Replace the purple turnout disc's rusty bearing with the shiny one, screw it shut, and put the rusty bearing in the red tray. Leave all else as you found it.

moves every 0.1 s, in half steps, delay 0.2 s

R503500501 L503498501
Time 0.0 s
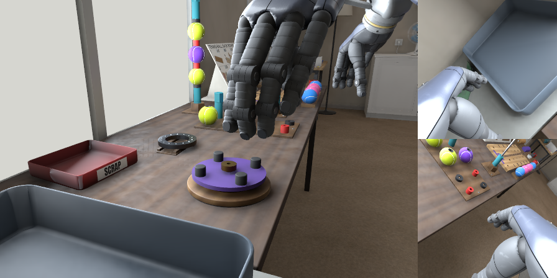C518 R577527420499600499500501600096t515488623i521606624m504606625r487607622l472604602e609513333 L515517325500600502561498579096t515512623i521394624m504394625r487393622l472396602e535451270

hold
Li501500500r500511501l500502501
Li502500500m501500500r500542494l502524507
Li502500500m502500500r502563467l506554496
Lr503550448l507561468
Lr502523457l505538455
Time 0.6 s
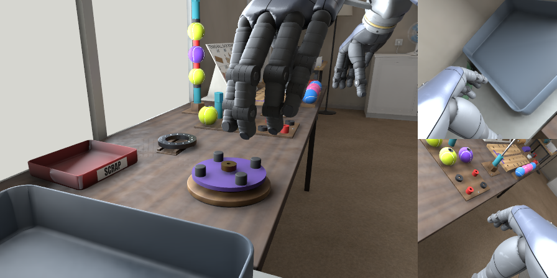C518 R577527420500600499500501600096t515488623i521606624m504606625r487607622l472604602e609513333 L515517325500600502561498579096t515512623i523395624m505394625r488438613l474424609e535451270

Ll501511465
Ll500500486
Lr500500498l500498495
Lr500500498l500499497
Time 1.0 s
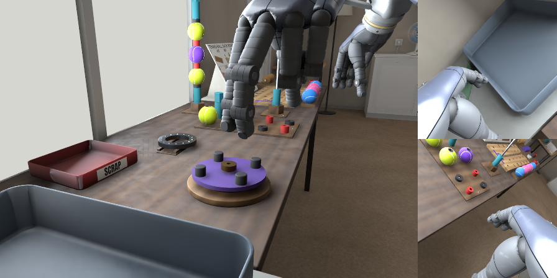C518 R577527420500600499500501600096t515488623i521606624m504606625r487607622l472604602e609513333 L515517325500600502561498579096t515512623i523394624m506394625r490461570l478462563e535451270

Ri501500500r500489501l500498501 Lr500500498
Ri502500500m501500500r500458494l502476507 Lr500500498l501500499
Ri502500500m502500500r502437467l506446496 Ll501500499
Rm502500500r503450448l507439468 Lr500500498
Rr502477457l505462455 Lr500499499
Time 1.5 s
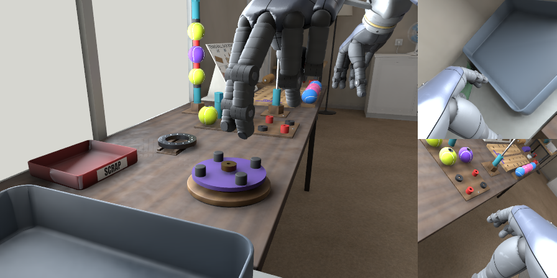C518 R577527420499600499500501600096t515488623i523605624m505606625r488562613l474576609e609513333 L515517325500600502561498579096t515512623i523394624m506394625r490461568l479461560e535451270

Rl501489465 Lr500499499
Rl500500486
Rr500500498l500502495
Rr500500498l500501497e502516514
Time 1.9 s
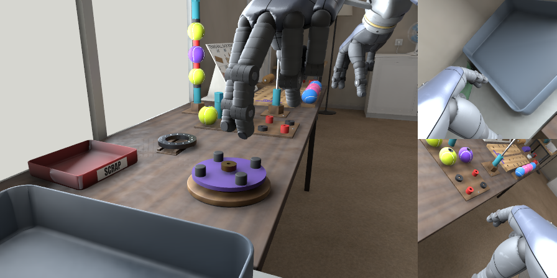C518 R577527420500600500500500600096t515488623i523606624m506606625r490539570l478538563e609513333 L515517325500600502561498579096t515512623i523394624m506394625r490460566l479461560e535451270

R503498501r500500498e506542537
Rr500500498l501500499e511556552
Rl501500499e511554557
Re512546558
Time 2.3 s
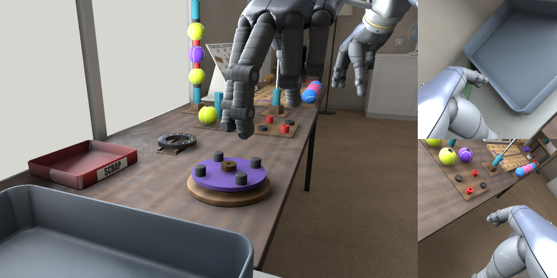C518 R577526420500600500500500600096t515488623i523606624m506606625r490539568l478539560e611521340 L515517325500600502561498579096t515512623i523394624m506394625r490460566l479461560e535451270

Rr500501499e512542558
Re512536558
Rr500501499e511530557
Re509522547
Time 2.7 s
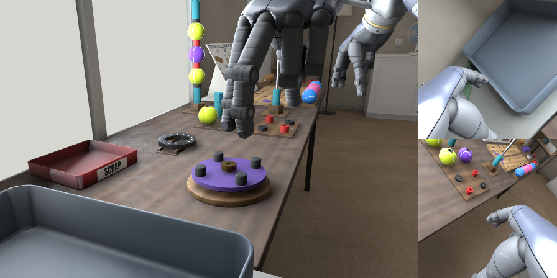C518 R577526420500600500500500600096t515488623i523606624m506606625r490540567l479539560e614530353 L515517325500600502561498579096t515512623i523394624m506394625r490460566l479461560e535451270

R502500499
hold
hold
hold
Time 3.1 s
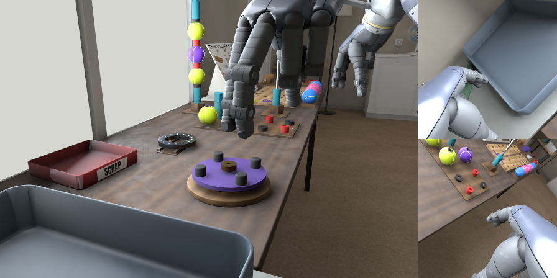C518 R577527420500600500500500600096t515488623i523606624m506606625r490540567l479539560e616533358 L515517325500600502561498579096t515512623i523394624m506394625r490460566l479461560e535451270

hold
R503502483504470505500t500507501i500489501m500493500e529514486 L519514498498516481500t500493501i500511501m500508500e503496492
R503504468511440508500t500512501i500485501m500488500e566534489 L534528497497532461500t500488501i500515501m500512500e503502483
R505502460516428510500t500512501i501487500m500488500e587544512 L543532497502542453500t500488501i501513500m500512500e502510477
R505502458515426513500t500512500i501489500m500488500 L542534500505548449500t500488500i501511500m500512500e501522473
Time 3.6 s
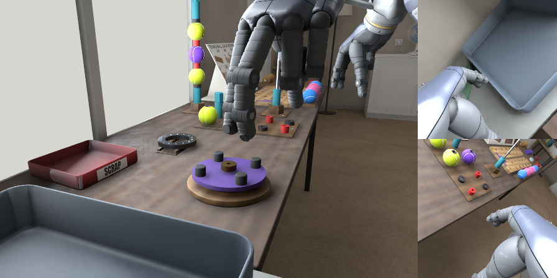C518 R577527417497600501484498599094t515492624i523598626m506602625r490540567l479539560e623537357 L518519325510599501567493574093t515508624i523402626m506398625r490460566l479461560e536451268

R503504459515424513500t500512500i500488500m500488500 L542532500508554447500t500488500i500505500m500512500e499536470
R503504459514424511500t500513500i500488500m500488500 L542528500515558447500t500494500i500505500m500511500e500546467
R503504459514424511500t500512500i500490500m500488500 L544522499522562448500t500495500i500505500m500505500e504550461
R505506458512422512500t500510500i500495500m500490500 L541518498527566450500t500495500i500503500e505554464
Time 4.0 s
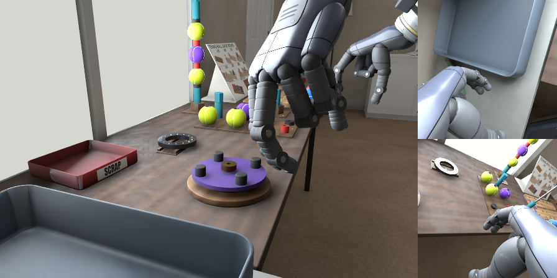C518 R577528408485598509434483573061t515508624i524582625m506586625r490540567l479539560e645545367 L529526324547588494581460543063t515493624i524414625m506414625r490460566l479461560e536458261

R505506458509422514500t500503500i500497500m500495500 L539514497536570454500t501474497i499512499m500511498r500500498l500500498e509558463
R504506461503424516500t500502500m500497500 L534510497544572462500t500494500i500503500m500504500r500500499l500501500e513562456
R503506465497426517500t500504499i500496499m500497499r500500499 L527506496552570469500t500504500i500499500m500499500e520566458
R503506468492426517500t500501500i500499500m500499500 L522502496556568474500r500500501l500500501
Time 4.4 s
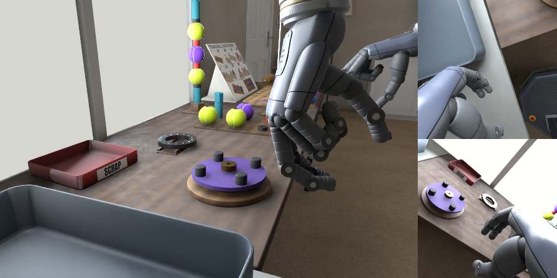C518 R577529399472596505407471522043t515518624i524575625m506575625r490540566l479539560e665546379 L538529323570569482568428489039t515478624i523423625m506423624r490460565l479461559e538471252

R500506467491426518500t501511498i499495499m500494498l500500499 L516502497560566483500i500497500
R499506465491424518500t500500501i500502500m500501500l500499500 L509502496566562491500
R498504463491422519500 L503502496571558500500e540574468
R498502463493422519500t499495501e378488480 L498502496572554508500
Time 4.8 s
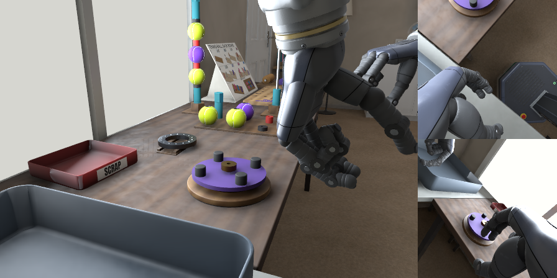C518 R577530390464591482413460471032t516524624i523571625m506571624r490540566l479539559e656546373 L542530323570567475535437430053t515487624i524419625m506419625r490460566l479461560e545487243

R500502471493438514500t500498500e425490511 L496500497563542512500e540572486
R500502482495456509500l500501500e473498532 L497500499551530514500
R501502484497464508500e499502545 L497500499544524514500
R502502490498476505500e504502536 L491500500550524521500
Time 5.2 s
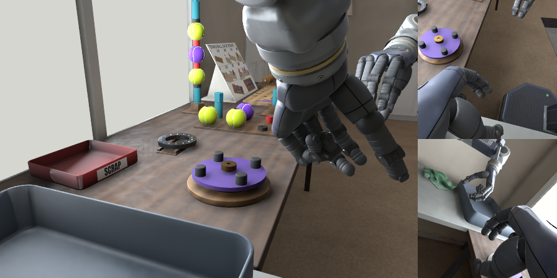C518 R576531382467585459444448436039t515520625i524574625m506574625r490540566l479538560e640545374 L541531322558580489506482402053t515487624i524419625m506419625r490460566l478461560e554502239

R502502495498490501500e501500517 L485500501559524527500
R501498497 L482498500562522533500
L481498498559518536500
L480498496553512537500
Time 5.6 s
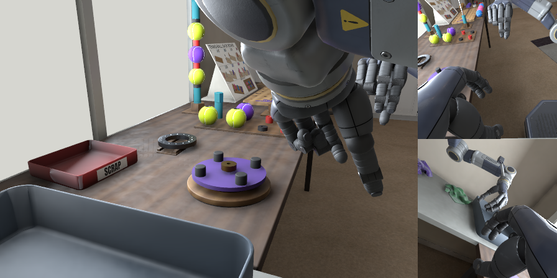C518 R576531380472584454456446429040t515520624i524574625m506574625r490540566l478539560e640545378 L537531324543589515488523403053t515487624i524419625m506419625r490460566l478461560e563513239

L480498496547508535500
L485498496532504525500e525524506
L495500498512500512500e509506500
R503500501
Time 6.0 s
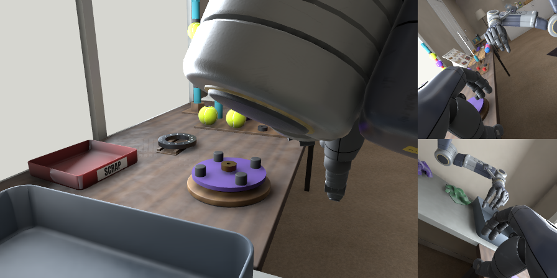C518 R576531380472584454455446429040t515520625i524574625m506574625r490540566l478539560e640545378 L532531324522586547470552420053t515487624i524419625m506419625r490460566l478461560e571522241

hold
hold
L503498501
hold
R504498500 L505496502
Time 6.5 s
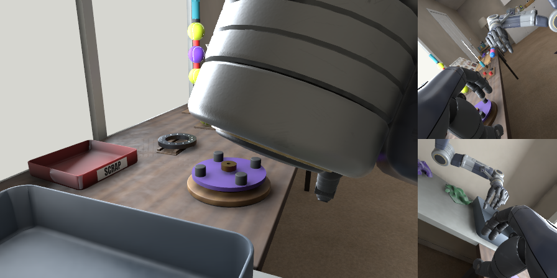C518 R576531380472584454455446429040t515520624i524574625m506574625r490540566l478539560e640545378 L531531324519585549469553421053t515487624i524419625m506419625r490460566l478461560e572523241

hold
hold
hold
B502498500
B509493500
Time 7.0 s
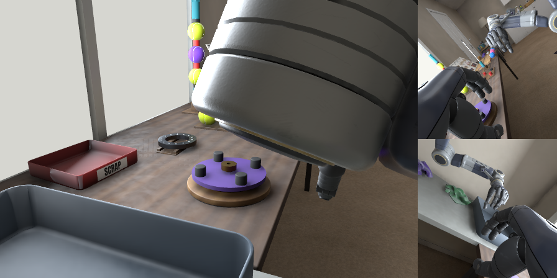C518 R577531380472584454455446429040t515520624i524574625m506574625r490540566l478539560e640545378 L531531324519585549469553421053t515487624i524419625m506419625r490460566l478461560e572523241

B518486500
L499500507500502500500 B527479501
B534474501
B540469501
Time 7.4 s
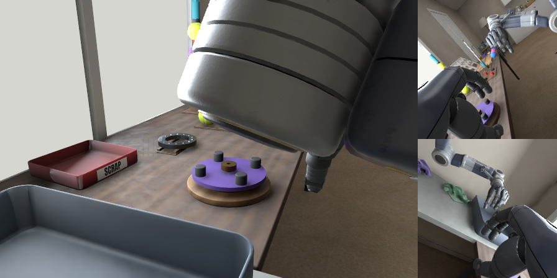C518 R573531388471584454455446429040t515520625i524574625m506574625r490540566l478539560e636545386 L528530331519585549468553421053t515487624i524419625m506419625r490460566l478461560e568523249

B545465501
B549462501
B550461500
B551460500
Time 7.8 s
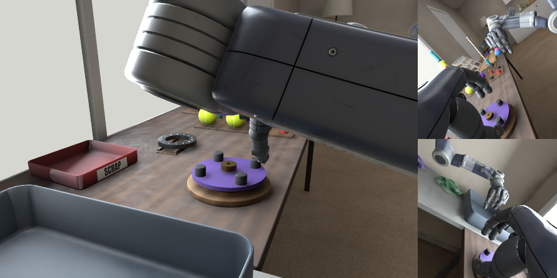C518 R562531410472584454456446429040t515520625i524574625m506574625r490540566l478539560e626545409 L517531354520585549468553421053t515487624i524419625m506419625r490460566l478461560e557523272

B550461501
B547463501
B543467501
B538471501
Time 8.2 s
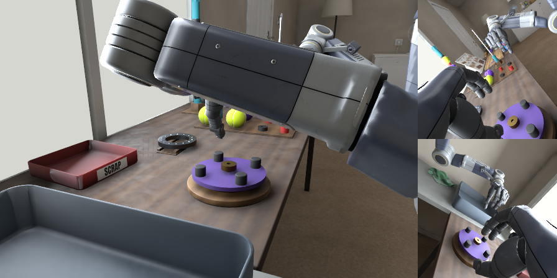C518 R549531436472584453456446429040t515520625i524574625m506574625r490540566l478539560e614545434 L504531380520585549469553421053t515487624i524419625m506419625r490460566l478461560e545523297

B531476501
B523482500
B514489500
R503498496501500502500 B506495500
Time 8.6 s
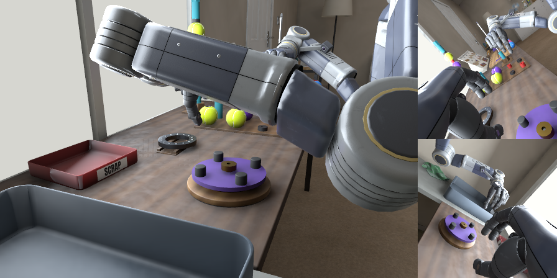C518 R541531453472584453456446429040t515520625i524574625m506574625r490540566l478539560e606545450 L496531397520585549469553421053t515487624i524419625m506419625r490460566l478461560e538523313

hold
hold
hold
hold
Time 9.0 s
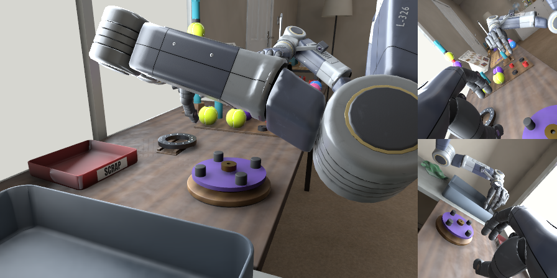C518 R541531453471584454456446428040t515520624i524574625m506574625r490540566l478539560e605545452 L496530397519585549469553421053t515487624i524419625m506419625r490460566l478461560e537523315

R501500502
hold
hold
R493510486500496500500 L506506499496530506500
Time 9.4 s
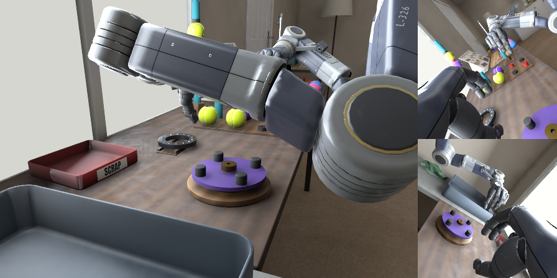C518 R541531454471584454456445429040t515520625i524574625m506574625r490540566l478539560e605545452 L496531397519585549469553421053t515487624i524419625m506419625r490460566l478461560e537523315

R480524472500492500500 L512512501493560512500
R470538459500486500500 L511514504492574515500e406442540
R462546447500482500500 L512516503490580516500e402420540
R457552436500480500500 L516516501490584516500e403398543
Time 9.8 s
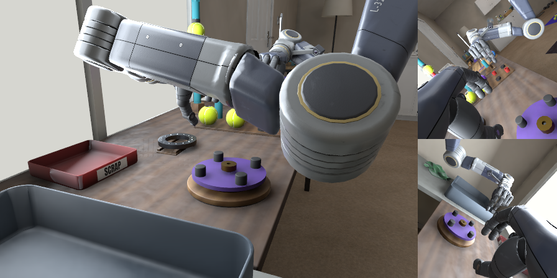C518 R537536448475584452461446426040t515520625i524574625m506574625r490540566l478539560e606545451 L498533397529588536438546437053t515487624i524419625m506419625r490460566l478461560e523515320

R455552433501478502500 L519514502490582516500e414394556
R453552434501478502500 L519514502491582518500e427394570
R454554435500480500500 L519516502492582517500e439396582
R460550439498482501500 L519516502497582517500e458406580
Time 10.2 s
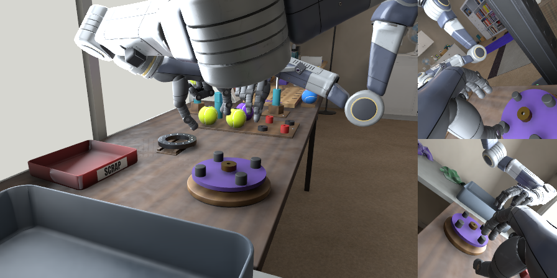C518 R526548433483584449473446420040t515520625i524574625m506574625r490540566l478539560e602545451 L501537396532594509407533485053t515487624i524419625m506419625r490460566l478461560e504492332

R467546445499486503500 L520516500503582516500e472412577
R476540449501492502500e484496494 L521518497509582515500e484430565
R486536456 L521518497513582514500e491460546
R492530468 L522516494514582511500e496482533
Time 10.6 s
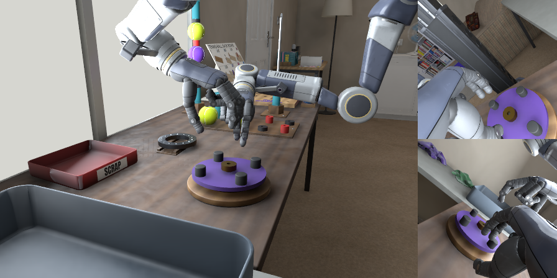C518 R519559420489584447483446418040t515520625i524574625m506574625r490540566l478539560e597543450 L504542395520598493413521545053t515487624i524419625m506419625r490460566l478461560e497473348

R497524479 L520516495514582511500e499482525
R499524489 L518520496513578514500e499482522
R501520497 L519522498510572513500e500488518
R503510501 L516526497509560509500e499496512
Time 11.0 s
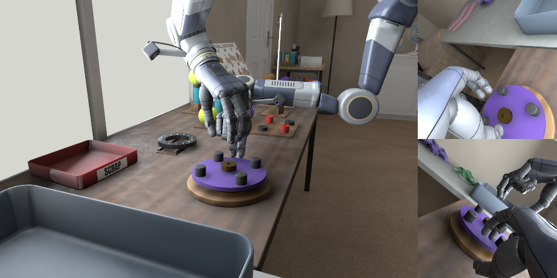C518 R517565415489584447483446418040t515520625i524574625m506574625r490540566l478539560e597544449 L508546394506600496455507589053t515487624i524419625m506419625r490460566l478461560e497468353

R503508501500500500500m500499501 L512532497508546507500
Rm500498501 L505534497504524505500
Ri500499501m500497501 L502532499
L500520500500500500500
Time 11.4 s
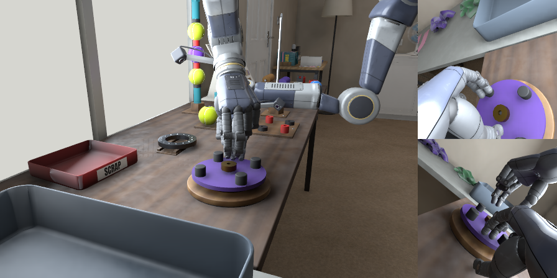C518 R517566415488583446483445419041t515520624i524575625m506576625r490540566l478539560e597543449 L510553394500600500489500599053t515487624i524419625m506419625r490460566l478461560e496469356

hold
Rm500496501
hold
L502498499
hold
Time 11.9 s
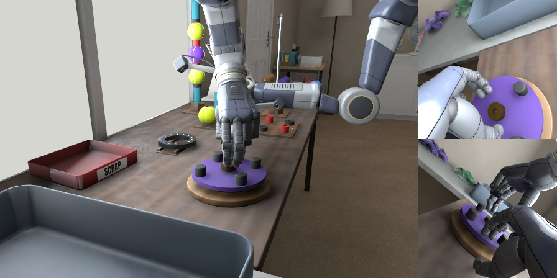C518 R517565415488583445483444419040t515520624i524574625m507575626r490540566l478539560e597543449 L510555394500600500489500599053t515487624i524419625m506419625r490460566l478461560e496471356

Ri500499499m500496500
hold
Rm499495500
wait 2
Ri500501500 L497516499t500490500i500508500m500508500
R503508501m500495500 L493530499t500487500i500512500m500512500
L496524500t500488500i500512500m500512500
Rm500494500 L500512500t500490500i500512500m500512500
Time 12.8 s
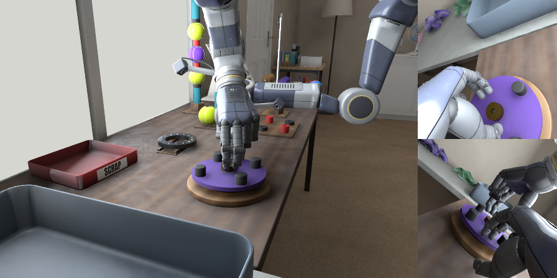C518 R517565415488583445483444419040t515520624i524574625m506575626r490540566l478539560e597543449 L509559394500600500489500599039t515480624i524426625m506426625r490460566l478461560e496473357

L502504499t500491500i500511500m500511500
Rm499494499 Lt500495498i500501499m500502498r500500499
Lt501483494i499503498m500506496r500500497l501500497
Rm499493499 Lt502472489i498507496m500511493
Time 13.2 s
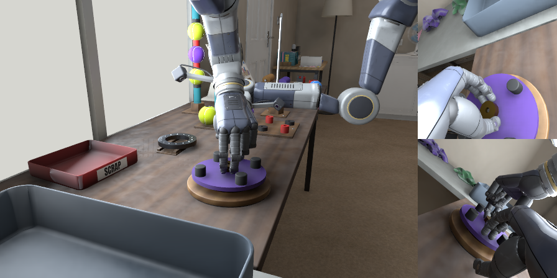C518 R517565415488583445483444419040t515520624i524574625m506575626r490540566l478539560e597543449 L509560394500600500489500599025t516475625i524437625m506433626r490460566l478461560e496474357

Li498509497m500513495r500500497
Rm500493499 Lt501473490i499511497m499516494r500500497l501500497
Li499510497
L504498498m499517494r500500497
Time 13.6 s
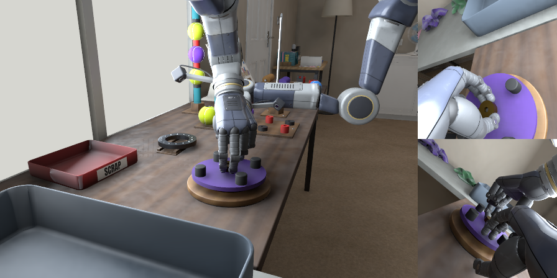C518 R517565415488583445484444419040t515520624i524574625m506575626r490540566l478539560e597543449 L509561394500600500489500599020t517470623i523439624m506433624r490460562l479461556e496474357

L504498498500498500500t499474491i499507498m500517494r500499497l500500498
Rm499492499 L506498499500494500500t499474490l500500498
L506498499500488500500e500500500
Rm499492498 L505498497499482498500t498474490m500518493r500499498l500499498
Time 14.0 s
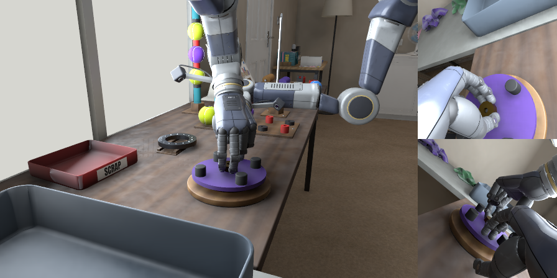C518 R517565415488583445484444419040t515520624i524574625m507575626r490540566l478539560e597543449 L508560394499600500487500599018t518470623i523441624m506433625r490460559l479461553e496474357

L505498497499472498500
L506500499502464499500
L508500498502458499500i499504498m499519492r499499499l500499499e501508484
L508500498500454500500
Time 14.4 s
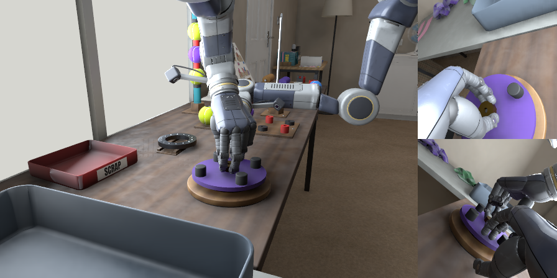C518 R517565415488583445484444419040t515520624i524574625m506575625r490540566l478539560e597544449 L508560394499600500468500595018t515470623i523443623m507432626r490459557l479460551e497476354

L509500500499448498500
L509498500501440497500t505473490i499501500m498520491r500499499l500499500
Rm500492499 L509498500502428499500e506514457
Rm500493500 L507498501503418501500t509475490m498523490e510514447
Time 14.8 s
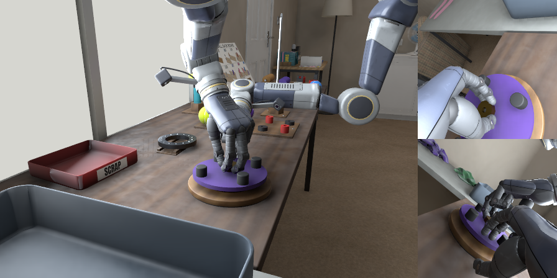C518 R517565415488583446484444419039t515520624i524574625m506574624r490540566l478539560e597543449 L509560393500600499435500576017t509469623i523444623m508430626r490458556l478459551e497479348

L509498505503402501500t512475491e518520430
L510498511503388501500t504480492i500503499m497527488e527520412
L505498515503382501500t500485493i499507497m497519493e537520405
R504512500m500499502 L501496515503380501500t499490496i499510497m498512496e546512401
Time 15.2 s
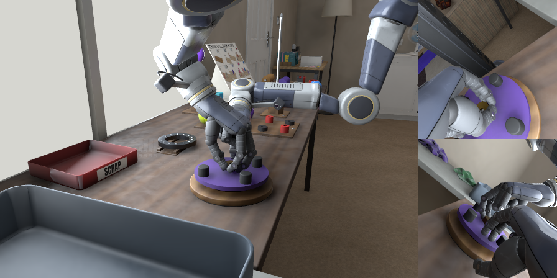C518 R517565415487583446483444419037t515520624i524574625m506569623r490540566l478539560e597543449 L510561392500600499401500515000t519452618i523443623m507440623r490457556l478458551e501482333

Rm500501502 L499494512503380501500t500490496i498511497m500507498e557508400
Rm500501502 L498494510503382501500t501489495i498512496m499507497e565504403
Rm501502502 L494496507504396503500t498515506i501497501m500494503r500502510l501503509e560494421
Rm501501502 L494496505503440501500i501497501m501493503e533490458
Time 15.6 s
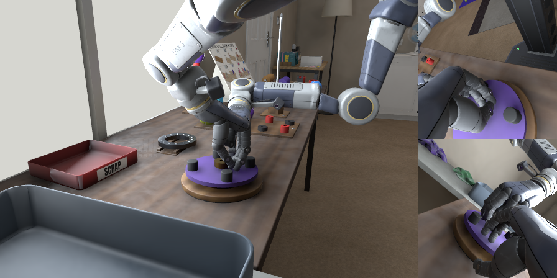C518 R517565416487583446483444419038t515520624i524574625m506571624r490540566l478539560e597543449 L511561393500600499426499433000t517450618i523444624m506446622r490457556l478458551e513484312

Rm501501502 Lt498514505m501492504
hold
Rm500500501
hold
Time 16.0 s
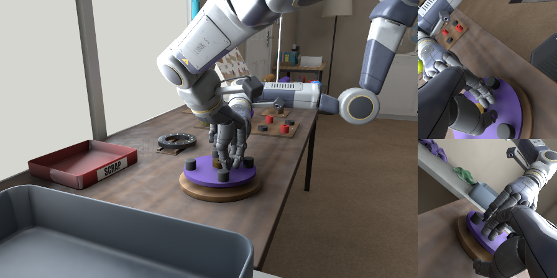C518 R517565416488583446483444419039t515520624i524574625m507574626r490540566l478539560e597543449 L510560394501600499446500416010t515465624i524441625m507439626r490459566l479461560e517482307

R502498499500500500500 L502500499500500500500
hold
Rm500499500 Lm499500499
R503500501m500500499 L501498502m499501499
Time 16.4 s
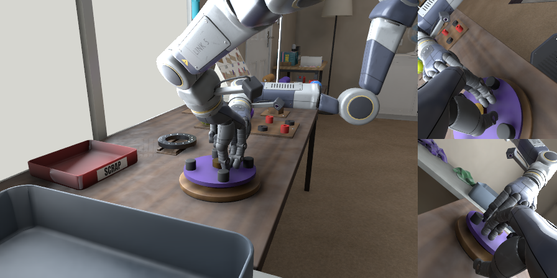C518 R517565415488583445483444419039t515520624i524574625m506574626r490540566l478539560e597543449 L511561393501600499446500416012t515466624i524441625m507438627r490459566l479461560e517482306

Lm499502499
R502494504 L501490502t500509500i500491500m499492499
R499484507 L501474502500502500500t500518500i500482500m499482499
R495482513502500499500 L499470503500518500500m499480498
R493490519 L499480503500540500500i500490500m500488499e472494531
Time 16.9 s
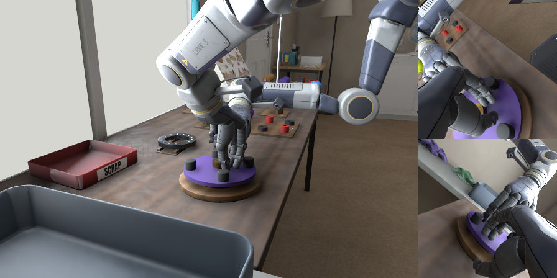C518 R517564416488583446483444419039t515520624i524574625m506574625r490540566l478539560e597543449 L511559394501600499445500416021t515470624i524436625m506433626r490459566l479461560e517481306

R492496517502498499500 L498492505500560500500m501499500e459502550
R496500511 L497496508500576500500m501504501e449500570
L497498508500584500500
L497498508501586502500
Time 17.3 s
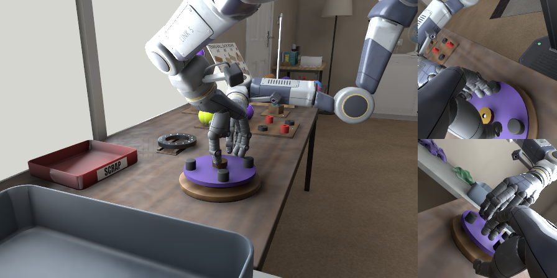C518 R515563419489584447483445418039t515520624i524574625m506574625r490540566l478539560e594542450 L510555394501600499420500441048t515484624i524423625m506419625r490459566l479461560e509481316

L496498506499586503500e460496588
L496498506498586501500e464484588
L496498506500586500500
L497498508500586500500e479488578
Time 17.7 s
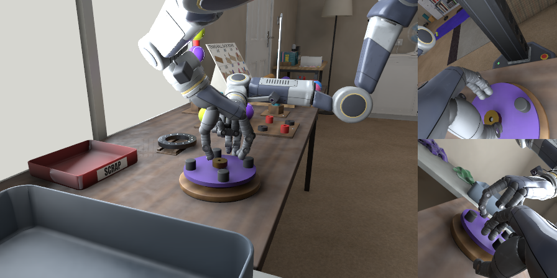C518 R515563419489584447483446418039t515520624i524574625m506574625r490540566l478539560e594542450 L508555396499600499400499503047t515484624i524422625m506422625r490459566l479461560e500479334

L497498508500586500500
L496498506500586500500e490484567
L496498506500584500500
L496498506498584501500e496480553
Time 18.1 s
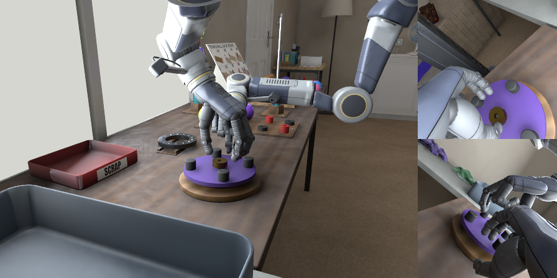C518 R515563419489584447483446418039t515520624i524574625m506574625r490540566l478539560e594542450 L507555397500600500423500564047t515484624i524422625m506422625r490459566l479461560e497477350

L496500506500578500500
L498498505500566500500e499478531
L499498503500546500500
hold
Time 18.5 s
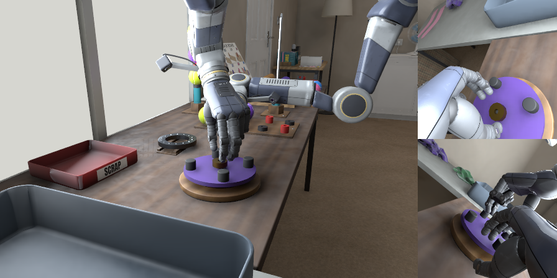C518 R515563419489584447483445418039t515520624i524574625m506574625r490540566l478539560e594543450 L506555399500600500474500597047t515484624i524422625m506422625r490459566l479461560e496472359

hold
L503500501500500500500
hold
hold
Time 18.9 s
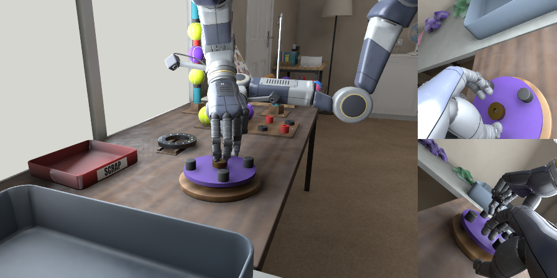C518 R515563419489584447483446418039t515520624i524574625m506574625r490540566l478539560e594543450 L505555399500600500489500599047t515484624i524422625m506422625r490459566l479461560e496471360

hold
R502506499 L499518498t500496500i500504500m500504500
R502514499 L498534496t500488500i500511500m500512500
R502518499 L498528496i500511500m500512500
R502516499 L502512499t500490500i500512500m500512500
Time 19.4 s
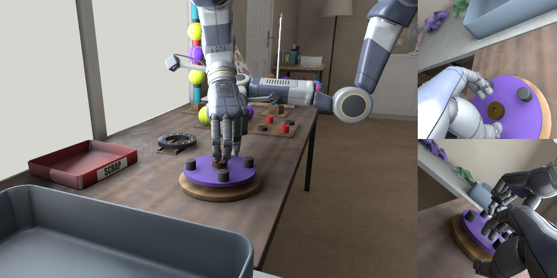C518 R515564419489584447483445418039t515520624i524574625m506574625r490540566l478539560e594543450 L505558399500600500489500599043t515482624i524425625m506424625r490459566l479461560e496474360

R502516499 Lt500497500i500505500m500502500
R502520499502502499500 Lt500503500i500505500m500499499
R501520497 L500502500t500495498i499502499m500505498
Rm499497501 Lt500483495i499507497m500511496r500500498l500500498
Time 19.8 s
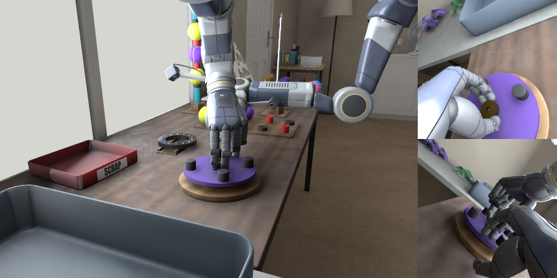C518 R515566419488583446484444419041t515520624i524575625m507576625r490540566l478539560e594543450 L505560398500600500489500599025t516474625i524436626m506433626r490459566l479461560e496475360

Ri500498501m499496501 Lt502474492i498511496m499514495r500500497l501500497
Rm499495501 Lt502474491i498512496m499514495
L500500500500498500500t501474491i498512496r500500497l501499497
Ri499497500m499494501 L500500500500494500500i498513496m500515494r500500497
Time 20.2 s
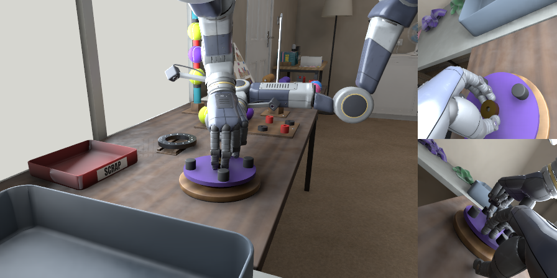C518 R515566419488583445483444419042t515520624i524576626m507577625r490540566l478539560e594543450 L505561398500600500489500599022t516472624i524437625m506434625r490459563l479461558e497475360

Rm499493501 L502500499500490500500l500500498
Ri499496500m499492501 L502500499500484500500r500500497l500500498
Ri499496499 L502500499500474500500t502474491l500500498
Rm500492500 L502500499500466500500r500499497l500499498e500506491
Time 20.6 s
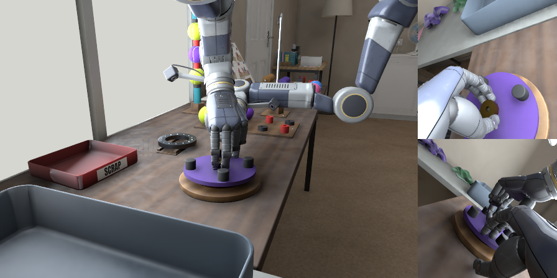C518 R515566419487582445484443419041t515520624i524575626m506577626r490540566l478539560e594543450 L505560398500600500481500598021t515472624i524437625m507434625r490459560l479461554e497476360

Rm500492500 L502500499502462499500i498511496l500499498
Rm500491500 L504500498502460499500
L504500500500460500500t508474491r500499498l500499499
L504500500500464500500
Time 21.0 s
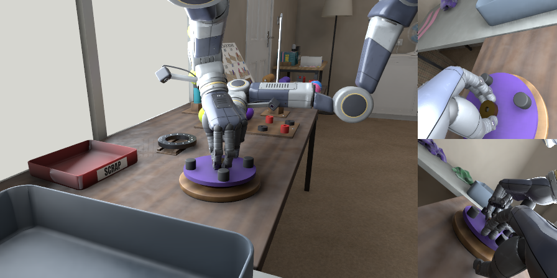C518 R514566419487582445484443419040t515520624i523574625m507576626r490540566l478539560e594542450 L505560398500600500459500591021t511472624i524439624m507433625r490459557l478459552e497478356

Ri500498500 L505498502502478499500t511474491i498508497m498517493r500499499l500499499
Rm499491499
Rm499490499
L506500504500498500500
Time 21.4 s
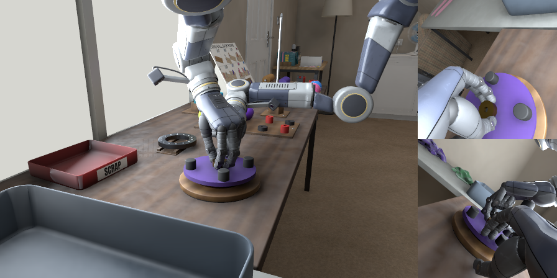C518 R514566419487582445484443419040t515520624i523573625m507576626r490540566l478539560e594542450 L504560398500600500441500581020t510472624i523440624m507433626r490458556l478458551e497480354

Lt511473490m498518493e499494507
Ri501499500
Rm498490499
Rm498489499 Lt510469488i498511496m499520492
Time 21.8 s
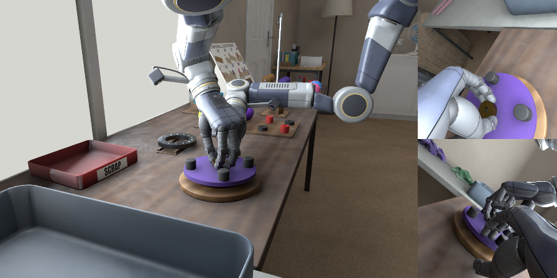C518 R514566419487582445484443419040t515520624i523573625m507576625r490540566l478539560e594542450 L504561398499600499441500581020t512472624i523440624m506433626r490458556l478458551e497479354

Ri500499500 L505500502502496499500t509466485i498514495m500522491
R504520498m499489499 L505500502502494499500t507465484i498515494m500521490
L504500503500492500500t504465484i497516494
Ri500499500 L502500504500490500500t501465484
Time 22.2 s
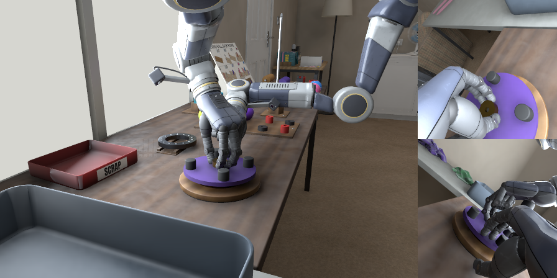C518 R515566419487582445484443419040t515520624i524573625m506575625r490540566l478539560e594543450 L505560398500600500440500580019t520471624i524439625m507435625r490458556l478458551e497479354

Rm500488499 L501500502500486500500
L501500502501480502500t499466485m499519491
L501500502501476502500
Ri499500500m499488498 L501500502502476499500t498466485
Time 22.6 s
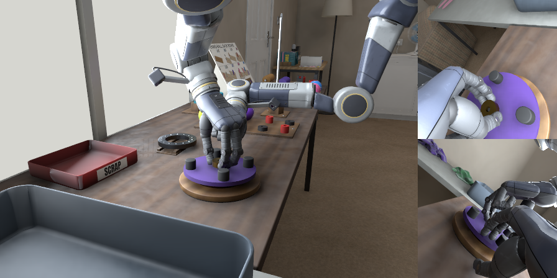C518 R515566419487582445484443419040t515520624i524573625m506575626r490540566l478539560e594542450 L505561398500600499433500574019t522470624i523438625m506435625r490458556l478458551e497480352

L501500502502478499500
Rm499487498 L502500504500478500500t497466485i498517493
L502500504500486500500e500498496
hold
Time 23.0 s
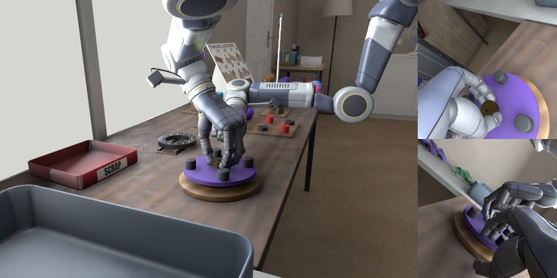C518 R515566419487582445484443419040t515520624i523573625m506575625r490540566l478539560e594543450 L505560398500600500421500561019t521471624i523438625m506435625r490458556l478458551e498482349

Ri501501500
Rm500487498 Lt497466485
R504518498 Lt498478492i498511496m499514494
R502512499 L502500504501498502500t499491498i499504499m500505499
R502504499 L503500505501496502500t500499500i500501500m500501500
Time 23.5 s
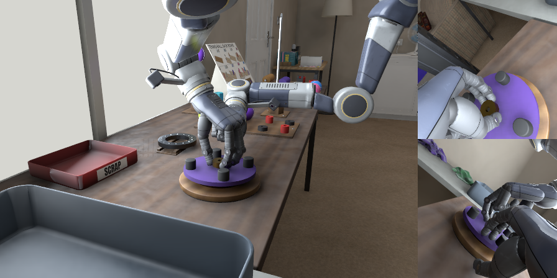C518 R514565419487582445484443419040t515520624i524574625m506575625r490540566l478539560e594543450 L505561398500600500418500558019t520471624i524438625m506435625r490458556l478458551e497481349

R504504500 L503500505500492500500t500499500i500501500
R503506501 L502500504502486499500
L502500504502476499500t495498500i499500500r500502510l501503509
Rm500491498 L502500504500462500500t495492498i499503499m500505498r500502509l501503508
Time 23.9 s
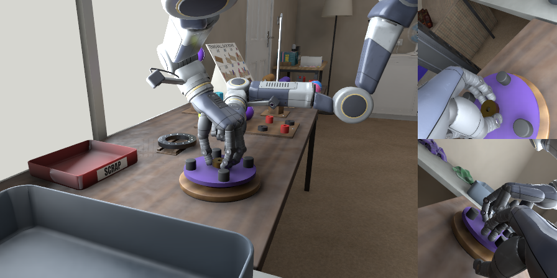C518 R514565419488583446483444419039t515520624i524574625m506572626r490540566l478539560e594543450 L505560398500600499416500554023t521473624i524436625m506433626r490458556l478458551e498482347

Rm500492498 L502500504501442502500t497487497i499506498m500508497r500501504l501501504e509508458
L501500502501424502500t500484496i499508498m500509497r500500497l501499497
R505508502m500493498 L501500502501408502500r500500497l501499497e523510423
L502500504500398500500t501486496r500500497l500500498
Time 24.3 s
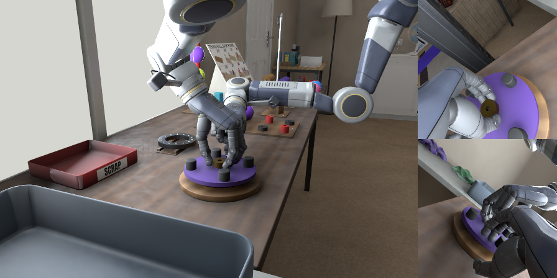C518 R514565419488583446483445418038t515520624i524574625m506571625r490540566l478539560e594542450 L506560398499600500402500521022t518472624i524436625m506433626r490459563l479461557e500484338

Rm500494498 L501500502502394499500r500500497l500500498e542510407
Rm500495498 L499500503503394501500
Rm500496499 L499500503501394502500e556500412
L498500501501394502500t500486496r499499498l500499498
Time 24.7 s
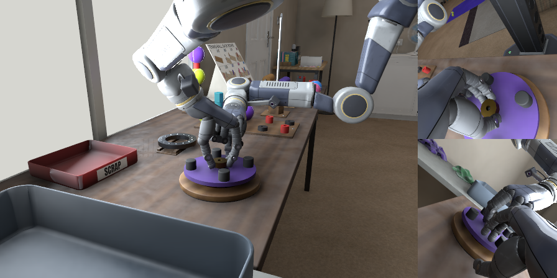C518 R514565419488583446483445418038t515520624i524574625m506571625r490540566l478539560e594543450 L506560398500600500415500447022t519471624i524436626m507433626r490460559l479460554e509486318

Rm500497499 L498500501501404502500e544474439
L496502502499412503500
Rm500497500 L496502500499424503500i498508497r500499499l500499499e499426489
Rm500498500 L497500499501440502500e490434502
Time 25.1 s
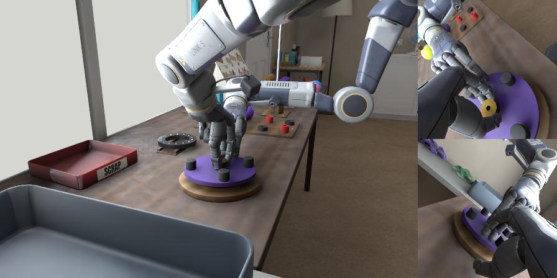C518 R515565419488583446483445418038t515520624i524574625m506572624r490540566l478539560e594543450 L506560398500600500474500403022t520471624i524436626m507434626r490459557l478459552e518480305

Re500502500 L499502498500450500500e504484494
Rm499498500 L499502498500454500500e530550475
Rm499498501 L499502498501454502500e554596464
Rm499499501 L499502498499442503500e571632473
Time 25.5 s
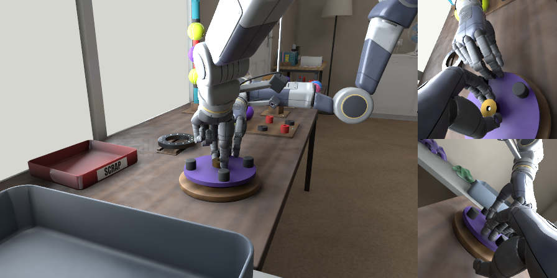C518 R515565419488583446483445418039t515520624i524574625m506572624r490540566l478539560e594543450 L506560399501600500518500402022t520472624i524436625m506434626r490458556l478458551e520477303

L499502498498428501500
Rm500500501 L497502499498416501500
L497500499498406501500
Rm501501501 L496500497499398503500
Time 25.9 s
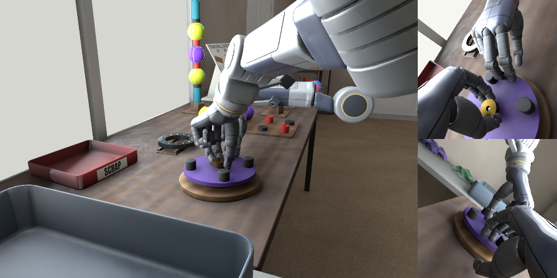C518 R515565419488583446483445418039t515520624i524574625m506572625r490540566l478539560e594542450 L506560399500600500562500421022t520472624i524436625m506434626r490458556l478458551e536507301

L496500497499394503500
L497498499498396501500t500485496r500499499e525598623
L499498498498404501500
L499500498498414501500
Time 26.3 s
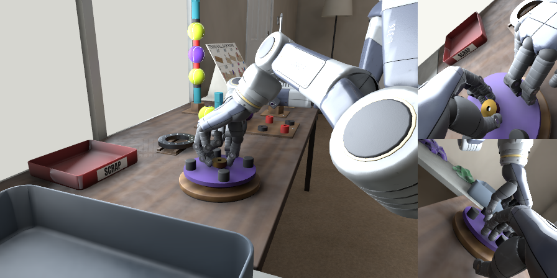C518 R515565419488584446483445418039t515520624i524574625m506573625r490540566l478539560e594542450 L506560399500600501599500487022t520472624i524437625m506435626r490458556l478458551e545533323

Rm500500501 L503500496498442501500
Rm500500501 L503500496498476501500
hold
hold
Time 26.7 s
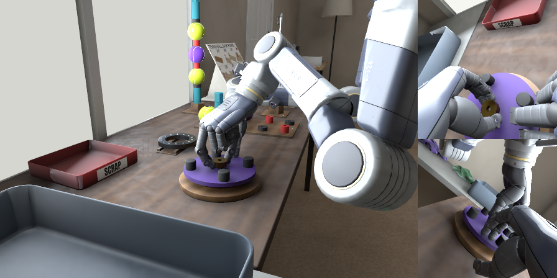C518 R515565419488583446483445418040t515520624i524574625m507574625r490540566l478539560e594542450 L505560399500600500592500540022t520472624i524437625m506435626r490457556l478458551e549541340

L502500499498508501500t500490497i499505499m500504498
L502500499498516501500t500498500i500501500m500501500
L499498498500534500500t499501500i500499500m500499500e491486458
L499498498500554500500t499503500i500498500m500498500
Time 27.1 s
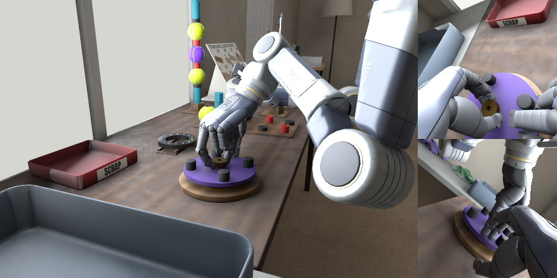C518 R515565419488583446483445418040t515520624i524574625m507575626r490540566l478539560e594542450 L506560399500600500593501538022t521472624i524436625m506435626r490457556l478458551e549540339

Rm499499500 L499500498500580500500t499503500i500497500m500496500
L502500499500602500500t498504500i500495500m500494500r500500501l500500501e465414369
L505502497499612498500t495503500r500501504l500501504
Rm500499500 L505502497499612498500t493502499i500497500r500503505l500501503
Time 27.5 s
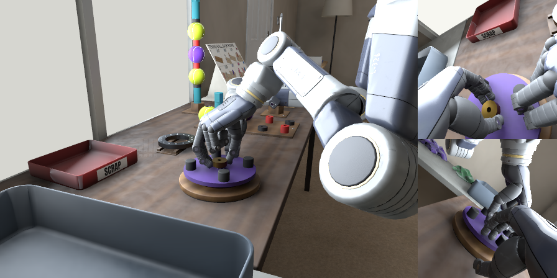C518 R515565419488583446483445418040t515520624i524574625m506575626r490540566l478539560e594543450 L505560399499600500600501490030t522477625i524433625m506431626r490457556l478458551e544529318

L504500500502604499500t496500499i500498500r500502506l501502505
L504498500502594499500t498499500r500501503l500500503
L503496501502582499500m500500499r500500502l500500503
R502504499 L500496500502568499500r500500502l500500502
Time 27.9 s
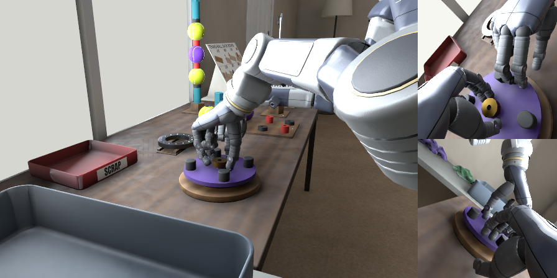C518 R515565419488584446483445418040t515520624i524574625m506574625r490540566l478539560e594543450 L506561398500600499562499421035t516479624i524429625m506428626r490460562l478460556e533501300

L500496500502560499500m500501500
L498498501503556501500r500500502
L498498501501556502500r500500502l501500501e483492515
L500498500500562500500
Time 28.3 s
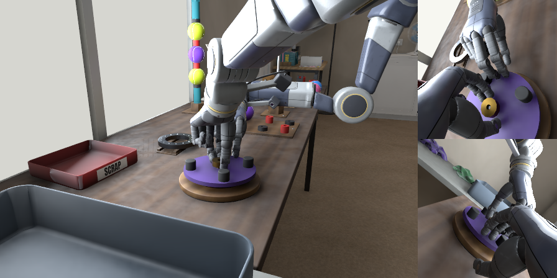C518 R515565419488584446483445418040t515520624i524574625m506575625r490540566l478539560e594543450 L506560398500600499515499401034t515478624i524429625m506428625r490460564l478460558e520478303

Rm500498501 L503498501502568499500
L504498503502576499500l500501501e476534533
L504498503500590500500
L504500503498606501500m500499500e442512578
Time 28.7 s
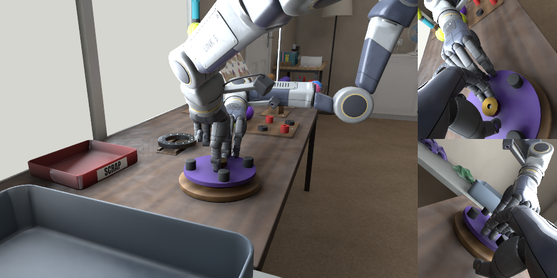C518 R515565419488584446483445418040t515520624i524574625m506574625r490540566l478539560e594542450 L505560398500600500467500406034t515478625i524429625m506429625r490460566l479460559e517485307

Rm500499500 L506500504498614501500
L501498502498614501500e440490603
L502500499498612501500
L502500499498612501500e460482603
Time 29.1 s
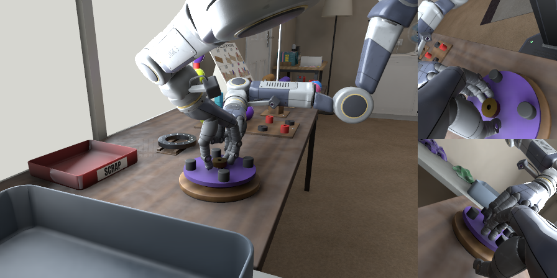C518 R515565419488583446483445418040t515520624i524574625m506574626r490540566l478539560e594543450 L505560399500600500409500458034t515478625i524429625m506429625r490460566l479461560e505487326

L502500499498612501500
L500498500498612501500e478476590
L500498500500612500500
Rm500498500 L502500499500612500500e491474570
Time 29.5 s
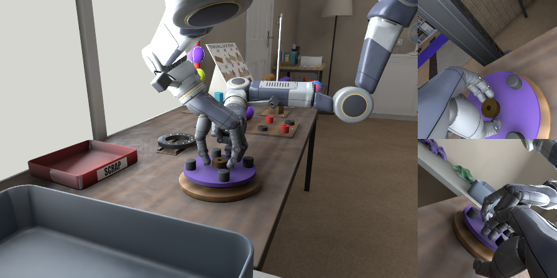C518 R514565419488584446483445418040t515520624i524574625m507574626r490540566l478539560e594543450 L505560398499600500409499541034t515478625i524429625m506429625r490460566l479461560e498483347

L503500501498612501500
L503498501498600501500e497472546
L503500501500558500500
L502500499500518500500
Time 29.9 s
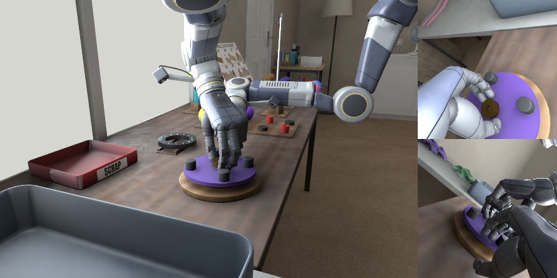C518 R514565419488584446483445418040t515520624i524574625m507574625r490540566l478539560e594542450 L505560399500600500472500596034t515478625i524429625m506429625r490460566l479461560e497477359

hold
Rm499498499
Lt500495500i500504500m500505500
R502504499 L500498500500496500500
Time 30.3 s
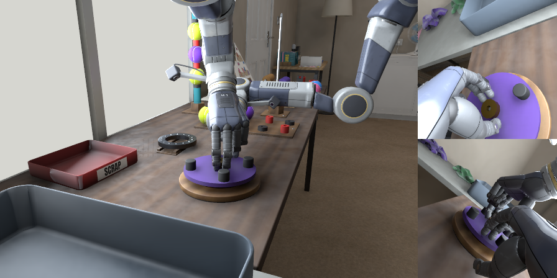C518 R514565419488584446483445418040t515520624i524574625m506574625r490540566l478539560e594543450 L505560398500600500488500599034t515478625i524429625m506429625r490460566l479461560e497476360

L500498500500494500500t500495500i500504500m500505500
Rm500497500 L502500499500492500500t500501500i500504500m500504500
L502500499500486500500t500496499i500501500m500502499
Rm500497501 L502500499500474500500t501491498i499502500m500503499r500500498l500499498
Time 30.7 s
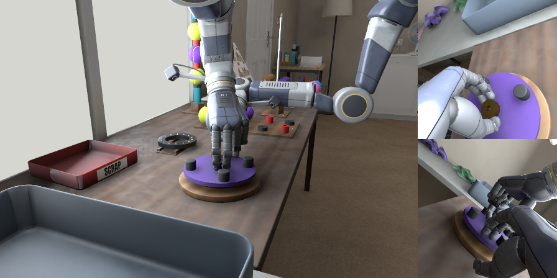C518 R515565419488584446483445418040t515520624i524574625m506575625r490540566l478539560e594543450 L505560399500600500484500599027t515475625i524433625m506433626r490460566l479461560e497476360

L502500499500460500500t501485497i499503499m500505498r500500497l501500497e500506487
R500504500 L500498500501440502500t502485497i499504499m500505498l501500497
L500498500501422502500t503485496i500505498m500506497r500500497l501499497
L502500499502404499500r500500497l501500497e506524446
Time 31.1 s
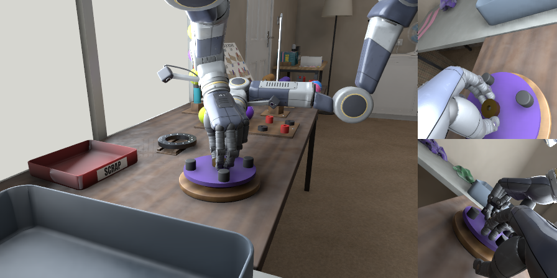C518 R514565419488584446483445418040t515520624i524574625m506575626r490540566l478539560e594542450 L505560399499600500454500589025t514473624i523434625m506433625r490460563l479461557e497479356

L501500497502392499500t502489497i499504499m500506498r500500497l500500498
L502498499500386500500t502488497i499505499m499507498r500500497l500500498e515520420
L502498499500386500500t502487497r500499497l500500498
L502498499500386500500l500499498e535520400
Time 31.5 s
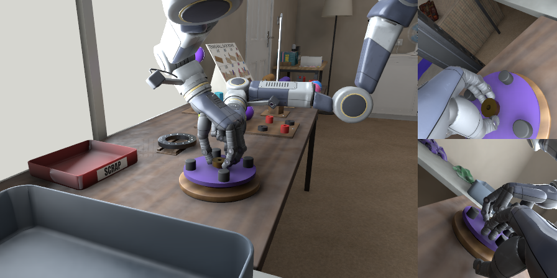C518 R514565419488583446483445418040t515520624i524574625m506575626r490540566l478539560e594542450 L505560399499600500404500529025t515473624i524433625m506433625r490460560l479460554e499484342

Rm500497499 L502498499501386502500l500499498e543512398
L502500499501386502500t502491498i499504499m500505499r499499499e552508398
L503500501503386501500t502490497m500505498r499499499l500499499
Rm500497500 L501498502502386499500t502491498e561496414
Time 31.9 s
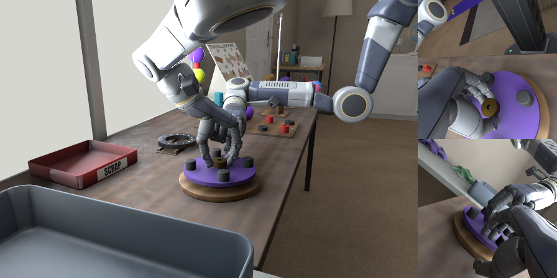C518 R514565419488584446483445418040t515520624i524574625m506574625r490540566l478539560e594542450 L505560398499600499416499445024t515473624i524433625m506433625r490459557l479459552e508487320

L501498502500392500500t502489497i499505499m500506498r500499499l500499499
Rm500497500 L501498502501414502500t502491498m500505499e531462457
L501498502501436502500t501489497m500505498r500498499e506446484
L501500502500444500500t500491498i499504499
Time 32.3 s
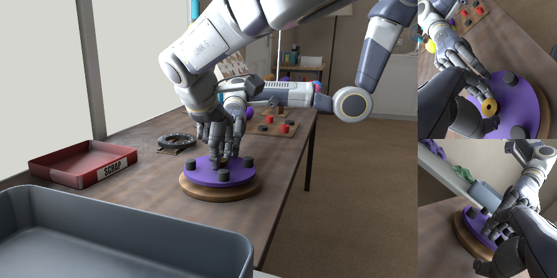C518 R514565419488583446483445418039t515520624i524574625m506574625r490540566l478539560e594542450 L506560398499600500479500402025t516473624i524433625m506434625r490458556l478458551e519483305

L501500502500446500500e504480494
L503498501500448500500m500504499e527536478
L503500501502446499500
L501500502500444500500t502489498i500505499
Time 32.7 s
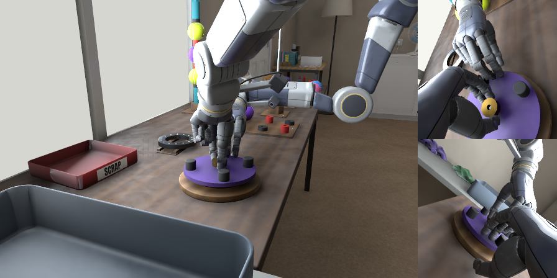C518 R514565419488583446483445418039t515520624i524574625m506574625r490540566l478539560e594543450 L506560398500600499520499402025t515473624i523433625m506433625r490457556l478458551e521479302

Rm500498500 L499498503498444501500t503488497m500506498
L499500503498432501500t503487496i499506498m500507497
L498500501501412502500
L498498501501396502500m500506498
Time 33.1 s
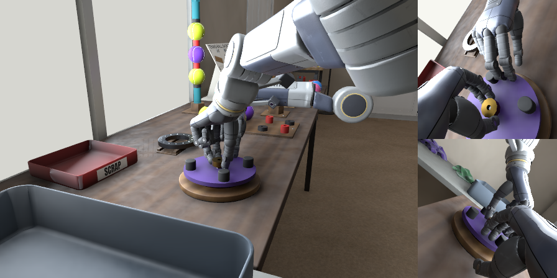C518 R514565419488584446483445418039t515520624i524574625m506574625r490540566l478539560e594542450 L506560398500600500561500421024t515473624i524434625m506434625r490457556l478458551e533502300

L498498501498388501500t502486497i499504499
Rm500499501 L498498501498388501500
L498498501498396501500e525590632
L500498500498408501500t503483496m500503499
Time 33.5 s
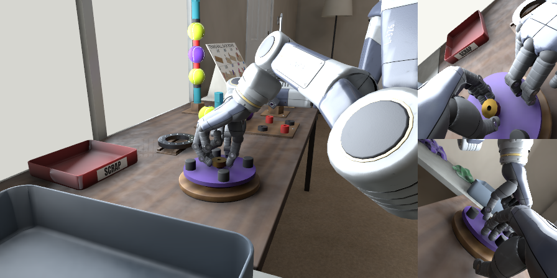C518 R514565419488584446483445418039t515520624i524574625m506574625r490540566l478539560e594542450 L505560399500600501599500490025t515475624i523435624m506435625r490457556l478458551e544531321

Rm501498500 L504500498497444499500m500504499
L505502497497480499500
Lt502486496m499506497
Lt501491498i500501500m499504498
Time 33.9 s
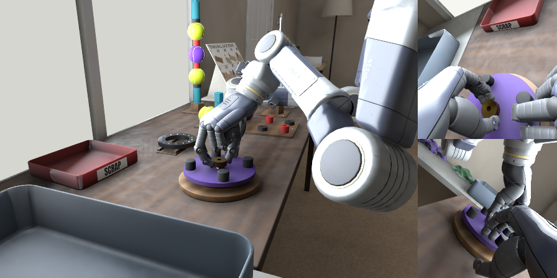C518 R514565419488584446483445418040t515520624i524574625m507575626r490540566l478539560e594542450 L505560399500600501594500534024t516473624i523435624m507434625r490457556l478458551e548540337

Rm500498500 Lt500493498m500503499
L499500498498506501500t500498500i500501500m500501500
L499500498500516500500t500501500i500500499m501499501
L499500498500532500500t500502500i500498500m500498500
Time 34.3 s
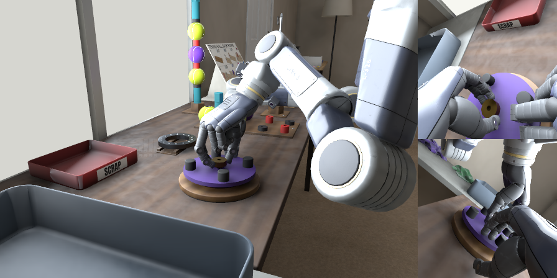C518 R514565419488584446483445418040t515520624i524574625m507575626r490540566l478539560e594542450 L505560399499600500595501530025t516474625i523435625m506434625r490457556l478458551e547539337

L499500498500550500500t499502500i500496500m500496500
L500500500500578500500t499502500m500496500e472440398
L502500499499602498500i500499500
R504504498 L505502497499610498500
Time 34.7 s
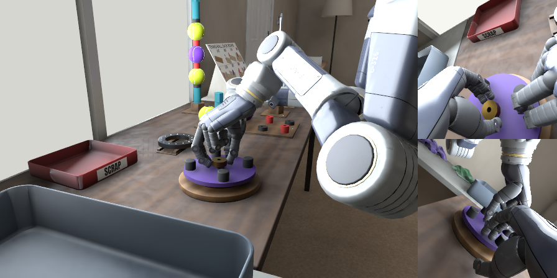C518 R514565419488583446483445418040t515520624i524574625m507575626r490540566l478539560e594542450 L505560399499600500600501493033t516478625i523431625m506430625r490457556l478458551e544532323

L506500499500610500500t499499499e460366397
Rm499498500 L506498499502600499500
L504498500502588499500t499500500i500499501r500502504l500501503
L503498501502578499500
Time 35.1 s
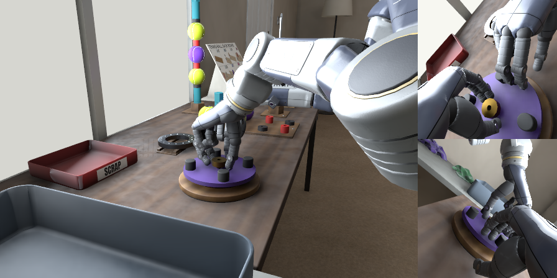C518 R514565419488584446483445418040t515520624i524574625m506574625r490540566l478539560e594542450 L506560398500600499564499423032t516477624i523431625m506429625r490457556l478458551e535505301

L500496500502566499500i500499500r500501504l501501503
L498496501502556499500r500501504l501502503e441398530
L496498502500552500500r500501504l501501504e465454525
Rm500498500 L499498503500554500500i500499500r500501503l500501504
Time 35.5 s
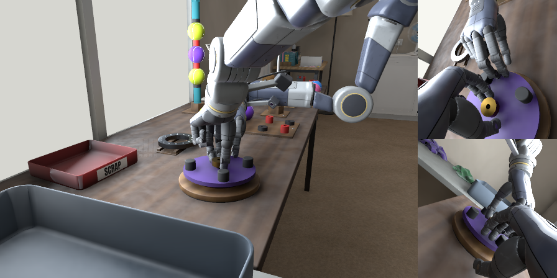C518 R514565419488584446483445418040t515520624i524574625m506574625r490540566l478539560e594542450 L506560398500600499518499402034t515478625i523430625m506429625r490459561l478460555e521478302

L504498503502566499500r500500502l500500502
L504498503502576499500r500500502l500500502
Rm501498500 L503498501500584500500r500500502
L503498501500596500500e454522562
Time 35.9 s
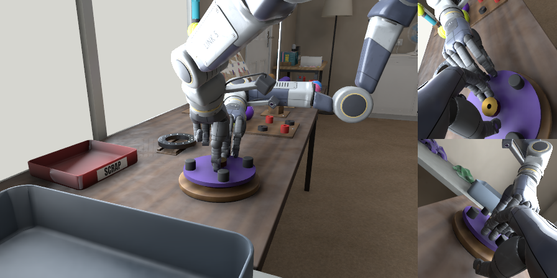C518 R514565419488584446483445418040t515520624i524574625m506574625r490540566l478539560e594542450 L505560398500600499470499405034t515478625i523429625m506429625r490460564l478461558e518483306

L506500504500608500500m500498500
L504500503500612500500e440502597
L503498501498612501500
L502498499498612501500e452482604
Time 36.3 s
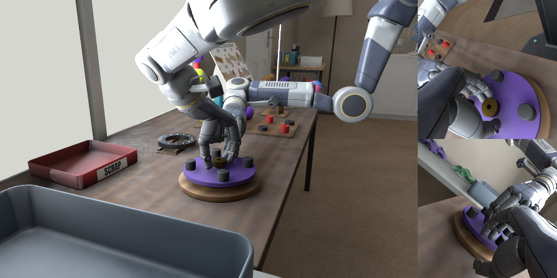C518 R514565419488584446483445418040t515520624i524574625m507574625r490540566l478539560e594542450 L505560398500600500411500454034t515478625i523429625m506428625r490460566l478461559e507487322

Rm499497500 L502500499498612501500
L500500500498612501500e473480597
L500498500498612501500
L503498501500610500500e487474577
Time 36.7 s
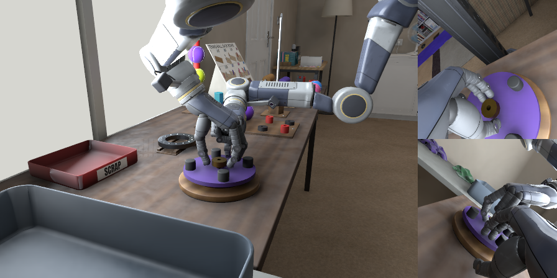C518 R514565419488584446483445418040t515520624i524574625m506574625r490540566l478539560e594543450 L505560398500600500407500537035t515478625i523429625m506428625r490460566l478461559e499483344

L503500501500610500500
L502500499498610501500e496472557
L502500499500596500500
L500498500500554500500
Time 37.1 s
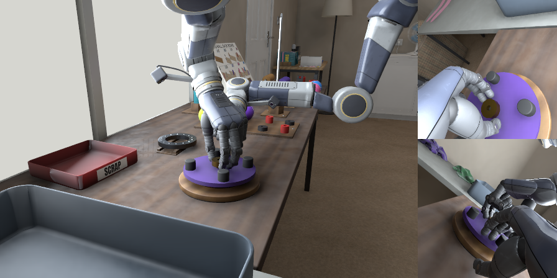C518 R514565419488584446483445418040t515520624i524574625m506574625r490540566l478539560e594542450 L505560398500600500467500594035t515478625i523429625m506428625r490460566l478461559e497477358

hold
L502500499
hold
L503500501500500500500
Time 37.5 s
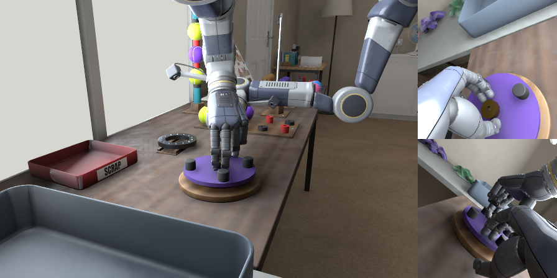C518 R514565419488584446483445418040t515520624i524574625m506574625r490540566l478539560e594542450 L505560398500600500490500600035t515478625i523429625m506428625r490460566l478461559e497476360

Lt500498500m500502500
L502500499500498500500t500494500i500504500m500505500
L502500499500496500500m500505500
L502498499500492500500t500498500i500504500m500505500
L502498499500488500500t500501500i500504501m500504500
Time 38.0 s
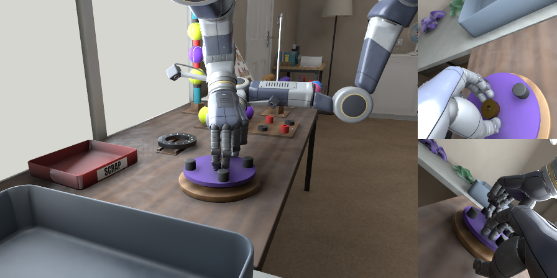C518 R514565419488584446483445418040t515520624i524574625m506574625r490540566l478539560e594542450 L505560399500600500490500599029t515475625i523431625m506431625r490460566l478461559e497476360

Rm500497499 L502500499500478500500t500498499i500499500m500501499
L500500500501466502500t501491498i500501499m500502499r500500499e500504491
L500498500501448502500t501485496i500503498m500504498r500500497l501500497
R502504499 L502498499500430500500t502484496i500505499m500506498
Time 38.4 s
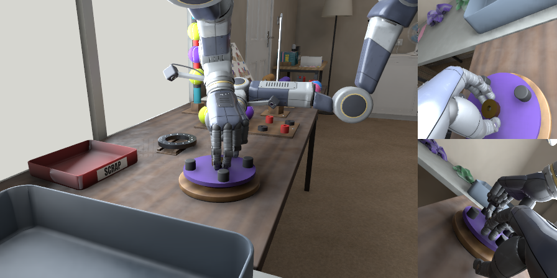C518 R514565419488584446483445418040t515520624i524574625m506574625r490540566l478539560e594542450 L505560398500600500476500597027t515475625i523433625m506434625r490460566l478461559e497477359

Rm500497500 L504500498502412499500t501491498i500503500m500506498r500500497e504524456
L502498499502396499500t501491498r500500497l501499498e507518439
L502498499500386500500t501489497i499503499m499507497l501499498
L503500501500384500500t501491498i499503499m499506498r500500497l500500498e520526415
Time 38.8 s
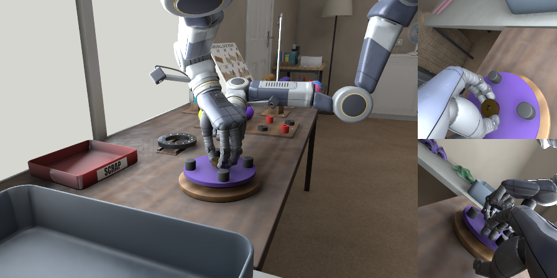C518 R514565419488584446483445418040t515520624i524574625m506574625r490540566l478539560e594542450 L505560398499600500426500567024t515472624i524434625m507433625r490460562l479461556e498481349

L503500501501386502500l500500498e528516405
L503498501501386502500m500506498r500499497l500500498
L501498502503384501500t500491498l500499498e550516395
Rm500498501 L501500502502384499500e555504401
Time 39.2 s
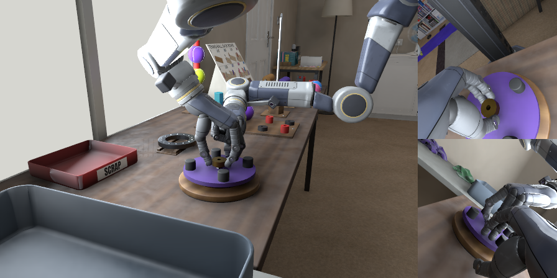C518 R514565419488584446483445418039t515520624i524574625m506574625r490540566l478539560e594542450 L505560398499600499403499475024t516472624i524434625m506433625r490460559l479460553e504486328

L500500500500384500500r499499498l500499499
L498500501501384502500e558484422
L499498503501402502500r500499499l500499499
L499500503501426502500t500489498i499505499m500507498r500498499
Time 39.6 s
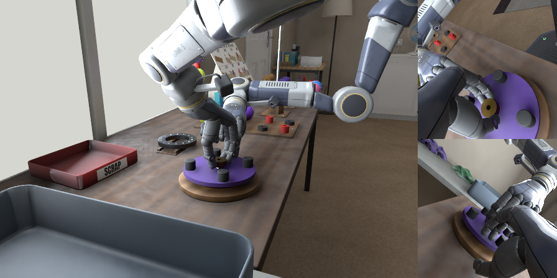C518 R514565419488584446483445418039t515520624i524574625m506574626r490540566l478539560e594542450 L506560398500600499449499414024t516472624i524434625m506433625r490458557l478459552e517485307

L498500501500440500500t500487497m500508497
Rm500498500 L498500501500444500500e506478490
L501500502500444500500e526530481
L501500502501442502500e550582474
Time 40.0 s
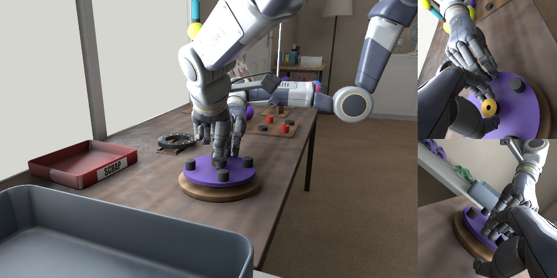C518 R514565419488583446483445418039t515520624i524574625m506574626r490540566l478539560e594542450 L506560398500600499503499400023t516472624i524434625m507433625r490457556l478458551e520478303

L498500501501442502500t500490497i499504499m499507498
L498500501500442500500t500488497
L498502501498428501500t500489497
L498500501498408501500t500491498i500502499m500506498
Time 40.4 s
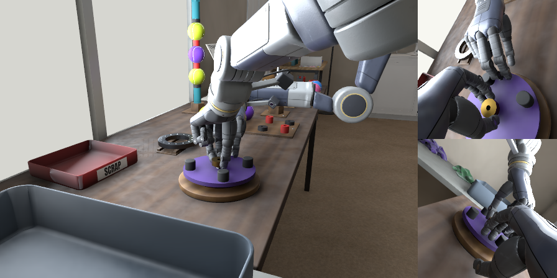C518 R514565419488584446483445418039t515520624i524574625m506574625r490540566l478539560e594542450 L506560398500600500544500410024t515472624i523434625m506433625r490457556l478458551e532497299

L497500499499396503500t501489498i500503499
Rm500499500 L496500500499388503500t501487497i500504499m500507497
L496498500498390501500i499504499
L497498499498402501500t501485496m500506498
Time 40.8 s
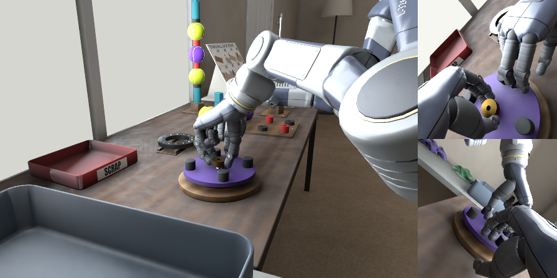C518 R514565419488584446483445418039t515520624i524574625m506574626r490540566l478539560e594542450 L505560399500600501592500461024t515473625i524435625m506434625r490457556l478458551e544527315

L500500500498412501500e521558616
L504500498498438501500
Rm500498499 L504502498498474501500
Lt502488497i500502499m500505498
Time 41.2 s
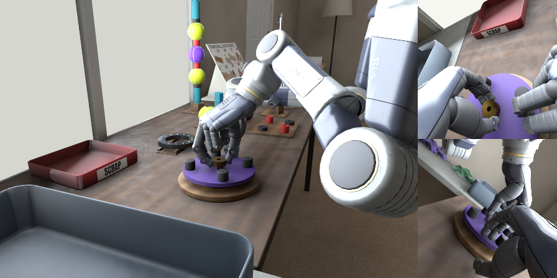C518 R514565419488584446483445418040t515520624i524574625m506575625r490540566l478539560e594542450 L505560399500600501595500531024t514473625i523435624m506434625r490457556l478458551e549541338

Lt501490498i500501500
Rm499497500 Lt501489497i500502499
L500500500497504499500t500495499i500501500m500502499
L499500498499510498500t499500500i499500500m500500501
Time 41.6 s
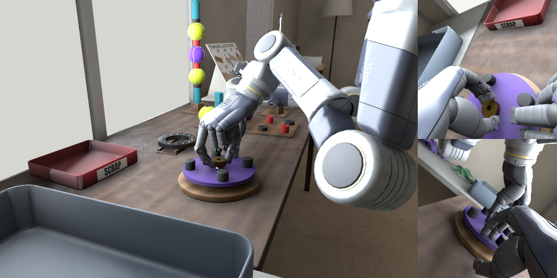C518 R514565419488584446483445418040t515520624i524574625m506575625r490540566l478539560e594542450 L505560399499600501593500536024t515473625i524434625m507434625r490457556l478458551e549541339

Rm500497500 L499500498500524500500t500502500i500499500m500498500
Rm500496500 L500500500501542502500t500502500i500497500m500497500
L500500500500568500500t499503500i500496500m500496500
L500500500500594500500i500498500m500497500e466424377
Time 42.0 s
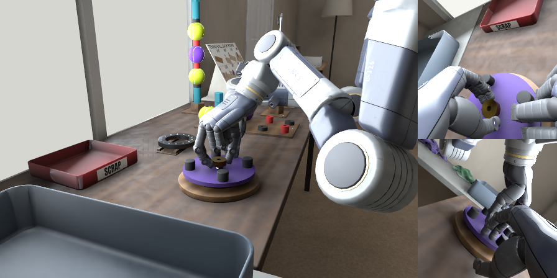C518 R514565419488584446483445418040t515520624i524574625m506575625r490540566l478539560e594542450 L505560399500600500597500523028t516476625i524434624m507433625r490457556l478458551e549539333

Rm501496500 L504500498500610500500
L505500497499614498500i500501500
L506500499501606497500t500501499
L504498500502594499500t500500499i500499500r500501502l500500503
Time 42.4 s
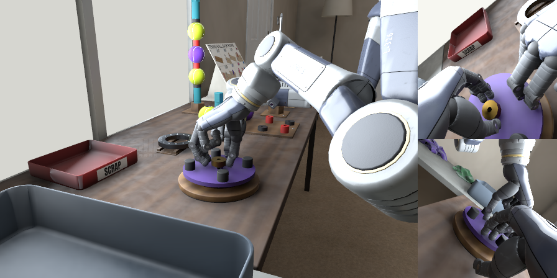C518 R514565419488584446483445418040t515520624i524574625m506574625r490540566l478539560e594542450 L505560398499600499588500453033t515478625i524431625m507429625r490457556l478458551e541518307

L503496501502584499500i500498501r500502506l501502505
L503496501502574499500l500501503
L501496502502564499500r500501504l500500502
Rm499497500 L499496503502560499500r500501503l500500502e456432519
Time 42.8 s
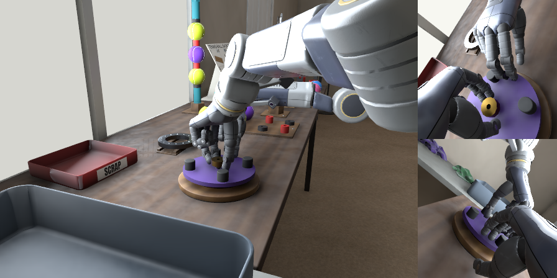C518 R514565419488584446483445418039t515520624i524574625m507574625r490540566l478539560e594542450 L505560398500600498538499408034t515478624i524430625m507429625r490458560l478459555e527490299

L497498504503560501500i500499500r500501503
L499498503501570502500r500501503e487532519
L504498503500580500500r500500502l500500501
L505498502501588497500r500500502l500500501
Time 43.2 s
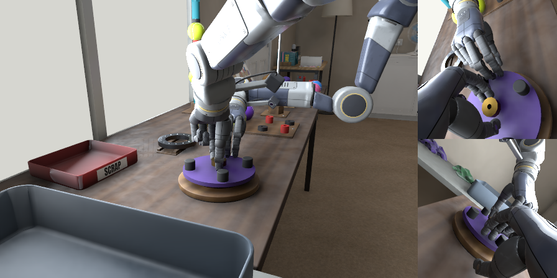C518 R514565419488584446483445418040t515520624i524574625m506574625r490540566l478539560e594542450 L505560398499600499492499400034t515478624i524429626m507429625r490460564l478459557e520484304

L503500501500600500500e447516567
Rm500497499 L505500502500612500500
L504498503498614501500m500498501l501501501e435494601
L503498501498614501500m500499500e441482605
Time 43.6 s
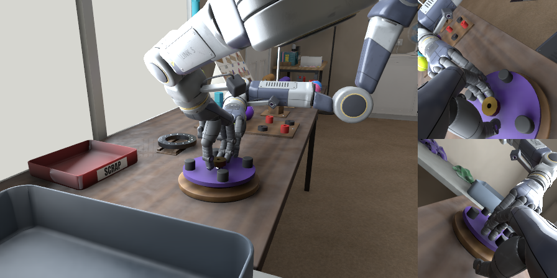C518 R514565419488583446483445418040t515520624i524574625m506574626r490540566l478539560e594543450 L505560398500600500429500430034t515478624i524428626m507430625r490460566l478459558e511489317

L500500500498614501500
L502500499498614501500l500501501e463482604
L503498501498612501500e472474595
Rm500497500 L503498501498612501500
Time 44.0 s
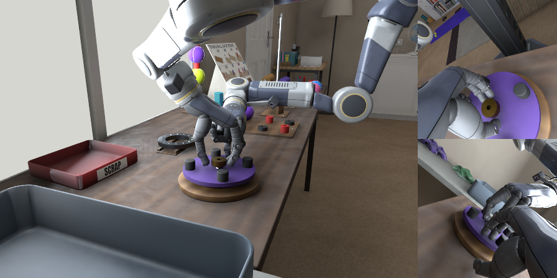C518 R514565419488584446483445418040t515520624i524574625m506574625r490540566l478539560e594542450 L505560398500600500400500510035t515478624i524428626m507428625r490460566l479460559e500486339

L502500499500612500500t500500501e488474572
L500500500500612500500
L501498502498612501500e495468551
L503498501498594501500
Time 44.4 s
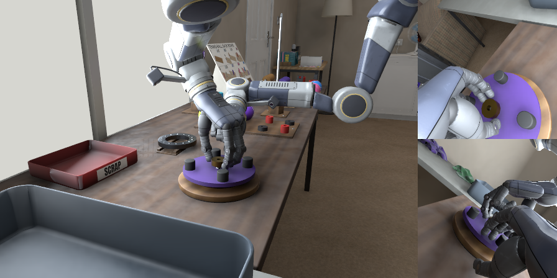C518 R514565419488584446483445418040t515520624i524574625m506575625r490540566l478539560e594543450 L505560398500600500443500582035t515478624i524428626m507428625r490460566l478461559e497480355

L503500501500550500500
Rm500496500 L502500499
L502500499500500500500
hold
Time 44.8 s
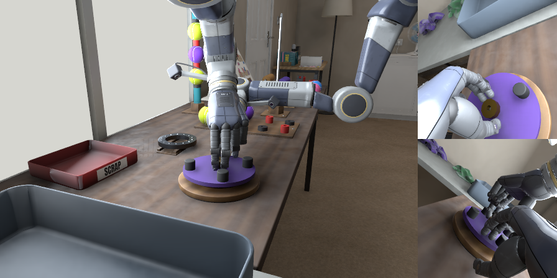C518 R514565419488584446483445418040t515520624i524574625m506575625r490540566l478539560e594542450 L505560399500600500495500600035t515478625i524428626m507428625r490460566l478461559e497477359

Lt500493500i500505500m500505500
R502502499 L502498499500496500500
L502498499500494500500t500494500i500506500m500505500
L502500499500490500500t500497499i500501500m499500500
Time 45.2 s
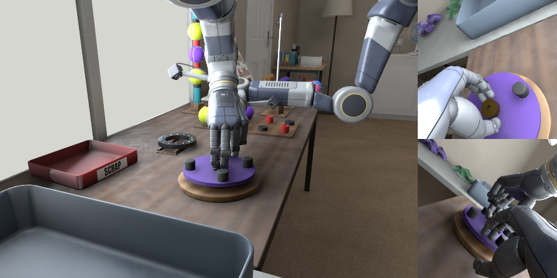C518 R514565419488584446483445418040t515520624i524574625m506574626r490540566l478539560e594542450 L505560399500600500493500600027t515474625i524433626m507432625r490460566l478461559e497477359

L502500499500482500500t501493498i500502499m500502499r500500499l501500499
L500498500500472500500t502488497i499504499m500504499r500500497l501499498e500504496
L499498498500456500500t502487497i499505499m500505499l501500497
Rm499497499 L501498497500436500500t503487497i499505499r500500497l501500497
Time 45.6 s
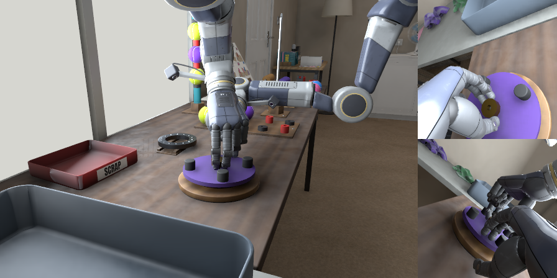C518 R514565419488584446483445418039t515520624i524574625m506574626r490540566l478539560e594542450 L505560399500600500475500597025t514473624i524433625m506433625r490460564l479461558e497478359

L501498497500420500500t503486496i499506498m500506497r500500497l500500498e503520468
L502500499501406502500t503485496r500500497l500500498
Rm500497499 L502498499501396502500r500500497l500500498e510524436
L502498499502392499500r500500497l501499498e514522427
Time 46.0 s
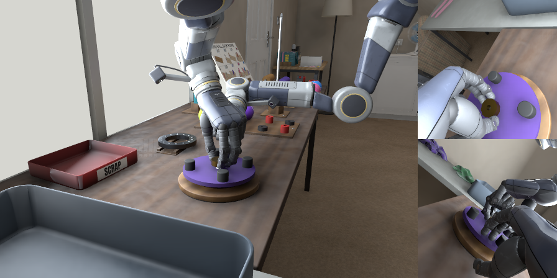C518 R514565419489584446483445418040t515520624i524574625m506574625r490540566l478539560e594543450 L505560399499600500429500570024t514473624i524434625m506433625r490460561l479461555e497482351

L502498499502392499500
L502498499500392500500r500499497l500499498e530520409
L502498499501392502500
L503498501501392502500e547514403
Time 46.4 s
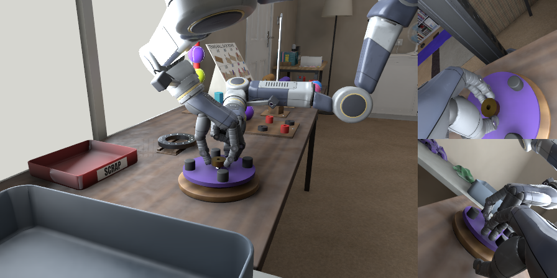C518 R514565419489584447483445418039t515520624i524574625m506574625r490540566l478539560e594542450 L505560398500600499400500496024t514472624i524433625m507433625r490460558l479460553e502487333

Rm500498500 L503498501503392501500t503486496i499507498m499506498r499499499l500499499e553508406
L503498501503392501500
L503498501502396499500t503490498i499505499m500504499r500499499e559498424
Rm500498501 L503498501502406499500m500504499r500498499
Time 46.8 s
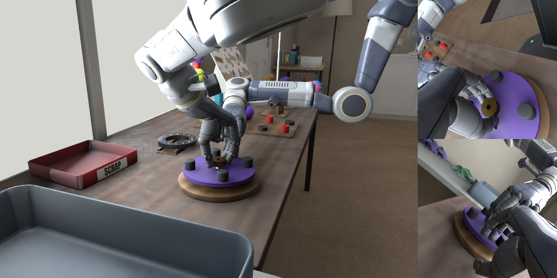C518 R514565419488584447483445418039t515520624i524574625m506574625r490540566l478539560e594543450 L505560398499600500436499423024t515472624i524433625m506433625r490459557l478459551e514489312

L501500502498412501500e530466460
L501500502498420501500
Rm501499500 L503500501501432502500e519488480
L503500501502436499500e534536479
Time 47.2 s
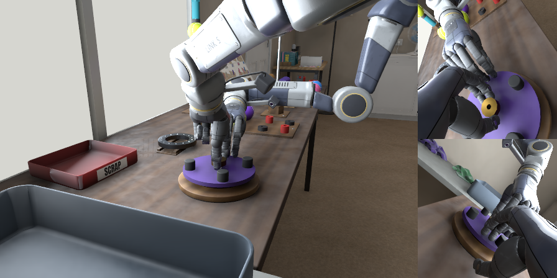C518 R514565419488584446483445418039t515520624i524574625m506573625r490540566l478539560e594542450 L505560398500600499498499400025t516473624i524433625m506433625r490457556l478458551e521483302

L503500501502434499500
Rm500499500 L501500502500428500500t501488497i499506499
L501500502498424501500t501486496i499507498m500505498
L499500503498414501500t502485496
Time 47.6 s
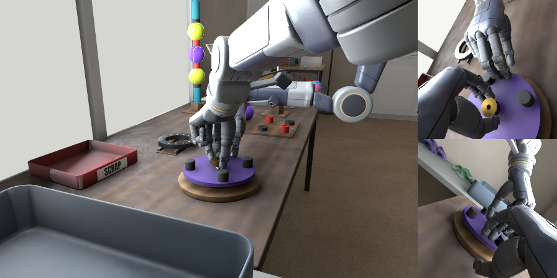C518 R514565419488584447483445418039t515520624i524574625m507573625r490540566l478539560e594542450 L505560398500600500546500411025t515473624i523433625m506433625r490457556l478458551e531496299

Rm500500501 L499500503498400501500
L498498501499392503500
L496498502499392503500
L498498501498400501500
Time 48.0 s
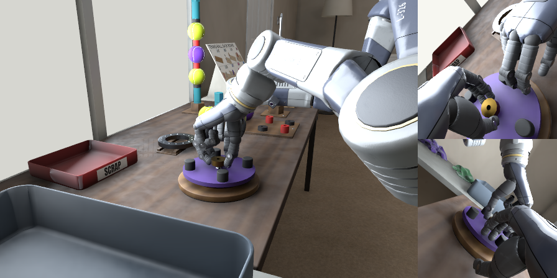C518 R514565419488584447483445418039t515520624i524574625m506574626r490540566l478539560e594542450 L505560398500600501593500464024t514473624i523434625m506434624r490457556l478458551e543525312

L502498499497412499500
L504498498497422499500e519546606
Rm500499499 L505492497497452499500
L505484497497490499500
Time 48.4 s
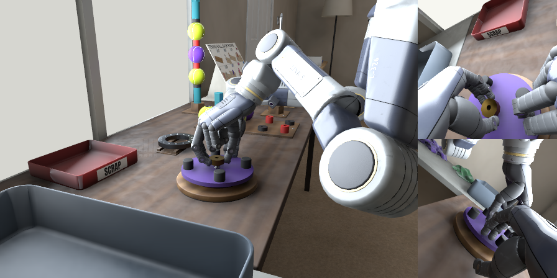C518 R514565419488584447483445418040t515520624i524574625m506575626r490540566l478539560e594542450 L504559399499600501595501531024t514473624i523434625m506434624r490457556l478458551e549540338

L505478497499514498500t502487497i499506499m500504499
L504476498499526498500t501490497i500505499m500503499
Rm500498500 L504484498498522501500t501489497i500506499m500504499
Lt501488497i499507498m500505499
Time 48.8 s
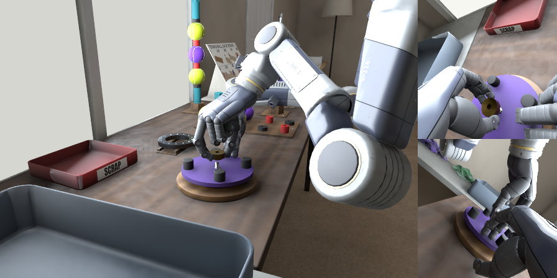C518 R514565419488584447483445418040t515520624i524574625m506575625r490540566l478539560e594542450 L505555398500600500596500527024t515472624i524433625m506433625r490457556l478458551e547540338

Lt501486496i499508498m500506498
hold
Rm500497500
hold
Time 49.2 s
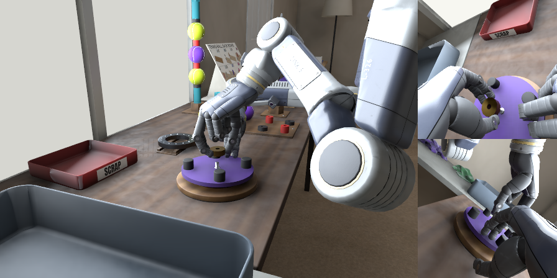C518 R514565419488584447483445418040t515520624i524574625m506575625r490540566l478539560e594542450 L505554398499600500597501523024t515472624i524433625m506433625r490457556l478458551e547540337

hold
L501500502
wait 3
R502490499t500502500i500499500 L500488487500516500500
R502478499t500507499i499496499m500496499r500500499l501500499 L496478473500536500500e499478436
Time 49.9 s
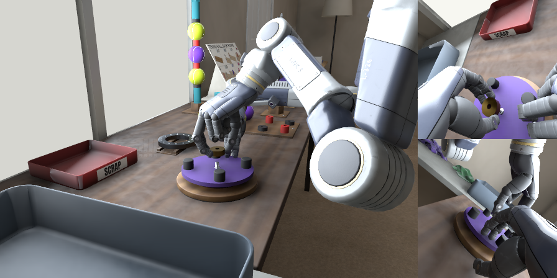C518 R514565419488584447483445418040t515520624i524574625m506575625r490540566l478539560e594542450 L505554399499600500597501523024t515472624i524433625m506433625r490457556l478458551e547540338

R502472499t500509498i499495499m500497499r500500497l501500498 L495482461501550502500e487446387
R501474497t501509498i499495499m500497499l501500497 L495494452501560502500e502420358
R499474498502498499500t500497501i500500501m500500501r500500502l500500501 L497500446500568500500e532404357
R494472496504492500500m500501501r500500502 L498502444501574497500e551384363
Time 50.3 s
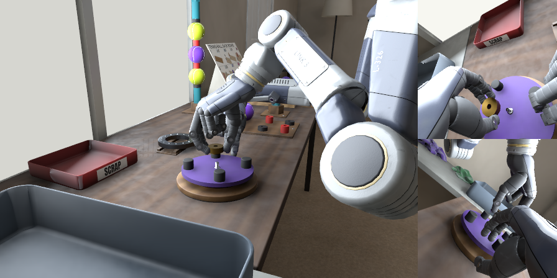C518 R514561419489584447483446418029t515527623i523570625m506571624r490540564l479539558e593542450 L504551392498600500600502494024t515472624i524433625m506433625r490457556l478458551e547529315

R486472493506490499500r500500502 L498502439502580499500
R482478491508488498500r500500501 L495500443503574501500
R480486490511486499500t500499500 L494496454503560501500
R478490491511486499500 L494496463501550502500
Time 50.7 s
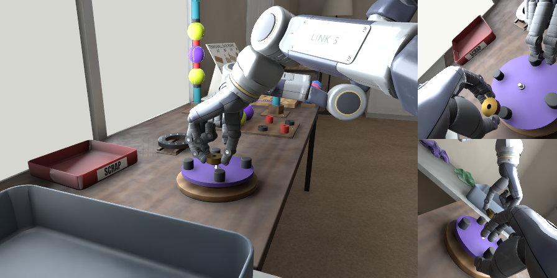C518 R511555417493587450488450414033t515523625i523571626m506571625r490540566l479539559e586539450 L503552378500600501577501436024t515472624i524433625m506433625r490457556l478458551e557500289

R481492491509486500500 L493498466501548502500
R483494492509488500500 L494500463501548502500e486424493
R488496493509490500500 L494504463501546502500
R488498493506492499500 L496506464503548501500
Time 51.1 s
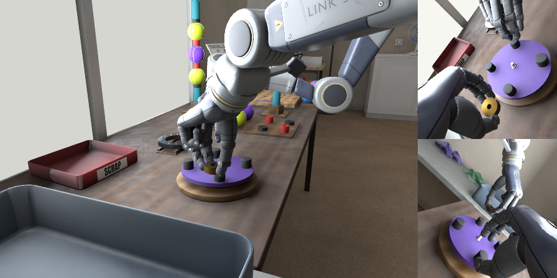C518 R506554415498590457497457410034t515522624i523571626m506571625r490540566l479539560e577534450 L501552369499600501547501412024t515472624i524433625m506433625r490457556l478458551e554477284

R488500493506492499500 L497508466502548499500
R493506494504494500500 L499526474502542499500
R497516499 L500552480501534502500e487544510
R501522502 L500560487501522502500e487538510
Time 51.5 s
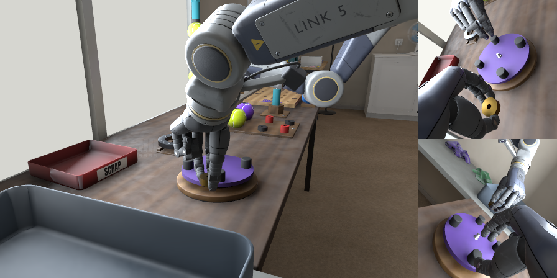C518 R504554414501592461502461408034t515522624i523571626m506571625r490540566l479539560e572531450 L500555362500600502519502402024t515472624i524433625m506433625r490457556l478458551e556484285

R503524501 L502552495
R504522500 L504540500498502501500
R503518501 L503528501
R503510501 L503514501
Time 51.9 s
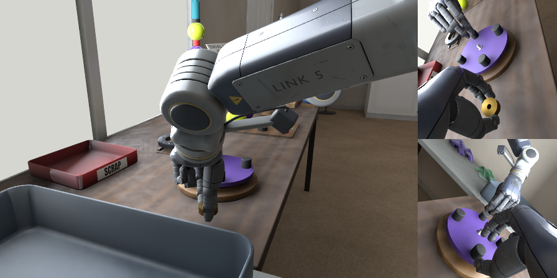C518 R504559414502592461503461408034t515522624i523571626m506571625r490540566l479539560e573532450 L500567360500600503506503400024t515472624i524433625m506433625r490457556l478458551e554491287

hold
L503500501
Lt500487497i498508498
Rt500503500i500496500m500497500 Lt500489497i498507498m500505498
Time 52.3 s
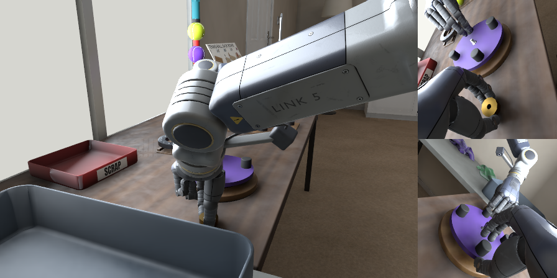C518 R504561414501592461502461408034t515522624i523571626m506571625r490540566l479539560e573532451 L500570360499600502506502400024t515472624i524433625m506433625r490457556l478458551e554492287

Rt500505500i500494500m500495500 Lt500495499i500503499m500502499
Rt500505500i500494500m500495500 Lt500501500i501500500m500499500
Rt500501500i500494500m500495500 Lt500502500i501498500m500498500
Rt500499500i500494500m500495500 Lt500503500i500497500m500497500
Ri500494500m500495500 Li500497500
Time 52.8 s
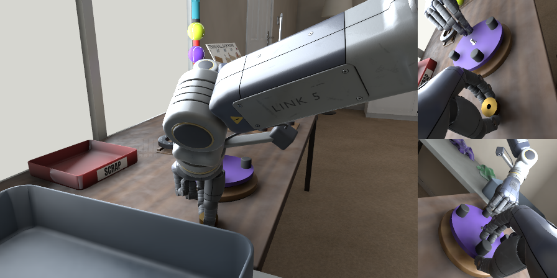C518 R504561414501592461502461408024t515525625i523563626m506565625r490540566l479539560e573532451 L500570360499600502506502400027t515474624i525431625m506431625r490457556l478458551e554492287

Rm500495500 Lt500503500
Ri500499499m500495500
Rm500494500 Lt500503500m500501500
Rt501509498i500495498m500498498r500500499 Lt500503500
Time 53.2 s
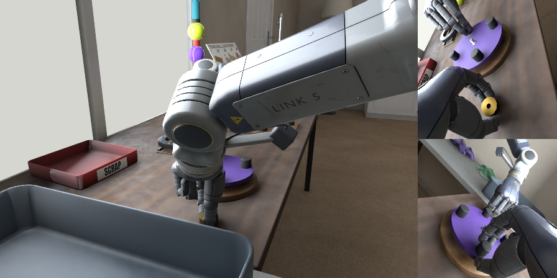C518 R504561414501592461503461408021t515524625i524560626m506560626r490540566l479539560e573532451 L500570360499600502506502400030t515475624i525429625m506430625r490457556l478458551e554492287

Rt501515497i499491498m500496497r500500497l500500497
Rt501516496i499491498m499496497l501500497
Rm499494498r500500497 Lt501502501
R503488501m499494497r500500497l501501498 L502486499
R503472501i498491497m500493497l500500498 L502468499
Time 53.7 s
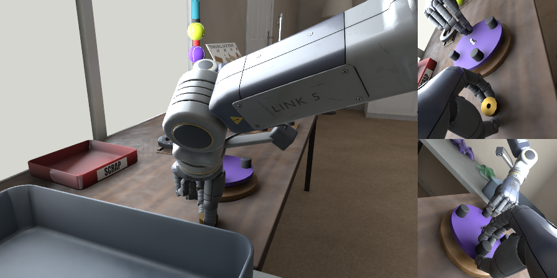C518 R504561414501592461502461408018t515527624i524559626m506559625r490540563l479539557e573532451 L500570360499600502506502400032t515476624i525429625m506430625r490457556l478458551e554492287

R502462499t502512497r500500497l500500498 L503456501t500499500
R503458501i498491497r500500497l500500498 L504452503t499499500m500499500r500502502l500501501e499472494
R513460514498504501500t502514496i498490496m500493496l500501498 L503450501i499500500r500501504l501503503e497468495
R526464532498510501500t502516496m500492496r500501498l500501498 L503450501r500503505l500502505e500474496
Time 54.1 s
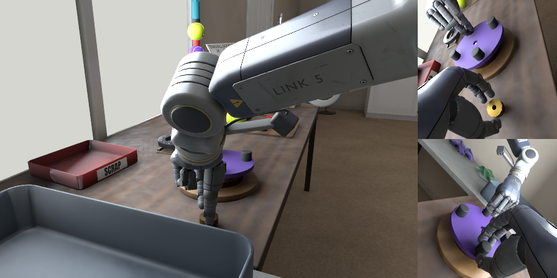C518 R504555414501592461502461408015t515528624i524558626m506559625r490540560l479540555e573531450 L500563360499600502506502400033t516477624i525429625m506430625r490457556l478459551e555487286

R544478552500518500500t502517495i497489496r500501498l500501498 L501456502r500501506e500478496
R556490567500526500500 L504464503r500500504l500500502
R563498572499528498500t503517495r500501499 L508478516502494499500r500499503l501500502
R564500574497526499500 L511492532504488500500r500500502
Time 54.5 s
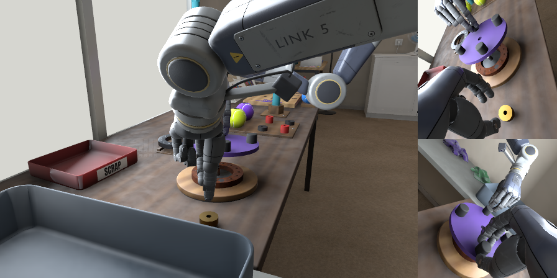C518 R510549422497592462493462408015t514528624i524558625m507558625r490541557l478541552e582538452 L500553360499600502506502400033t515477624i524429625m506430625r490460562l478461556e555482285

R564500574498526501500 L517502554507482501500r500500502l501500502
R562500575500528500500m499492496r499501499l500501499 L523504571508476503500l500500502e486496502
R560500571500526500500 L525504577508476503500r500500501e472492507
R558500568500524500500 L523504571508478503500e464490508
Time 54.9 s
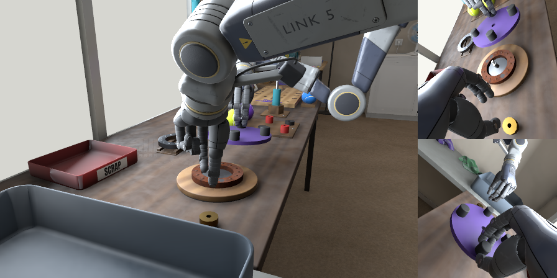C518 R525549441487592463471461413015t515528624i524558626m506558625r490542557l478541551e597544453 L503552371498600507519507402033t515477624i524429625m506429625r490459565l479461558e554482285

R548500555499520498500 L519510559507484501500e461498512
R533500537499514498500 L516516548504490500500e465514514
R516500519 L512520534e475522512
R505498506500502500500 L509518524e485526509
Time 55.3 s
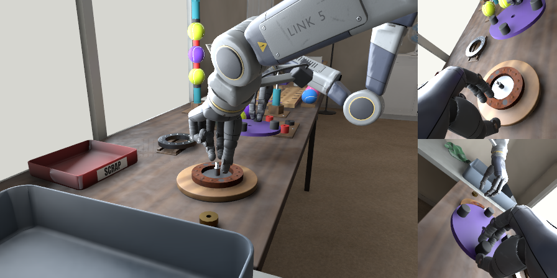C518 R535550452483592465458461418015t515528624i524558626m506558625r490542556l478542551e606545453 L506554384496599510530511405033t515477624i524429625m506429625r490459566l478461559e546482287

R503498501 L507512514e492518506
hold
L503498501
hold
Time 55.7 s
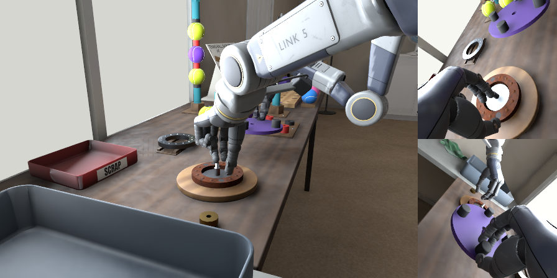C518 R536550454482592466456462419015t515528624i524558626m506558625r490542556l478542551e606545453 L508557388496599511531512406033t515477624i524429625m506429625r490459566l478461559e543485289

Li500501500
L502510499
L502524499
L500530500
L501530502
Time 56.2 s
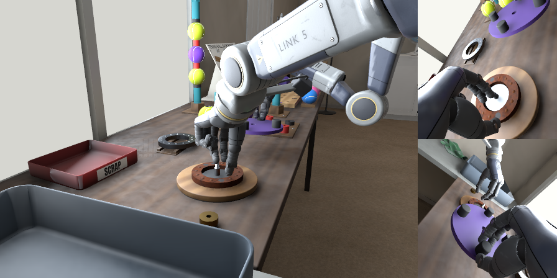C518 R536550454482592466456462419015t515528624i524558626m506558625r490542556l478542551e606545453 L508559388496599511531512406032t515477624i524430625m506429625r490459566l478461559e543487289

L503526501
L503520501
L504512498m500500501
hold
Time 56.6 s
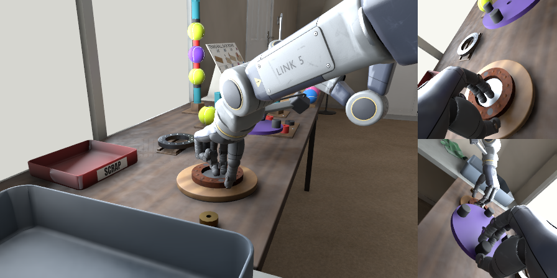C518 R536550454482592466456462419015t515528624i524558626m506558625r490542556l478542551e606545453 L507565388496599511531512406032t515477624i524430625m506430625r490459566l478461559e543491290

R503498501498500501500 L503504501
hold
Rt501516496r500501500 Lt501498500i500502500m500503500
Lt500489500i500511500m500511500
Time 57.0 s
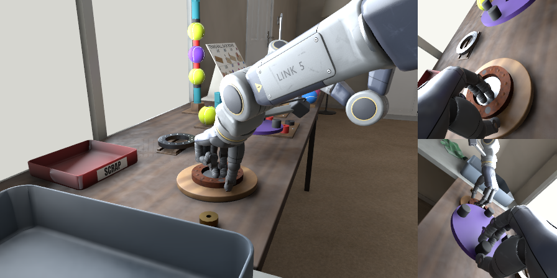C518 R536550454482592466457461419015t515528624i524558626m506558625r490542556l478542551e606545453 L508566388496599511531512406031t515476624i524430625m506430626r490459566l478461559e543491290

Li500512500m500513500
Lt500488500i500508500m500506499
L503506496500500500500t501501500i500501500m500508499
Lt502487496i499506498m500507497r500500499
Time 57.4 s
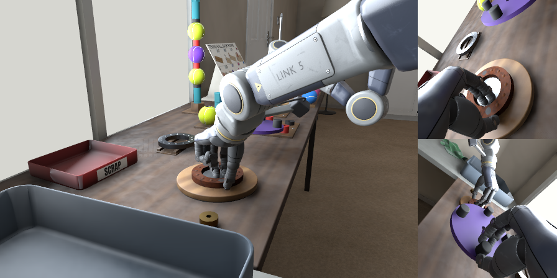C518 R536550454482592466457461419015t514528624i524558626m506558625r490543556l478542551e606545453 L507565389496599512531512406019t514471625i524439626m506436627r490459566l478461559e543491290

R502498499 Lt504473490i497514495m499513494r500500497l501499498
Lt505461482i496520492m499519491
Lm499518491r500500497l501500497
L501496497i497521491m499518491r500500497l500500498
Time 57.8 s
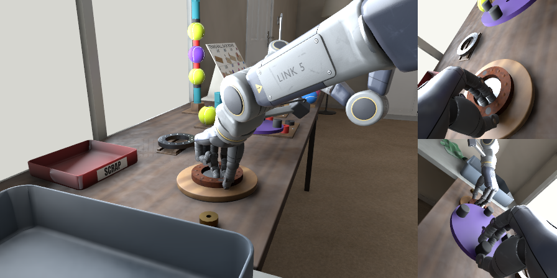C518 R536550454482592466457461419015t514528624i524558626m506558625r490543556l478542551e606545453 L508566389495599512531513406016t514469625i524439626m506438626r490459564l479460558e544491290

L501482497l500500498
L502462499r500500497l500500498
L503448501
L492440506r500499497l500499498
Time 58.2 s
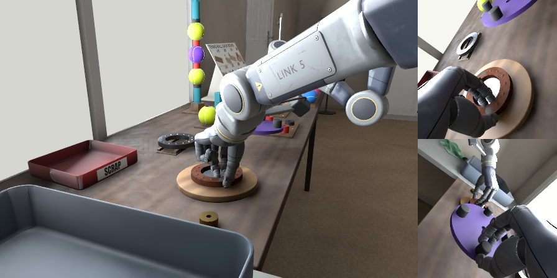C518 R536550454482592466456461419015t514528624i524558626m506558625r490543556l478542551e606545453 L508563388496599511531512406015t514468624i523439626m505438625r490459561l479460555e544488290

L476438509500498500500
L449458518500494500500r500499498l500499498
L422482528500492500500e442498527
Rt503517495 L407496533503490501500r499499498l500499498e435508540
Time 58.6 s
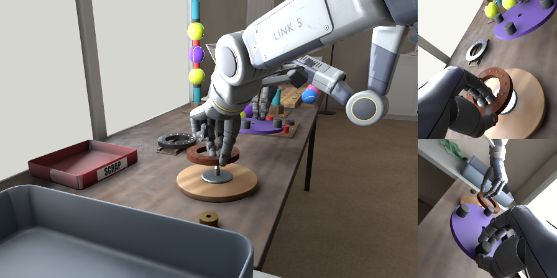C518 R536550454482592466457461419015t514528624i524558626m506558625r490543556l478542551e606545453 L503551389496599511532512406015t514468624i523439626m505438625r490459558l479459553e539483290

L403498533501490502500e438512542
L404496532501490502500e444514544
L404496532501490502500e445510548
L404496532501490502500e447508552
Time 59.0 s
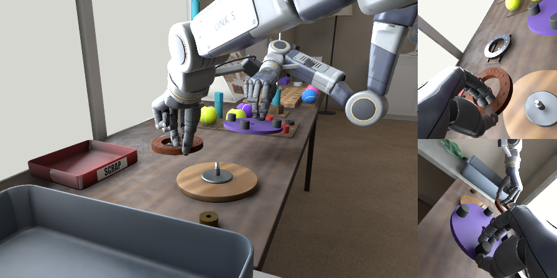C518 R536550454482592466456461419015t515528624i524558626m506558625r490543556l478542551e606546453 L482551396495599511539512409015t514468624i523439626m505438625r490458556l478458551e525485300

L404496532501490502500e448510558
L404498530501490502500e452508558
L404496530501490502500
L404496532501490502500
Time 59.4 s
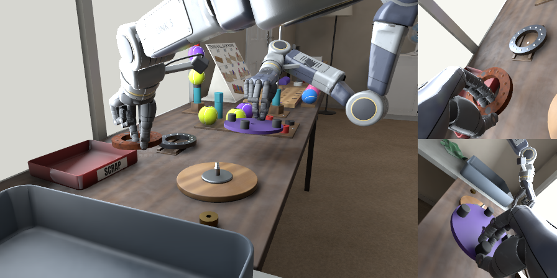C518 R536550454482592466456461419015t515528624i524558626m506558625r490543556l478542551e606546452 L460550403495599510546512412015t514468624i523439626m505438625r490458556l478458551e513486312

L406498531501490502500
L420504527499490503500e468510568
L435514522499492503500e476510562
L461522512e489518543
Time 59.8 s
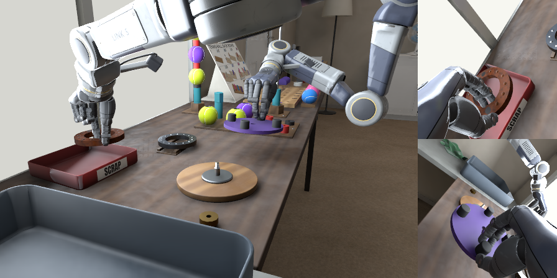C518 R536550454482592466457461419015t515528624i524558626m506558625r490543556l478542551e606546453 L439551410495599510552512416015t514468624i523439626m505438625r490458556l478458551e505489327

L488528503e499524522
L499518498e502514508
L504506498e501504502
hold
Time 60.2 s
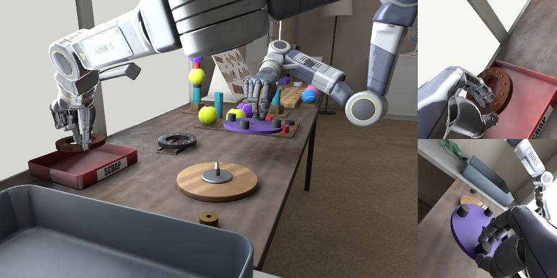C518 R536550454482592466457461419015t515528624i524558626m506558625r490543556l478542551e607546452 L432556413494599510554511417015t514468624i523439626m505438625r490458556l478458551e504493334

L503496501501498502500
hold
L503496501501500502500
Lt504464483m500517492r500499500
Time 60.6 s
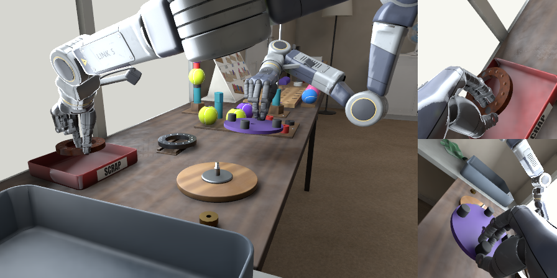C518 R536550454482592466457461419015t515528624i524558626m506558625r490543556l478542551e606546453 L432557413493599510555512417015t514468624i523439626m505438625r490458556l478458551e504493333

L505510502503500501500
L507528506505500502500
L504538505
L504538503
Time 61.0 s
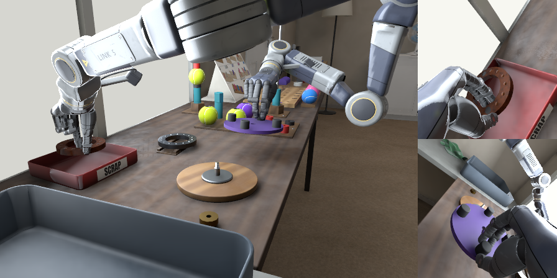C518 R536550454482592466457461419015t515528624i524558626m506558625r490543556l478542551e606546453 L432559413493599511555513417015t514468624i523439626m507438626r490457556l478458551e504496334

L503530501
L502522499
L503510501
hold
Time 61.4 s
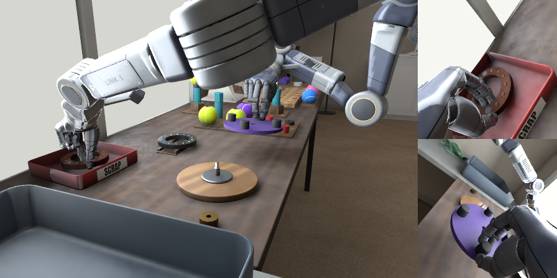C518 R536550454482592466457461419015t515528624i524558626m506558625r490543556l478542551e606546453 L432567413492599512555514417015t514468624i523439626m507438626r490457556l478458551e506501336

hold
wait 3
L504496500
hold
hold
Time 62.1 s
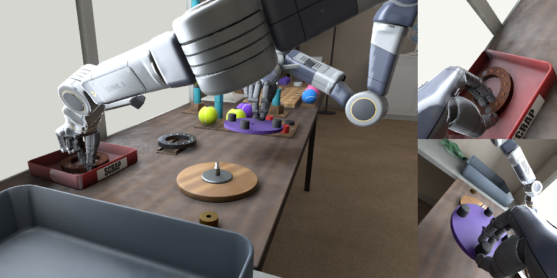C518 R536550454482592466457461419015t515528624i524558626m506558625r490543556l478542551e606546453 L432568414492599512555514418015t514468624i523439626m507438626r490457556l478458551e506501336

L502494499t504469486i498518492m499515493
Lt501486496i499508498m499507498
Lt500501500i500499500m500499500
L503494501t500501500i499498500m500498500
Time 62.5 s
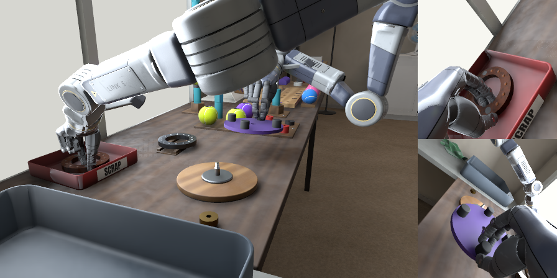C518 R536550454482592466457461419015t515528624i524558626m506558625r490543556l478542551e606546453 L432568414492599512555514417015t514468624i524439625m507438626r490457556l478458551e506501336

L503478501t500502500i499497500m500497500e496482495
L504458500t500503500i499496500m500497500
L511440504500502500500t501507500i500492500m500494500r500501504l500501503
L521434512500506500500t501506500i501494500m500495499
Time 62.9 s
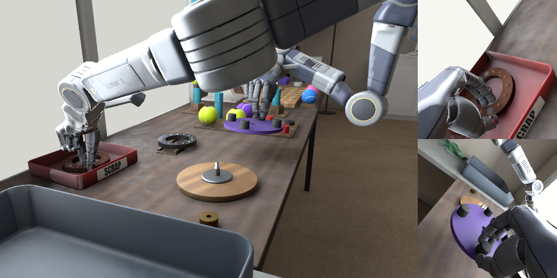C518 R536550454482592466457461419015t515528624i524558626m506558625r490543556l478542551e606545452 L432565414492599512555515418020t513471624i523436626m507435626r490457556l478458551e505498334

L546452531500516500500t501503500r500502507l501502506e495472489
L571478548500524500500l500501503
L583492558497526499500t501500500m499500500r500499503l500500503
L585498559497526499500r500500502l500500502
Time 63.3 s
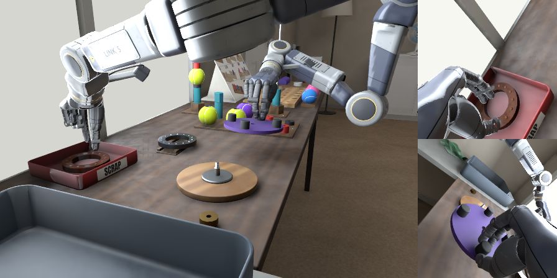C518 R536550454482592466457461419015t515528624i524558626m506558625r490543556l478542551e606546453 L439554419493599513547515413032t514477624i524430626m507430625r490459562l478460556e504492331

L585498559500528500500r500500502e494500516
L585500557500528500500e492498521
L585498557497526499500r500501501l501500501e492500526
L585500557497526499500r500501501e492504530
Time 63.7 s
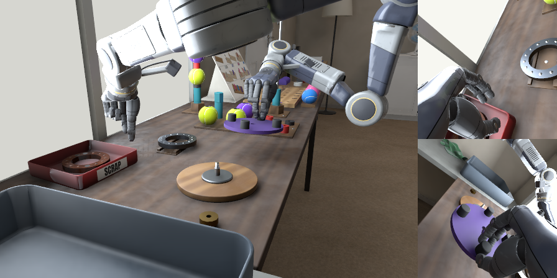C518 R536550454482592466457461419015t515528624i524558626m506558625r490543556l478542551e606545452 L458553432496599513528514405032t515477624i524430626m506430625r490459565l478460558e503491334

L578504552500524500500e492506530
L564508543500520500500l500501501e494508529
L539516526500514500500e498510523
L516524510e502516514
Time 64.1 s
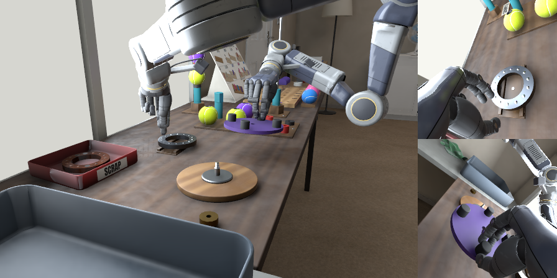C518 R536550454482592466457461419015t515528624i524558626m506558625r490543556l478542551e606546453 L475554444498599512510512401032t515477624i524430626m506430625r490460566l479460559e501492340

L505516502e503514507
hold
Rt502517495i498488495m500493497 L502498499
hold
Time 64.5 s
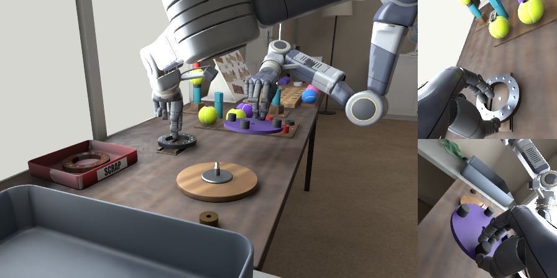C518 R536550454482592466457461419015t515528624i524558626m506558625r490543556l478542551e607545452 L478558446499599512506512401032t515477624i524430626m506430625r490460566l478461560e502494342

hold
hold
hold
L499498498
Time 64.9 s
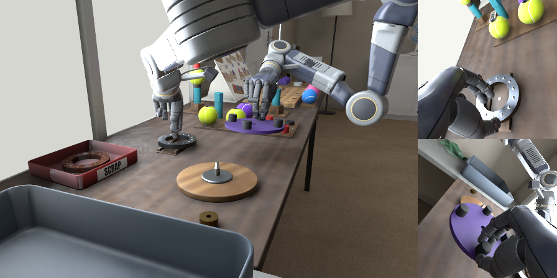C518 R536550454482592466457461419015t514528624i524557625m506558625r490543556l478542551e607545452 L478558446499599512506512401032t515477624i524430626m506430625r490460566l478461560e502494342

hold
L502498499
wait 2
L502512499
L502526499
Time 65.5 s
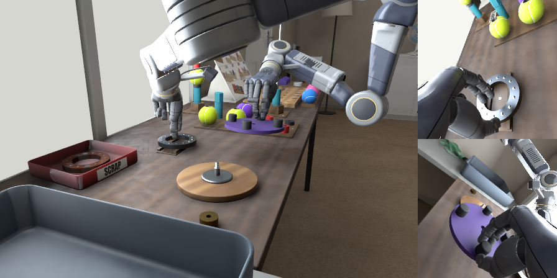C518 R536550454482592466457461419015t514528624i524557625m506558625r490543556l478542551e607545452 L478558446499599512506512401032t515477624i524430626m506430625r490460566l478461560e502494342

L503532501
L503530501
L502524499
L502518499
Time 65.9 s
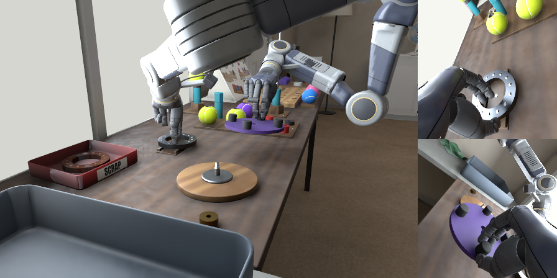C518 R536550454482592466457461419015t514528624i524557625m506558625r490543556l478542551e607545452 L478564446499599512506512401032t515477624i524430626m506430625r490460566l478461560e503499343

L502510499
Lt500499500
hold
hold
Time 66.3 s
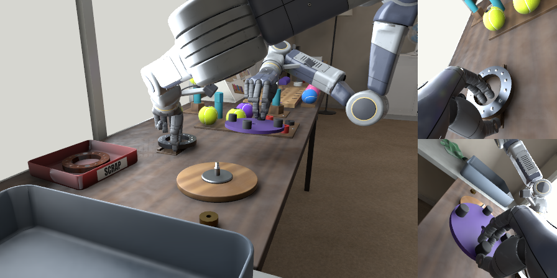C518 R536550454482592466457461419015t514528624i524557625m506558625r490543556l478542551e607545452 L478566446498599512506512401032t515477624i524430626m506430625r490460566l478461560e504500343

Lt500492500i500510500m500509500
Lt500488500i500513500m500512500
Lt500488500i500507500m500511500
Rt504517495 Lt500499499i500502499m500501499
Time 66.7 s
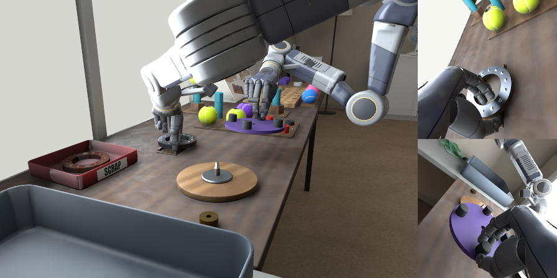C518 R536550454482592466457461419015t514528624i524557625m506558625r490543556l478542551e606545452 L478566446499599512506512401021t515472625i524437626m506436626r490460566l478461560e504500343

Lt501487495i499507497m500505496r500500499l501499499
Lt503473489i497514494m500512493r500500497l501500497
Lt504465484i497518493m499517492l501500497
Li497517493m499516492r500500497l501500497
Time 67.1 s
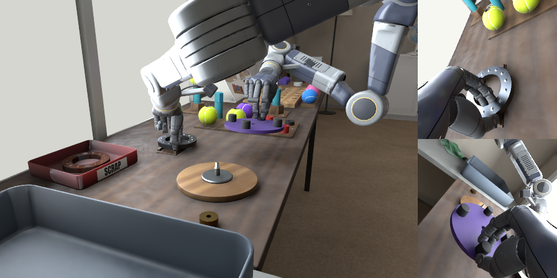C518 R536550454482592466457461419015t515528624i524558625m506558625r490543556l478542551e606545452 L478567446499599512506512401015t515469624i524440625m506439625r490460565l479461559e504500343

L504494500t504466485i497518493m499517492r500500497l501500497
L504480500r500500497
L502460499t503469487i498517494m498515493r500500497l500500498e489474496
L502440499t502475490i499513495m497513494r500499497l500500498e486462493
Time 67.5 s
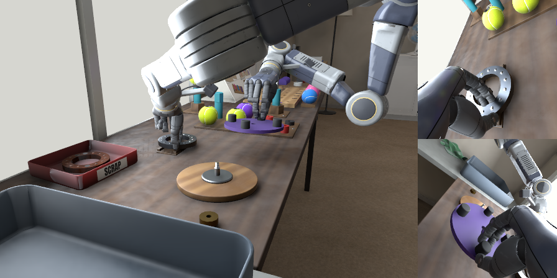C518 R536550454482592466456461419015t515528624i524558625m506558625r490543556l478542551e606545452 L478564446499599512506512401013t515468624i523441625m508439625r490460561l479461555e503500343

L509436487500498500500t503472488i498515494m498515493l500499498e491460480
L521444466500496500500t504468486i497517493m499517492r500499498l500499498e500466458
L531462439502492499500t504467484i497518492m499518491r500499498e512470432
L541484419502490499500l500499499
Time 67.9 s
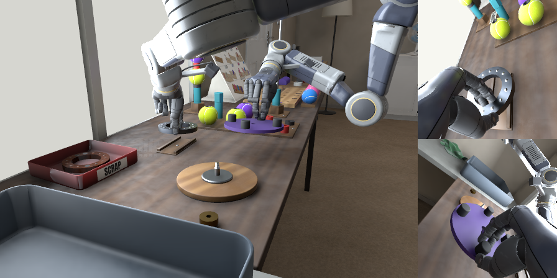C518 R536550454482592466457461419015t515528624i524558625m506558625r490543556l478542551e606546453 L480553443498599512507512401013t515468624i523441626m507438625r490459558l479460552e502491337

L548496409500488500500r499499499
L551498405500488500500r499499499l500499499
L551498405500488500500e555484410
L550498408500488500500e562484416
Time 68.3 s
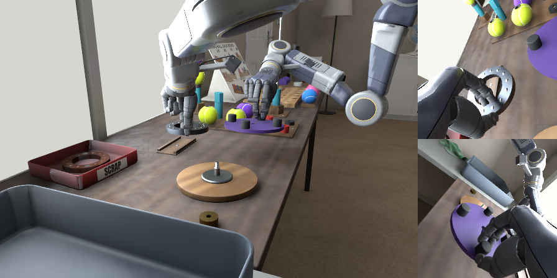C518 R536550454482592466457461419015t515528624i524558625m506558625r490543556l478542551e606546452 L490551423497599512516512402013t516468623i523441625m508439625r490458556l478459551e510487317

L550498408499488498500e573488419
L549498406499488498500e584486421
L548500409500490500500e588480430
L545502417500490500500e587476441
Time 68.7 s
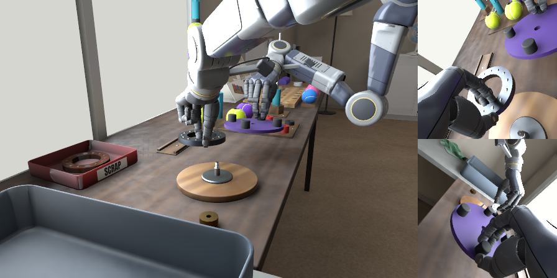C518 R536550454482592466457461419015t515528624i524558625m506558625r490543556l478542551e606545453 L500551402496599512526512404013t516468623i523441625m508439625r490458556l478459551e527483298

L535508439500492500500e570486460
L519520469e534500484
L506522490e506508499
L501512497499500498500e498504501
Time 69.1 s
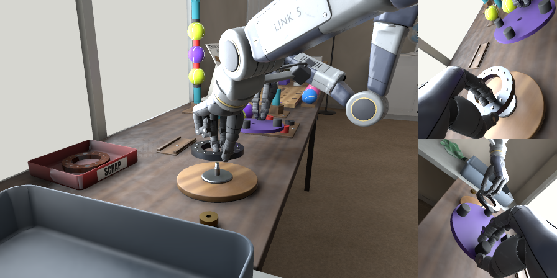C518 R536550454482592466457461419015t515528624i524558625m506558625r490543556l478542551e606545453 L508554388495599512531513406013t516468623i523441625m508439625r490458556l478459551e542481289

Le498500501
hold
hold
Lt504467485m497519490r500499500
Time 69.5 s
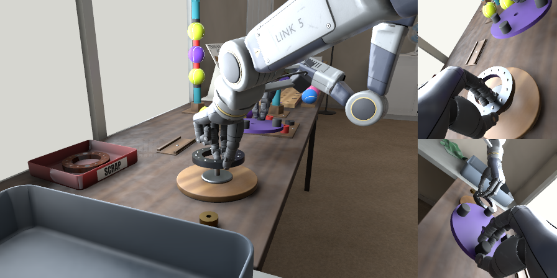C518 R536550454482592466457461419015t515528624i524558625m506558625r490543556l478542551e606545453 L507556388496599511531512406013t516468623i523441625m508439625r490458556l478459551e542481289

hold
L502498504
Lm501517491
hold
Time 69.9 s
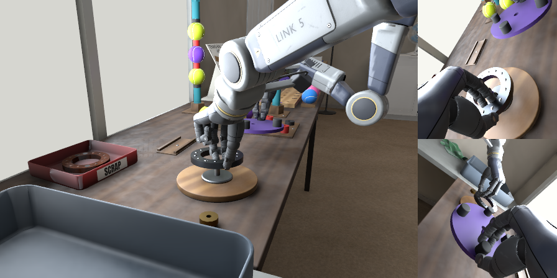C518 R536550454482592466457461419015t515528624i524558625m506558625r490543556l478542551e606545453 L507556388496599511531512406013t516468624i523440625m504440625r490458556l478459551e542482289

hold
Rt502517495m500493496 L504514500505500502500
L504532500509500500500
L504536500
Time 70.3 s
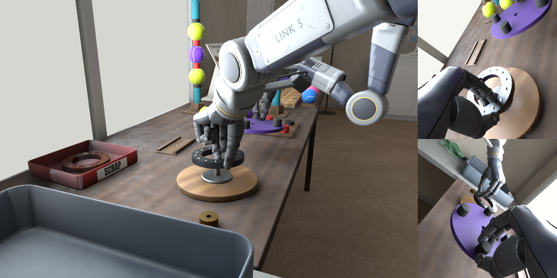C518 R536550454482592466457461419015t515528624i524558625m506558625r490543556l478542551e606545452 L508557388496599513531513406013t517468624i524441625m509440625r490457556l478459551e542483289

L503530501t502467485i497517493m496518491
L503524501
L503516501
L503508501t501467485m501516492
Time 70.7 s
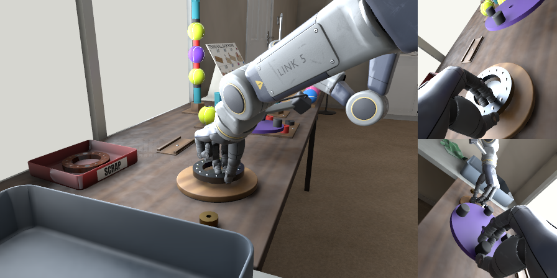C518 R536550454482592466457461419015t515528624i524558625m507558625r490543556l478542551e606545452 L508565388496599515531515406013t517468624i523440625m504440625r490457556l478459551e542487290

hold
L502498499
hold
L503500501t500474490i498513495m498513494
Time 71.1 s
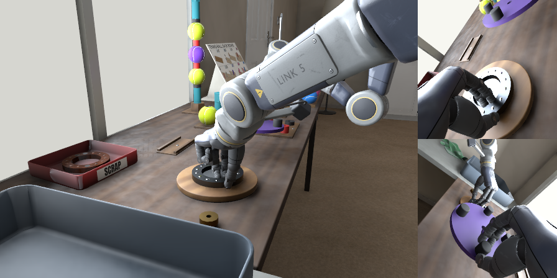C518 R536550454482592466457461419015t515528624i524558625m507558625r490543556l478542551e606545452 L508566388496599515531515406013t517468624i523441625m507440625r490457556l478459551e542488290

L503498501t500491497i499505498m499505498
Lt500501500i500499500m500499500
Lt500502500i500498500m501498500
L503494501t500502500i500497500m501497500
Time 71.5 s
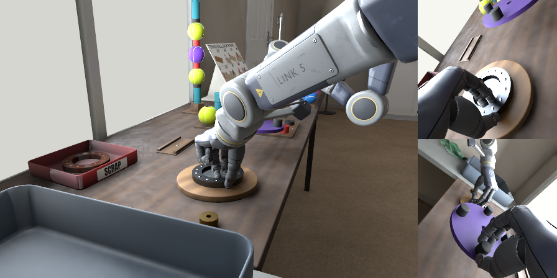C518 R536550454482592466457461419015t515528624i524558625m507558625r490543556l478542551e606545452 L508566388496599515531515406016t517470624i523440625m506439625r490457556l478459551e542488290

L503480501t500503500i500496500m500496500
L503464501t499508500i500491500m500491500r500500503l500500503
L502450499t499506500r500501504l500501503e497466495
L500446496r500502507l501502506e498454492
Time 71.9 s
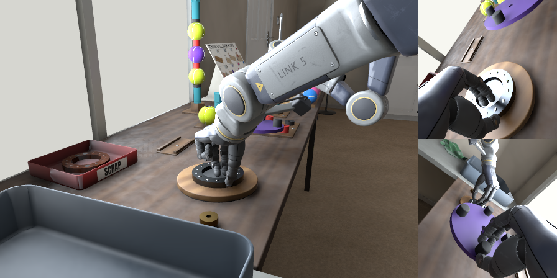C518 R536550454482592466457461419015t515528624i524558625m507558625r490543556l478542551e606545452 L508562389496599515531516406025t517474624i523434626m507434625r490458557l478459551e543486289

L495458476496506500500t499500500i501498500l500501504e505450491
R499498498 L488474451491514500500m499500500r500499503l500500503e523466487
R485498483500492500500 L481488432488520499500r500500502l500500502
R470498465503482501500 L478496420486522498500r500500502
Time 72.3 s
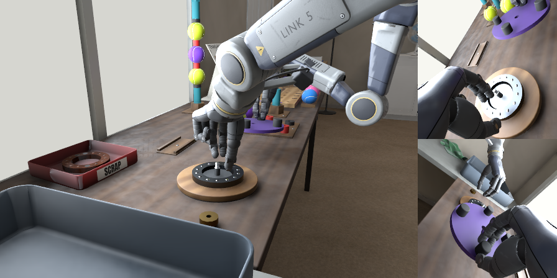C518 R536550454482592466457461419015t515528624i524558625m507558625r490543556l478542551e606545453 L506553383497599512526512404034t515477624i524429626m507429625r490459563l478460557e545476287

R456498450503474501500 L478502420488522499500
R446496437502468499500 L480502430488520499500r500501501l501500501e514500496
R442496432503466501500 L485500450491516500500e500494500
R442496434503466501500 L491500467493510499500e497492499
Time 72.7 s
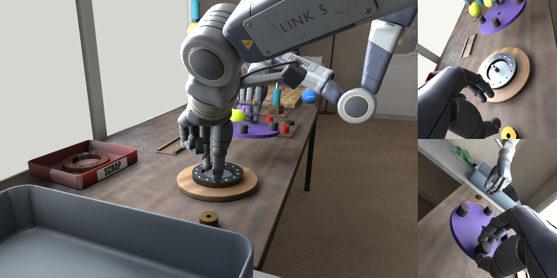C518 R526550443489593465473463411015t515528624i524558625m507558625r490543556l478542551e596543454 L501553365499600503511503401033t515477624i524429626m506429625r490459565l478460559e552478285

R442496434503466501500 L499500483
R442496434503466501500e422458490 L503498496498502501500
R442496434503468501500 L503498501
R444496433503468501500
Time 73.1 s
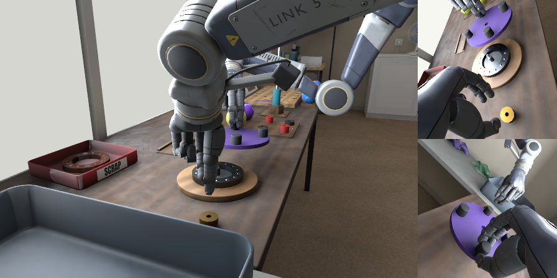C518 R513550428499594466497466406015t515528624i524558625m507558625r490543556l478542551e579536453 L500553360500600500506500400033t515477624i524429626m506429625r490460566l479460559e552477285

R450500442502470499500
R457504452502476499500
R476514472501486502500
R493522490501494502500
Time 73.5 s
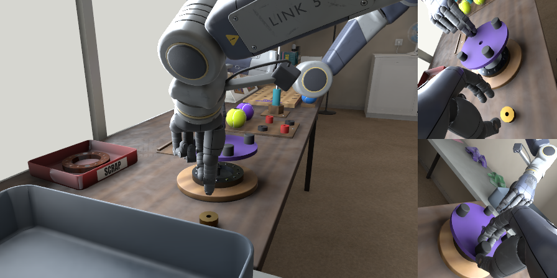C518 R502550414508595469518468407015t515528624i524557625m507558625r490543556l478542551e563523451 L500553360500600500506500400033t515477624i524429626m506429625r490460566l479460559e552476285

R502516499
R503504501
hold
hold
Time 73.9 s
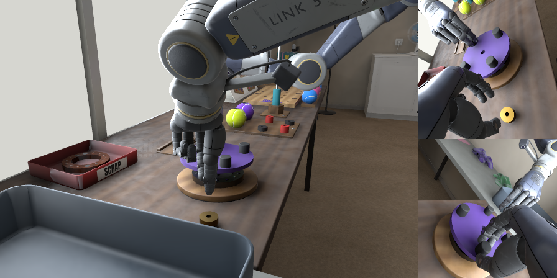C518 R500554413508595470521469407015t515528624i524557625m507558625r490543556l478542551e562521451 L500553361499600500506500400033t515477624i524429626m506429625r490460566l479460559e552476285

R504504500 L503506501t500505501i500496500m500496500
R505510502 L503512501t500508501i500492500m500492500
R505512502 L503518501t500508500
R503510501 L503524501
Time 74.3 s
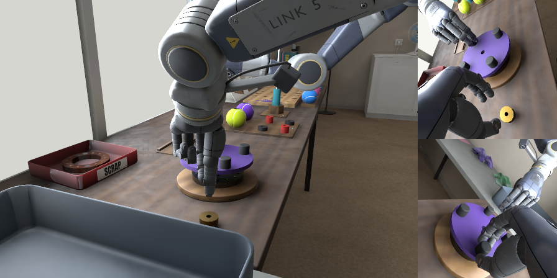C518 R501555413508595470521469407015t515528624i524557625m507558625r490543556l478542551e562522451 L500554361499600500506500400041t515481625i524425626m506425625r490460566l479460559e552477285

R503510501 L501528502
R503510501 L500528500
R503510501 L502524499
R503510501 L504520500
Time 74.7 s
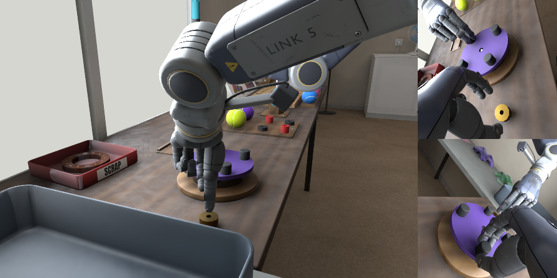C518 R501558413508595470521469407015t515528624i524557625m507558625r490543556l478542551e563522451 L500561361500600500506500400050t515486624i524421626m506421625r490460566l479460559e551482286

R503510501 L503514501
R503508501499500498500 L501508502
R503504501t504517495m500493497
L503500501
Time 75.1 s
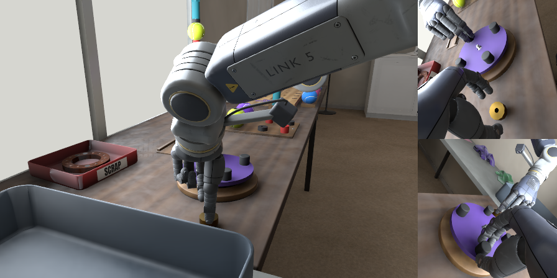C518 R501561413509595470521468407015t515528624i524557625m507558625r490543556l478542551e563522451 L500564361499600500506500400050t515486624i524421626m506421625r490460566l479460559e551484286

hold
hold
Rt502513497i497491497m499495498 L503516501t500495500i500505500m500504500e493506503
R503498501t501504499i499497499m500498499 L503530501t500487500i500512500m500512500e492516506
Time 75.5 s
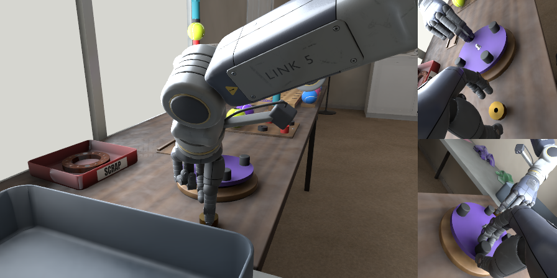C518 R501561413509595470521468407015t516528624i524558625m507558625r490543556l478542551e562522451 L500564361499600500506500400050t515486624i524421626m506421625r490460566l479460559e551484286

Rt500499500i500501500m500501500 L503526501t500487500i500513500m500512500e495516504
Rt500498500i501502500m500502500 L503512501t500489500i500506500m500511500
Rt500497500i500503500m500503500 L502504499t500502500i500505500
R503494501t500496500i500503500m500504500 Lt500498499i499503499m500501499
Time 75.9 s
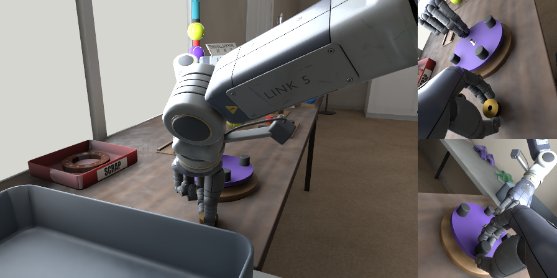C518 R501561413509595470521468407018t515527624i525560626m507560625r490543556l478542551e562522451 L500570361500600500506500400027t515474624i524433626m506433626r490460566l479460559e550487287

R503482501t500488500i500514500m500514500r500500503l500498503 Lt501493498i499505498m500502498r500500497l500500498
R502470499t500492500i500512500m500512500r500499504l500499503 Lt501490498
R504466498t500497500r500498507l501498505 L501498502t501490498i499505499m500503499r500500497l501500497
R506472504500502500500m499502500l501499502 Lr500500497
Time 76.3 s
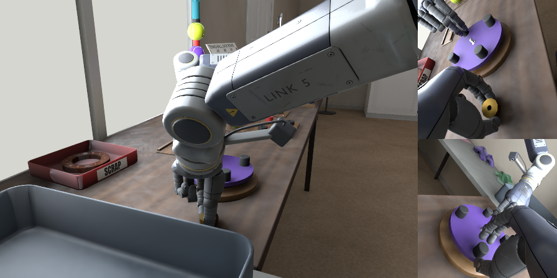C518 R501556413509595469521468407041t515517624i525573626m507573625r490542559l478541553e562522451 L500570360500600500506500400025t515474624i524434625m506435625r490460563l479460557e550487287

R517486518492516502500r500500503l501498503 Li499506499l501499498
R532500536483530501500r500500502l501499503 L503498501r500500497l500500498
R545508549476538500500r500500502 Ll500500498
R548512550474542501500 L503494501r500499497l500500498
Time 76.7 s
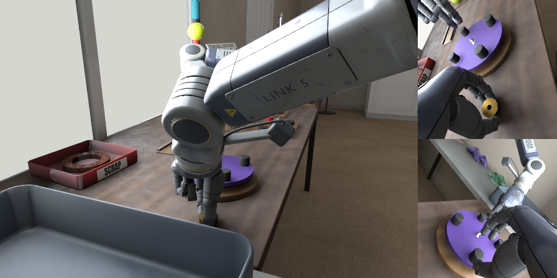C518 R504554416504593463510463408040t515519624i524574626m506574625r490541564l479539557e569529451 L500570361500600500506500400024t515474624i524434625m506435625r490460561l479460555e550487287

R541522531477540502500r500499501l500500501 L503478501
R529532511480532500500l500500501 L503456501r500499498l500499498
R513534490489516501500 L503434501e505458491
R501532479 L502422504500494500500e506446490
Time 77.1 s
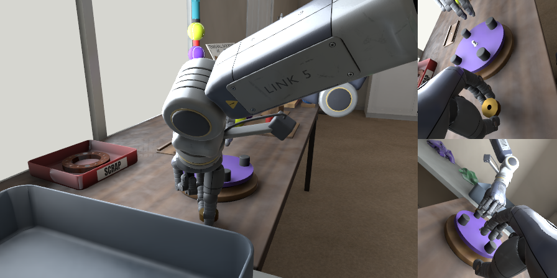C518 R512558423490585448484447417040t515519624i524574626m506574625r490540566l479539559e589541451 L500565361499600500506500400024t515474624i524434625m506435625r490459558l479460553e551485286

R499528485500500500500 L503434525500468500500t500490498i499507499m500504499r499499499l500499499
R502524495 L506456546500446500500t500488497i499507498e482420504
R502512499 L510476544500450500500t501487497i499508498m500505499r500499499e463414515
L507492534500462500500r500498499
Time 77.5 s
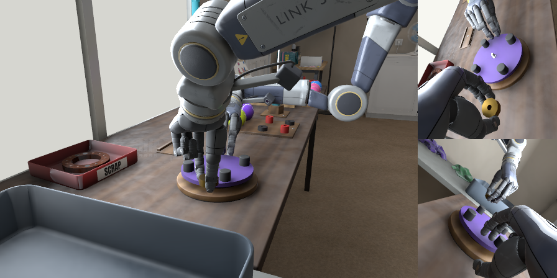C518 R512565420489584447483446418040t515519624i524574626m506574625r490540566l479539559e591541450 L500552366499600499527500404024t515473624i524434626m506435625r490459557l478458551e550470285

L507498528502466499500m500505498e465458519
L508500527502468499500e483504506
L508500527502470499500e506560490
L505498529500468500500t501490498i499506499m500503499
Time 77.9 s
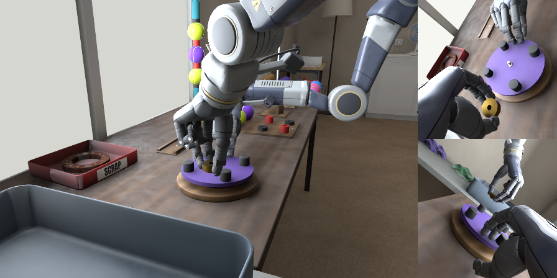C518 R511565420489584447483446418040t515519624i524574626m506575625r490540566l479539559e591541450 L502551372500600499552499414024t515473624i524434626m506435625r490457556l478458551e543461289

L504500538498454501500t501491498m500502499
L504500551499440503500
L503498558501430502500t501490498i499506498m500503499
L506498564501424502500t502488497i499507498m500504499
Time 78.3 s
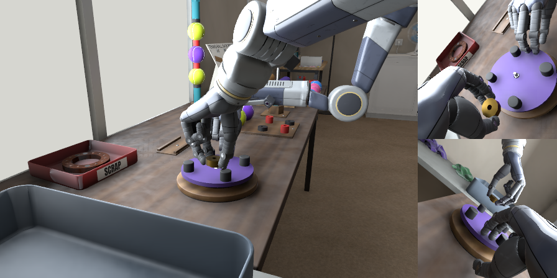C518 R512565420489584447483446418040t515519624i524574626m506574625r490540566l479539559e591542450 L503551381500600500577500436024t515474624i524434626m506435625r490457556l478458551e545489289

Ri499500500 L507500567499420503500t502487496i499508497m500505498
L509504562498422501500t502487497e423602647
Rm501499501 L511510552499430498500e443570637
L509518533498444501500i499508498
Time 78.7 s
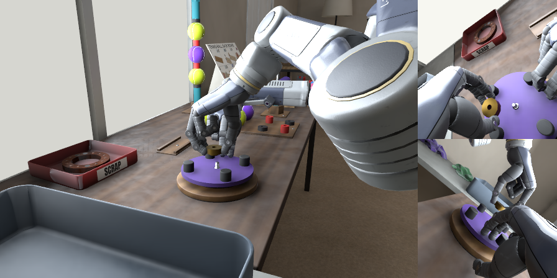C518 R511565420489584447483446418040t515519624i524574626m506575625r490540566l479539559e591541450 L503551395500600501600500490024t515473624i524434625m506435625r490457556l478458551e531518315

L508526512498458501500
Rm500498500 L504518500498474501500
L502506499
Rm499498500
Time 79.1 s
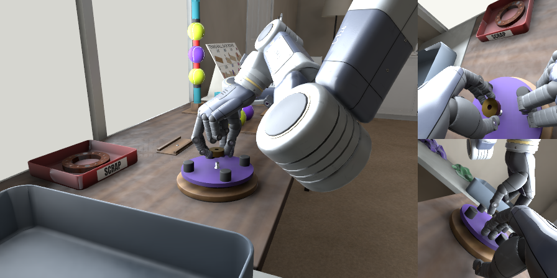C518 R512565420489584447483446418040t515519624i524574626m507575626r490540566l479539559e591541450 L504556399499600500597501524024t515473624i524434625m506435625r490457556l478458551e529527331

hold
hold
L502504499
Rm500498499 L504510498
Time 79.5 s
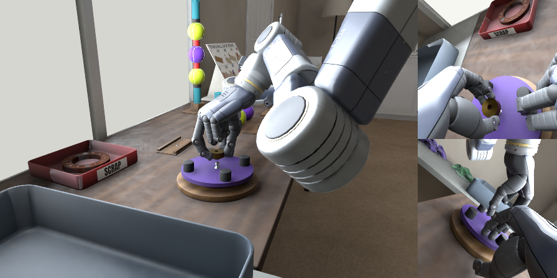C518 R512565420489584447483446418040t515519624i524574626m506575626r490540566l479539559e591541450 L504556399499600500597501524024t515473624i524434625m506435625r490457556l478458551e529527331

L504512498503500501500
L502510499
L502510499500500500500t501491498i499506499m500502500
R503502501 L502510499
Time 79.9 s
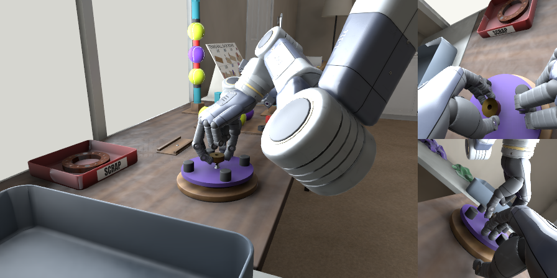C518 R512565420489584447483446418040t515519624i524574626m506574625r490540566l479539559e591541450 L505558399499600501597501524023t515473624i524434625m506435625r490457556l478458551e530528329

L503508501
Lm500503499
Lt501489497i499507498
Rm500498500 Lt501488497i499508498m500504499
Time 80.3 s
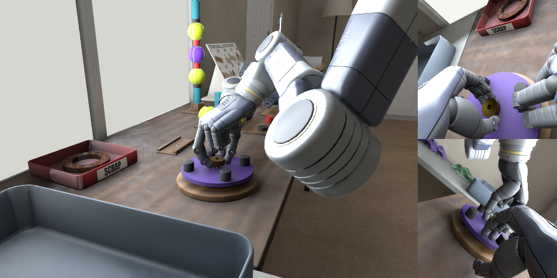C518 R512565420489584447483446418040t515519624i524574626m506574625r490540566l479539559e591541450 L505560398499600500597501524024t515473624i524434626m506435625r490457556l478458551e531528329

Lt501487496m500505498
Lt502487497e519514502
Le545534510
Lm500504499e560542516
Le567542519
Le569540525
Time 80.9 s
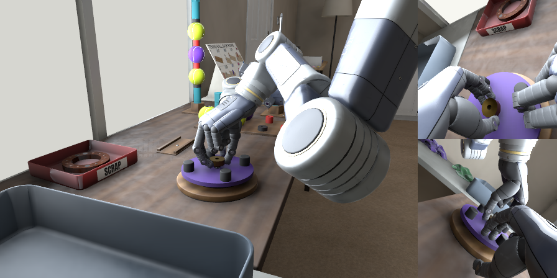C518 R512565420489584447483446418040t515519624i524574626m506575625r490540566l479539559e591541450 L505560398499600500597501524023t515473624i524434626m506435625r490457556l478458551e539534331

Le569536529
Le568532532
Le567528535
Le565522536
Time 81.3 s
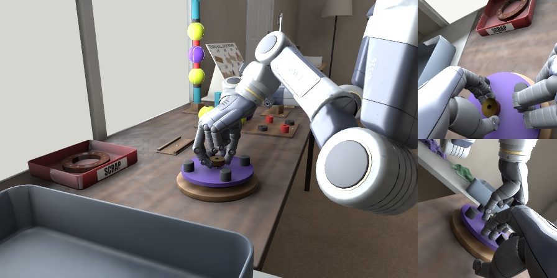C518 R512565420489584447483446418040t515519624i524574626m506574625r490540566l479539559e591541450 L505560399499600500597501524024t515473624i524434626m506435625r490457556l478458551e554541337

L501500502500510500500e537510513
R500506500 L499500503500522500500
R500506500m500497500 L497500504500542500500
Rm500497501 L499500503500560500500
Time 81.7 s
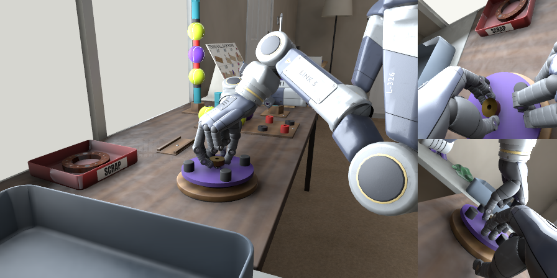C518 R512565420489584447483445418040t515519624i524574626m506575625r490540566l479539559e591541450 L505560399499600500598501519024t515473624i524434626m506435625r490457556l478458551e561543339

L501500502500582500500
L501502502499602498500
Rm500496500 L501502502499608498500
L503502501500604500500
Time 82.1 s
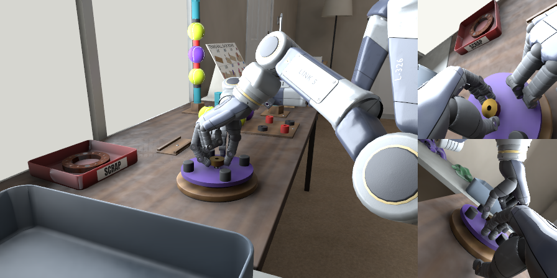C518 R511565420488584446483445418041t515519624i524574626m506575626r490540566l479539559e591541450 L504560399499600499595500468024t515474624i524435626m506436625r490457556l478458551e551531316

L503502501502596499500
L503502501501590497500e430392460
L503502501502586499500
L501502502500584500500e438434505
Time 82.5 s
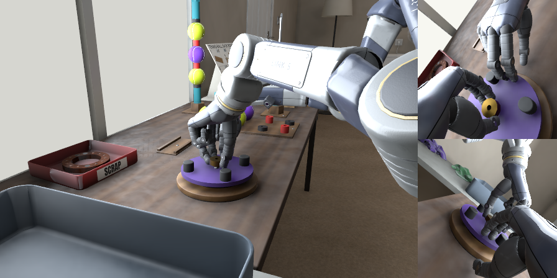C518 R511565420488584446483445418041t515519624i524574626m507575626r490540566l479539559e591541450 L504560399500600499546499411023t515473624i524435626m506436625r490457556l478458551e537507301

L501500502500584500500
Rm499496499 L501500502502588499500
L501502502500598500500
L503500501500608500500
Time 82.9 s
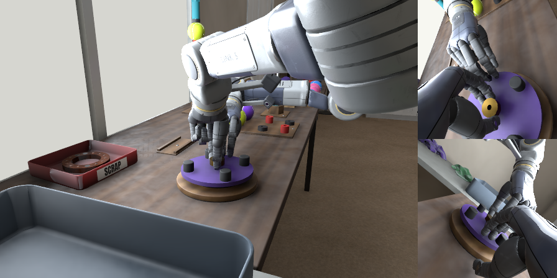C518 R511565420488584446483445418041t515519624i524574626m507575626r490540566l479539559e591541450 L504560399499600499485499401023t516473624i524434626m506436625r490457556l478458551e525498305

L504500503499614498500e424488587
L504502503499616498500
L503500501500616500500e435476601
Rm500495499 L503500501500614500500e443464604
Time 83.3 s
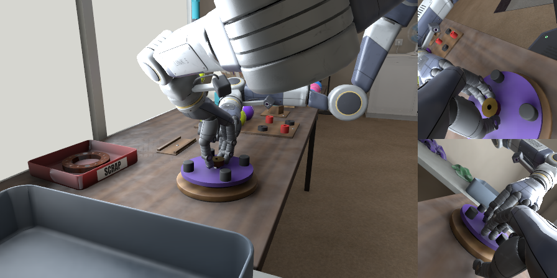C518 R511565420488584446483445418041t515519624i524574626m506575625r490540566l479539559e591541450 L504560399499600500418499443023t516473624i524434626m506435625r490457556l478458551e510496322

Ri500500499 L503500501498614501500e453458602
Rm500495500 L503500501498614501500
L502500499498614501500e477474588
L502500499498612501500
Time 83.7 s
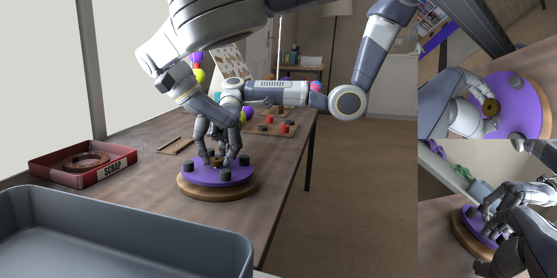C518 R511565420488584446483445418041t515519624i524574625m506575625r490540566l479539559e591541450 L504560399499600500404499527023t516473624i524434626m506435625r490457556l478458551e500488343

L502500499498612501500e489464565
Rm500494499 L502500499500602500500t499492498i499507498m500501499e490444558
L500500500500560500500t499491497m500502499
Lt500492498
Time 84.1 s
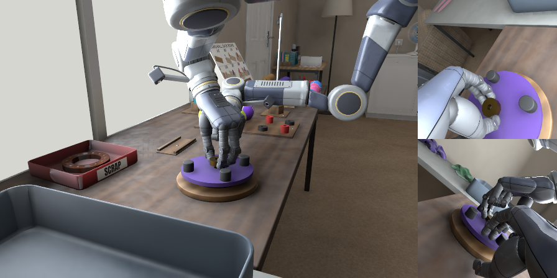C518 R511565420488584446483445418041t515519624i524574625m506575625r490540566l479539559e591541450 L505560399499600500465500594024t516473624i524434626m506435625r490457556l478458551e497479357

hold
hold
L501498502500494500500t501494499i499505499m500502500
L501498502500486500500t500498500i500501500m500501500
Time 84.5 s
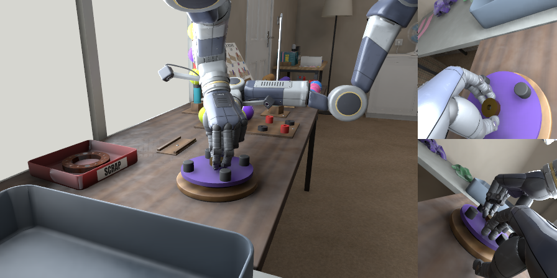C518 R511565420488584446483445418040t515519624i524574625m506574625r490540566l479539559e591541450 L505560399499600500473500596024t515473624i524434626m506434625r490457556l478458551e497478358

L501498502500468500500t500501500i500499500m500499500
L501498502500448500500t501502500i500498500m500498500e501512484
L500500500500420500500t501504500i500497500m500497500
Rm500494499 L500500500502396499500i500497500e506522446
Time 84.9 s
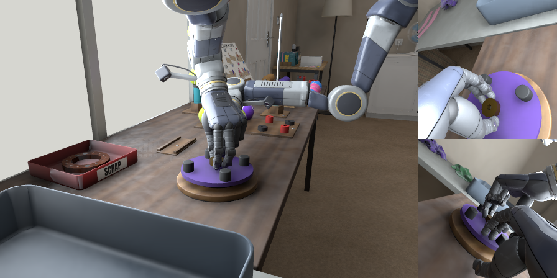C518 R511565420488584446483445418040t515519624i524574625m506574625r490540566l479539559e591541450 L505560399500600500456500590027t514474624i525432626m506433626r490457556l478458551e497480356

L500500500502388499500t500501500m500499499
L500498500501386502500i500497500m500498500r500501501l500500501e518524416
L502498499501384502500t501500500i499499500r500502504l500502504e526520406
L502498499500384500500t500501500m500499500r500501503l500501503
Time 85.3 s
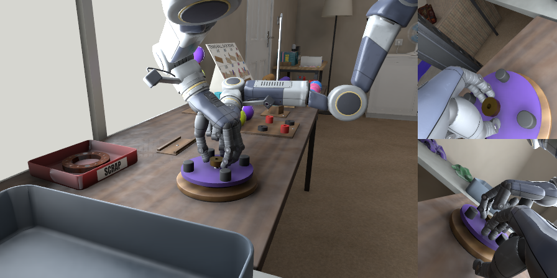C518 R511565420488584446483445418040t515519624i524574625m507574625r490540566l479539559e591541450 L504560399499600500402499522033t515477624i525429626m506430625r490457556l478458551e499485341

L502500499502386499500r500501506l501502505e547520398
L502500499501386502500l500500503e554508399
L502498499500384500500l500500503e559500406
Ri500500501m499494500 L502498499502388499500r500500502l500500502
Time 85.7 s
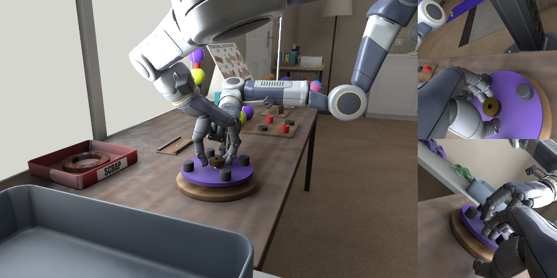C518 R511565420488584446483445418040t515519624i524574625m507574625r490540566l479539559e591541450 L504560399499600500415499447034t515478624i524428626m506429625r490459561l478460556e509488318

L503500501503408501500r500500502e546480438
L500500504501424502500r500500502
L501500502498434501500m499498500l501500501
L503500501500438500500m500499500r500501501e512478483
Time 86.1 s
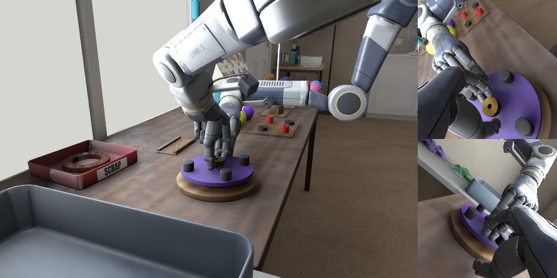C518 R511565420488583446483445418040t515519624i524574626m505573625r490540566l479539559e591541450 L504560399499600500483500401034t515478624i524428626m506429625r490459565l478460558e519484305

L506500499500438500500e525518482
Rm501496499 L506498499500438500500l500501501
L503498501500438500500
L500500500500430500500
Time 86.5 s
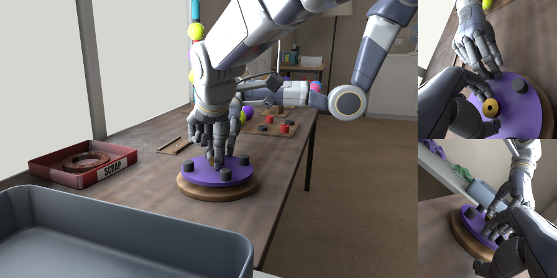C518 R511565420488583446483445418040t515519624i524574626m506573625r490540566l479539559e591541450 L504560399500600500524500403035t515478624i524428626m506428625r490460566l479460559e525487300

L498500501500418500500
L498498501499406503500
Rm500497500 L500498500498396501500
L500498500498388501500
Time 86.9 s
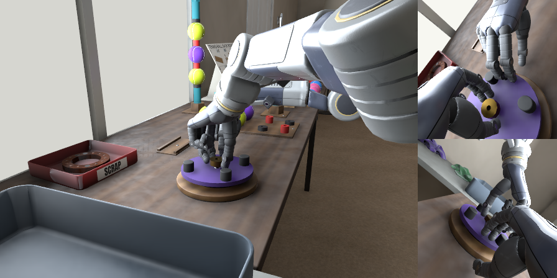C518 R511565420488584446483445418040t515519624i524574626m506573625r490540566l479539559e591541450 L504560399500600500573500431035t515478624i524428626m506428625r490460566l478461560e538514305

L501498502498388501500
L503500501498398501500
L506504499497434499500
hold
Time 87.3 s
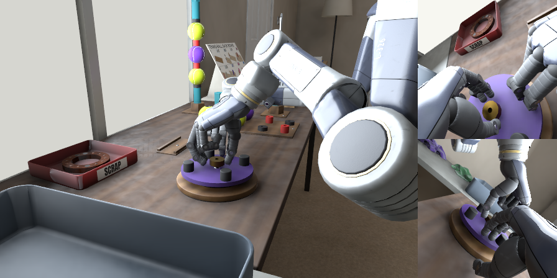C518 R511565420488584446483445418040t515519624i524574626m506574625r490540566l479539559e591541450 L504559399500600502600500507035t515478624i524428626m506428625r490460566l478461560e546537331

hold
L502502499498500501500
hold
hold
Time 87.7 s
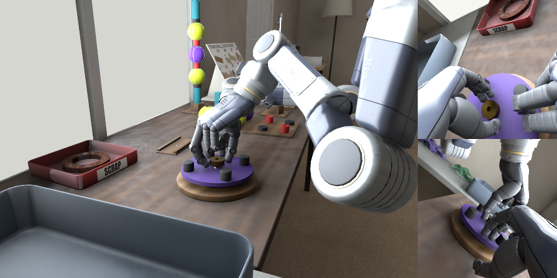C518 R511565420488584446483445418040t515519624i524574626m506574625r490540566l479539559e591541450 L504560399500600500596500527035t515478624i524428626m506428625r490460566l478461560e547539336

Rm500497500 L502500499500502500500t500497500i500506499m500503500
L502500499500506500500t500495500i500507499m500505500
L502498499500510500500m500505500
L502498499500514500500t500501500i500503500m500505500
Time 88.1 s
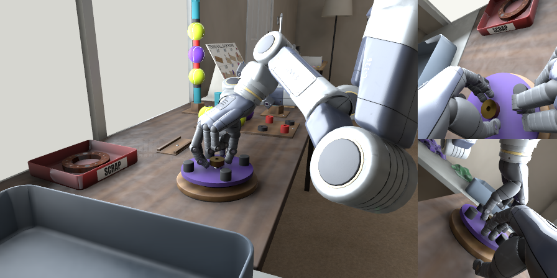C518 R511565420488584446483445418040t515519624i524574626m506574625r490540566l479539559e591541450 L504560399499600500597501526031t515477624i524432625m506430625r490460566l478461560e547539335

L500498500500524500500t500498500i500501500m500501500e487482468
L500500500500538500500t501492498i499503499m500502499r500499498l501499498
L500500500500558500500t501486497i499506499m500504498r500500497
Rm501497501 L502500499500576500500t501486496i499506498m500505497r500500497l501500497
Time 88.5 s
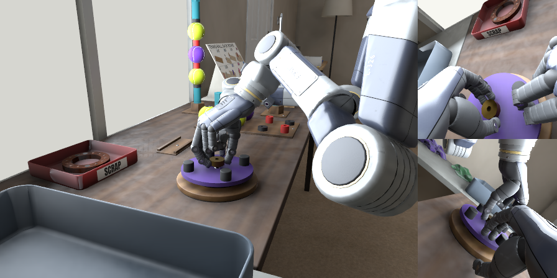C518 R511565420488584446483445418040t515519624i524574626m506574625r490540566l479539559e591541450 L504560399499600500599501511027t515476624i524434625m506434625r490460566l478461560e545535328

L501500497500592500500t500486497i500506499m500506498r500500497l501500497
L499500498500602500500t498487497m500506498r500500497
Rm500497500 L499500498500602500500r500500497l500500498
L499500498500596500500t497487497r500500497l500500498
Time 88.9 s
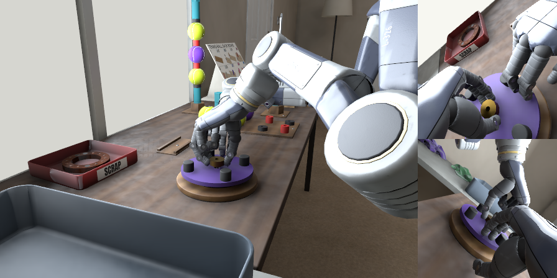C518 R511565420488584446483445418040t515519624i524574626m507574626r490540566l479539559e591541450 L504560399500600500587500451023t517473624i524436625m506434624r490460562l479461556e539517307

L497500499500582500500l500500498
L497498499502568499500r500499497l500499498
L496498500502560499500
L494500501501556502500
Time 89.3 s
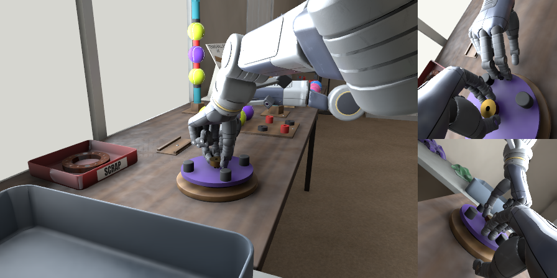C518 R511565420488584446483445418040t515519624i524574626m507574626r490540566l479539559e591541450 L505560399500600499537499407022t517473624i524437625m506434625r490460559l479460553e525488300

L494500501499560503500t497488497r499499499l500499499e479492517
Rm499497499 L495500503501566502500
R504506498 L495498503502570499500
L495498503500580500500t496488497r500498499l500499499
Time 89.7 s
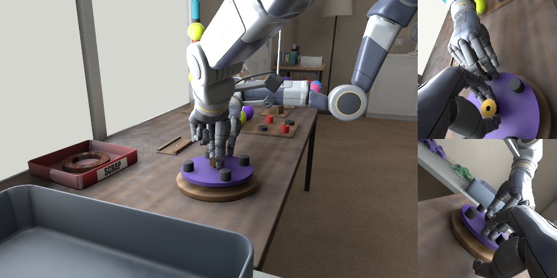C518 R511565420488584446483445418040t515519624i524574626m506574625r490540566l479539559e591541450 L505560399500600499486499401023t517473624i524436625m507434625r490459557l478459552e520483304

L495500504500596500500e451522565
L498500505500608500500
L498498505500610500500e439498595
L499498507500610500500t495489497i498507498
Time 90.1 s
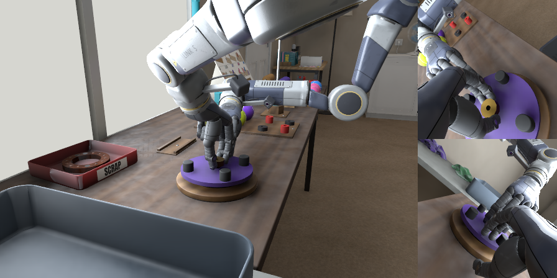C518 R511565420488584446483445418040t515519624i524574626m506574625r490540566l479539559e591541450 L504560399500600500434500425023t517472624i524436626m507434625r490457556l478458551e511488316

L501500506500612500500e452488604
Rm500497501 L501500506500612500500e459480606
L502498508500610500500
L503498507500610500500e479480592
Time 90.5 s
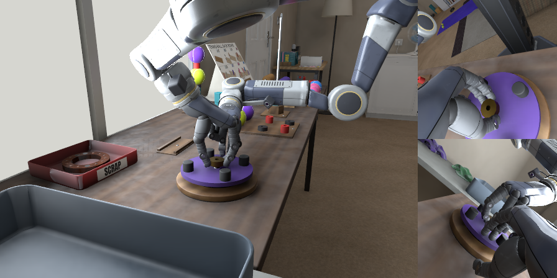C518 R511565420488584447483445418040t515519624i524574626m506574625r490540566l479539559e591541450 L504560398500600500400500499023t516472624i524436625m507434625r490457556l478458551e500485337

Rm501498500 L503498507500612500500e486474582
L505498506498612501500e491474570
Rm500498500 L505498506498610501500e495474560
L504498505500582500500e497478541
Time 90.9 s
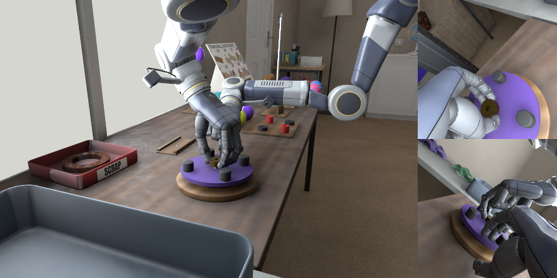C518 R511565420488584446483445418040t515519624i524574626m507574625r490540566l479539559e591541450 L504560399500600500432500574023t516472624i524436625m507433625r490457556l478458551e497480354

L506498504500538500500
hold
hold
L506498504500496500500t497492498i500504499m500505499
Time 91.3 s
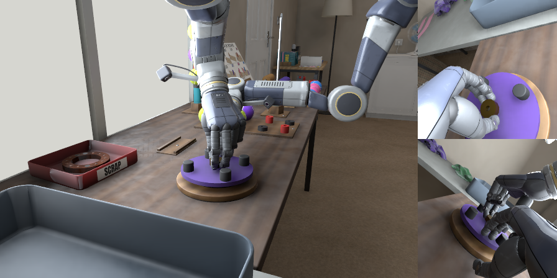C518 R511565420488584446483445418041t515519624i524574626m506575625r490540566l479539559e591542450 L504560399499600500473500596023t515472624i524436625m507433625r490457556l478458551e497477359

L506498504500486500500t499498500i500501500m500502500
L504498505500470500500t500501500i500499500m500499500
L504498505500450500500t500502500i499498500m500498500
Rm500497500 L504500505502424499500t501503500i499497500m500497500e503524470
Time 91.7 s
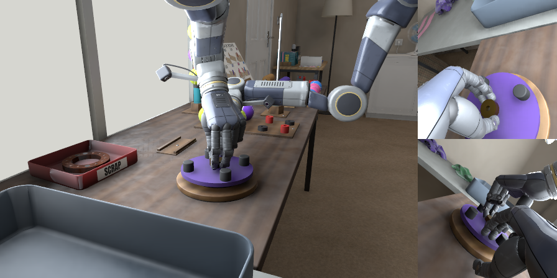C518 R511565420488584447483445418041t515519624i524574626m506575625r490540566l479539559e591542450 L504560399499600500462500592025t515473624i524435626m507432626r490457556l478458551e497478357

L504500505502404499500t500504500i499497500m500497500
L502500504500394500500i500498499m500498499e509526440
L502500499500394500500i500499499m500500499
L502498499502394499500e521520417
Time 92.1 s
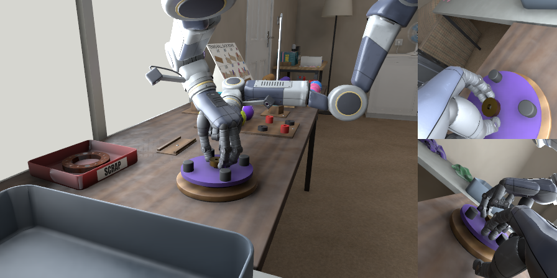C518 R511565420488584446483445418041t515519624i524574626m506575625r490540566l479539559e591541450 L504560400499600500417500556032t515477624i523431626m507429626r490457556l478458551e498484347

Rm500496500 L500498500502394499500
L500500500501394502500i500498500r500502504l501502503e538518407
L502500499500394500500r500501503l500501503e546512405
Rm500496501 L502498499500394500500i500499500r500502507l500501504
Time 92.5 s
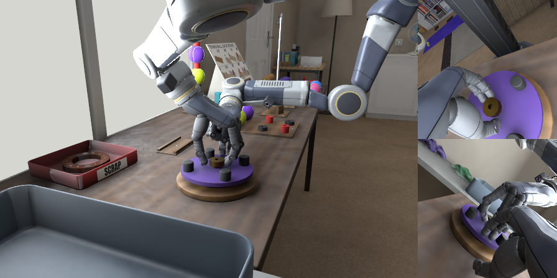C518 R511565420488584446483445418040t515519624i524574626m506574625r490540566l479539559e591541450 L504560400500600500402500478033t515478624i524430625m507429625r490457556l478458551e505488327

L502498499500396500500r500500504l500501502e556500416
L502500499500400500500m500499500r500500504l501502504
L500500500501406502500r500500502e542474443
Rm500497499 L497498504501418502500m499498501r500500502e516448468
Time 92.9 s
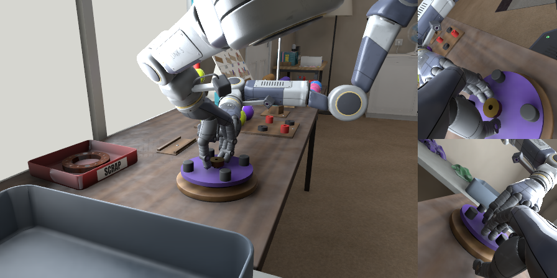C518 R511565420488584446483445418040t515519624i524574626m506574626r490540566l479539559e591541450 L504560399500600499448499414034t515478624i524428625m507429625r490459562l478460555e517488309

L501500502500432500500m499498501l500500502
L503500501500442500500r500501501e505472491
L504498500500444500500r500501501e523522483
L504498500500440500500m500501500r500501501e543572478
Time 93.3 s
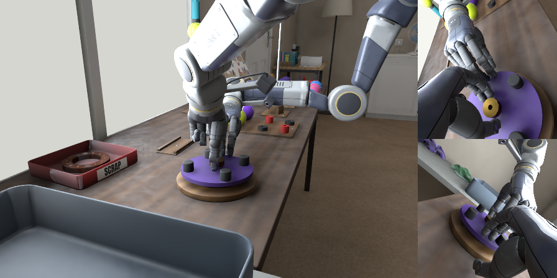C518 R511565420488583446483445418040t515519624i524574626m506574626r490540566l479539559e591541450 L504560399500600499504499400035t515478624i524428625m506428625r490459565l479461559e519479304

L503500501500436500500
L498500501501434502500
Rm500498500 L498500501499424503500
L498498501498408501500
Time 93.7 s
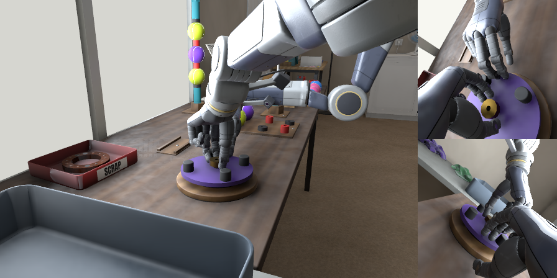C518 R511565420488584446483445418040t515519624i524574626m506574625r490540566l479539559e591541450 L504560399500600500554500416034t515478624i524428625m506429625r490460566l478461559e531498300

L500496500501396502500
Rm501498500 L500498500499392503500e531618607
L501500502498394501500
L503500501498400501500
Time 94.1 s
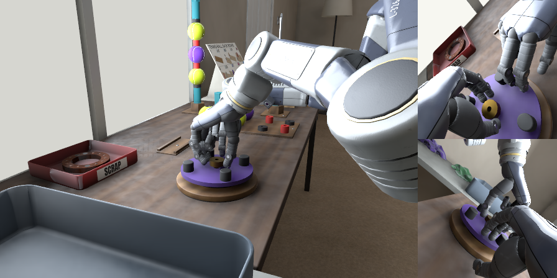C518 R511565420488584446483445418040t515519624i524574626m506574625r490540566l479539559e591541450 L504560399500600501594501466035t515478624i524428625m506429625r490460566l478461559e542526316

L506502499497420499500e516554605
Rm500498500 L506504499497460499500
hold
hold
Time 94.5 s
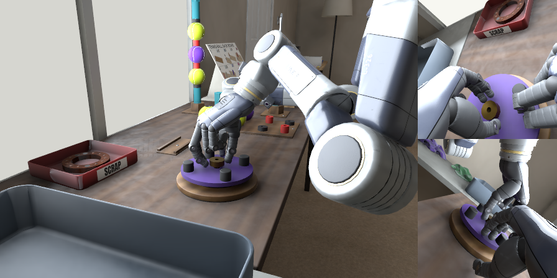C518 R511565420488584446483445418041t515519624i524574626m507575625r490540566l479539559e591541450 L504560399500600501595500530035t515478624i524428625m506429625r490460566l478461559e545539336

L502500499
Lt500495500i500504500m500505500
L503500501500502500500
L503500501500506500500t500495500i500504500m500506500
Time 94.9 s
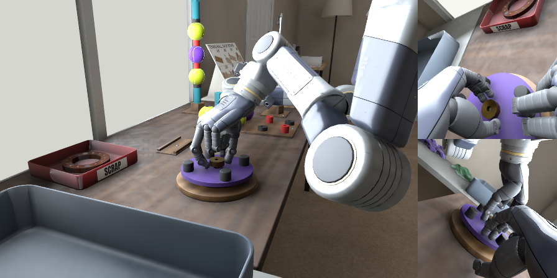C518 R511565420488584447483445418040t515519624i524574626m506574625r490540566l479539559e591541450 L504560399499600500595501531035t515478624i524428625m506429626r490460566l478461559e545539336

L502500499500512500500t501500500i500504500m500504500
L502500499500518500500t500501500i500504501m500501500
L500500500500530500500t500494499i500501500m500503499
L500498500500546500500t500488497i499502499m500505498r500500498l501499498
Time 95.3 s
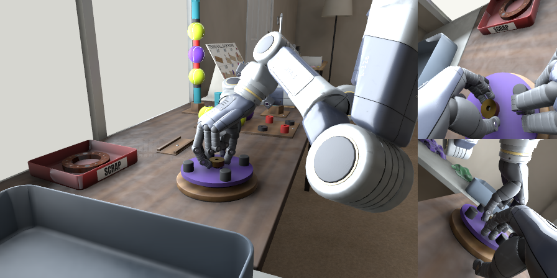C518 R511565420488584447483445418040t515519624i524574626m506574625r490540566l479539559e591541450 L504560399499600500597501525026t515475625i524434625m506434626r490460566l478461559e545537333

L500498500500564500500t500483496i499504498m500507497r500500497
L499500498500584500500l501500497
Rm500497500 L499498498500600500500i500504499m500508497r500500497l500500498e469396388
Rm500497501 L499498498500604500500r500500497l500500498
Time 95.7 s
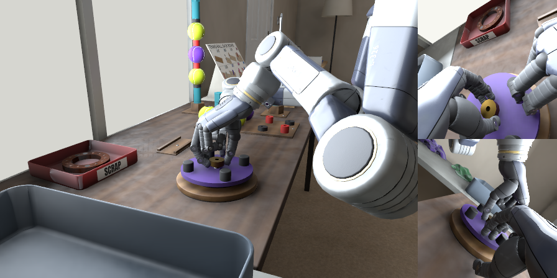C518 R511565420488584447483445418040t515519624i524574626m506575625r490540566l479539559e591541450 L504560399500600500599500484024t516474624i523435625m506435625r490460564l479460558e542527317

L499500498500600500500r500500497l500500498
L500500500500594500500r500500497l501499498
L498498501502578499500
L498498501502562499500t498485496r500499497l500499498
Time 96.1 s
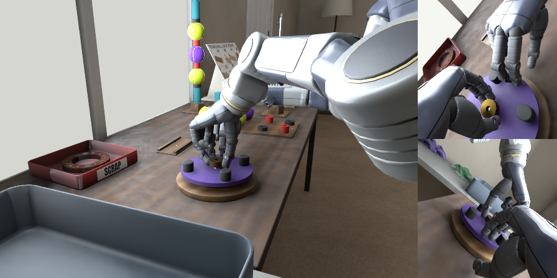C518 R511565420488584446483445418040t515519624i524574626m506574626r490540566l479539559e591541450 L505560399500600499560499420024t516473624i524435625m507434625r490460560l479460555e531499300

L498498501503556501500
Rm500497500 L496498500501556502500
L495500503501558502500r499499499l500499498e480494518
L495498503500560500500
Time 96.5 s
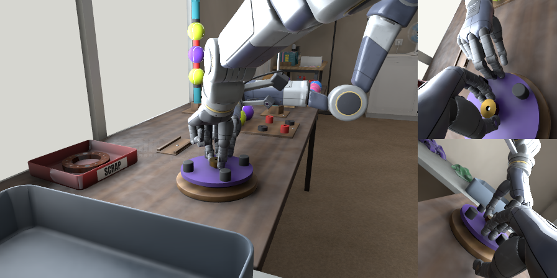C518 R511565420488584446483445418040t515519624i524574626m506574626r490540566l479539559e591541450 L505560399500600500516500401024t516473624i524435625m507434625r490459557l479459552e520478303

L497498504502562499500
L495498504500570500500r500498499
L496498506501588502500e458528557
L498500505501606502500
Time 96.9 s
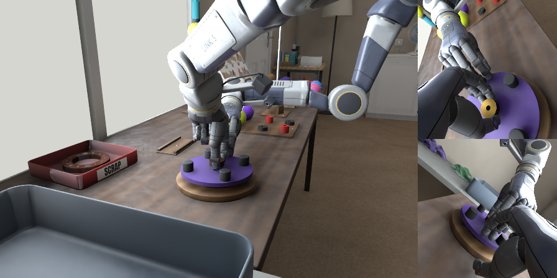C518 R511565420488584446483445418040t515519624i524574626m506574625r490540566l479539559e591541450 L504560399500600500470500405024t516473624i524435625m507434626r490459557l478458551e517486307

L498498505500612500500e437502596
L499498507500614500500
L501498506500614500500e449492608
Rm500498499 L501498506500612500500t496486496e457480606
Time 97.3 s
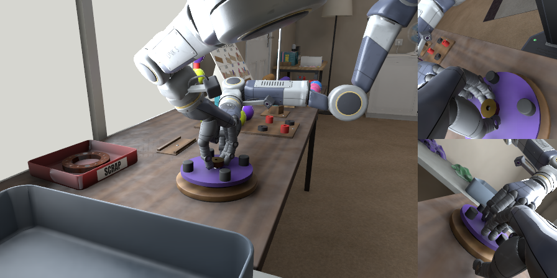C518 R511565420488584446483445418040t515519624i524574626m506574625r490540566l479539559e591541450 L504560399499600500411499454024t516473624i524435625m507434626r490457556l478458551e505487325

L502498508498614501500
L503498507498614501500e477482597
L503498507500614500500e485478589
L504498505500614500500e490476578
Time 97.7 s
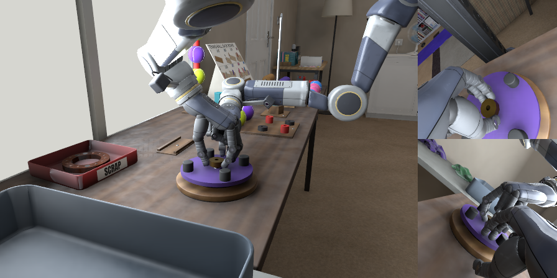C518 R511565420488584447483445418040t515519624i524574626m507574624r490540566l479539559e591541450 L504560399499600500407499537024t516473624i524435625m507434626r490457556l478458551e498483346

Ri500500499m499498501 L504498505498612501500
L504498505498596501500e498480547
Rm499497501 L506498504500552500500
L506498504500516500500
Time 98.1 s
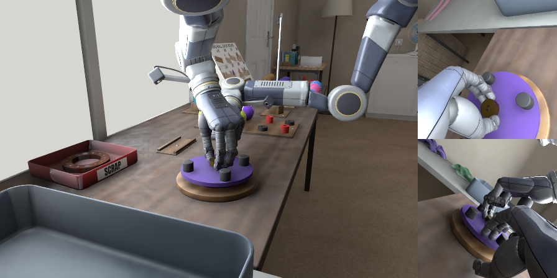C518 R511565420488584447483445418041t515519624i524574625m506575625r490540566l479539559e591541450 L504561399499600500464500593024t515473624i524435625m507433626r490457556l478458551e497478358

hold
Rm500497500
L506498504500498500500t499491498i500503499m500506498
L506498504500494500500t500499500i500501500m500501500
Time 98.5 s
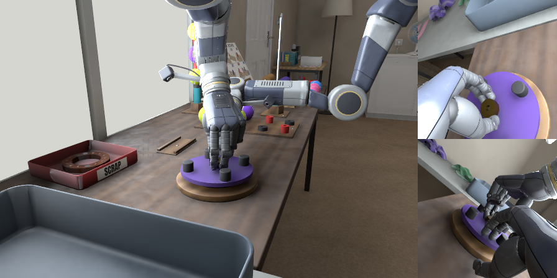C518 R511565420488584446483445418040t515519624i524574625m506574625r490540566l479539559e591541450 L504561399499600500478500598024t515473624i524435625m507433626r490457556l478458551e497477359

L504498503500482500500t500501500i500499500m500499500
L504498503500464500500t500502500i500497500m500498500
Rm501497500 L504498503500442500500t500503500i500496500m500497500e501514479
L503500501502418499500t500504500i500496500m500497500
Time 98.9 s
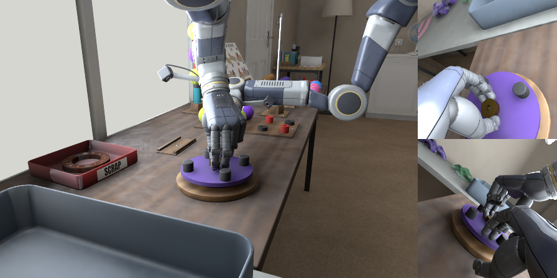C518 R511565420488584446483445418040t515519624i524574625m506574625r490540566l479539559e591541450 L504560399499600500468500595027t515474625i524434625m507432626r490457556l478458551e497479358

L501500502502400499500e506524446
Rm500496500 L500500500500392500500m500498500r500501501l500501501
L500498500500392500500i499500500m500499499r500501502e515520424
L502498499500394500500m499500499r500502506l501502505
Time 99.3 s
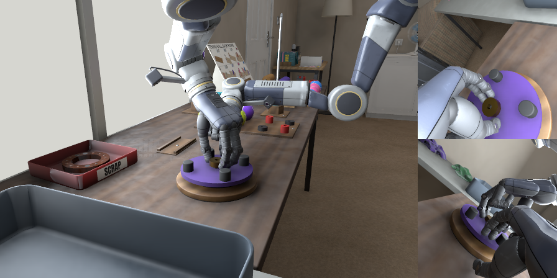C518 R511565420488584446483445418041t515519624i524574625m507575625r490540566l479539559e591541450 L504560400500600500416500555034t515478625i524429625m507429626r490457556l478458551e498484347

L502498499501394502500r500501504l500501504e530516409
L500500500501392502500l501501506
L500500500500392500500i500499500r500502503e546510405
L502498499502394499500r500502503l501501503
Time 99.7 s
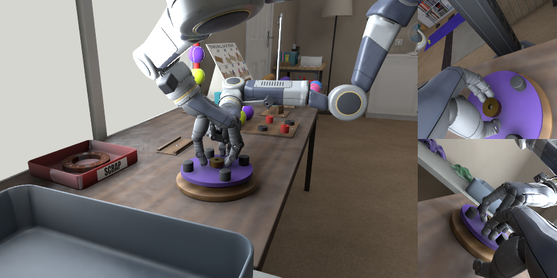C518 R511565420488584446483445418040t515519624i524574625m506574625r490540566l479539559e591541450 L504560399499600500403499475035t515478625i523429625m506428625r490459561l478460555e505488327

L502498499501396502500r500501503e556498416
L502500499501398502500l500500501e551484430
Ri500500501 L500500500501404502500r500499502
L497500504500418500500e518460472
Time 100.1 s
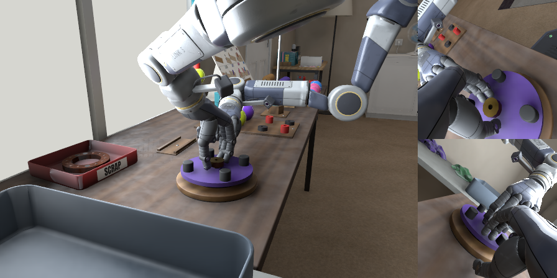C518 R511565420488584446483445418040t515519624i524574625m506574626r490540566l479539559e591541450 L504560399499600499451499413035t515478625i524428625m507429625r490461564l479461559e517486308

L501500502500434500500e507462486
L503498501500440500500e519500480
L507498501502440499500e544560475
Rm500497500 L504500500500436500500e559598479
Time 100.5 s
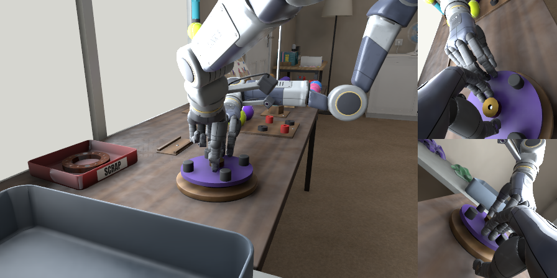C518 R511565420488583446483445418040t515519624i524574626m506574625r490540566l479539559e591541450 L504561399499600499508499400035t515478625i524428625m506428625r490460566l479461559e521482302

L500500500500434500500
Rm500498500 L498498501499428503500
L498500501498412501500
L498498501498396501500
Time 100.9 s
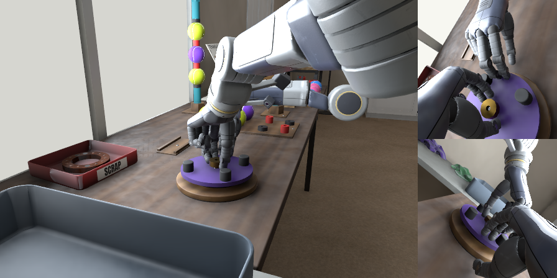C518 R511565420488584446483445418040t515519624i524574626m506574625r490540566l479539559e591541450 L504561399500600500554500416035t515478625i524428625m506428625r490460566l479461559e535505301

L500498500499392503500
L500498500499394503500e527604618
L500500500498400501500
L504502500497410499500
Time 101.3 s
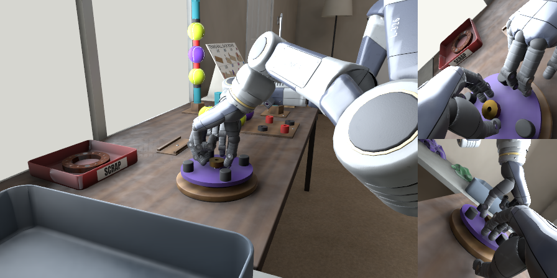C518 R511565420488584447483445418040t515519624i524574626m506574625r490540566l479539559e591541450 L504560399500600501597501477035t515478625i524428625m506428625r490460566l479461559e545531321

L508504498497442499500t500499500
L506504499497478499500
hold
hold
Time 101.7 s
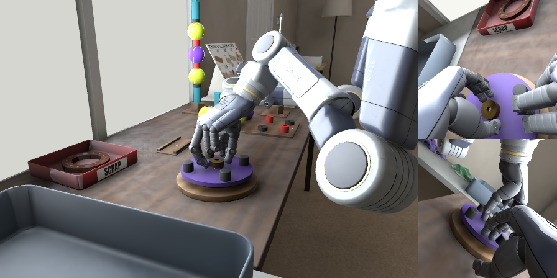C518 R511565420488584446483445418040t515519624i524574626m506574625r490540566l479539559e591541450 L504560399500600501595500531035t515479625i524428625m506428625r490460566l479461559e549540338

hold
Rm501498500
Lt500494500i500504500m500505500
L502500499500502500500
L502500499500506500500t500494500i500504500m500505500
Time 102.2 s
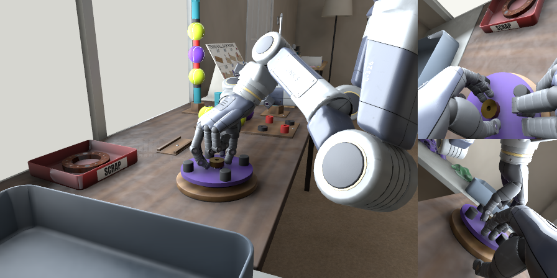C518 R511565420488584446483445418040t515519624i524574626m506574625r490540566l479539559e591541450 L504560399500600500595500531035t515478625i524428625m506429625r490460566l479461559e549540338

L502498499500510500500t500500499i500504500m500504500
L500498500500516500500t500498499i500499500m500501500
L500500500500528500500t500492498i500501500m500502499r500500499l500500499e488482461
Rm499497500 L500500500501544502500t500486497i499504499m500504498r500500497l500500497
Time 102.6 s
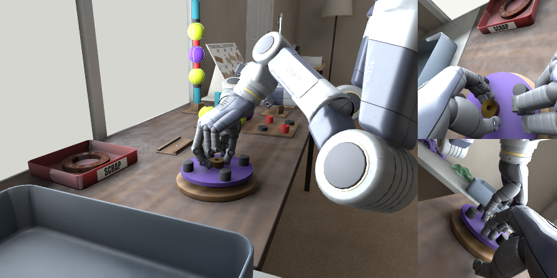C518 R511565420488584446483445418041t515519624i524574626m507575625r490540566l479539559e591541450 L504560399500600500597500526027t515475625i524434625m506434626r490460566l479461559e549540335

L499498498500564500500t500483496i499506498m500506497l501500497
L499498498500582500500t500484496m500506498r500500497
L499500498500598500500r500500497l501499498
L499500498500606500500l501500498
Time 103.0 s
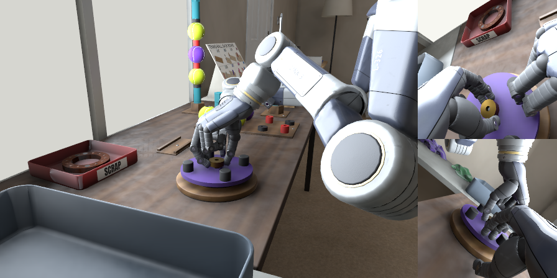C518 R512565420488584446483445418041t515519624i524574626m506575625r490540566l479539559e591541450 L504560399500600500597500477024t516473624i523435624m506434625r490460563l479461557e545529318

L499500498500602500500r500500497l500500498e446368417
Rm500497501 L497500499502594499500t499485496l500500498
L497500499502580499500r500499497l500500498
L498498501503568501500
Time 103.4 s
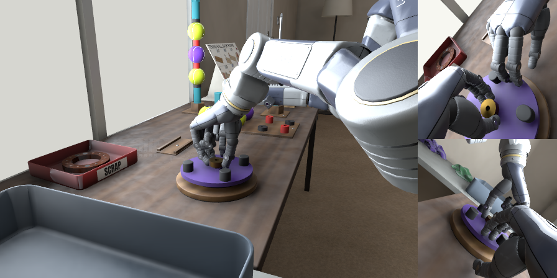C518 R511565420488584447483445418040t515519624i524574626m506574625r490540566l479539559e591541450 L505561399500600499554499416024t516473624i523435624m506434625r490460559l479460554e533502301

L496498502501562502500l500499498
L495500503501560502500e459448521
L495500503500562500500t498486496r499499499e480502518
L495498504502566499500
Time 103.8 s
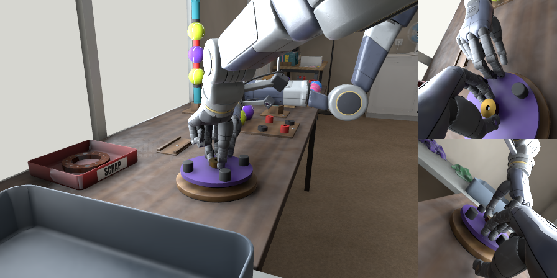C518 R511565420488584446483445418040t515519624i524574626m506574626r490540566l479539559e591541450 L505561399500600499514499401024t517473624i523434624m506434625r490459557l479460552e521482302

Rm501497500 L495498504502568499500
L496498506501582502500t497486496r500499499l500499499
L498498505501602502500e448520569
L499498507502612499500
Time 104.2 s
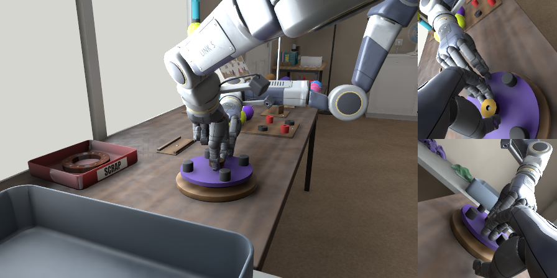C518 R511565420488584446483445418040t515519624i524574626m506574626r490540566l479539559e591541450 L504561398500600499464499407024t517472624i523434624m506434625r490458557l478459551e517489308

L499498507500614500500e437498601
Rm500498499 L501498506500614500500e440484608
L502498508500614500500t496487496i500505499m500507497r500499500
L503498507500612500500e462482606
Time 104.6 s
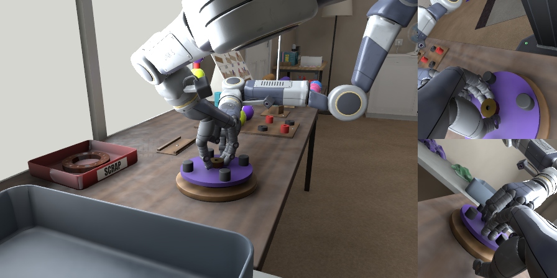C518 R511565420488584446483445418040t515519624i524574626m507574625r490540566l479539559e591541450 L504561398499600500403499474024t517472624i523434624m506433625r490458556l478458551e504488328

Rm499497500 L503498507500612500500e470474600
L505498506498614501500e479474592
L505498506498614501500e487478581
L504498505497614499500e493478570
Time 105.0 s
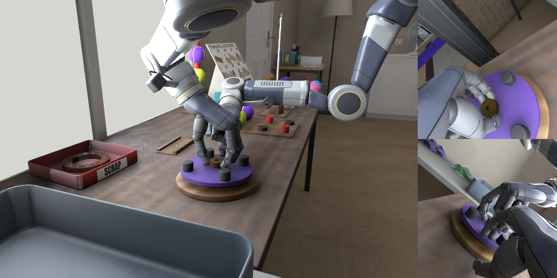C518 R511565420488584447483445418040t515519624i524574626m507574625r490540566l479539559e591542450 L504561399499600500411499546024t516472624i524434625m506433625r490457556l478458551e498483348

Rm499497501 L506498504499612498500e495472555
L506498504499576498500
L505498502500530500500
Rm500497500 L505498502
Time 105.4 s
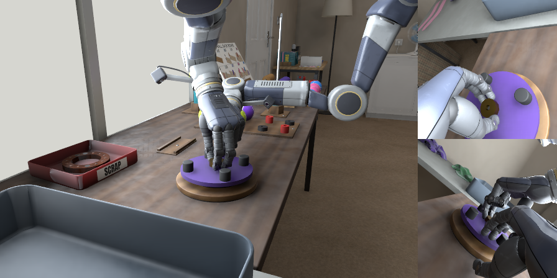C518 R511565420488584446483445418041t515519624i524574626m506575625r490540566l479539559e591542450 L504561399500600500472500596024t515472624i524434625m506433625r490457556l478458551e497478359

hold
Lt498489498i499503500m500507498
R502508499m500497500 L505498502500496500500t499495499i500501500m500503499
R502512499 L505498502500490500500t500501500i500499500m500499500
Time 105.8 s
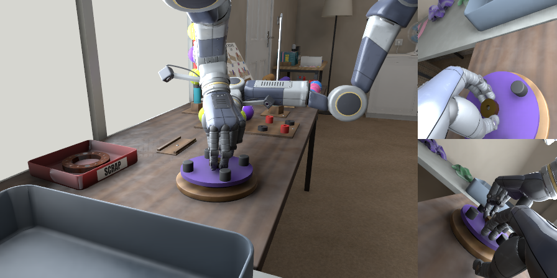C518 R511565420488584446483445418040t515519624i524574626m506574625r490540566l479539559e591542450 L504561399499600500478500598024t515472624i524434625m506433625r490457556l478458551e497478359

R500516500 L505498502500474500500t500502500i500498500m500498500
R500520500m500496500 L504500503499454498500t500503500i500497500m500497500
L501500502500432500500e502518477
Ri500499499m500494500 L500500500500414500500
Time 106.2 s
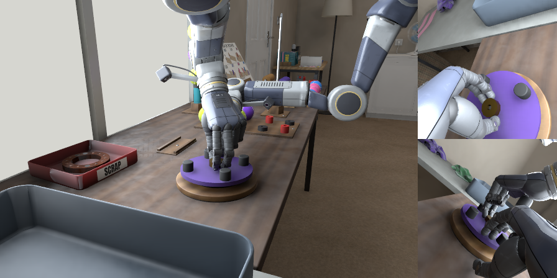C518 R511566421488583446484444419042t515519624i524575626m506576625r490540566l479539559e591541450 L504561399500600500459500591029t515475624i524431625m507431625r490457556l478458551e497480357

Ri500498499m500493500 L500500500502404499500e507522448
L500500500502402499500t500501500r500500501l500500501
Rm499492500 L500500500500402500500i500499500r500503503l500501503e515518429
Ri500498500 L500500500500402500500t500501500r500503504
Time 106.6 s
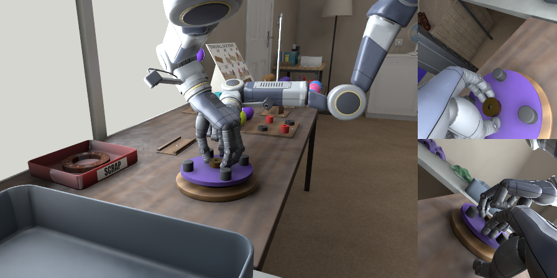C518 R511566421488583445484444419042t515519624i524575625m507577625r490540566l479539559e590541450 L504561400500600500409500542031t515476624i524430625m507429625r490457556l478458551e499485346

Ri500497500m499491500 L500498500501404502500t500501500r500503503
L499498498501404502500t500501500r500500505l501502503e536516412
Rm499490500 L499500498500402500500i499499500l501501503
L502500499502404499500e548508418
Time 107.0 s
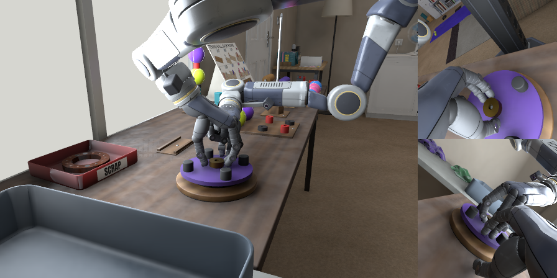C518 R511566421488583445484444419041t515519624i524574625m507576625r490540566l479539559e590541450 L504561400499600500405499469033t515477624i524430625m507429625r490460561l478460554e505489327

Rm499490500 L500498500502436499500r500500502l500500502
Lr500500502
Rm499490500 L501500502500496500500r500500502l500500502
hold
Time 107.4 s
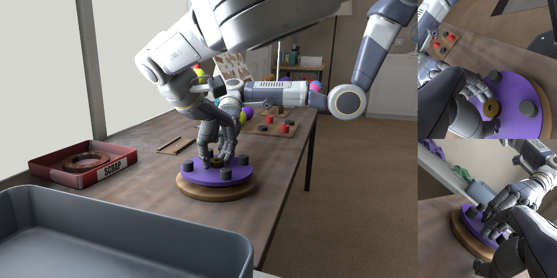C518 R511565420487583445484444419040t515519624i524573625m506575625r490540566l479539559e590541450 L504560399500600500430500429034t515477624i523429625m507429625r490460565l478461557e512490316

Ll500500502
hold
Rm499489499
Ri499500500 L500500500l501500500
L499502498
Rm500489498
hold
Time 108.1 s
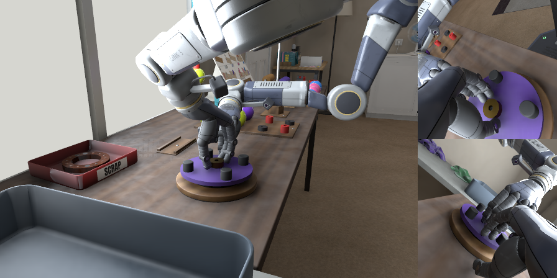C518 R511565421487583445484444419040t515519624i523573625m506575626r490540566l479539559e590541450 L504561399500600500430500429034t515477624i523429625m507429625r490460566l479461560e512490315

Ri500501500m500488498 Lt500501500
Ri501501500
L500500500500502500500t500494500i500506500m500507500
L500500500500504500500t500496500i500504500m500503500
L502500499500504500500t501489498i500504499m499505498r500500499l500500499
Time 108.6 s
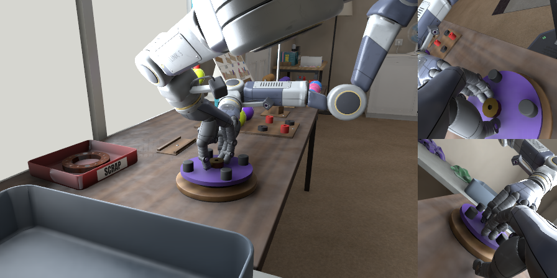C518 R511565420487583445484444419041t515519624i524574625m506575625r490540566l479539559e590541450 L504561399500600500430500429032t515477624i523430625m507430625r490460566l479461559e512490316

L502500499500506500500t502478493i499509497m499509496r500500497l500500497
L500500500500510500500t504468487i498515495m499515494
Rm500488498 L501500502500514500500t503472489m500513495r500500497l501500497
L503498501500522500500t502480494i499511497m500509497r500500497l501499498
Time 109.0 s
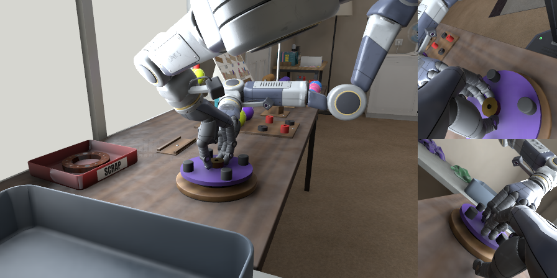C518 R511565420487583445484444419041t515519624i524574625m506575625r490540566l479539559e590541450 L503561399500600500426500433022t515471623i523432625m506435624r490460563l479461557e511490317

L503498501500538500500m500508497l501499498
Rm499487498 L503500501500554500500r500500497l500500498e468490550
L503500501498568501500l500500498
L503500501498574501500t501478493i499512497m500509497r500499497l500500498
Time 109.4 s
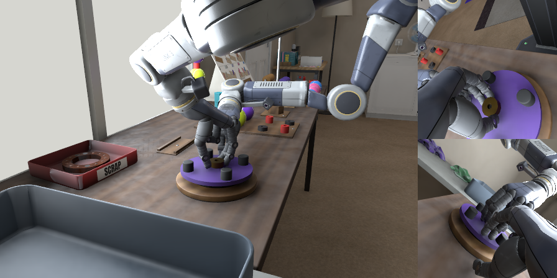C518 R511565420487583445484444419041t515519624i524574625m507575625r490540566l479539559e590541450 L504561399500600501410500456022t516471624i524433625m506435624r490460560l479460554e507490324

L502500499500574500500t500475490i498514496m500510496l500499498e471484569
L503500496500572500500t499472489i498516496m500510496
L503500496498566501500t498470488i498517495m500511496r499499498l500499499
L500500496498560501500t496471488m500510496l500499499
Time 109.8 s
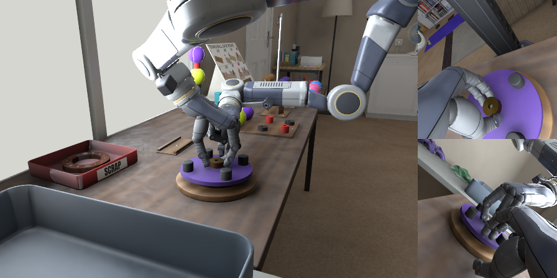C518 R511565420487583445484444419041t515519624i524574625m506575625r490540566l479539559e590541450 L504561400500600501401499510021t520471624i522432625m506437624r491459558l479459552e501487338

L500500496498556501500t495471488m500509496r499499499e489484543
Rm500486497 L499500494498550501500t493471488i500518494r500498499
L498500492498544501500
L498498492498534501500t488471488
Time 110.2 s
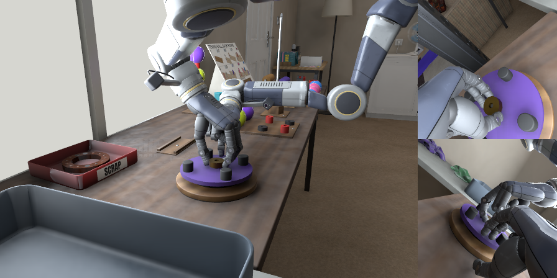C518 R511565421487583445484444419041t515519624i524574625m506575626r490540566l479539559e590541450 L504561400500600501413500549020t524470623i523431625m504440624r490458556l478458551e498485347

Rm499485497 L498498492498518501500
Lt485472487m502505497
Lt484472487i498519494
Lt483471487
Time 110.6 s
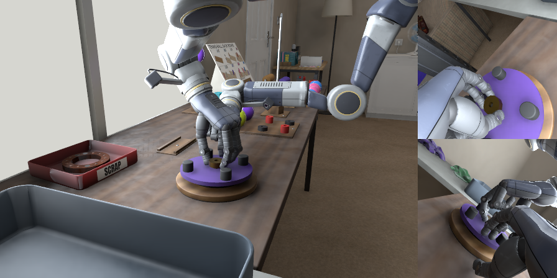C518 R511565420487583445484444419041t515519624i524574625m506575626r490540566l479539559e590541450 L504561400500600500421500561019t525470623i524431625m504441623r490457556l478458551e498484350

Rt500493500i500507500m500493498 L498500490498500501500t492482494i498511497m501503498
Rt500489500i500511500m500498498 L498500490499488503500t504497500i499502500m500501500
R503516496m500500499 L493498490499478503500t513505502i499498500m499497501
Rt500491500m500500499 L493498490499472503500t514506502i500496500m499496501e501496479
R504506500t500489500m500501500 L496494491500474500500t512504500i500496500m499495500
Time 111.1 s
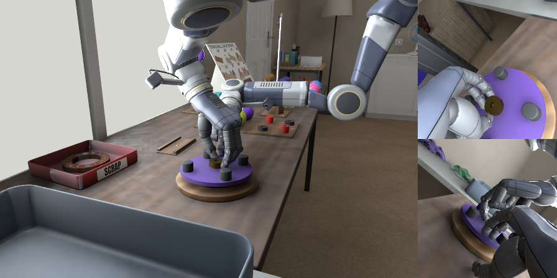C518 R511566421487583445483444419049t515516624i524582625m506578625r490540566l479539559e590541450 L505561400500600500418500557016t509467623i524431625m505442623r490457556l478458551e498485349

R507492510t499488500m500502500 L497476493500486500500t507506499i500494500m500491500r500501501l500501501
R509478524t500486500m500503501 L499456494499494503500t500516500i500487500m501480501r500501502
R513466542t500489500m500505501 L504444494501490502500t495518500i500485500m502476501r500502506l501502505
R516462557t500500501m500505501 L508442483500478500500t493513501i499491500m502485501r500501504l500501504e504474463
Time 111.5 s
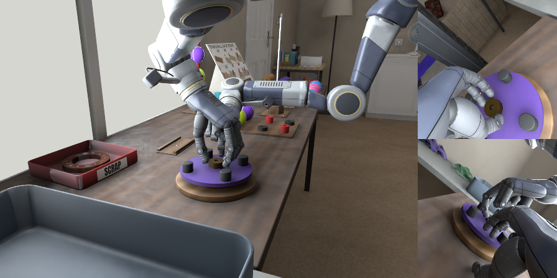C518 R511565422489584447483446418059t515508624i524585625m506580624r490540566l479539559e590541451 L504557399500600500411500545033t524476624i524425625m504433624r490457556l478459551e498482345

R515464564t500504500 L512448464500456500500t495505500i499498500r500501507e515472429
R515468566t500505500 L514452449500438500500t497501500r500501505l501501503e529478402
R515470566t500503500 L516458440500430500500t498500500i500501500r500501503l501501503e545486388
R514474558 L518462439500426500500r500500502e559488386
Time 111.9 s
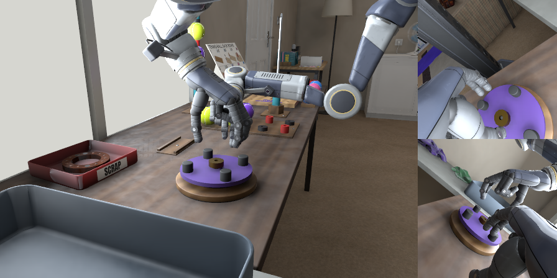C518 R515556437489584447483446418063t515507624i524585625m506585625r490540566l479539559e588540454 L506544392499600500401499515063t517492624i523414625m506414625r490459564l478460556e502477329

R512480543 L518462439500426500500l500500502e573488388
R508486527 L516464446502434499500e574486408
R506494513 L513474458502448499500e563486433
L508482474500466500500e541490461
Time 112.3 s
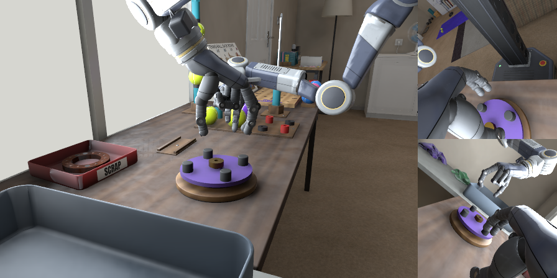C518 R517552446489584447483446418062t515508624i524585625m506585625r490540566l479539559e586539458 L509536380499600500406499467063t515492624i524415625m506414625r490460566l479461559e517473305

L504492489e517498485
hold
L503500501500500500500
hold
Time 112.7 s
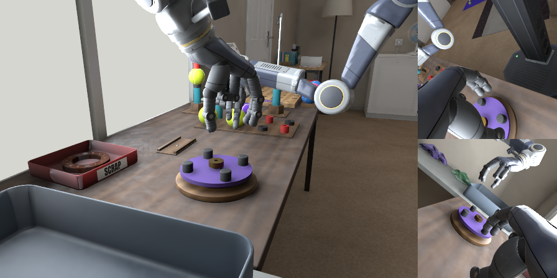C518 R517552447489584447483446418062t515508624i524585625m506585625r490540566l479539559e586539458 L510533375499600500414500448063t515492624i524415625m506414625r490460566l479461559e523472299

hold
hold
hold
hold
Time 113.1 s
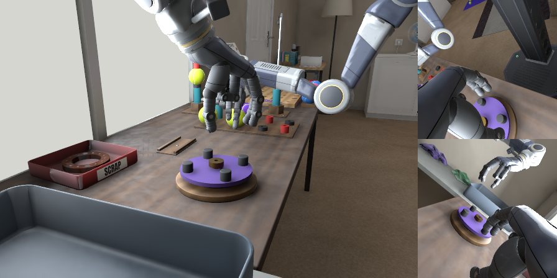C518 R517552447489584447483446418062t515508624i524585625m506585625r490540566l479539559e586539458 L510533375499600500415500448063t515492624i524415625m506414625r490459566l479461559e524472299

hold
hold
hold
hold
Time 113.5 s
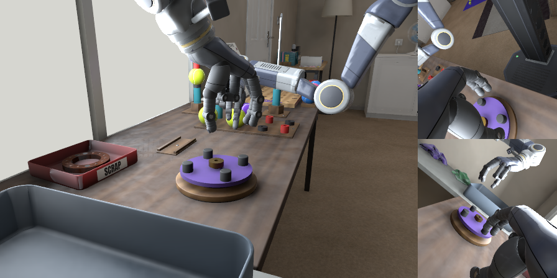C518 R517552447489584447483446418062t515508624i524585625m506585625r490540566l479539559e586539458 L510533375499600500415500448063t515492624i524415625m506414625r490459566l479461559e524472299

hold
hold
hold
hold
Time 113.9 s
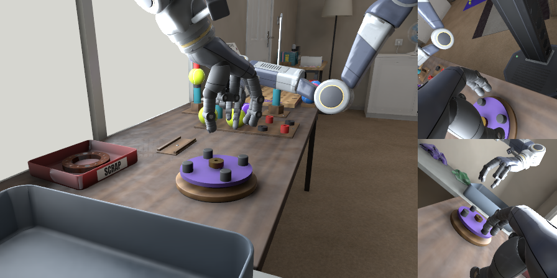C518 R517552447489584447483446418062t515508624i524585625m506585625r490540566l479539559e586539458 L510533375499600500415500448063t515492624i524415625m506414625r490459566l479461559e524472299

done
